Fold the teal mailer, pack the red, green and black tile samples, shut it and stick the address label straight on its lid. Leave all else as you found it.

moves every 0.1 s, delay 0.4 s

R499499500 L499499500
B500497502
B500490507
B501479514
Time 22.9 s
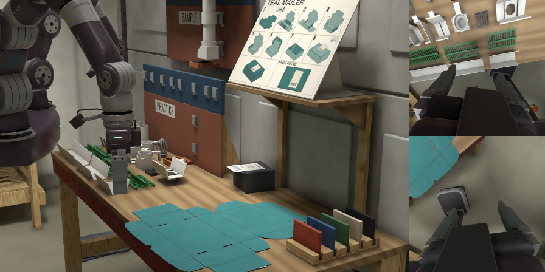C514 R459600533500600500513500401094e419492558 L423600745500600500512500401094e395491708

B501468521
B502459527
B502451532
B503443537
B504438541
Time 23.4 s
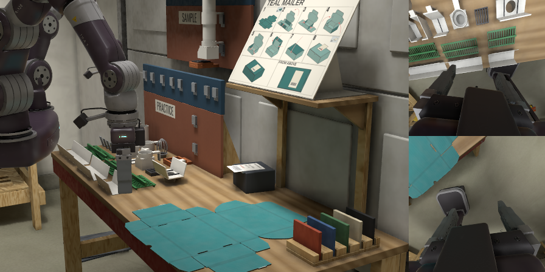C514 R463599530500600499516499401094e421492555 L420601742500600499515499401094e394491704

B504434544
B504432545
B504432545
B505432545
B504436543
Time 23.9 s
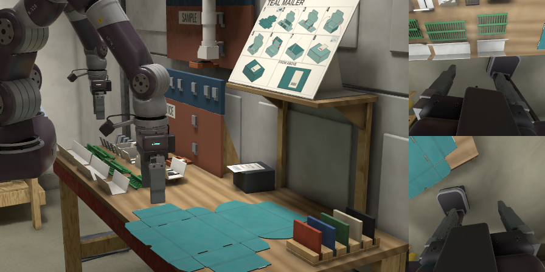C514 R481600516500600500529500404094e435492536 L410600720500600500528500404094e389491681

B503440540
B503446536
B503454531
R499499501 B502463525
B501473518
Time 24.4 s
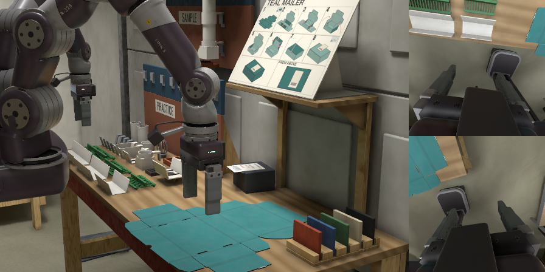C514 R506600502500600500544500410094e457492515 L403600691500600500544500410094e388491650

B500483511
hold
hold
hold
hold
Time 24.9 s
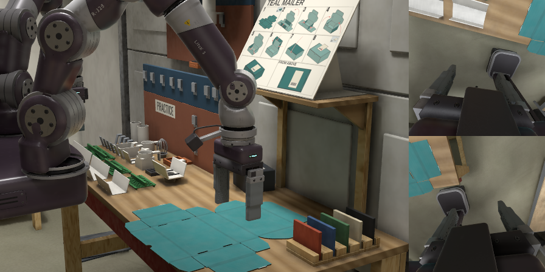C514 R521600496500600500552500415094e473492503 L401600675500600500552500415094e390491631

hold
hold
hold
hold
R499500501 L500500499
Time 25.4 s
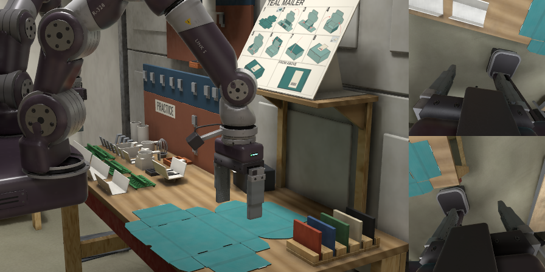C514 R521600496500600500553500415094e474492502 L400600675500600500552500415094e390491629

R498503508501500500500 L504504492499500499500
R496507517503500500460 L509509484499500497460
R493513531504500501460 L518516472498500495460
R491518543506499501460 L525522461497501494460
R489522551507499501460 L529527455496501493460
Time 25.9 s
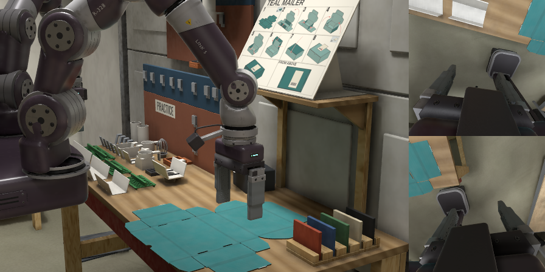C514 R521600497500600500553500415094e474492502 L401600674500600500552500415094e390491629

R488523555508499501461 L531528452495501492460
R488523555509499501500 L532528451495501491480
R489523555509499501500 L532528450495501491500
R489524555509500501500 L531528450495500491500
R488523555509500501500 L532528451495500491500
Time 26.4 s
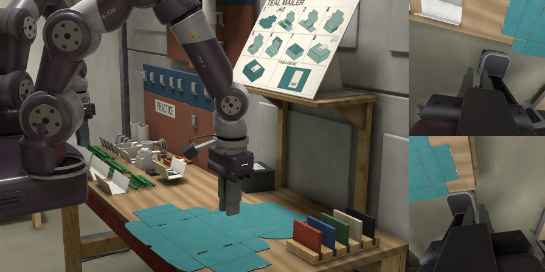C514 R517610517498600509553508416000e477495509 L413612656509599495551491415008e395493628

R488523555509499501500 L532527451496501491500
R489523555509499501500 L532527450496501490500
R489523555509499501500 L532527450495501490500
R489523555509499501500 L531528451495501491500
R489523556509500501500 L530530454495501491500
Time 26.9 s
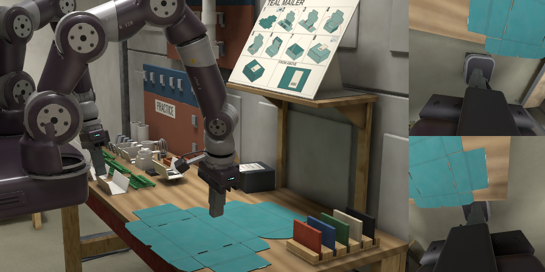C514 R510624550495597524554523419000e483507526 L432629628524596486548476416000e406507621

R490523556509500501500 L527532458496500492500e526535488
R491525553508499501500 L522535465497500493500
R494528549507499501500 L517537475499500495500
R497530540505500500500e500521513 L511529483499500496500e522530497
R500532531 L505519489
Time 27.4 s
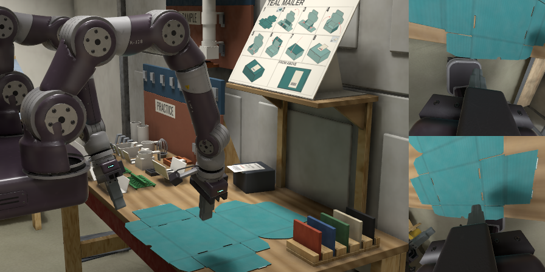C514 R505636577493593536554534423000e483519538 L447644605535591479543464417000e411523609

R502527521502500500500e503522511 L503509495e511510500
R502518513 L501502498e505504500
R502508506
hold
R500499499501500499500
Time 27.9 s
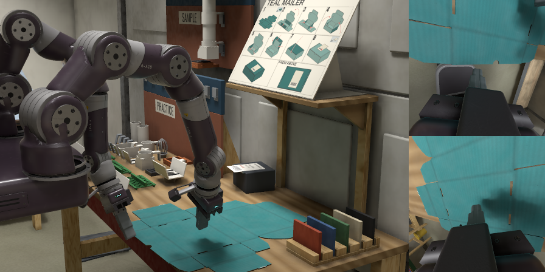C514 R503653600490590542554540426000e484540554 L453660595540589477541460418000e424539606

hold
hold
hold
hold
hold
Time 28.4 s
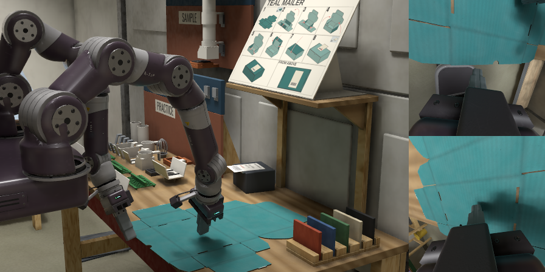C514 R503656601491589544555541427000e484543554 L453660595541588477541460418000e425540607

hold
R499499499 L499499499
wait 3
R499504503 L499510500
R499510507 L500521501
R500513506 L503526503
R500511502e502508502 L505522505e515523509
R499508500 L505509504
Re498509499 L504494503
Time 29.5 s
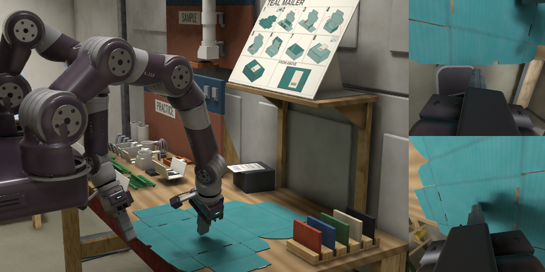C514 R503657602491589544555541427000e484545555 L453663595540588477541460418000e425544607

L504484503
L505480503
L508477504
L512475507
R498508499 L517476509
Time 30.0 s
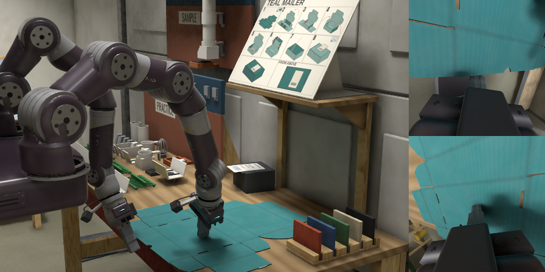C514 R504659603491589544555542427000e484547556 L455669596541588477541460418000e429548610

L522478511
L526481514
R501501500500500500510 L497504498500500500500
R500500500500500500505
hold
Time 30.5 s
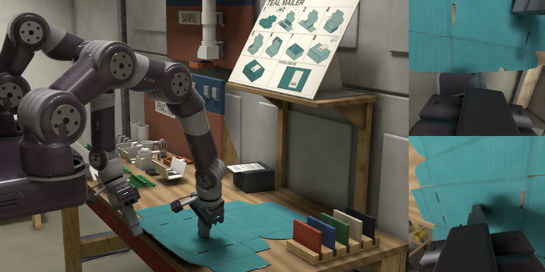C514 R504659604492589545555541427000e484547555 L458658599540589477541460418000e429537610

hold
hold
hold
R499500499
R499499499
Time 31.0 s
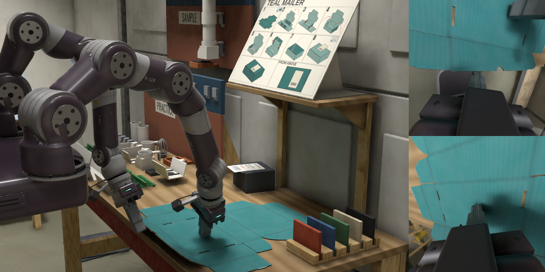C514 R505658604492589545555541427000e484547555 L460657599540589477541460418000e429536610

R499500499 L500500499500501500500
R499504499 L499502499500504499500
R499506499 L498505499501505499500
L499508500501503499500
L502507501
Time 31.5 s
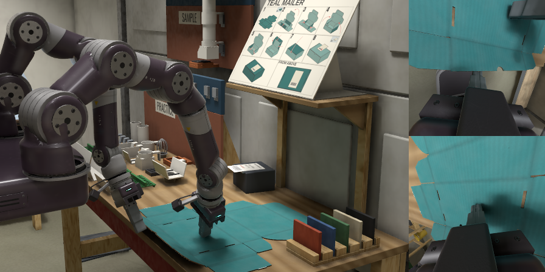C514 R505658604492589545555541427000e484547555 L460656599539589476541460418000e429536610

L504502502
L506496503
L508492504
L509489504
L510489505
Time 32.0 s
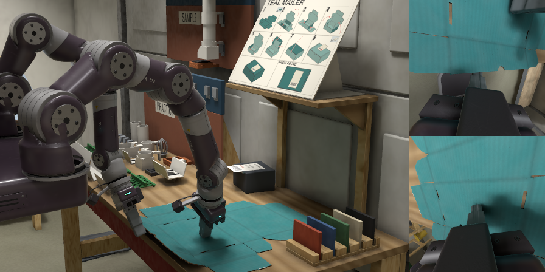C514 R505659604492589545555542427000e484547555 L460659599539588475536460416000e429539611

L511489506
L513489506
L515490507
L517491509
L519493510
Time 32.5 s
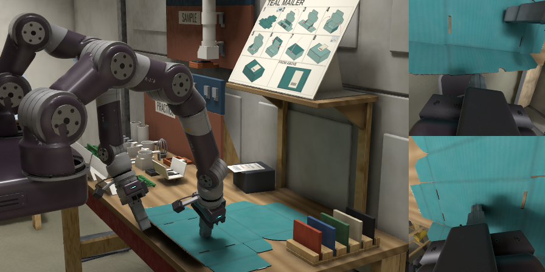C514 R505659604492589545555542427000e484547555 L463655602539589475536460416000e430536612

L521496511
L522498511
L519500510
L514501508
L510501506
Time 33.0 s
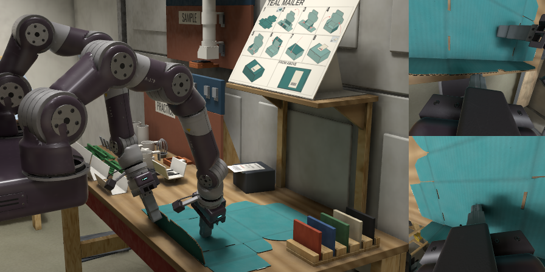C514 R505659604492589545555542427000e484547555 L472651607539589475536460416000e434533614

L507501503
hold
L502500501500500500500
hold
hold
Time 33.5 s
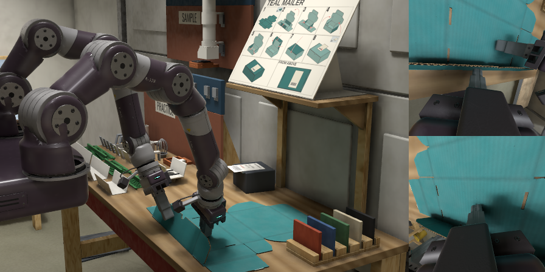C514 R505659604492589545555541427000e484547555 L479652610539588475536460416000e437534616

hold
L500499499
R496504498 B500502498
R495504497499499501500 L499500498500499500500 B501504496
R494504496499498501500 L498500497500498500500 B503507493
R494505496499498501500 L498500496500498499500 B503509491
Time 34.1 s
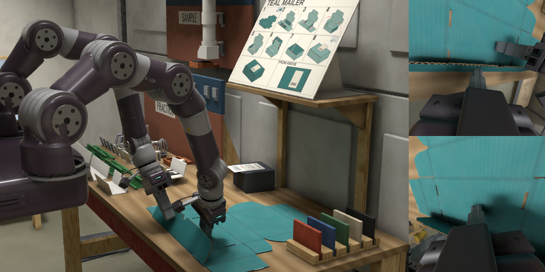C514 R505659604492589545555541428000e484547555 L479652611539588475536460416000e438534617

R494505496500498500500 L497500496500498499500 B504511488
R494504496500497500500 L497499495500497500500 B504512487
R493504495499497501500 L497500494500497500500 B505514486
R493504495499497501500 L497500494500497500500 B505515485
R493504495500497501500 L496500494500497500500 B505514485
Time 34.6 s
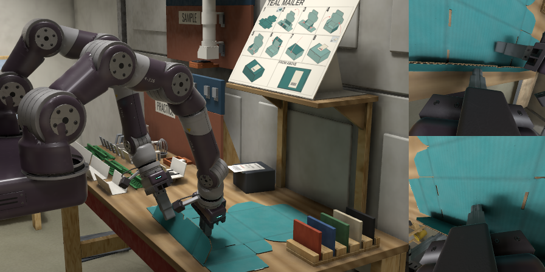C514 R505659604492589545555542428000e484547556 L479652610539588475536460416000e438534617

R493504496500497500500 L496500494500497500500 B505514485
R494504496500497500500 L497499494500497500500 B504513486
R494504496499498501500 L498499495500497500500e500500496 B504512488
R494504496499498501500 L498500496e500501497 B503509490
L498500497500499500500e499501497 B503507492
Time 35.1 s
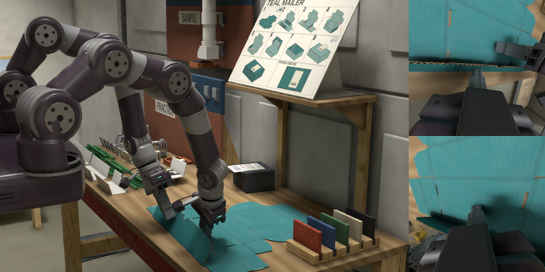C514 R505659604492589545555542428000e483547558 L479652610539588475536460416000e438534619

L499500497501499499500e499501498 B502505495
hold
R497504499
hold
R497504499
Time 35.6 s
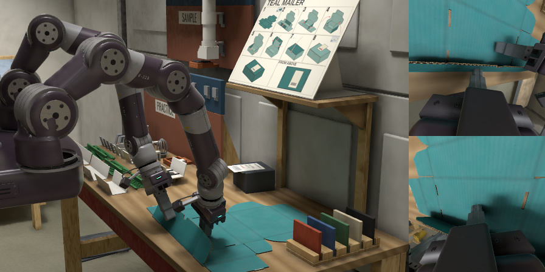C514 R505659604492589544555541427000e483546559 L479652611539588474536460416000e439534621

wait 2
R500502500500500500500
R499505500
L502501501
R499505500 L505503502
L507504503
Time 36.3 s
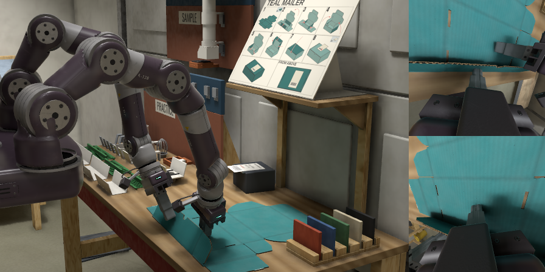C514 R505659604492589545555541427000e483546560 L479652610540588475536460416000e439533621

L506503503
R499505500
hold
L501500501
hold
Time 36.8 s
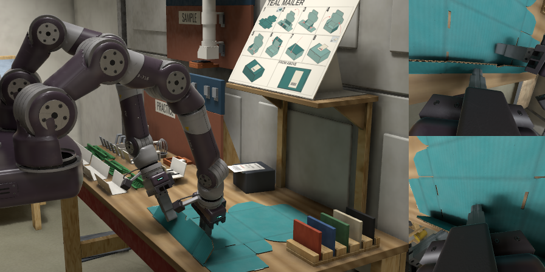C514 R505659604492589545555541427000e483547559 L481653611539588475536460415000e440535621

hold
L497496500
L493490500
L486481501
L481472504501500501540
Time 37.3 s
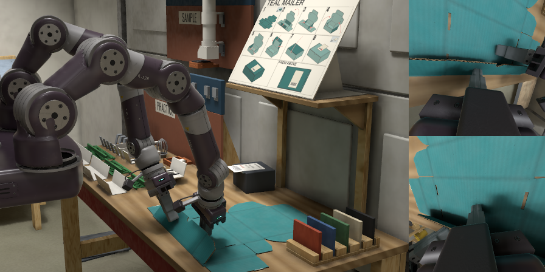C514 R505659604492589545555542427000e483547559 L481653611540588475536460416000e441535622

L485469516502501504540
L494471528504502508540
L506482536505503511520
L516492539506503512500
L522499540506502512500
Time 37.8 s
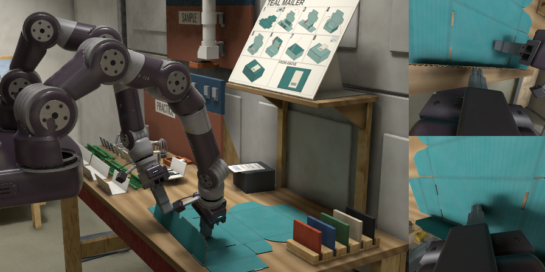C514 R506659604492589545555542427000e483547559 L476646612539589476536461415015e436527621

L529506539507501511500
L535513538507500510500
L539519537507499510500
L541524538507499509500
L536530532506499507500
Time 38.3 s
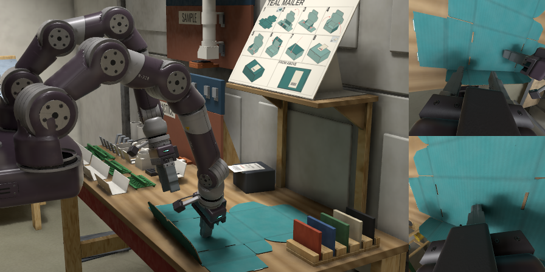C514 R506659604492589545555542427000e483547559 L481637630522596482538474411060e445517632

L527535523504499505500
L517534513
L509528506
L504519502
L502511500501500499500
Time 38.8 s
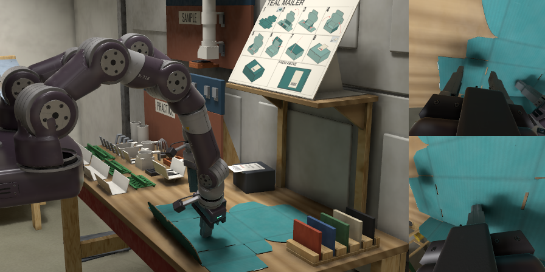C514 R506659604492589545555541427000e483547559 L501648649505599491541490409060e456538637

L501505499
hold
hold
R498507500
R498508500
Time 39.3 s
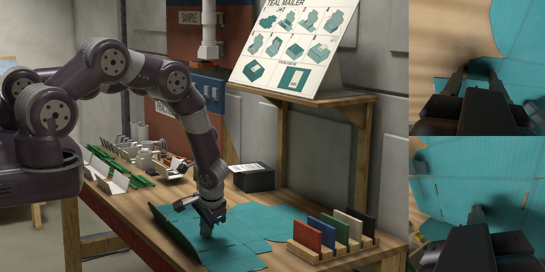C514 R506659604492589545555541427000e483547559 L506661653503600493542492409060e458556638

L502502497
R498508500 L504501494
L506501492
L505500492499501499500
L503500494
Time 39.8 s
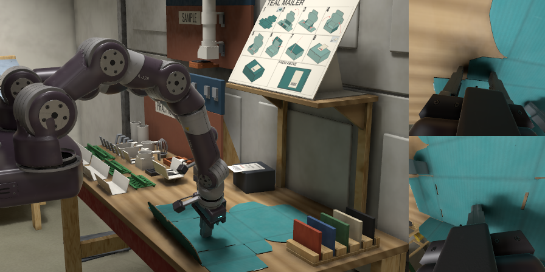C514 R506659604492589545555542427000e483547559 L506661653503600494542493409060e458556638

hold
L502497497
L502493496
L502487495
R498508500 L503484494
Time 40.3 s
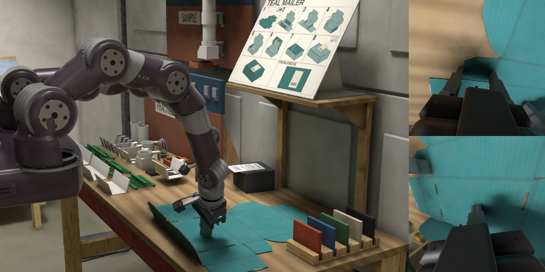C514 R506659604492589545555541427000e483547559 L507661651503600494541493409061e459557636

L504482491
L505480488
L507480484
L508482481
L510485477
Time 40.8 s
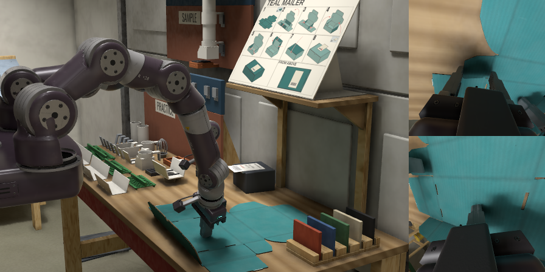C514 R506659604492589545555541427000e483547559 L508656650503600494541493409062e459552636

L511489474
L512494471
L513499470
L513506470
L512512472
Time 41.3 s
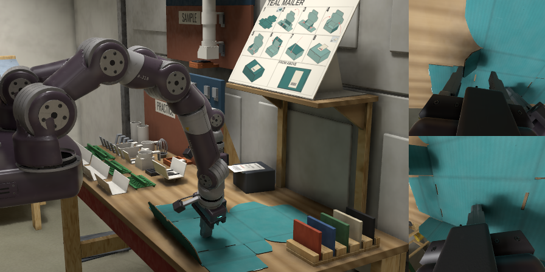C514 R506659604492589545555541427000e483547559 L512645642503600494541494409061e459544631

L511518475
L510523479
L506526485
L504524490
L501519495
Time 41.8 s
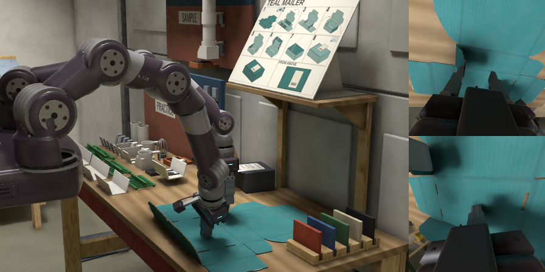C514 R506659604492589545555542427000e483547559 L518646627503600494541493409059e462546622

L500513498
L500506500
hold
hold
L499492504501500499500
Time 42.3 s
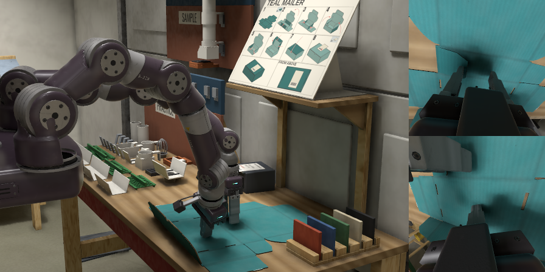C514 R506659604492589545554542427000e483547559 L521658621503600493541492409060e464560618

L500483509501500497500
L505477519502500493500
L509478528504501491500
L515485533505500490500
L519494534505500490500
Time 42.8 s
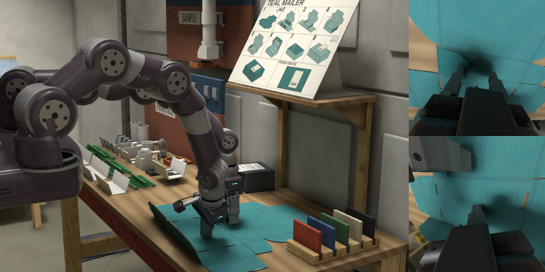C514 R506659604492589545554542427000e483547559 L521655622505600494541492409060e464555618

L515501530505500493500
L507505525505500496482
L499509520505499498500
L495510516505499499465
L494510513504499500500
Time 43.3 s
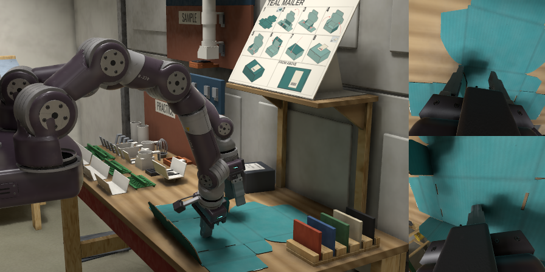C514 R506659604492589545555542427000e483547559 L528649637521598501539493408060e462550624

L495507510503499501484
L493503505
L491498499
L491494496
L492493496
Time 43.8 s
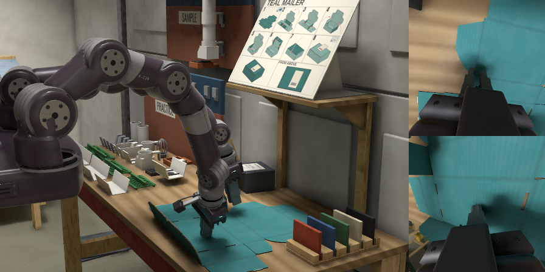C514 R506659604492589545555542427000e483547559 L527653646522597509540499408002e462554627

L492493497
L491491497
L491490496
L489490495
L488490495
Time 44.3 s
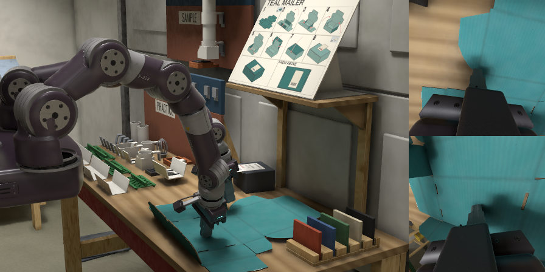C514 R506659604492589545555542427000e483547559 L523652646523597510540500408000e461549627

L486491494
L484491493
L481492492
L479494491
L478496491
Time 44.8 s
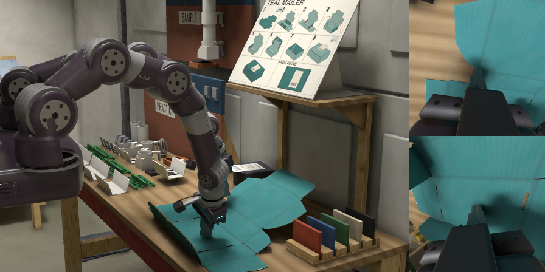C514 R506659604492589545555542427000e483547559 L519647644523597510540500408000e460541627

L479498491
L481499492
L488500495
L495501498
hold
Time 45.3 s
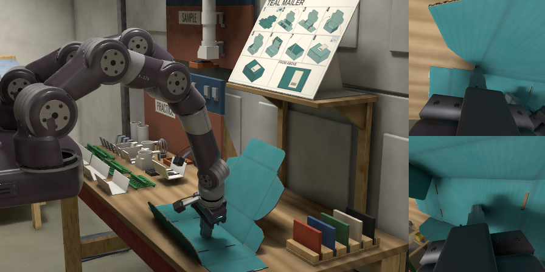C514 R506659604492589545555542427000e483547559 L510643640523597510540500409000e457531625

L499501499
L498501499
L495504498
L491507496
L488510495
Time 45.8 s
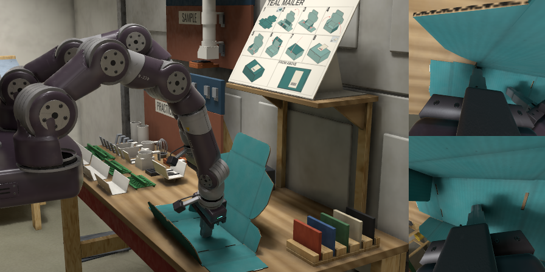C514 R506659604492589545555542427000e483547559 L506642639522597510540500408000e456528624

L488512495
L491512496
L494511498
L498509500
L499508500
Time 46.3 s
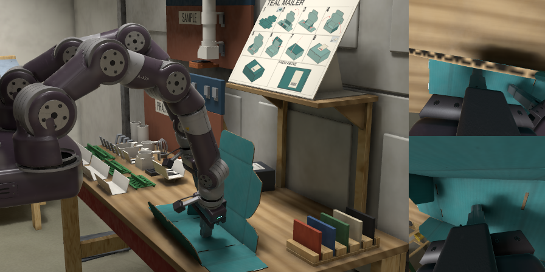C514 R506659604492589545555542427000e483547559 L502644637522597510540500409000e456528624

hold
hold
R499500497
R501492494
R506485484501501499500
R513482474502503499500
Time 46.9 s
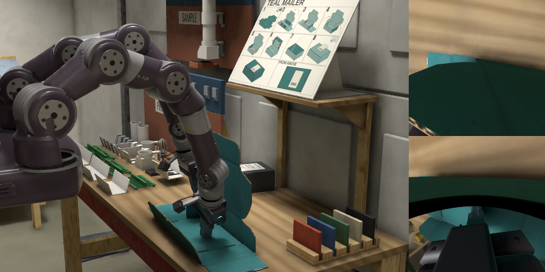C514 R506659604492589545555542427000e483547559 L500646636522597510540501409000e456528623

R520488463504505499500
R525495454505506499500
R529499451506507498500
R532500453506506497500
R538502460507503496500
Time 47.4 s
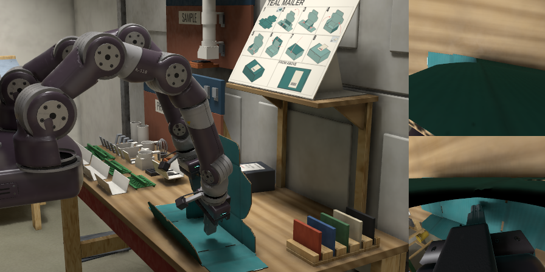C514 R510653595494588547553543427000e484542554 L500646636522597510540501409000e456528623

R545503470507500495500
R547504489505500496500
R543503507
R525502521
R505501527500500499500
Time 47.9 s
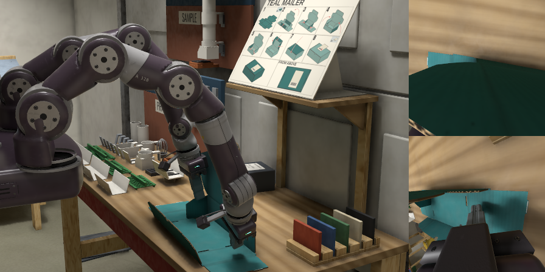C514 R528653572503581558549550428000e491545534 L500646636522597510540501409000e456528623

R487500517
R476500504499501499500
R472500500497502498500
R471500501496501497500
R471501505496501497500
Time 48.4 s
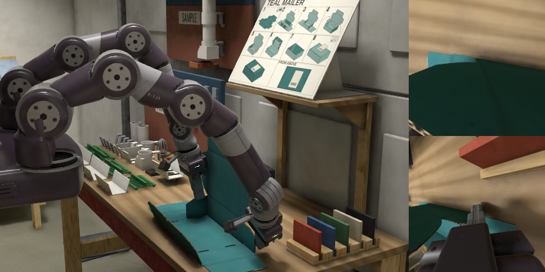C514 R541654577504579561551551430000e496555534 L500646636521597510540501409000e456528623

R473501508496502497500
R475502512495502497500
R477502515495502497500
R481501520495502498500e485495520
R485501524495501498500e487497522
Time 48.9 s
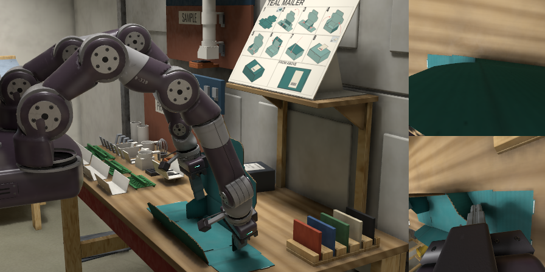C514 R527655578510582556551544426000e489548536 L500646636522597510540501409000e456528623

R490502528495501498500e489500523
R496501527496501499500e493501522
R502499523497501499500e498500518
R506499519498501499500e501501515
R506498514e503501511
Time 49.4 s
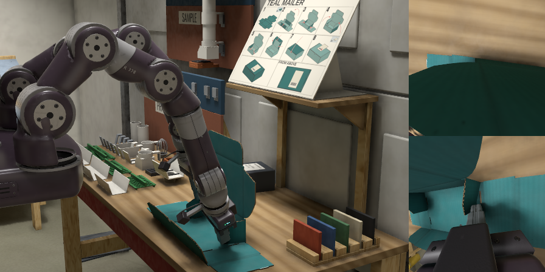C514 R517656588517586548550534421000e480544545 L500646636522597510540501409000e456528623

R505498510500500499500e503501508
R503499505
hold
R500499500500500500500
hold
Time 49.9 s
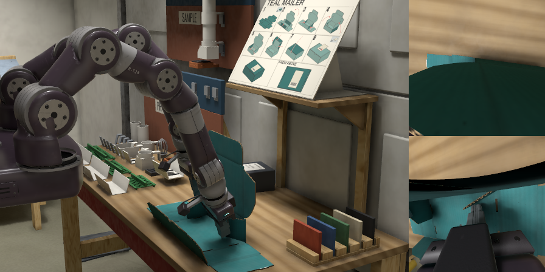C514 R519655598519588544549530418000e479545554 L500646636522597510540501409000e456528623

hold
hold
hold
R500500501
R501501501
hold
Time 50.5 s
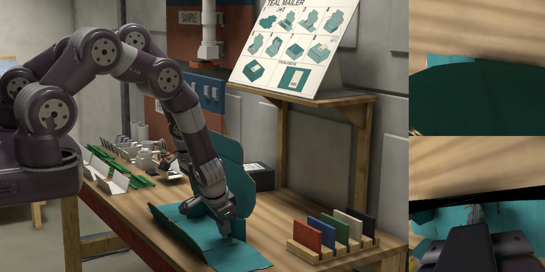C514 R519655599519588544549530418000e479545555 L500646636522597510540500408000e456528623

hold
hold
R492498490498500503500
R485497479495501506500
R481495469492501509500
R479492461489501512500
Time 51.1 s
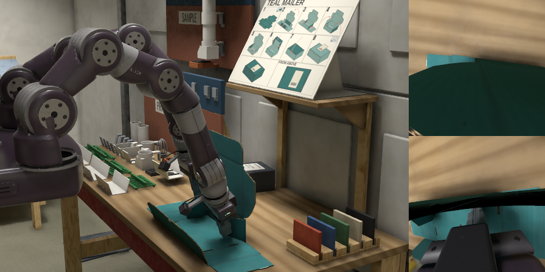C514 R520656599519588544549530418000e479545555 L500646636522597510540500408000e456528623

R478481457489501511500
R476470455489501510500
R474466456490501509500 L499505501
R471471457491500508500 L499504501
R462487461494500507500 L500503501
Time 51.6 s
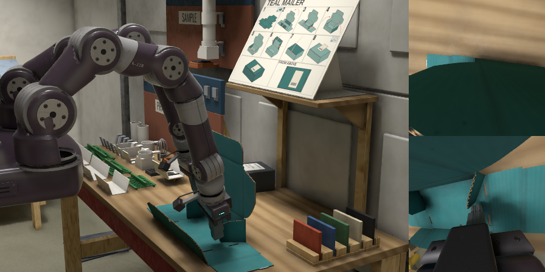C514 R513653587509594534544527415000e483536554 L500646636522597510540500408000e456528623

R456503467498500506500 L501502502
R465524478500500505500 L500503501
R481538489 L499504501
R497540499 L499506501
R509531506 L499508501
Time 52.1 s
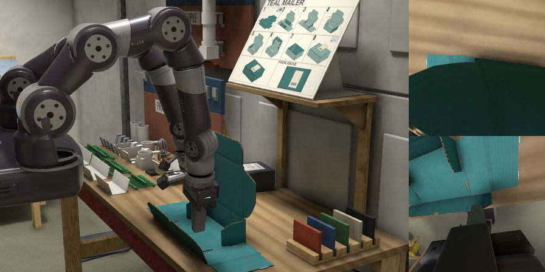C514 R499640564496598519540519410000e484517546 L500645636522597510540500409000e456528623

R519516509 L499509501
R526503510 L499510501
R529495515
R529492521
R522492529
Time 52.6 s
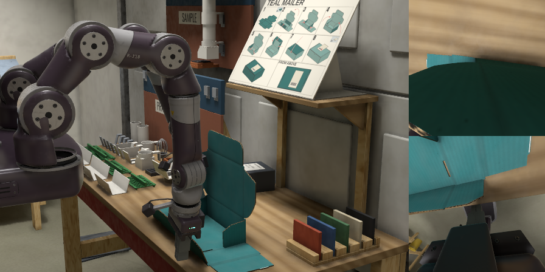C514 R493657560491598519539521410000e487533544 L500646636522597510540500409000e456528623

R513493535
R503494538
R494495536
R487497532
R481500525
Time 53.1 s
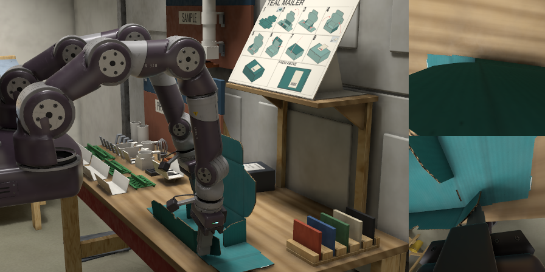C514 R505655569491598519539521410000e492533550 L500646636522597510540501409000e456528623

R481502517
R484504510
R488503506
R491503503
R494502501
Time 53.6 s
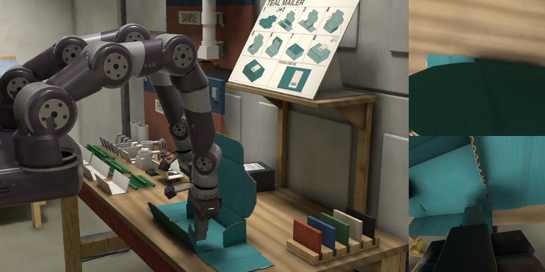C514 R501654586492598519539521410000e486532562 L500646636522597510540501409000e456528623

hold
hold
hold
R507494496500498500500
R515487491500497500500
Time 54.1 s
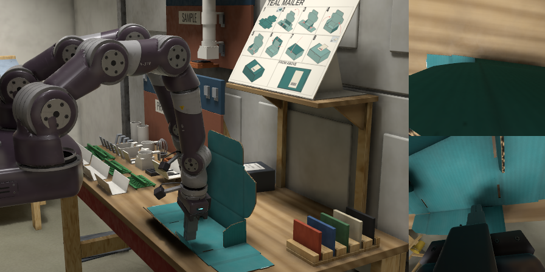C514 R495655589492598519539521410000e483533565 L500646636522597510540501409000e456528623

R520483484500497500500
R522481478499497500500
R523479474496497501500
R521478476492499501500
R511475488487499499500
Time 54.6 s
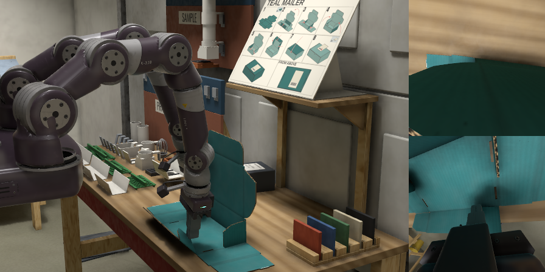C514 R498652587491598519541521411000e484531563 L500646636522597510540500409000e456528623

R503473503483499496500
R497484510487500496500
R496497510494500498500
R497502506
R499501502
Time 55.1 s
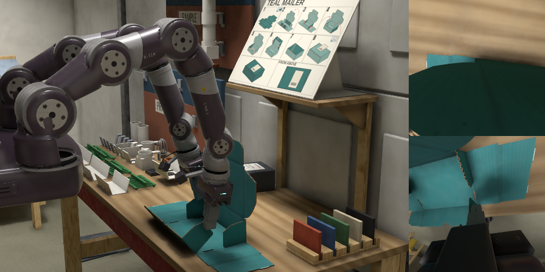C514 R508641576490599509545513411000e487522556 L500646636522597510540501409000e456528623

hold
hold
hold
R498504499
R497507498499500501500
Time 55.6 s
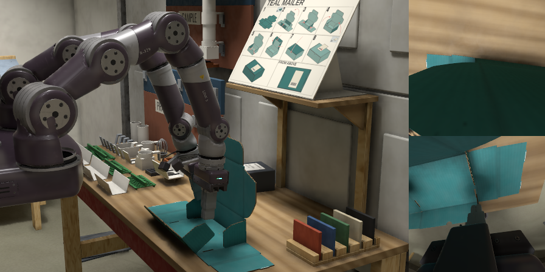C514 R507637579494600497545500411000e482520561 L500646636522597510540501409000e456528623

R497508498
R499506500500500500500
R504505503501500498500
R509507505502500496500
R512509506502500495500
R514510507502500495500
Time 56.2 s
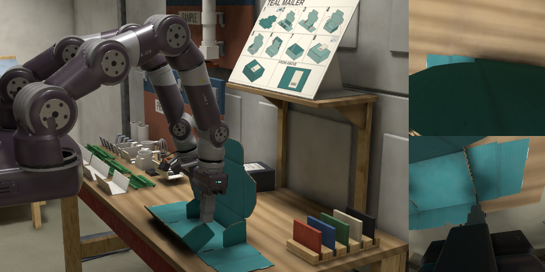C514 R506640578493600496545500411000e483522562 L500646636522597510540500409000e456528623

R513511507503500495500
R512511506503500495500
R508510504502500496500
R506508503501500497500
R504507502501500497500
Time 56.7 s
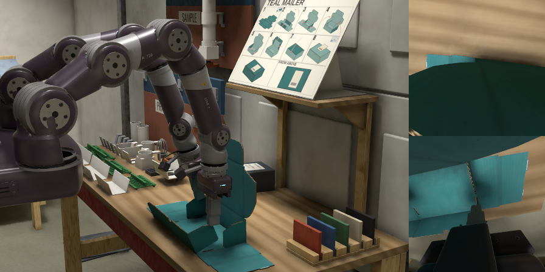C514 R511643581500600500545500411000e484525562 L500646636522597510540500409000e456528623

R502506502
R500506501 L499506501
R500507500 L499502501
L500499501
L500497501
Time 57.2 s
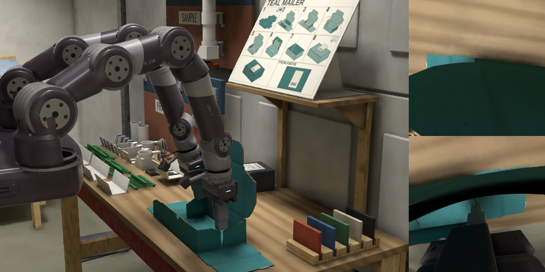C514 R516647583507600504545500411000e485528563 L500646636522597510540500409000e456528623

L501497501
L502497501
hold
hold
hold
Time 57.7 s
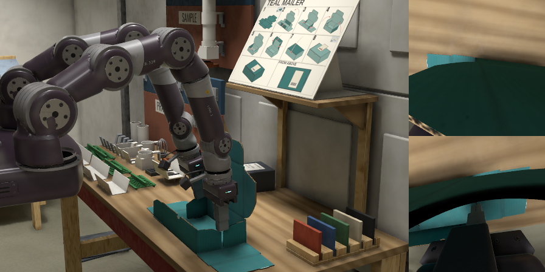C514 R516647584507600503545500411000e485529563 L500645636521597510540500409000e456527623

hold
L500500500
hold
L500500500
hold
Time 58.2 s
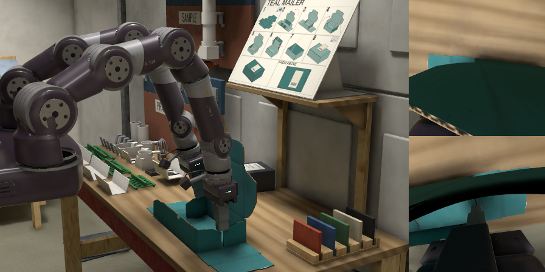C514 R516647584507600503545500411000e485529563 L500644636522597510540500409000e456527623

hold
R500507500 L494494499499499500500
R500508500 L486489498497499501500
L474491498494500503500
L465495498492500504500
L459496499490499505500
L451496498488499506500
L444498496487499506500
L443503493488500505500
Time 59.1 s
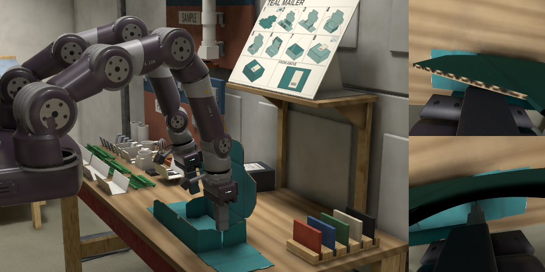C514 R516647584507600503545500411000e485529563 L495641636520598506541497409000e454522625

L449511491491500504500
L466526493494500503500
L485536497
L505533502
L518523506
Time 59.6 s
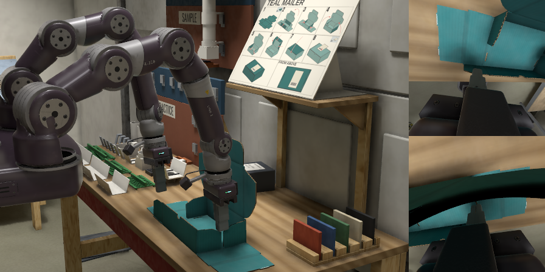C514 R516647584507600503545500411000e486529563 L468640634512598487543483412000e442517633

L524515509
L525509509
L526505505
L526503500
L526502494
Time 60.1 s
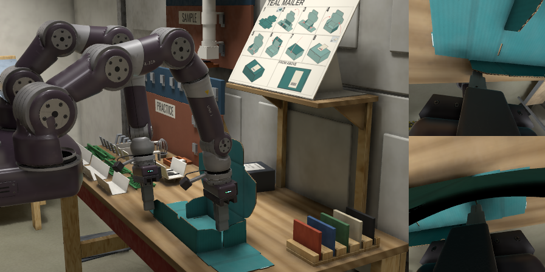C514 R516647584507600503545500411000e486529563 L463655634509598481544479413000e443531638

L525501488
L522501484
L519501481500500500500
L515500478
L511499476
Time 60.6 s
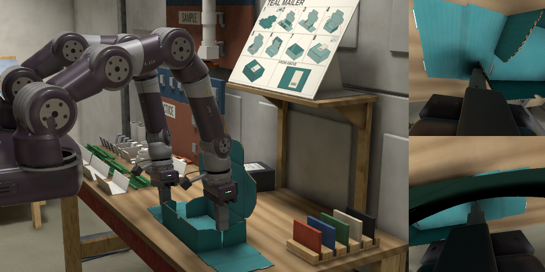C514 R516647584507600503545500411000e485529563 L476658635509598481544479413000e451536637

L506498475
L501498476
L497499481
L495500486
L495500490
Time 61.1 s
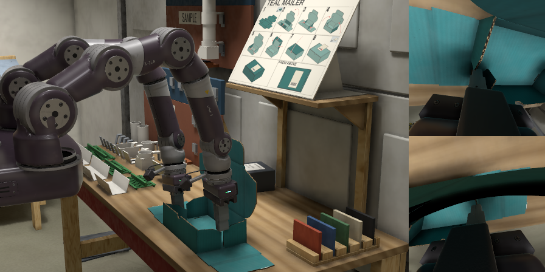C514 R516647584508600503545500411000e485529563 L485658625509598482544480413000e456537629

L496500493
L498500496
hold
hold
L502499505
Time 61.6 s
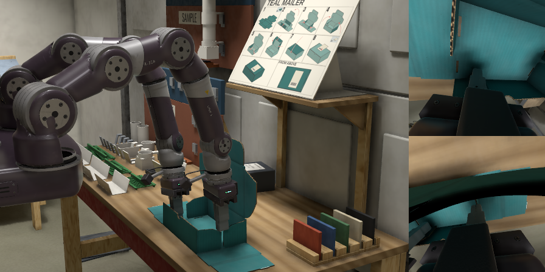C514 R516647584508600504545500411000e485529563 L484658616509598482544480413000e456536622

L504497513
L505494525500499500500
L502491535
L493487541499499499500
L483483544497500498500
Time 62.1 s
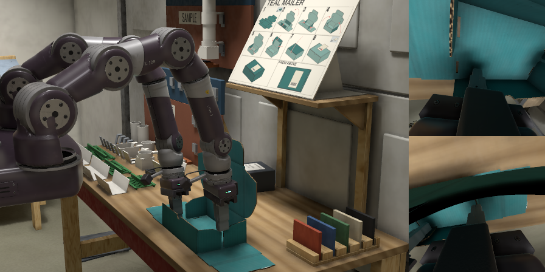C514 R517647584508600504545500411000e485529563 L484658617509598482544479413000e456536622

R499508499 L474483546496500498500
R500508498 L468486547495500498500
R500508496 L464492548494500497500
R501508495 L464497547494500497500
R502508493 L468504540495500498500
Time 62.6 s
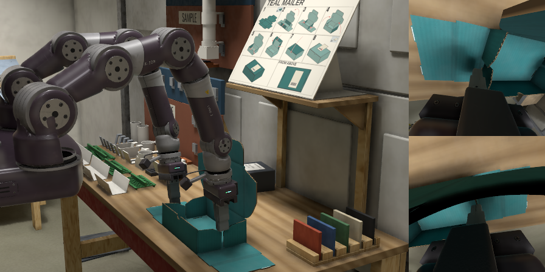C514 R517647584508600504545500411000e485529563 L480651636512597478544475414000e451532636

R502508492 L475510530496500499500
R502508493500500500500 L485519516
R501508495 L492524505500500500500
L497522499
R500508497 L499515498
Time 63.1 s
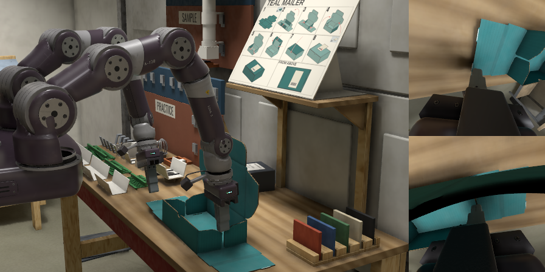C514 R517647583508600504545500411000e486529562 L463649660517593468543464417000e434531657

L500507499
hold
hold
hold
hold
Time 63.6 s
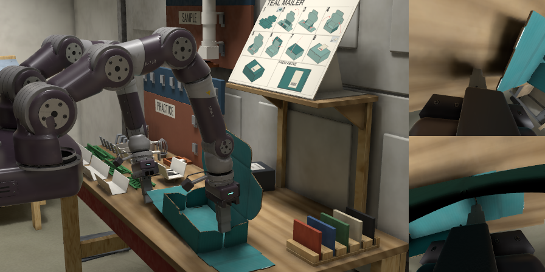C514 R518647581508600504545500411000e487529561 L459659663517593467543463418000e432542663

hold
L501499498
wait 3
L502499495
L504499491
R499508499 L506495487
R498508500 L508490485
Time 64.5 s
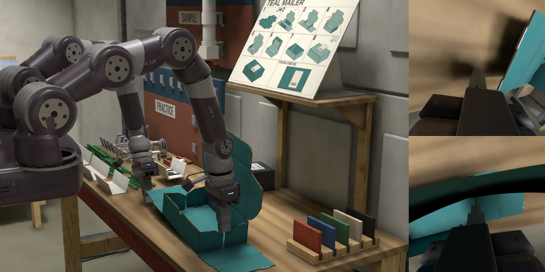C514 R518647581508600504545500411000e487529561 L459659662517593467543463418000e432541662

R498508502 L508482484
R497508503 L508476483499500500510
R497508503 L510472479499500500509
R497508503 L512470476498500499535
R497508502 L514473473497501499500
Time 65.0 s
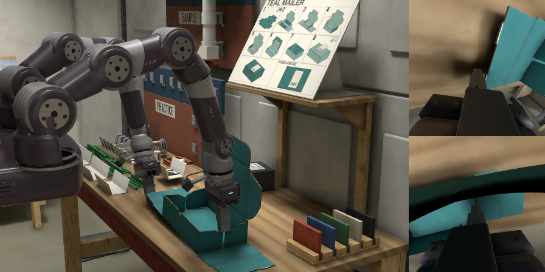C514 R518647582508600504545500411000e486529562 L462656658517593468543463417000e434539659

R497508501 L515478470496501498540
L517487466494500497534
L518497464492500497523
R498508499 L518505466493500497500
L516510468494500497500
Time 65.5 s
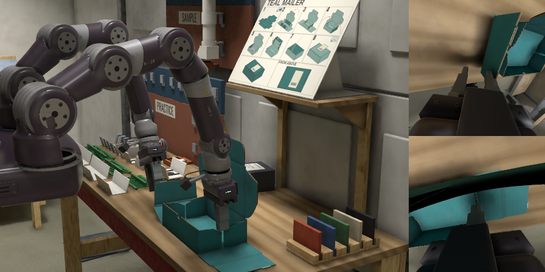C514 R517647584509600504545500411000e485529563 L468642646518592465542460418052e436526651

L513511473
L510510478499501500493
L508508484502501501500
L505506488505500502493
L504507491509500504493
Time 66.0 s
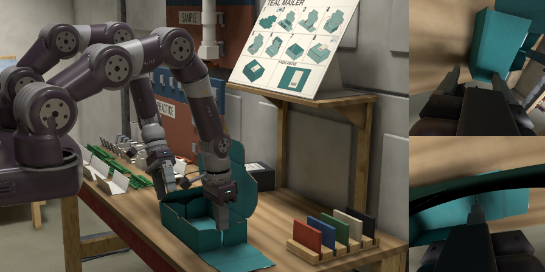C514 R517647584508600504545500411000e485529563 L478643628524586455540449424076e443528642

L503508493512500507500
L502510495515500508500
L501512497517500509500
L500515498517500509500
L500518499516500508493
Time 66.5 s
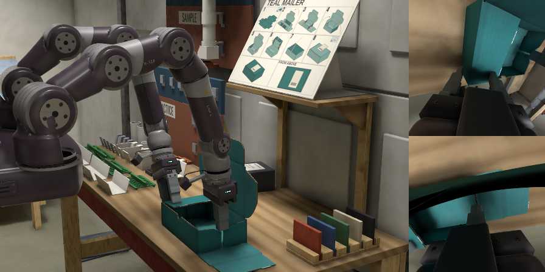C514 R516647584509600504545500411000e485529563 L480646622519591463542458419061e446529635

L500519500514500507500
L499519502511500505493
L498516504508500504500
L497514504506500503493
L497508505505500502500
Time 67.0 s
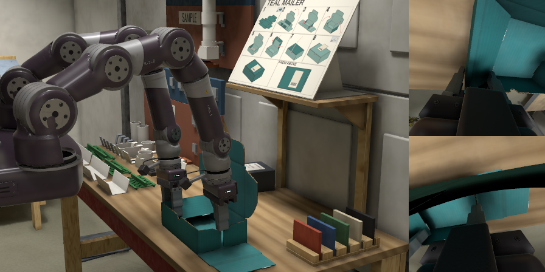C514 R516647584508600504545500411000e485529563 L481653621505599490546489412055e455530624

L498505505504500501493
L497501506504500502500
L498500505503500502493
L498500505502500501500
L499500504502500501493
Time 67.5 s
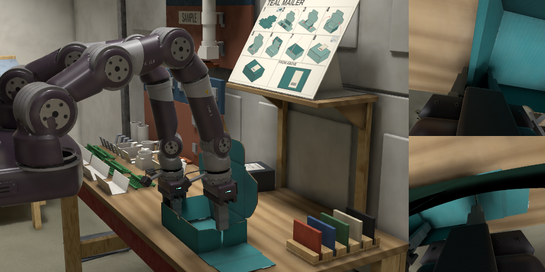C514 R516647584508600504545500411000e485529563 L479659623499600502546502411036e460535619

hold
L500499500501500500493
L500499500
L500500500500500500494
hold
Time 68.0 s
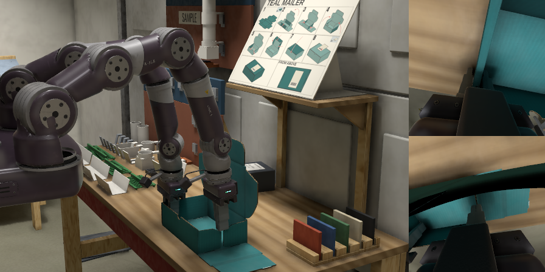C514 R516647584508600504545500411000e485529563 L478660625497600506546507411021e460536619

L500499500501501501494
hold
L500500500
hold
L500500500502500501500
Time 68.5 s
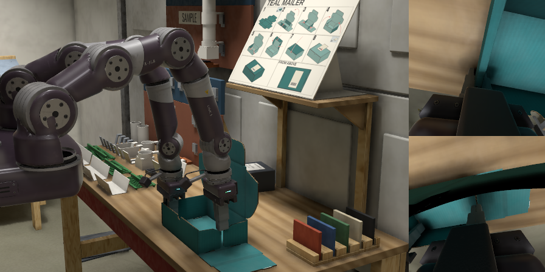C514 R517647584508600504545500411000e485529563 L478660626498600505546506411014e460536620

R498506498 L500500500502500501507
R498501499
R499491502503500501500
R500477509508499502500 L500499499501500501507
R499472519514497504500
R495477529520496507500
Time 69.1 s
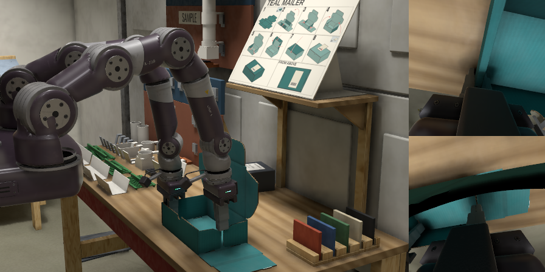C514 R517647584508600504545500411000e485529563 L478660625498600505546505411014e460536620

R491484539525496509500
R486490551528496512500
R482495559530496514500
R479501562528496513500
R478505560523497510500
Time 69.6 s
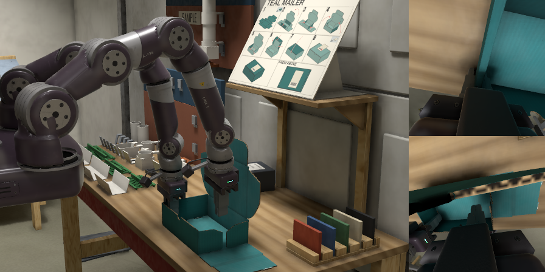C514 R515637594499596527548524415000e485523559 L479659625497600506546506412015e460536619

R479508553515498507500
R481510543509499504500
R486508530
R491506518
R495505508
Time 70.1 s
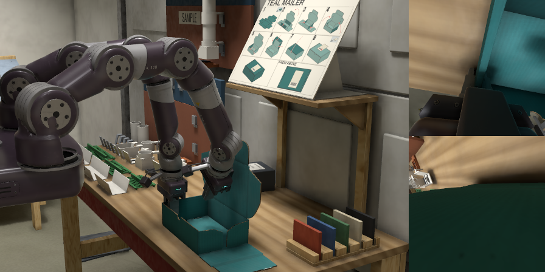C514 R505637624477574564543566439000e486539566 L479660625497600505546506411015e460535619

R497506502
R499506501501500500500 L500502500
R499509501e504508504 L500503500e500504499
R499512502 L500504500
R498515502 L500506500
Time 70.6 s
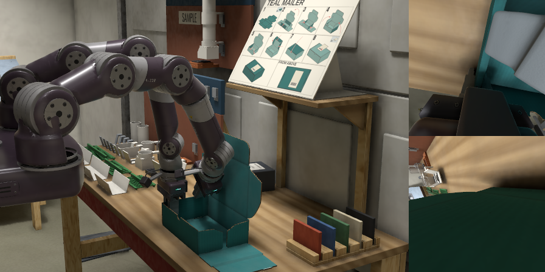C514 R499641636475570567541570442000e483545571 L479660625497600505546506412015e460535619

R498518503
R498520503 L500505500501501501507
hold
L500505500501500501500
hold
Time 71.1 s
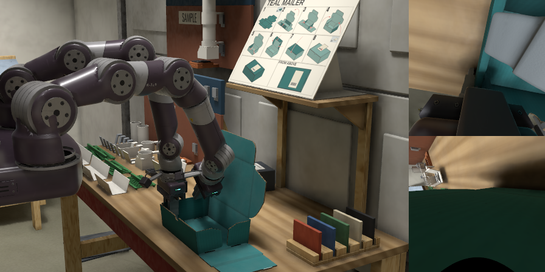C514 R499642636474568569541572444000e485546571 L479660625497600505546506412015e460537620

hold
hold
hold
hold
hold
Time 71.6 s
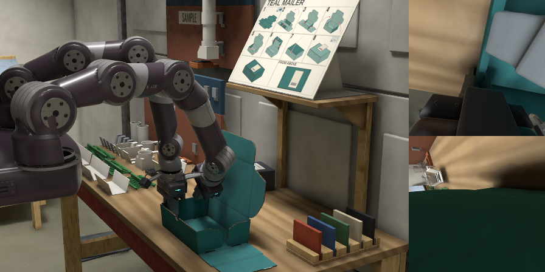C514 R499642636473567569541573445000e485548571 L478660625498600506546506411015e460537620

hold
hold
hold
hold
hold
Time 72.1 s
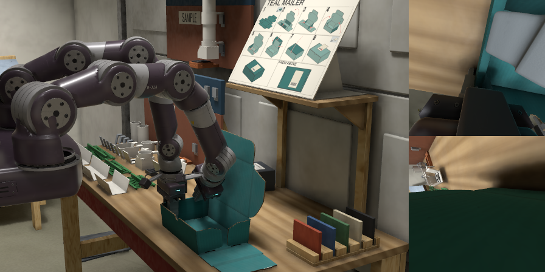C514 R500643636473567569541573445003e485548571 L478660625498600506546506411016e460537620

hold
hold
L500503500501500501507
hold
hold
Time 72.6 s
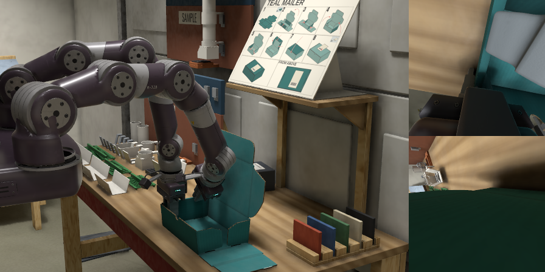C514 R500643636473567569541573445003e485548571 L478661625498600506546506412016e460537620

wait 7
R497511503 L500503500501501501492
R498506501
R501497495
R506488484497501498500 L500502501
R513481467496501497500 L499501501
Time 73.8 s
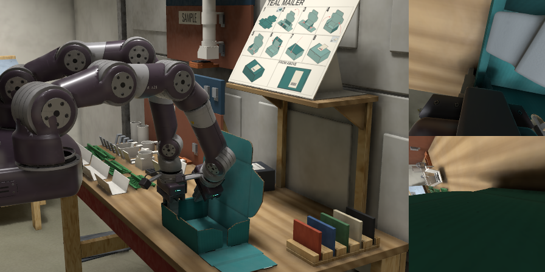C514 R499643636473567569541573445003e485548571 L478661625498600505546506412016e460537620

R518481450493501497500 L499499500
R520486437490501498500 L499497500
R520491429487501498500 L499496500
R518496425485501497500 L497498503502500501500
R516498425485500498500 L496500506501500501500
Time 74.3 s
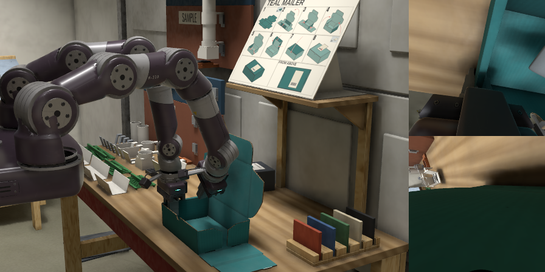C514 R504638626476572566542569440000e486540567 L479661625498600504546504411014e459536620

R515501425486500499500 L494500511499500500500
R515504424486500499500 L492500514497500499500
R514509425488500499500 L492500513496500498500
R513515430491500500500 L494500511495500497500
R509526442493500500500 L495500508494500497500
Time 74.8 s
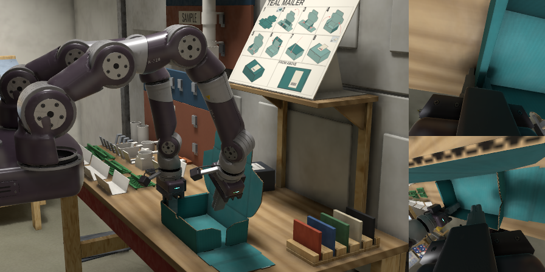C514 R515635588481585549543552426000e492527549 L478659627498600504546504411014e459535621

R505536455 L497499505494500497500
R501539472497500500500 L499499504495500497500
R498535487 L499499502496500497500
R497526496 L499499501
R497517499
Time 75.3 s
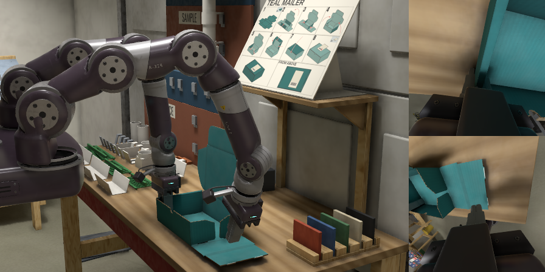C514 R522644553482592535543539419000e498528530 L474660633502600495546495411013e456535630

R498508500
hold
hold
hold
hold
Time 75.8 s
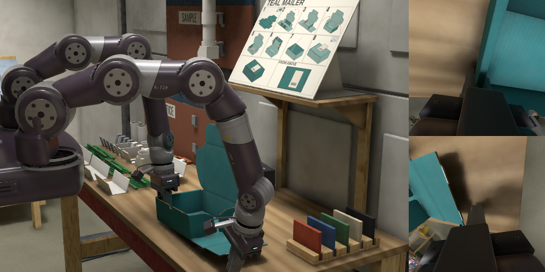C514 R522659548482593533543538418000e502543526 L474660633505599491545490412013e454535633

L498500501
R498499500
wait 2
L499499500
hold
R498499502
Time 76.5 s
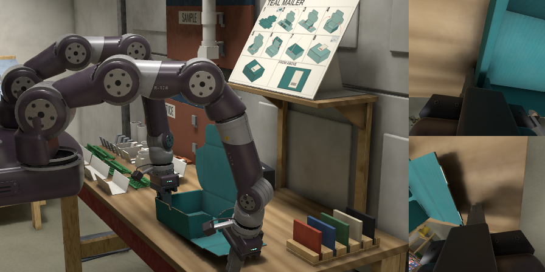C514 R522659548482593533543538418000e502543526 L474660634505599491546490412013e453535633

R496499506
R494498510
R492495514
R491489515 L499499500500500500500
R491481515 L499499500501500500500
R490475516500500500508 L499499499502500501500
R487472520 L501499498503500502500
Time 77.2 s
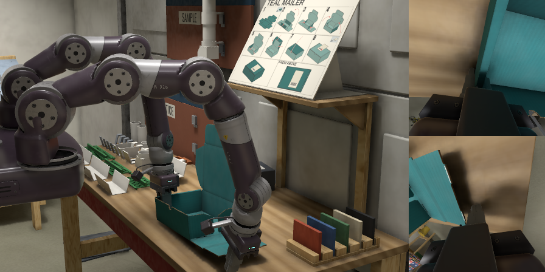C514 R520658550482593533543538418000e502542528 L474660634505599491545490412013e453535633

R486471524502500501532 L501498499504500503500
R484472528503499502500 L502498499505500502500
R483479531505499503540 L502498499504500501500
R481489533507500504500 L501499499503499501500
R481499534507500504515 L500499500502499501500
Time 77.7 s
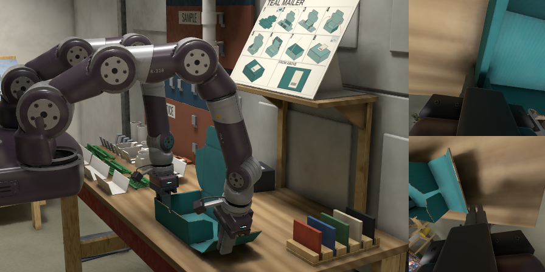C514 R516648559483593533543537418005e498531534 L473660634502600496546495411014e456535631

R481506533506500504500
R483510530505499503500 L499499500
R485511525e502512518 Le499501500
R488509519500500500493
R491507513498500499500
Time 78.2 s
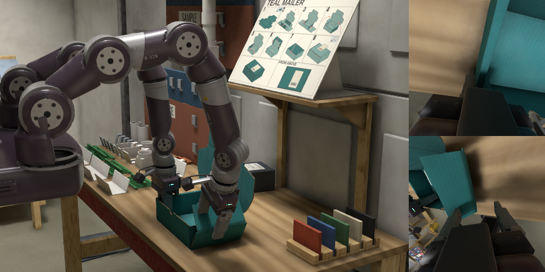C514 R507639575479589541541546421078e493525543 L474660634500600502546502411013e458535628

R493506509495500497493
R495507507490499495500
R496508504486499493500
R497510503483500491500
R499512502482500491500
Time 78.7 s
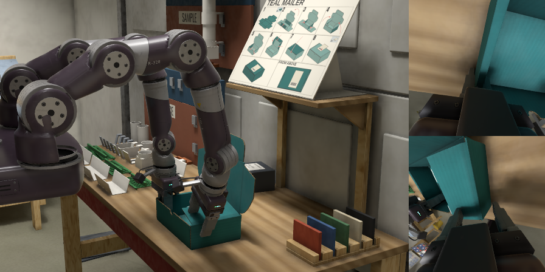C514 R501644587477587544540549423071e492529551 L474660634499600502546502411013e457535628

R499514501483500491500
R500516500486500492493
R500518499489500493500
R501517497491499495500
R502514495493499496493
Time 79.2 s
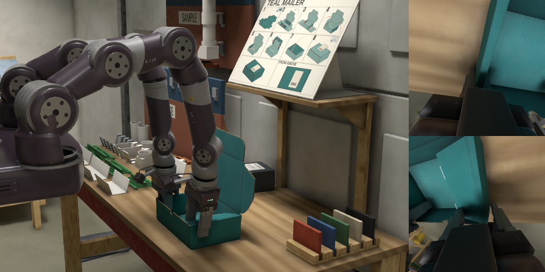C514 R499649590488597520545524414064e485528563 L474660634499600502546502411013e457535628

R502509494495500497500
R502505495496500497493
R502502495497500498500
R503499494497500498493
R502499494497500498500
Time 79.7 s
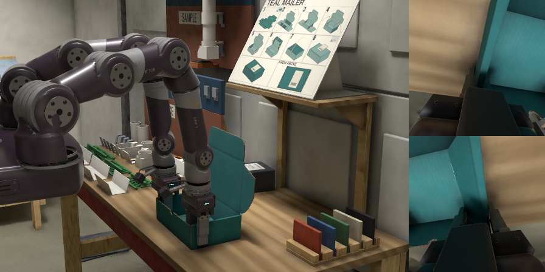C514 R500658589499600500547500412050e482535572 L474660634500600502546502411013e457535628

R501499495498500499493
R501499495
R501500496498500499493
hold
R500500498498500500493
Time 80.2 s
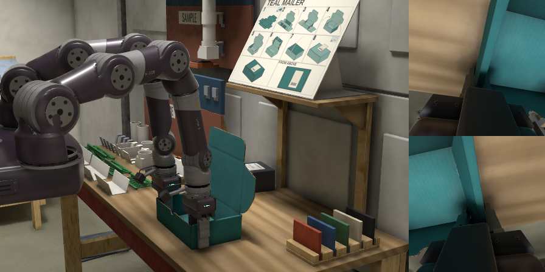C514 R501659587503600495547495412037e481536573 L474660634499600502547502412013e457535628

hold
R499500499498500499493
hold
R499500499498500499493
hold
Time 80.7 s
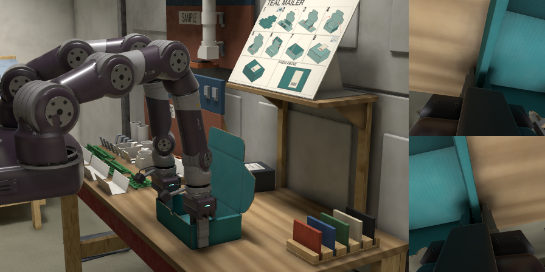C514 R502659586503600495547495412024e482536572 L474660634499600502547502412013e457535628

R500500500498500499493 Le505498498
R500500500498500499491
R500500500498500499492
R500500500498500499493
R500500499498500499493
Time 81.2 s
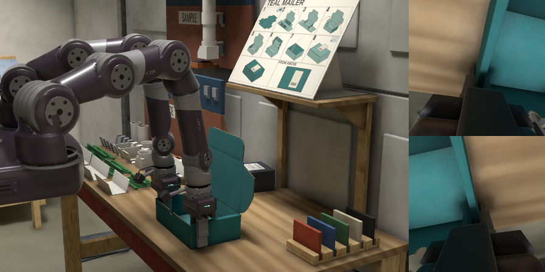C514 R502659586503600496547495412018e482536572 L474660634500600502547502412013e457535628

R500499499498500499493
R500499499
hold
hold
L500498499501500500517
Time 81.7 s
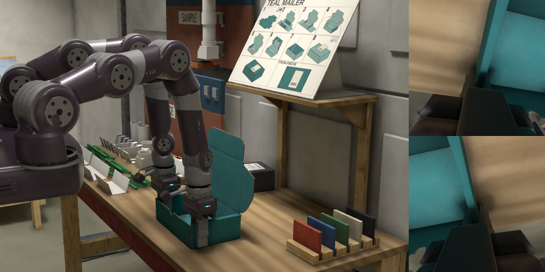C514 R502659585502600496547495412014e482536572 L474660634500600502547502412013e457535628

hold
hold
hold
L499495500
L499487500
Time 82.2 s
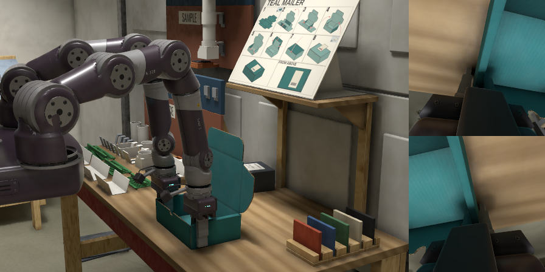C514 R502658585502600496546495412014e482536572 L474660634500600502547502412030e457535628

L500475500498500499500
R500500499 L503460499496500496500
L506456497493501494500
L513463494489501492500
L519472491486501490493
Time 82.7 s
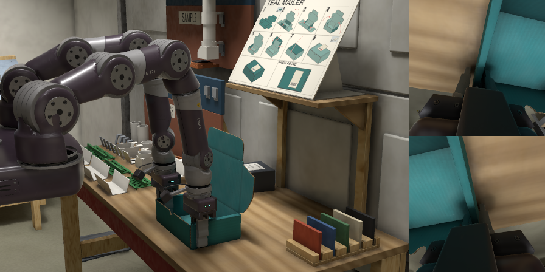C514 R502658585502600496547495412014e482536572 L474656634499600502546502411030e457532628

L529479483482501487500
Re499502503 L541487474478502484500e493514507
L550493466477503483500
L552497462477503482500
L548501458480502484500
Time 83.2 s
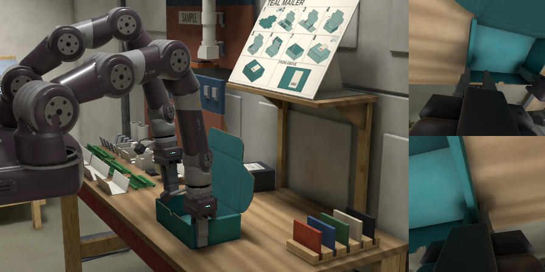C514 R502658585502600496546495412014e482536572 L481638631514598485544480413030e448517630

L544505455483502486493
L537507455487501490500
L528510458491501494493
L520509467494500496500
L512507478497500497496
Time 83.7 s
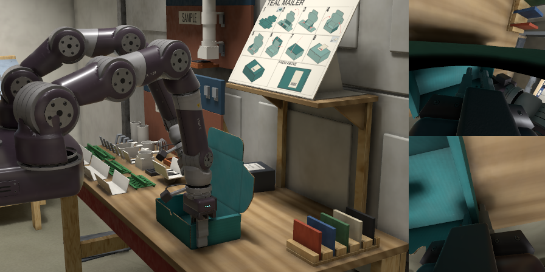C514 R502658585502600496547495412014e482536572 L508637609538577448528437428017e452533629

L506504488
L502501495500499499497
hold
L499499500500500500500
hold
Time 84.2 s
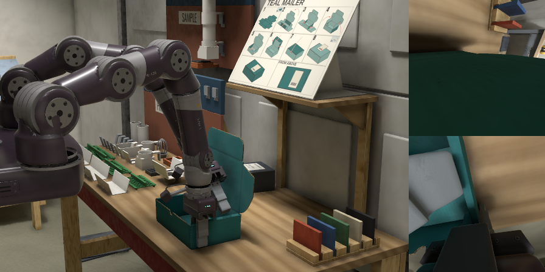C514 R502658585502600496547495412014e482536572 L518641595541569441523429433002e457542623

hold
R500500499498500499507 L499500499
L499502499
L499504499
R500501500499500499507 L500505499
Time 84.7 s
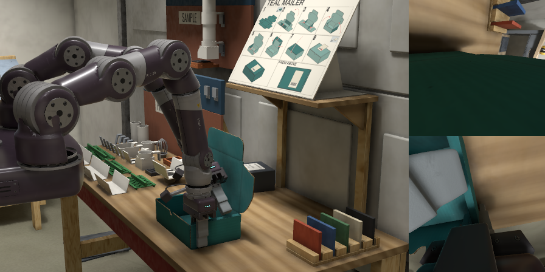C514 R502658585502600496547495412014e482536572 L518641595542569441524429434000e457543622

R500503500 L500506499
R500504500 L500508498
R500505500499500500507 L501511498
R500505500 L501513497
L501514497
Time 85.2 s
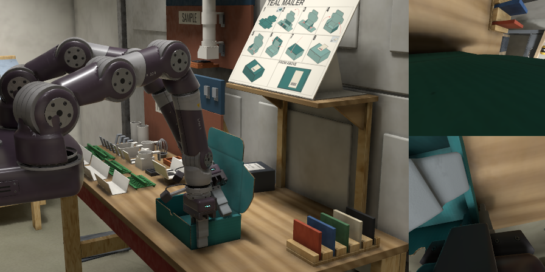C514 R502659585503600495547494412015e482536572 L518643594542569441523429434000e457545622

L501514497
hold
hold
hold
hold
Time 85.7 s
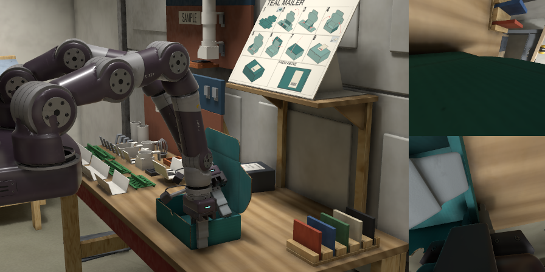C514 R502659585503600495546494412015e483537572 L518644594542568440523428435000e458547622

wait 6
R500503499499500500492 L501510497
L500506499
L496497505
R500503499 L491488513
R500502499497500499500 L484480525504499501500
R500500499 L473481535505499503500
R500499499 L464484541507499505500
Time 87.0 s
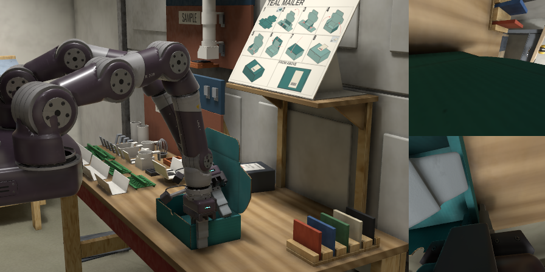C514 R502659585502600496547496412014e483537572 L518644595542568440523428435000e458546623

R499498499 L456487543508499506500
L450489539510499507500
R500499499 L445491534511499507500
R504500501 L441491529510499507500
R510500504e500504502 L439491523510500507500e476470510
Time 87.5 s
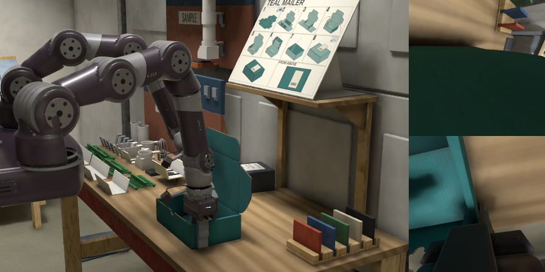C514 R502659585502600496547496412014e483536572 L507636609540574446527434430000e451533630

R518501508e502510502 L438492515509501507500
R525501512498499499500 L436492507507501506500
R529501514 L437493501506501505500
R530501514 L441494498505502505500
R530501514498500499500 L454495497504501504500
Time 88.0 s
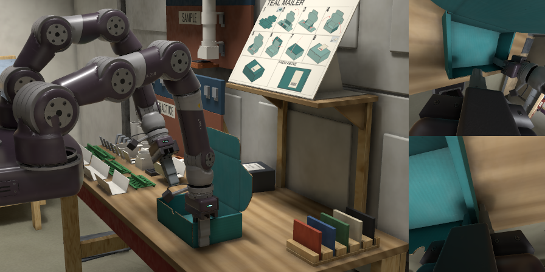C514 R504658586503600496547495412014e483536572 L479631626532586461535450421000e437517637

R528501513498499499500 L469497497502501503500
R521501509 L484499498
R513501506498500499520
R507500502
hold
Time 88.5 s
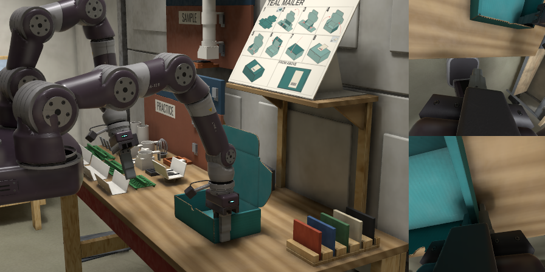C514 R518658594502600496549495413014e486545571 L449627628526592469537461416000e422506636

hold
R499497500
R499491500
R499481499502501500500
R498465498504501500500
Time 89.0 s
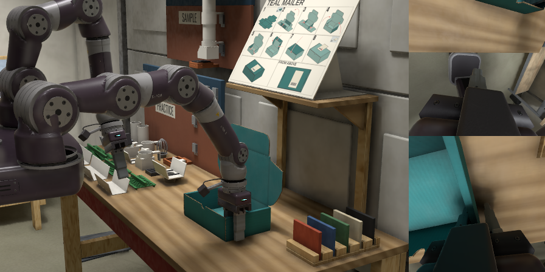C514 R525659598502600495550494414034e487551571 L445627627524592470537462415000e420506636

R494451495506500501500
R484450485507500501500
R473457473508501502497
R461469460510502504497
R454480450511502505500
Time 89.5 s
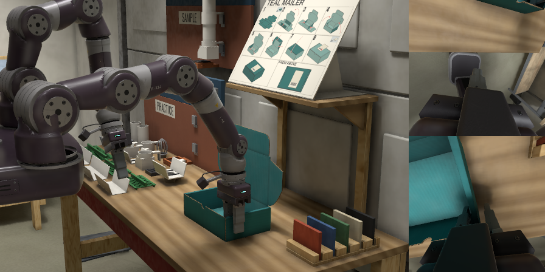C514 R525651598503600497549496413034e486542570 L445627627524592469537462415000e420506636

R452487446512501505500
R452490446511501505500
R452491447511501505500
R451492449511501506500
R459493460509501505500
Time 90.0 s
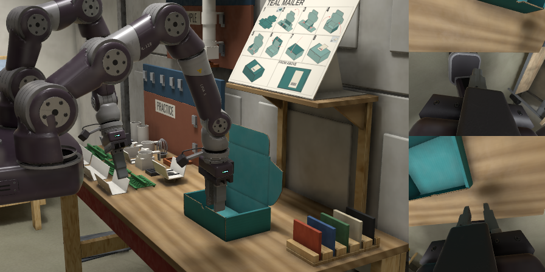C514 R509631582499599514547513413031e482513556 L445627627524592469537462415000e420506637

R472495474506501503500
R485498486503501502500
R494500495
hold
hold
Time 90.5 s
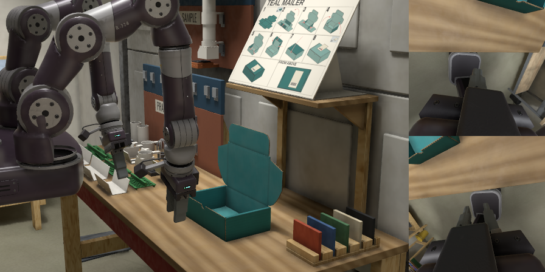C514 R487626556493594535544534417031e479505533 L445627627524592469537462415000e420506637

hold
hold
R499499499
R499500498
hold
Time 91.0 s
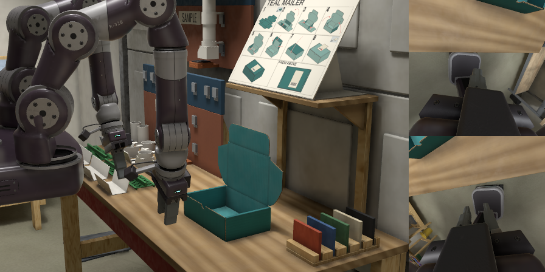C514 R483626552491592537543537418031e478504529 L445627627524592470537462415000e420506637

L499499499
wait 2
B502499502
B510497510
B523493522
B537490534
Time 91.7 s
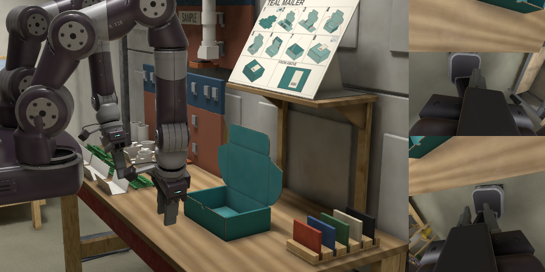C514 R483626552491592537543537417031e478505529 L445627627524592470537463415000e420506636

L505501501500500501500 B548487544
R504501501 B555485551
B559484555
B559484556
B556485553
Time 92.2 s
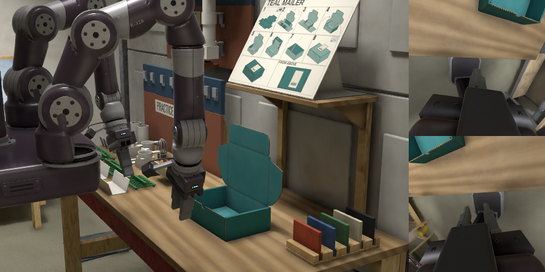C514 R494626561489592536549537421031e489505536 L450627633526592472543462418000e424506640

B549487547
B539489537
B527492525
B512496512
hold
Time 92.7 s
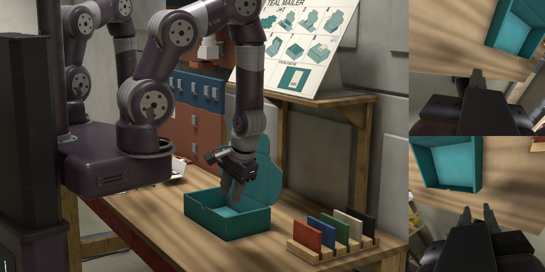C514 R523626589481592533563537432031e522504562 L466627650531592477559463428000e438505652

hold
hold
hold
hold
hold
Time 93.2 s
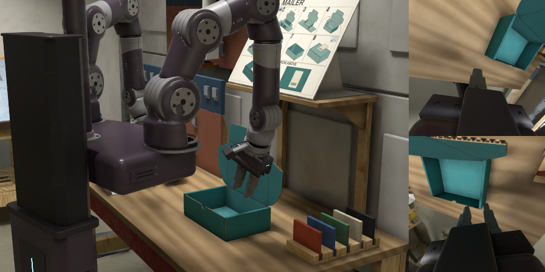C514 R529626598480592532568537436031e533504574 L468627656532592479563463432000e442505657

hold
hold
Re496502496
hold
hold
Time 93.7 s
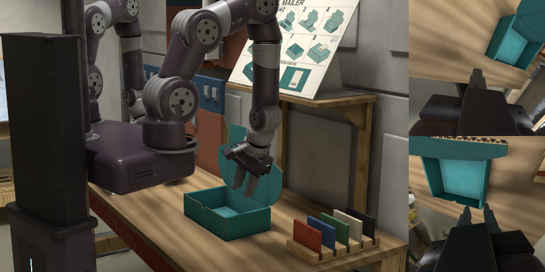C514 R530626598479593532568537436031e533504575 L469627656532592479563463432000e443505657

R506499492501494498500
R515499484502487496500
R528500473502477494500
R539502465503468491500
R546503463503461487500
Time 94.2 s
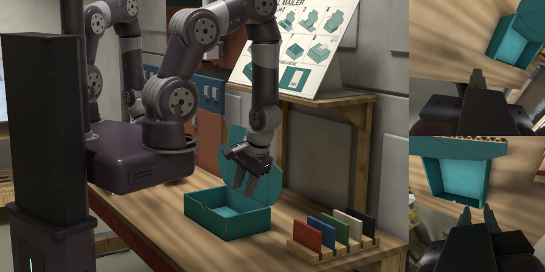C514 R530626598479592532568537437031e532505574 L469627656532592479563463432000e443505657

R548504466503458485500
R548506472502456483500
R545508478502457482500
R536512484501465485500e513512494
R525514489500475489500e512514497
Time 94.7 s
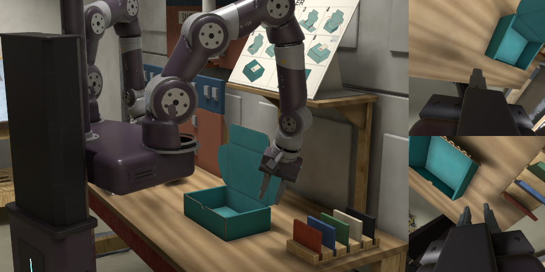C514 R549627582479594526595525484031e541506564 L469627656532592479563463432000e443506657

R513513494500486493500e509513499
R504510498e505510500
R500505499e503506501
R499501500e501502501
Re500501501
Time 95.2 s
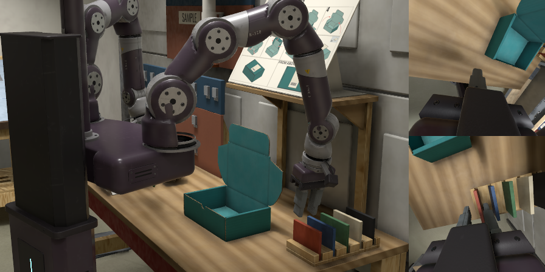C514 R568633573489598519589501545031e548512558 L469627656532592479563463432000e443505657

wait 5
R499499501
hold
hold
hold
R499508499500499500500
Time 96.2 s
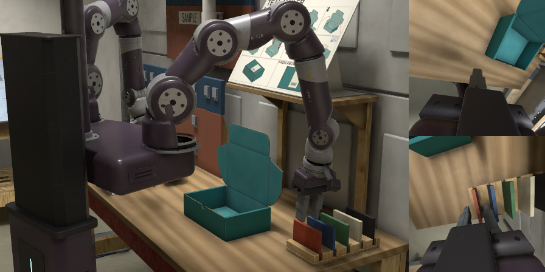C514 R569635573490598518589500546031e549514558 L469627656532592479563463432000e443505657

R499517498500498500500
R499522497500498500500
R500520497500498500469
R500512498
hold
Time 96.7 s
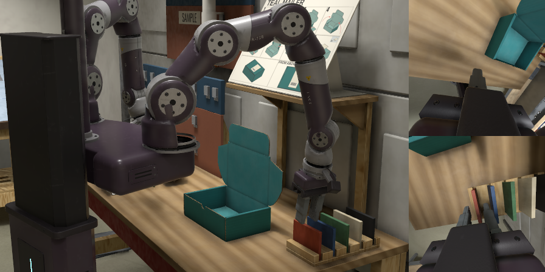C514 R569638573490598518588500547031e550516559 L469627656532592479563463432000e443505657

R499499500
R499498500
R499493500
R499485500
R499471500
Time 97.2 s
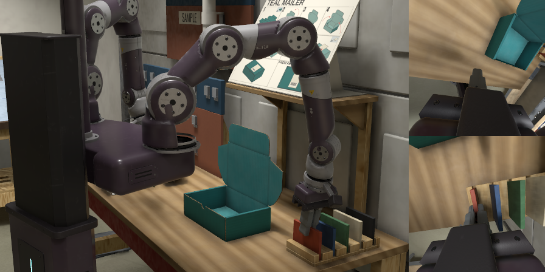C514 R569645572489598518587500549008e553523558 L469627656532592479563463432000e443505657

R496459501501503500500
R488456506502511502500
R477461513503520505500
R464473521506532508500
R453485528508543511500
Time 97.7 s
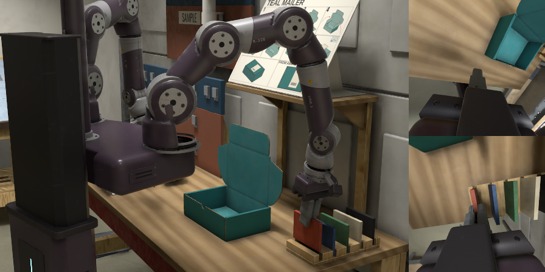C514 R569636572490598518587500548008e551517558 L469627656532592479563463432000e443505657

R451493536507548513500e479492513
R453497543506548515500e480497522
R458502551506546516500
R463506557505543516500
R466511559504536515500
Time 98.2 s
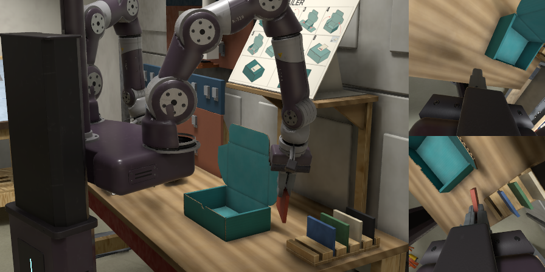C514 R553622583492594532599509496008e537502559 L469627656532592479563463432000e443505657

R469516558503529512500
R471523556502520509500
R473528550502513506500e485531546
R478532540502508504500
R484531528501505502500
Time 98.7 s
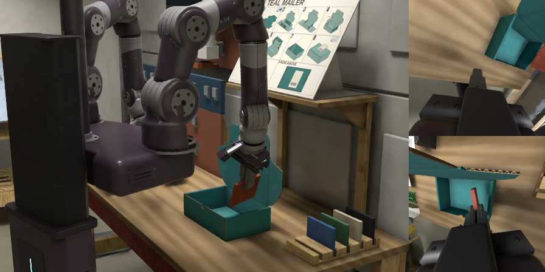C514 R532626612497590544564536432008e525505576 L469627656532592479563463432000e443505657

R490527515
R495521506
R498513501
R499507499
hold
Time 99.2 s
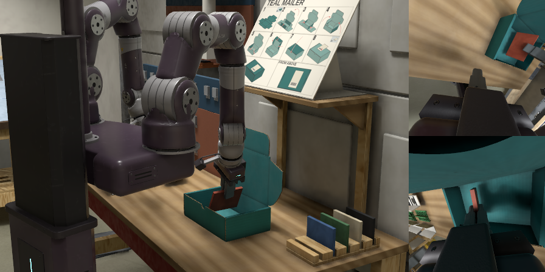C514 R521642634497589545546541422008e517521598 L469627657532592479563463432000e443505657

hold
hold
hold
R500501499500500501522
hold
R500501499
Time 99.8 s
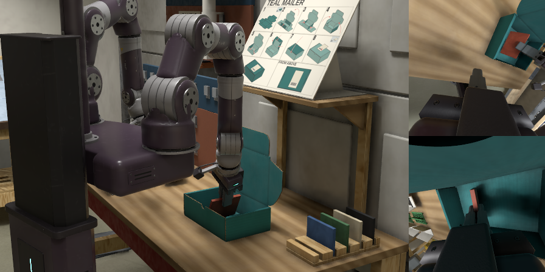C514 R520647635497589546547542422008e517527601 L469627656532592479563463432000e443506657

hold
R500500498500500500506
R501502496
R503505492500500500503
R506509488
R506512487
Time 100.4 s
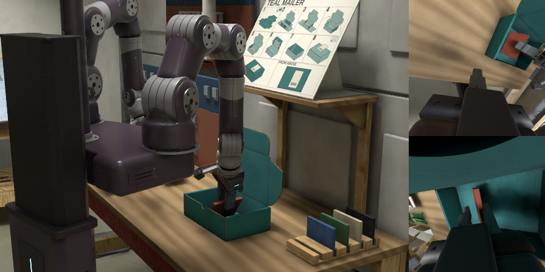C514 R520647635497589546546542422030e517528601 L469627656532592479563463432000e443506657

R506513489
R505511490
R504507491
R503502492
R503499493
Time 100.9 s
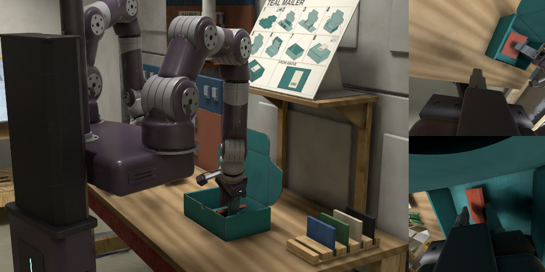C514 R523652631496589546546542422040e521532599 L469627656532592479563463432000e443506657

R502495494
R503490494
R504481490
R506470483499499501500
R510461473497497502500
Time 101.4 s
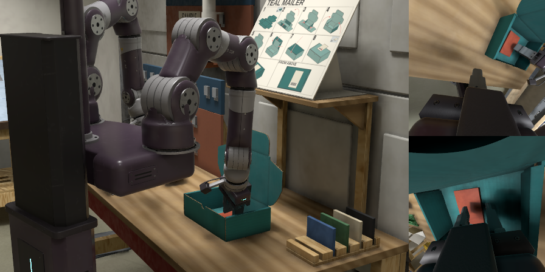C514 R525655626497589546546542422040e525535597 L469627656532592479563463432000e443506657

R513455462495494502500
R517458453494486501500
R522467447495476499500
R529478444497466496492
R535488443499456492500
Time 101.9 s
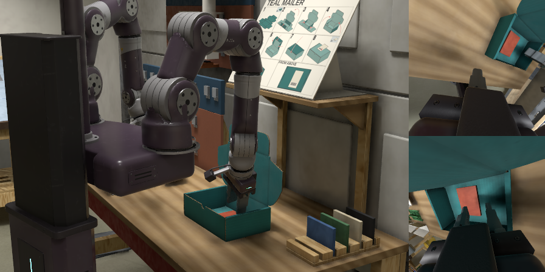C514 R528643619495589544547541422040e527522589 L469627656532592479563463432000e443506657

R542494445500450488500
R546497452500449484500
R551498463500451482500
R555500475500455482500
R557504491500464485500
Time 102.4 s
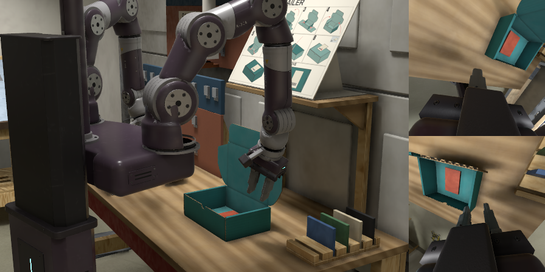C514 R542627591482593533582532453032e539506567 L469627656532592479563463432000e443506657

R557510506500474489500
R550514516499484494500
R540517518499492497500
R527516515500497498500
R515512509
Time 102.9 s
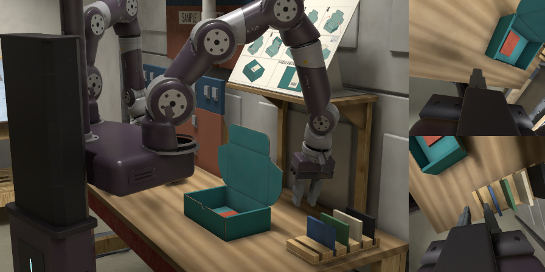C514 R570627575488597521595505532032e547509558 L469627656532592479563463432000e443506657

R507506505
R502502502
hold
hold
hold
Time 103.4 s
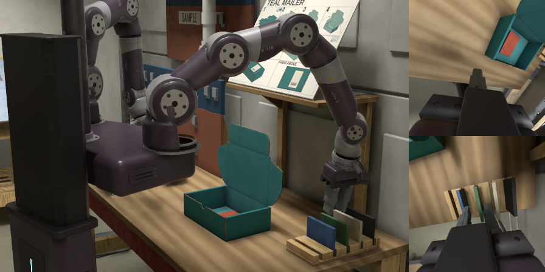C514 R588635582490598518589501546032e555522563 L469627656532592479563463432000e442505657

R499508500
R499517499
R499521499
R498520499500500500468
R499512499
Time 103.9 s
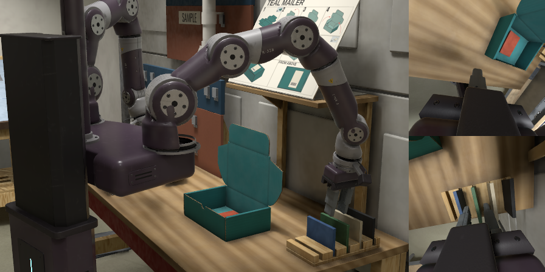C514 R589636583491598518589500546032e555523564 L469627656532592479563463432000e442505657

hold
hold
R499498500
R499493500
R498485500
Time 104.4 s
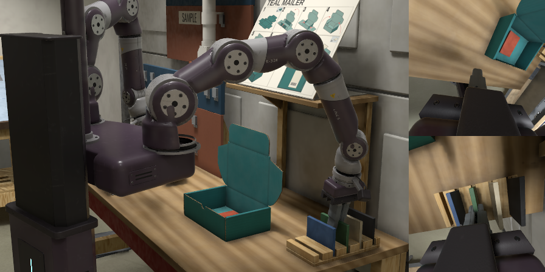C514 R589645582490598518588500547009e558530564 L469627656532592479563463432000e442505657

R497470499
R493459496500502500500
R482454490500504500500
R470459485500507501500e479456489 Le501500500
R456472483501513502500
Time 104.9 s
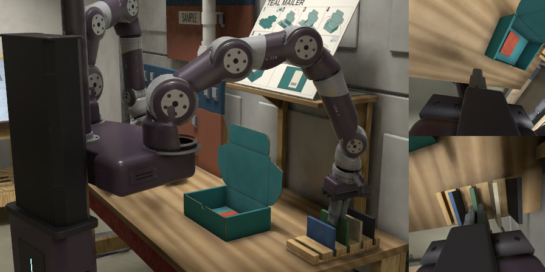C514 R589641582490598518588500547008e557528564 L469627656532592479563463432000e442505657

R445485487503520504500
R438493501505528507500
R438495517507535510500
R440498532508540513500
R446500543508542514500e479500520
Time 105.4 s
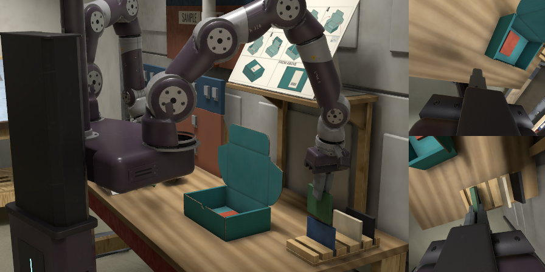C514 R574622576493597521595500532008e547507559 L469627656532592479563463432000e443505657

R454502551507542515500e483504531
R461504556505541516500e483508539
R466509559504537515500
R468514559504531513500
R470519556503523510500
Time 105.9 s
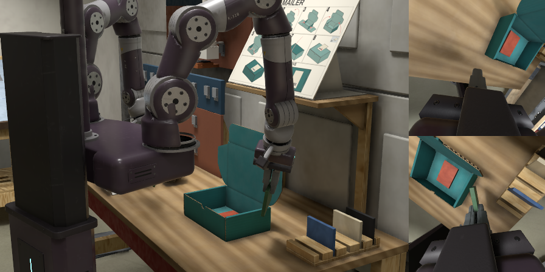C514 R545622590495592538592519466008e534501562 L469627656532592479563463432000e443506657

R473525551502515507500
R478529540502509505500
R484530529501505503500
R491526516
R495521506501501500500
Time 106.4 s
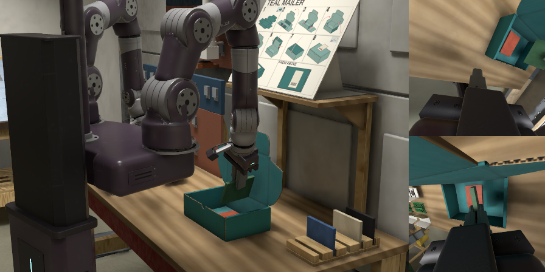C514 R527630621497589545553539425008e523508585 L469627656532592479563463432000e442506656

R499513501
R499507500
hold
R499500499
hold
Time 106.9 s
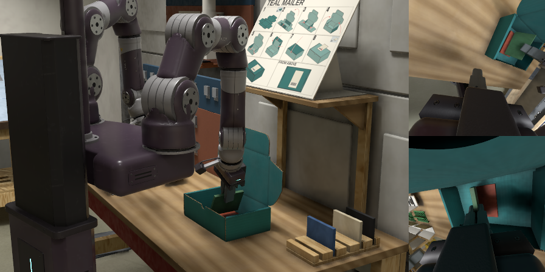C514 R521644632497589546546542422008e519523599 L469627656532592479563463432000e442506656

hold
R500500499500500501522
hold
hold
R500500499
R500500498500500500506
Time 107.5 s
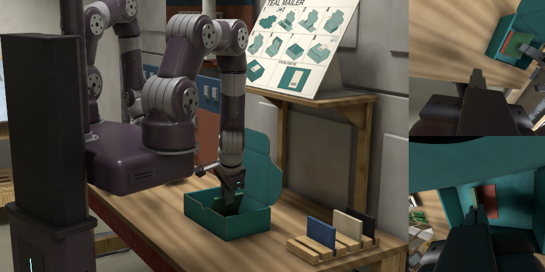C514 R521645633497589546546542422008e519525600 L469627656532592479563463432000e442506656

R501502496
R503505492500500500503
R506510488
R507512487
R506513489
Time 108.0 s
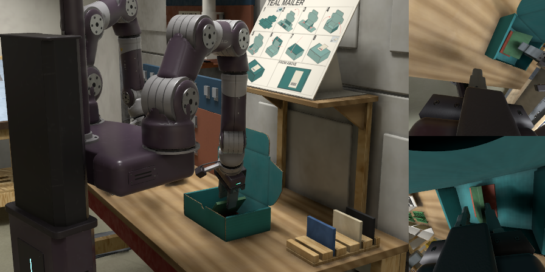C514 R521645632497589546546543422037e519525600 L469627656532592479563463432000e442506656

R504510490
R503507491
R504502492
R504499493
R503495494
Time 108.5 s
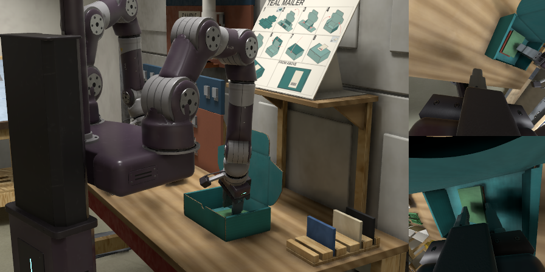C514 R525652627496589546546543422040e524531598 L469627656532592479563463432000e442506656

R502490495
R503480490499500500500e503480491
R506468482498499501500
R510461471496495501500
R513458459495490502500
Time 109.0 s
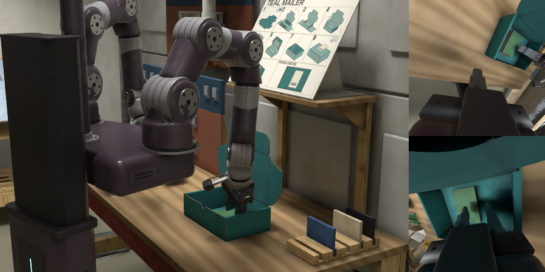C514 R527652623497589546546542422040e527532595 L469627656532592479563463432000e442506656

R519462450495481501500
R526472444496470497500
R533483441497460493492
R539491442499453490500
R545496447500449486500
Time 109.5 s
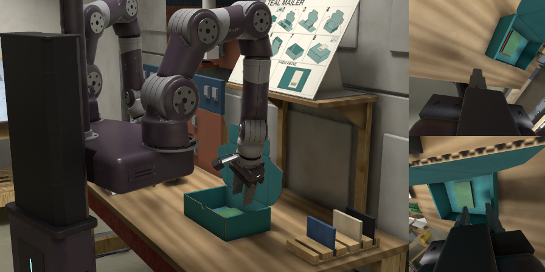C514 R532633609491591541554539425040e531514584 L469627656532592479563463432000e442506657

R551498455500448482500
R556498468499453481500
R560500483500461482500
R562503501500471486500
R564505518500483491500
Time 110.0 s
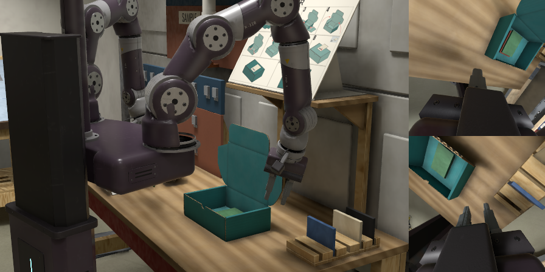C514 R553626580482595527597522488032e543505562 L469627656532592479563463432000e442506657

R564507530500491494500
R562509534501495496500
R554511531501497497500
R542513525501498497500
R529513517
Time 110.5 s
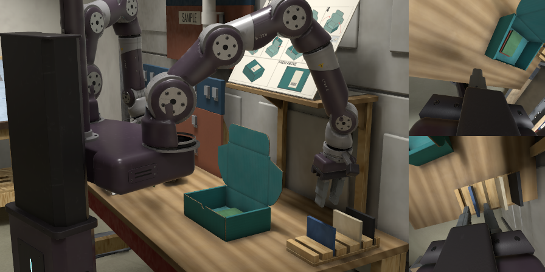C514 R585627579492598520591499541032e551512560 L469627656532592479563463432000e442506657

R516511510
R507507505
hold
hold
hold
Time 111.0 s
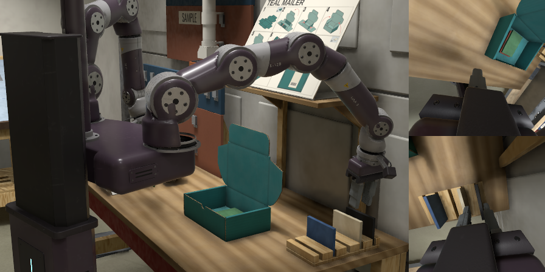C514 R608634592494598520589496546032e559532567 L469627656532592479563463432000e442505656

R499509501
R499518502
R499522502
R500519502500501499468
R500511502
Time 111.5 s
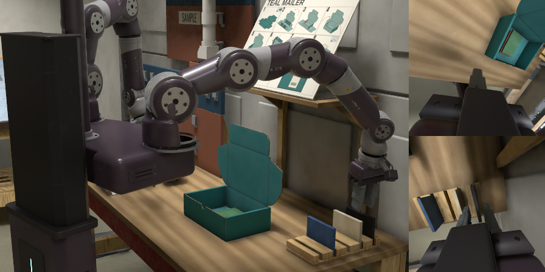C514 R609635593495598521589495545032e560535568 L469627656532592479563463432000e442506657

R499503501
R501501501
R501500501501501499500
R501495501
R501486501
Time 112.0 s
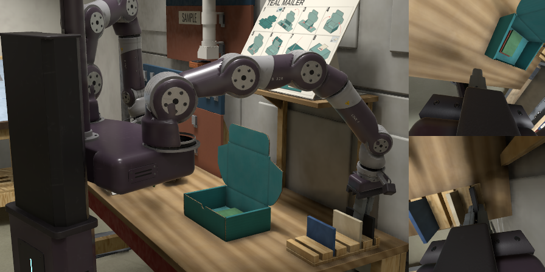C514 R609644593494598520589496546009e562542569 L469627656532592479563463432000e442505657

R499469500502502497500
R495454497503503496500
R483452490503505496500
R467459481501504499500
R452472473499504502500
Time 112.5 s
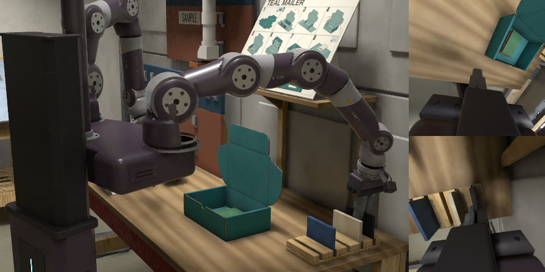C514 R608642593494598520588496547009e561541569 L469627656532592479563463432000e442506657

R441485468498505505500
R435492467499508507500
R434494472499511507500
R433495487502518509500
R433496505505527511500
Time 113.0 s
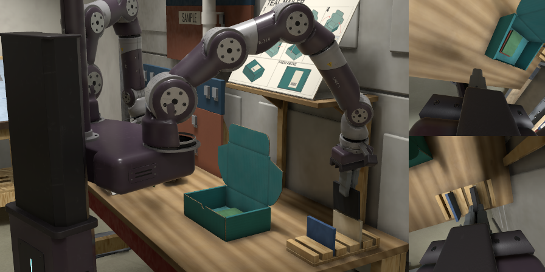C514 R593623584499597522592492539008e552515563 L469627656532592479563463432000e442506657

R436497524507535512500
R439499538508541514500e482495515
R447501548508544515500e486500526
R455503555506543516500e485505536
R462506559505540516500e483510545
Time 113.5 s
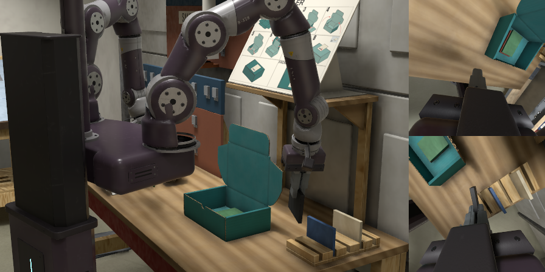C514 R560621578494596528600505505008e540502557 L469627656532592479563463432000e442506657

R465509562504536515500
R468515560504528512500
R470520556503520509500
R476525545502512506500
R482528533501506503500
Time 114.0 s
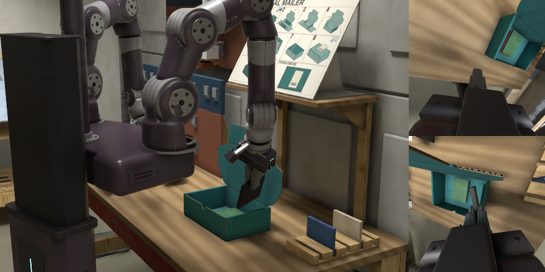C514 R535624606496591542571532437008e530503574 L469627656532592479563463432000e442506656

R489526519501503501500
R494521508
R497513502
R499506499
R500502499
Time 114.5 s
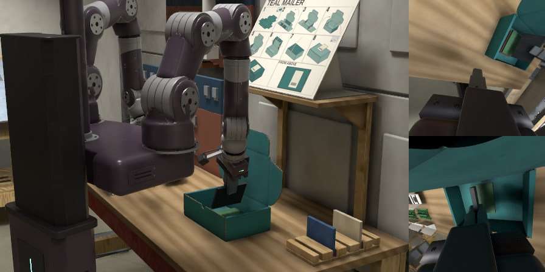C514 R523637631497589545547541422008e520516597 L469627656532592479563463432000e442506656

hold
hold
hold
R500499499500500500500
hold
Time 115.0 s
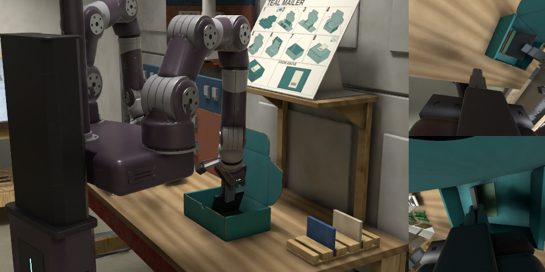C514 R522642632497589546547542422008e520523600 L469627656532592479563463432000e442506656

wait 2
R499500499500500500522
hold
R500501499500500501500
hold
R500500498500500500506
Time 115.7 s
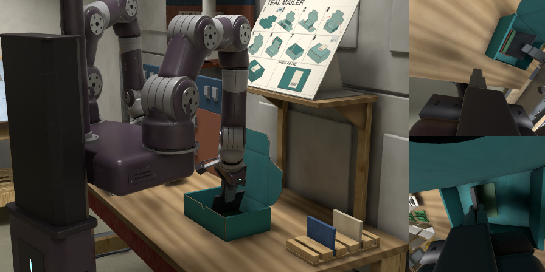C514 R522642632497589546547542422008e520523600 L469627656532592479563463432000e442506656

R501501497
R503504494500500500503
R505509489
R506512487
R506513488
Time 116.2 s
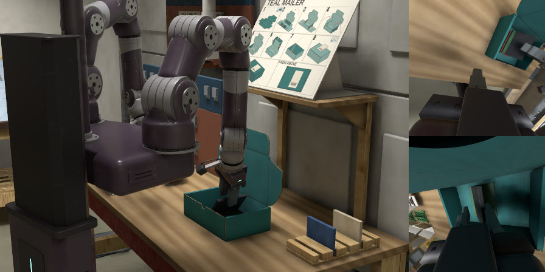C514 R522643631497589546546542422037e521523600 L469627656532592479563463432000e442506656

R505511490
R504507491
R503504491
R503500493
R503496494
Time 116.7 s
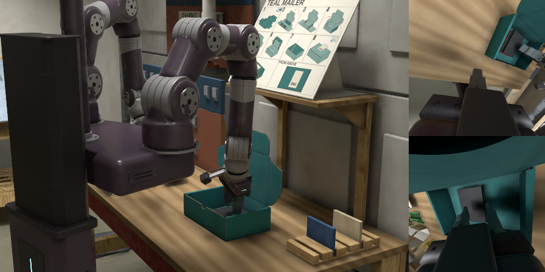C514 R525649626497589546546542422040e526528599 L469627656532592479563463432000e442506656

R503489494
R503481490499498500500
R504470480498494501500
R503462470497489502460
R502459460494483503500
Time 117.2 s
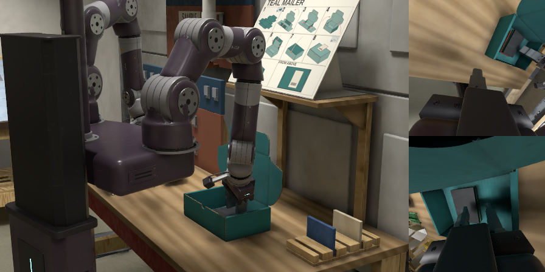C514 R527649622497589546546542422040e529528595 L469627656532592479563463432000e442506656

R502463458493481504500
R501473467494484503500
R500484478496489502500
R499493490
hold
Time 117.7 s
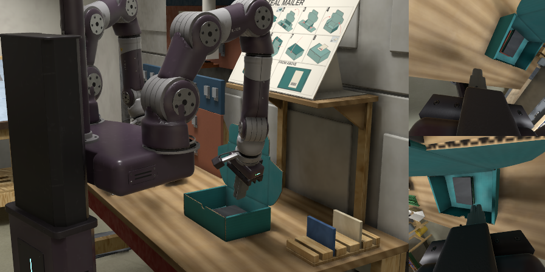C514 R529632608487591539560539430000e532513584 L469627656532592479563463432000e442506656

hold
hold
hold
R499500498
hold
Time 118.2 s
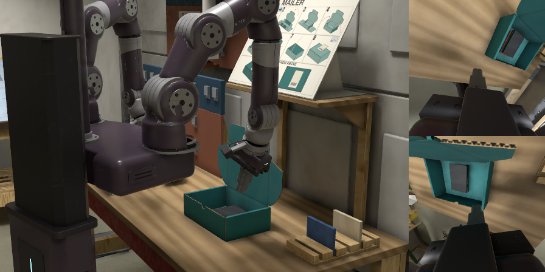C514 R530626600480592532567537436000e534504577 L469627656532592479563463432000e442506656

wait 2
B498501498
B488504489
B474509474
B461515461
B452519452
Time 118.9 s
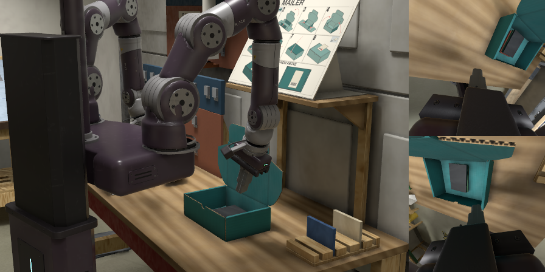C514 R529626600480592532567537436000e534504577 L469627656532592479563463432000e442506656

B448520448
B449520450
B457517457
B468512468
B483506482
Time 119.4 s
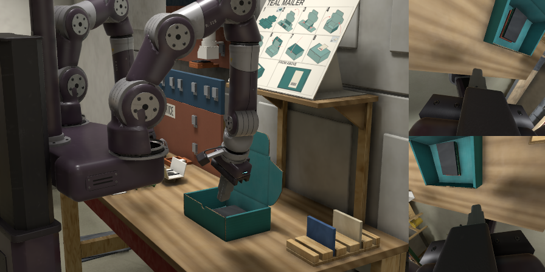C514 R514626581484592535559537428000e519504561 L461627644529592476554463425000e436505649

hold
hold
hold
hold
hold
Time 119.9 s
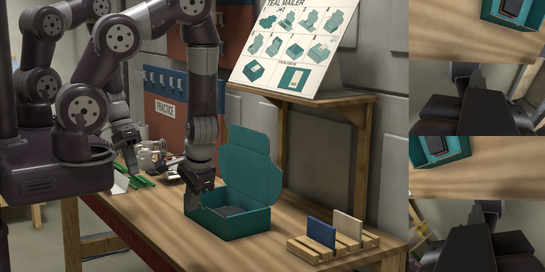C514 R497626566489592537550537422000e497504543 L452627635527592472545463419000e427506642

R502492507499500498500
R508485517498501496500
R516474531497501494500
R521465543497501492500
R523460549496501491500
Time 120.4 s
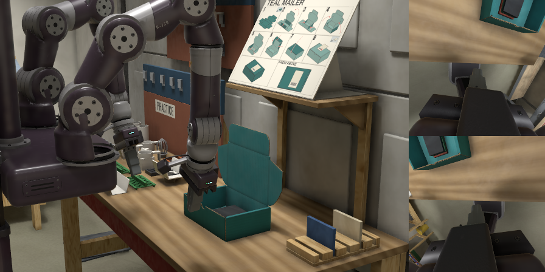C514 R498626566488593536550537422000e497504542 L453627635526592472545463419000e427506642

R523459550496501491500
R527459552497501491500
R530460554498501492500
R534463557499501495500
R536469557499501497500
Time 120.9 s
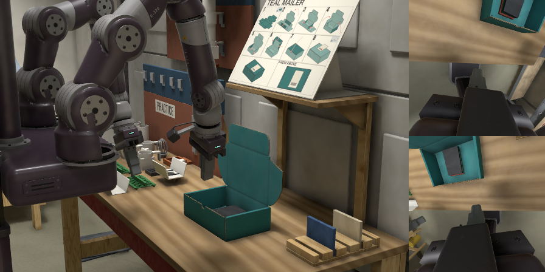C514 R508609586501595530552525419000e485493552 L453627635526592472545463419000e427506642

R540476556
R542483555
R539492547
R533501537
R522506523
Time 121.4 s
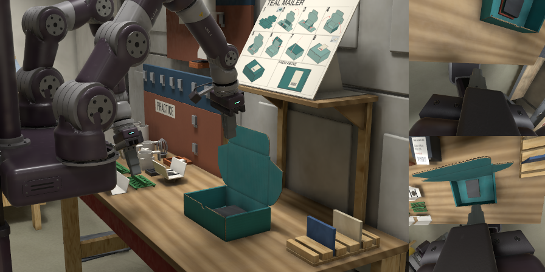C514 R524591616511596525553516417000e478492561 L453627635526592472545463419000e427506641

R511506511
R502505502
R497505498 L499499499
R495506496 L503499505503500503500
R493507495 L508500513506499507500
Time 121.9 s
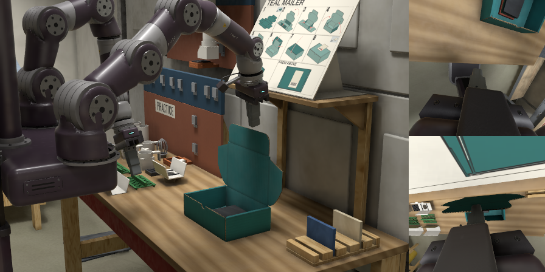C514 R541589636511596525553516417000e489510574 L453627635526592472545463419000e427506641

R493508495 L513500519508498510500
R493509495 L517500522510498511500
R493511495 L519500524511498511500
R492512494 L523500526512498510500
R488514492 L535500529514499506500
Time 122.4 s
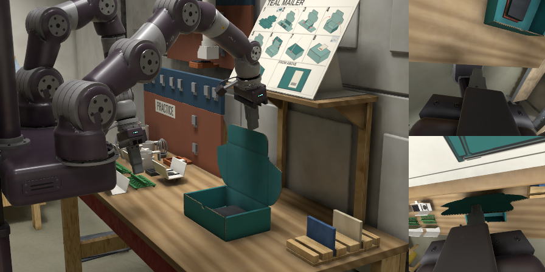C514 R539591636512596526553516417000e489510574 L455627639520595477548470417000e430505642

R485516491 L546498530515500500500
R484519490 L552495526513501491500
R484523490 L550490521512502483500
R485526491 L541484519514501478500
R487526492 L530476519516500475500
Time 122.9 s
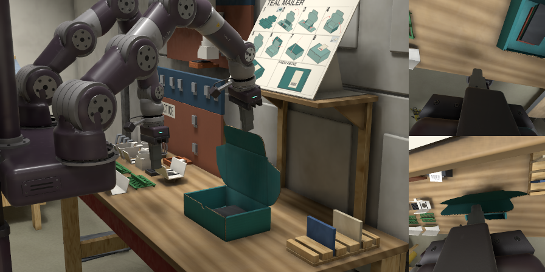C514 R534592633512596527554516417000e486505573 L472627655506600501553498415000e447505641

R489529493 L519470520516499472500
R494531496 L511470521512500473500
R500531499 L507478519503504479500
R504528502 L507489513493509486500
R506523503 L507500507485513492500
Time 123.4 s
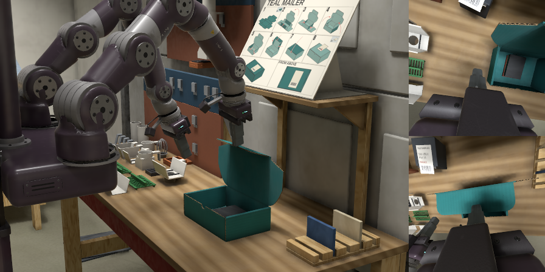C514 R528602629511596526553516417000e484505573 L491619665538590523552500414000e447504639

R507519503 L504507503482516496500
R507514503 L501508501485514499500
R505510502 L499505500489509500500
R502505500 L499501500494504500500
hold
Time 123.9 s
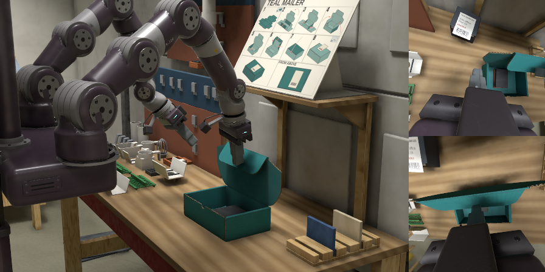C514 R529616630511596526553516417000e488512577 L496613672564576509538479410000e440503648

hold
hold
hold
hold
L500500498
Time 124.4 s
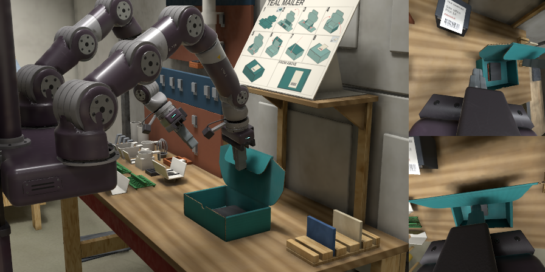C514 R531619631511596526553516417000e490517579 L496615672565576491527466410000e438508656

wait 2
L500499499
R496498496
R491495492
R486490484
R484488475
R492488461502499500500
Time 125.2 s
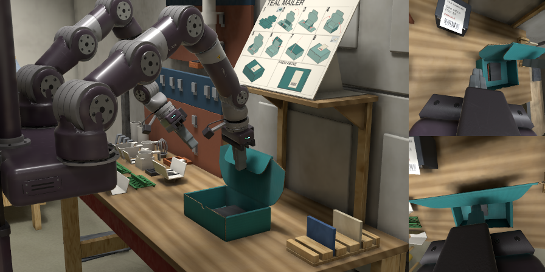C514 R531619631511596526553516417000e490517579 L496615672565576491527466410000e438508656

R504491451504499501500 L501499499
R516496450508498502500 L506501500497499501500
R524501456512497502500 L510504502493497503500
R531504460514498501500 L515506504491496504500
R542507467517501501500 L524508507488495504500
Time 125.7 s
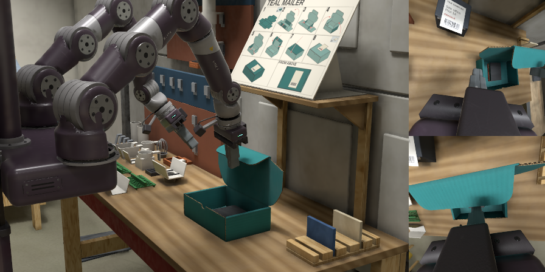C514 R525615621511596527554517418000e488507572 L496615672565576491527466410000e438508656

R551508476519504501500 L531509509486494505500
R552509490516505501500 L527507507490495504500
R544507503510506501500 L518502504
R528503509505505500500 L508499502
R513499509 L501498501500500499500
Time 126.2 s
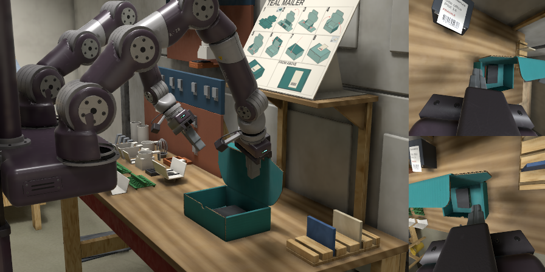C514 R540616599508587549555537425000e501508554 L504618674562577484534456417000e442514658

R504498506
L499499499
hold
hold
hold
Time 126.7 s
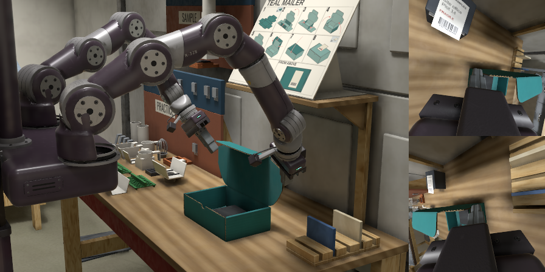C514 R560619599510578562548551429000e511521549 L513620676559578479539450423000e446521659

R499499500
hold
hold
L499499500
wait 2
R499499500
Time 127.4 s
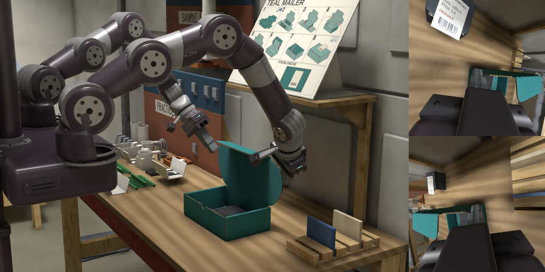C514 R560619600511578562549550428000e511521549 L513620676560578479539449423000e446521659

R498499502 L501498497
R497499505 L504498495
R495499505 L503499492
R492499503 L499499491
R489499501 L496499489
R486498500 L495499488
R483499500 L492500486
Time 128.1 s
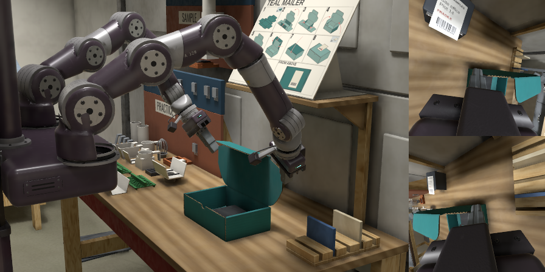C514 R560619601511578562549550428000e511521550 L514620675559578479539450423000e447520658

R480499501501498501500 L491500482499502500500
R475499504501496501500 L491500476499504500500
R473499506501495500500 L492500472499505500500
R473500511500494500500 L496501469499506500500
R475500516500493501500 L502501468499506500500
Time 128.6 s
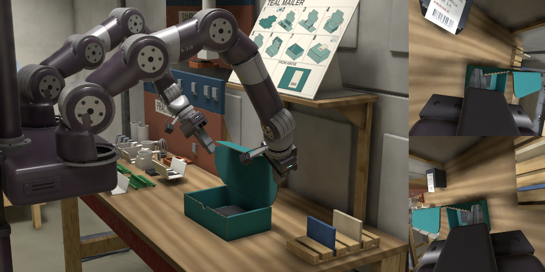C514 R554619601512578561548550428000e509518551 L511619671560578480539450423000e446518656

R481500517500495501500 L506500473500505500500
R488500513500497501500 L507500482500504500500
R500499499501497500500 L499499500499503500500
R511499483501497500500 L491499518499503500500
R521498476500497500500 L490499530500503500500
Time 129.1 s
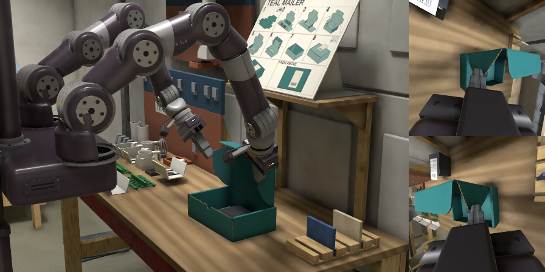C514 R541618607505578563555550433000e505515554 L509620656558578475533450420000e448514652

R527498478500497500500 L494499535500503500500
R529498490500497500500 L505498530500503500500
R527497503500497500500 L515497521501503500500
R517496513 L519496508
R507496516 L517496497
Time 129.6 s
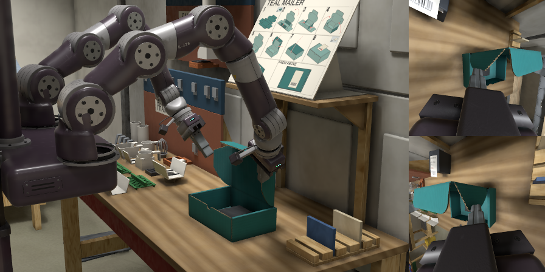C514 R546618602502578563558550436000e507516552 L508620663556578471528449418000e447516654

R501497511 L510496495
hold
hold
hold
R500499501 L503499494
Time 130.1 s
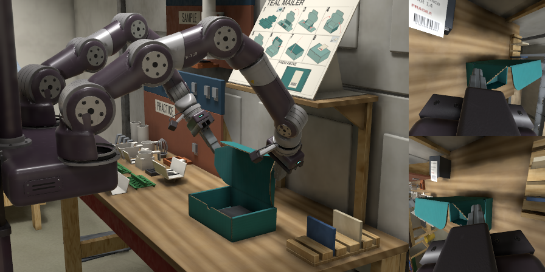C514 R556617606499578563560551438000e511522552 L516618669555578469525450417000e449521657

R500499503500499500500 L507499488
R498499504 L508499484500499500500
R494499505500499500500 L507499482
R489499507500498500500 L505498480
R486498509501498500500 L503498481499501499500
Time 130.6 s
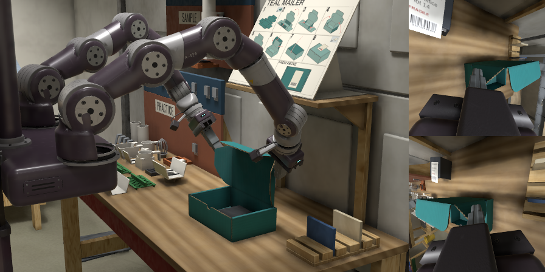C514 R556617606499578563560550438000e511522552 L517618668555578469525450417000e449521656

R489498510501496500500 L503499485499505499500
R494499508500493500500 L504499491500507500500
R497499505500494500500 L503499495500505500500
hold
hold
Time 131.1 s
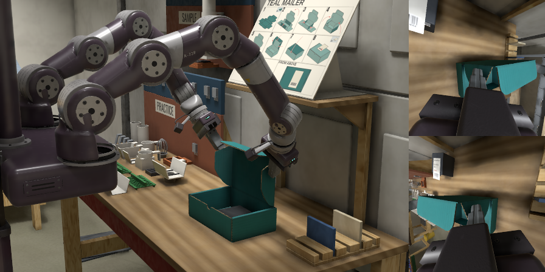C514 R551617611497578563563551441000e509522555 L520618658555577468523449417000e452520651

hold
hold
hold
R496499501 L499499497
R493500499 L496500495
R489501496 L492501493
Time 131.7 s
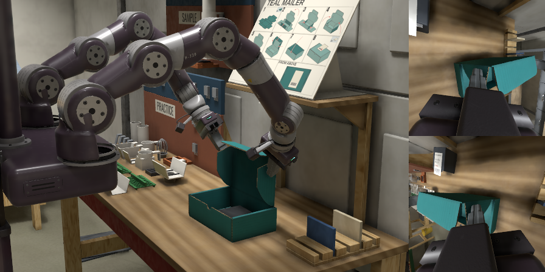C514 R551617612494578562566550444000e510523556 L521618657553578466520450416000e453520651

R484503493 L487503490
R480505491 L483505487
R476509489 L479509484
R473513487 L477513483499501501500
R473518487499499503500 L476518483498501503500
R474521487498499505500 L477522483497501504500
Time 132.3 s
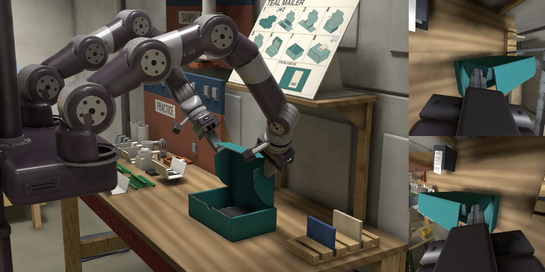C514 R548617610494578563566550444000e509521555 L518618656554577466520450416000e452518651

R476524488497499506500 L479525484496501505500
R479526490496499507500 L482527486495501507500
R482527492496499508500 L485528488495501507500
R486527494496499507500 L488528490496501507500
R489522496497499505500 L492524492497501506500
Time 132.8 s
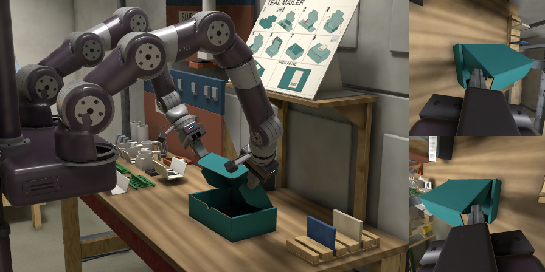C514 R536624602492578562564552444000e508520553 L506625648552578465521449417000e451518651

R492517497498500504500 L494518494498501504500
R495509498 L497511496
L498504496499500501500
L499501497
hold
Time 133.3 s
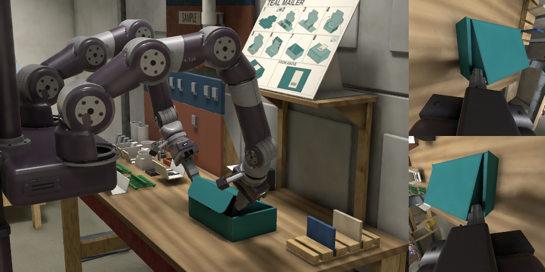C514 R529637598483581557559554441000e511528554 L499638644543580459526445421000e454527654

hold
R500497499 L498499500
R502495496 L497496503
R505491492 L495492508
R508488491 L493490511
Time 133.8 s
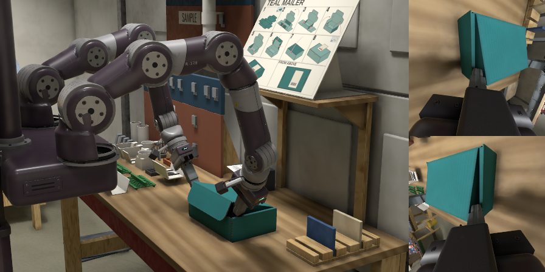C514 R528640598482581556558555440000e512530554 L498641643541581458527445421000e454529654

R511485494 L486490504
R515481500 L479490492501499500500
R523473510498502499500 L473488475506496500500
R529466520497504498500 L473486460511494500500
R525468533496505497500 L486488451513493500500
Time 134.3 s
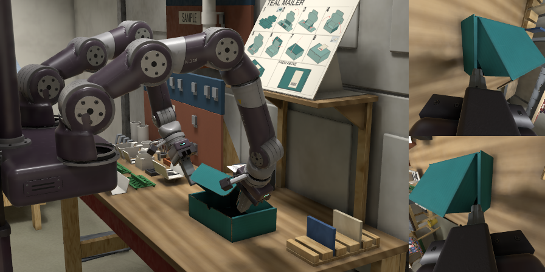C514 R531636595481581556558555440000e512528552 L496637647541580457527444421000e452527656

R516476543496506497500e493496513 L504492449513493501500e520482441
R501488551497505497500e486501530 L519496453509495501500
R487499553498503498500e485504533 L527498461
R478508547498501498500e486508531 L525499473
R477512538498501498500e487509526 L518499483500499499500
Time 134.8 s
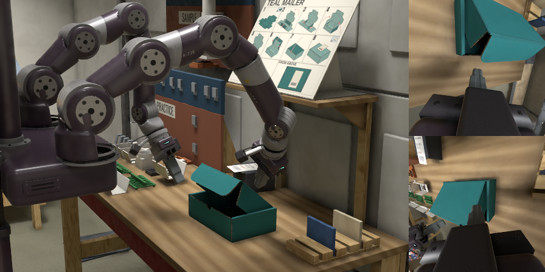C514 R543621605487584553556551434000e509522555 L486632629545586475535457416000e451514644

R480512525e491509519 L508499492
R486509515500500499500e494507513 L502498497
R493505507e497504507
hold
hold
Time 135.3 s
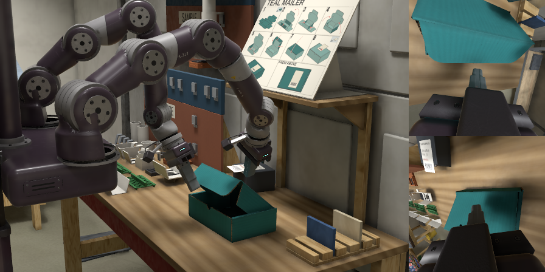C514 R535623629491587549554546429000e502524570 L498631613545588482538463415000e459512623

R499499499500500500500
hold
hold
R497503498 L501494501
R495508497 L502489502
R493511496 L501491502500501500500
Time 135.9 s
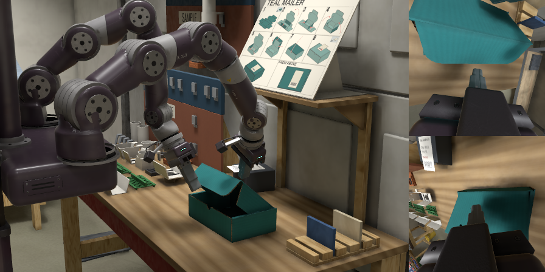C514 R533625632492587549554545430000e500526573 L498631613545587482538463415000e460512622

R493511495 L501499501
R494509496 L501510501
R495507496 L502517501
L505517503
R498501498 L507512505
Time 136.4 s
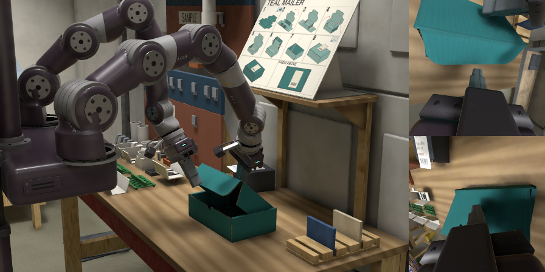C514 R531629631492587549554546430000e500527573 L499628614545587482537463415000e458510622

R498501498 L508509505
L507507505
R498501498 L507507505
R498502498 L507506504
R498502498 L505505503
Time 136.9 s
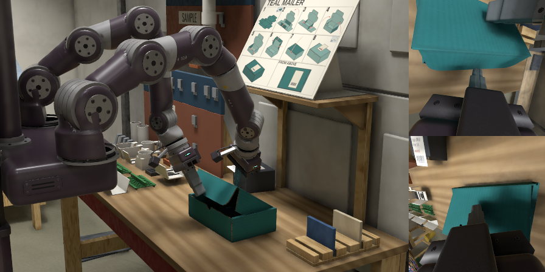C514 R530632630492586550554546430000e500528574 L501636616545587481537463415000e462516624

R498503498 L503504501
R497504498 L500503500
R497504498 L498501499
R497505498 L497500498
R497505498 L496500497
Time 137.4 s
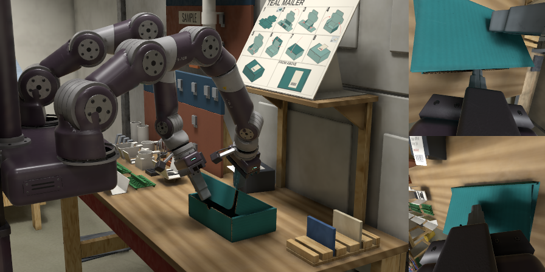C514 R529632630492586550555546430000e500528574 L505639618545587481537463415000e464521626

R497505498 L494500497
R497506498 L492499496
R497507498 L489498494
R497507498 L486496494
R498507498 L482492495
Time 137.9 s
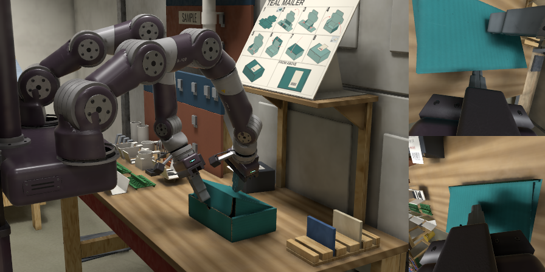C514 R528635629492586550554546430000e501530574 L504640617545587481537463415000e465522626

R498508498 L480490496
R498508498 L482492498
R498509498 L487494499
R499509499 L493496499
R499507499
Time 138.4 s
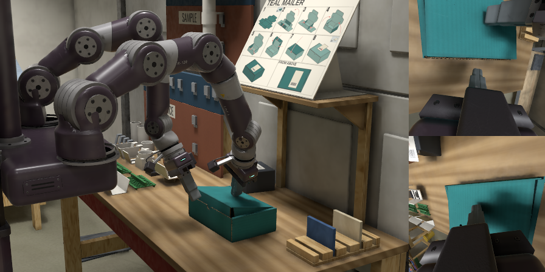C514 R528638629492586550555546430000e501532574 L497638615545587482537463415000e463519624

R499505499
R499504499
R499504499
hold
hold
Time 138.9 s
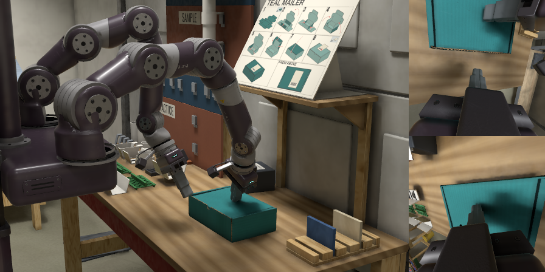C514 R527642629492586550555546430000e502535575 L492636614545587482537463415000e461516625

hold
R499500498 L497497510500495499530
R500495497 L493493523501488497500
R502488492 L489488540501479495500
R507480486 L486486553499471492500
R515477478499500500500 L488488558495465488500
R522480471499500501500 L492492558490463485500
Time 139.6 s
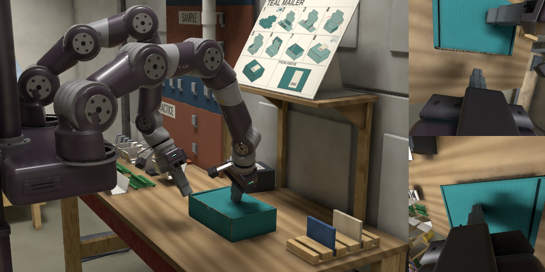C514 R527642628491586550554546430000e502535575 L492635617547587484541463417013e461516626

R528487468499500503500 L496497555485461482500
R530492469498500504500 L499500552482461479500
R524496475 L502502550482462477500
R516497483499500501500 L505503550482464477500
R507498492 L515504550487473479500
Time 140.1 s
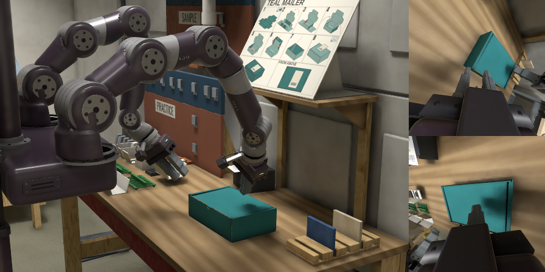C514 R535633618491587549554546429000e504528568 L486630645565576508570444456030e453516642

R502499497 L527507551493484481500
L540509552499495482500
L548511550503502484500
L548512545505504486500
L542512537505504488500
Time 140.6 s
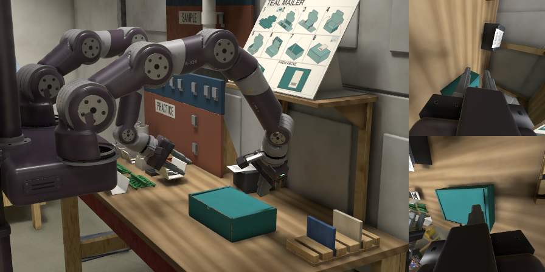C514 R545631608488587547553546428000e510529560 L493633675580550533548414516030e448535659

L530509525503502491500
L518506513502501495500
L508502504
hold
L500499499
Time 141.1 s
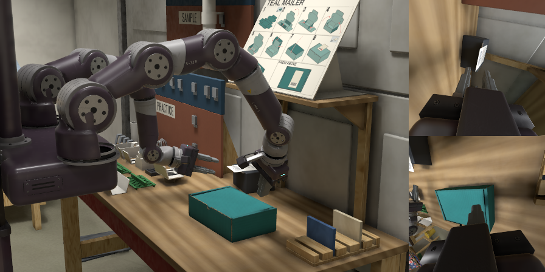C514 R545631609488587547553546428000e510529560 L515639696591529531527404509030e448554665

hold
hold
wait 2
L500499499
hold
hold
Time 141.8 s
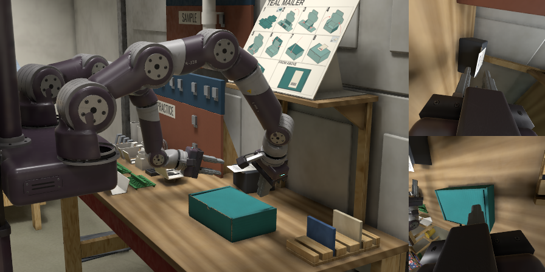C514 R545631609488587547553546428000e510529560 L518640699592526531525403508030e449560665

hold
L510500502
L520501505
L524502506
L522501506500500500470
L513500503
L504498501
hold
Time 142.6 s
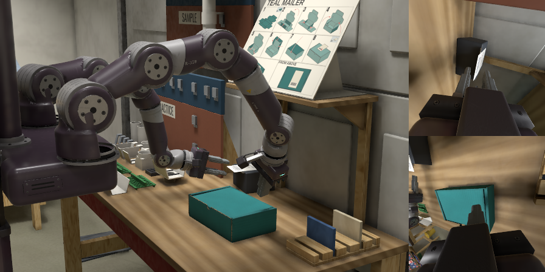C514 R545631609488587547553546428000e510529560 L524641700592526530525403508030e450562664

hold
L499497499
L498491498
L494479494500499502500
L488469488499497504500
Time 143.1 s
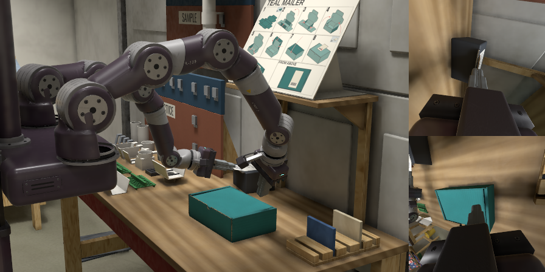C514 R545631609488587547553546428000e510529560 L529641702592526530524403508000e451565663

L484461477498496505500
L483463464498496505500
L484473451498497504500
L486484441499497503500
L486490434499497502500
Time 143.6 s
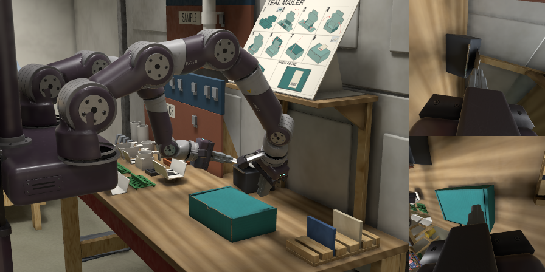C514 R545631609488587547553546428000e510529560 L525632698590530533528405510000e452554662

R499499499 L487493431499497501500
L490497431500495501500
L492500430500494500500
L494502430500493500500
L495504432500493500500
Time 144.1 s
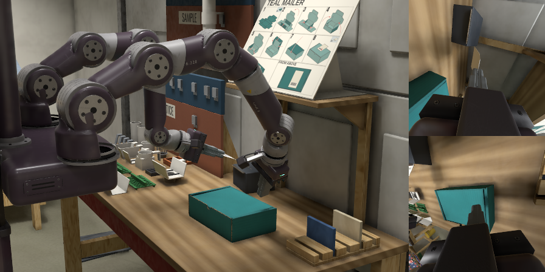C514 R545631609488587547553546428000e510529560 L517621669585537537534407515000e458532647

L496507438500494500500
Re499501500 L498510447500496499500e506512440
L501509463
L502508478
L501504490500500500500
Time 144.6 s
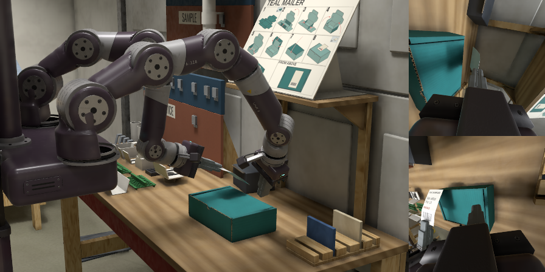C514 R545631608488587547553546428000e510529560 L514623631580538547533407519000e468532604

hold
hold
hold
hold
hold
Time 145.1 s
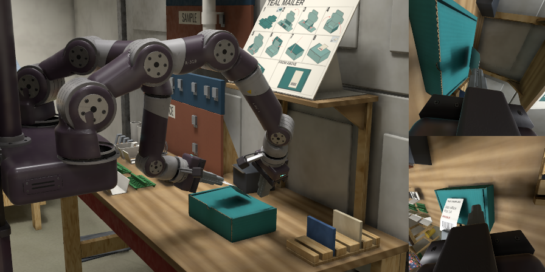C514 R545631608488587547553546428000e510530560 L515626619579537549532407519000e469536591

L498499501
L498499502
hold
hold
hold
L498505500
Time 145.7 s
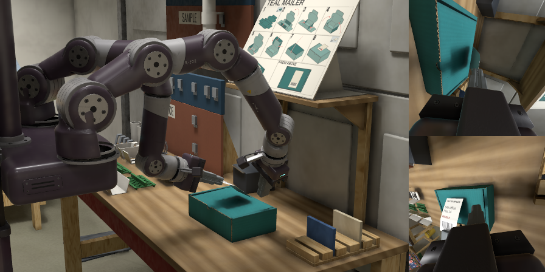C514 R545631608488587547553546428000e510530560 L514626620579537549532407519000e469536591

R498499503 L496513501
R493500515 L496521501
R488500529 L495526501
R483500542 L496524500
R480502550 L496517500
R481506547 L497508500
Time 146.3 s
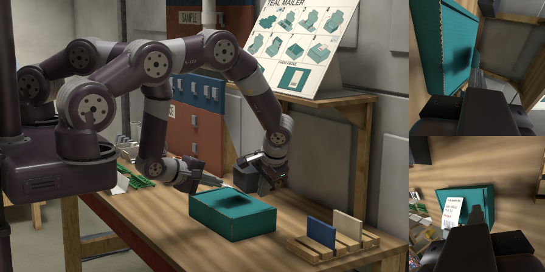C514 R545631609488587547553546428000e510530560 L514629620579537549532407519000e469539592

R484512538
R491519521
R497522507
R499518500
R500511499
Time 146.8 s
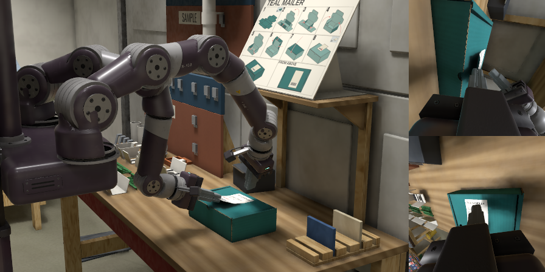C514 R536633630488588547552546428000e504534573 L513640620579537549532407519000e470549591

hold
L499500500
hold
hold
L499499500500500500510
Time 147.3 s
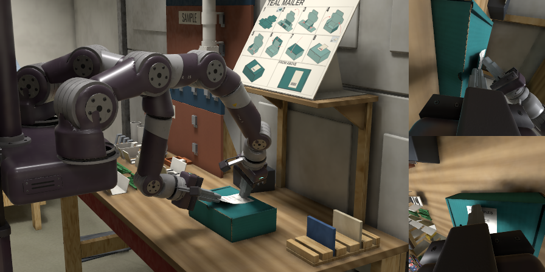C514 R534642636488587547553546429000e503543577 L513639620579537549532407519000e470549591

hold
L498499499
L495499497
L491498495
L483496494
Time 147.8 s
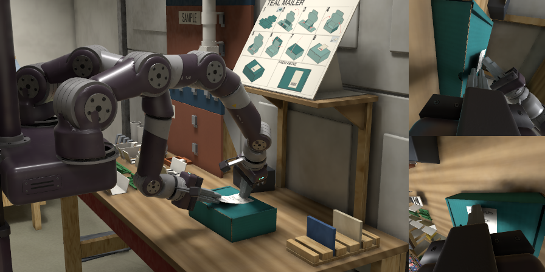C514 R534642636488587547552546429000e503543577 L513640620579537549532407519010e471549591

L475493496499500501530
L467488509499500502500
R499503499 L464482524498500503500
R498498498 L464480540497499504500
R495494497498500499500 L466480550497499504500
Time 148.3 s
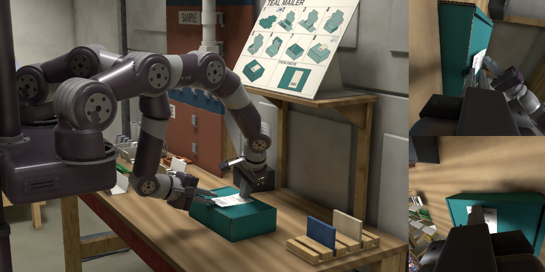C514 R534642636487587547552546429000e503543577 L509639618579537549532407519010e469549588

R486493492494501497500 L468480554498500504500
R479494488491501494500 L471481551498500504500
R479500488492501495500 L477486540498499503500
R486505491495501497500 L484490526499500502500
R493507495 L493495513500500501500
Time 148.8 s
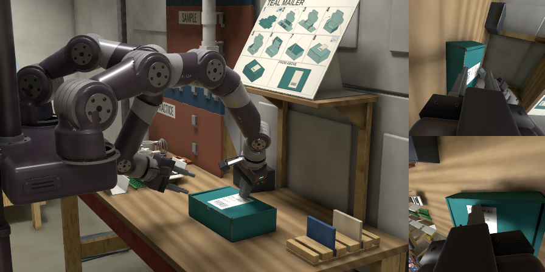C514 R533641635488588547552546428000e503541577 L491630632576545547538411523040e469540604

R497507496499500500500 L498498504
R499505498
R498502498
R497497497
R494493495
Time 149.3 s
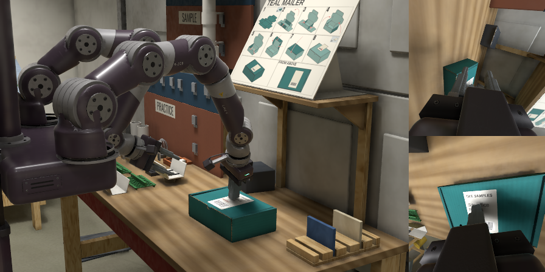C514 R526642631495593537554534423000e498534579 L480624650574550545543413526040e461531633

R485492490
R477494486
R479500487
R485504491
R492507495499500500500
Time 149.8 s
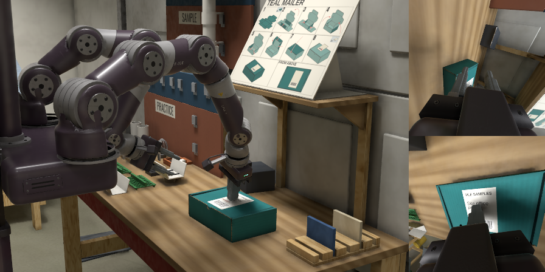C514 R525641630495593537554534423000e497533579 L481624650574550545543413526040e461532633

R496508497
hold
hold
hold
hold
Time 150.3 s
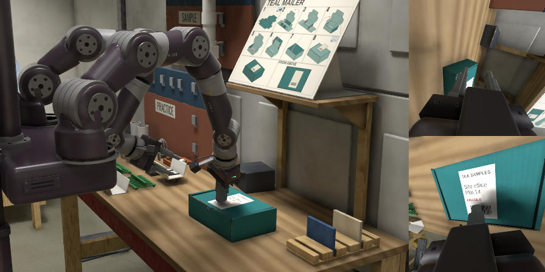C514 R516642625495593537554534422000e494529578 L480624650574550546543413526040e461532633

L500499499
hold
L500499499
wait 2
R499497498
R499492495500500500540
R501482487
R504474476
R507469463
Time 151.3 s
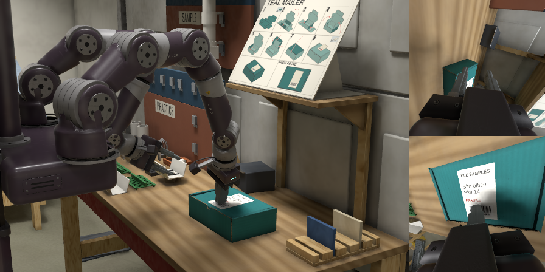C514 R516642625495593537554533422000e494529578 L481624650574550546543413526040e462532633

R509468452
R509470445
R507475442
R506480442
R505484446
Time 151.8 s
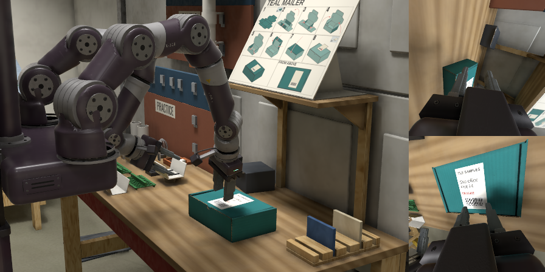C514 R518633615496593537553534422040e494519571 L481624650574550545543413526040e462532633

R504488458
R502493472
R500496486
R499498495
hold
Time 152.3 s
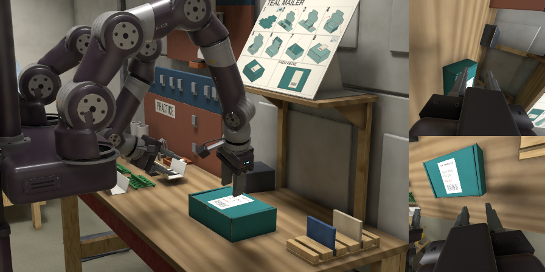C514 R524619584496593537554534423040e495505548 L481624650574550545543413526040e462532633

Re506500501
hold
hold
hold
hold
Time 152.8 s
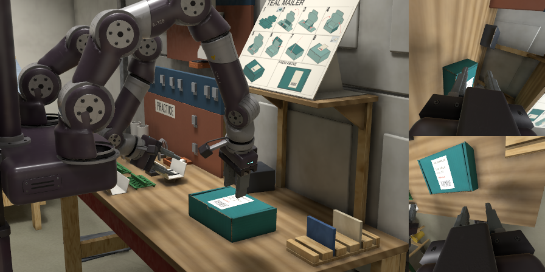C514 R524618578496593537554533422040e495504545 L481624650574550546543413526040e462532633

hold
hold
hold
hold
hold
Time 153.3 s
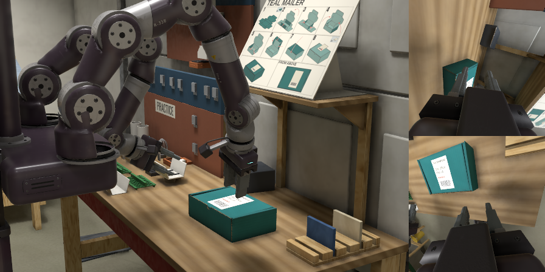C514 R524618578495593537554533422040e495504546 L481624650574550546543413526040e462532633

hold
hold
hold
hold
hold
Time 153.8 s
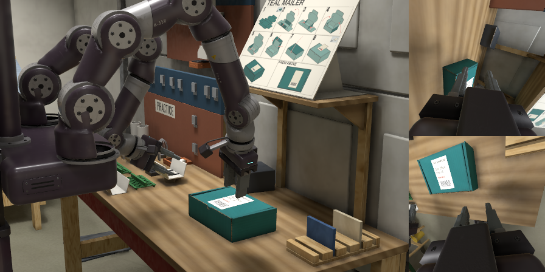C514 R524618578495593537554533422040e495504546 L481624650574550546543413526040e462532633

done
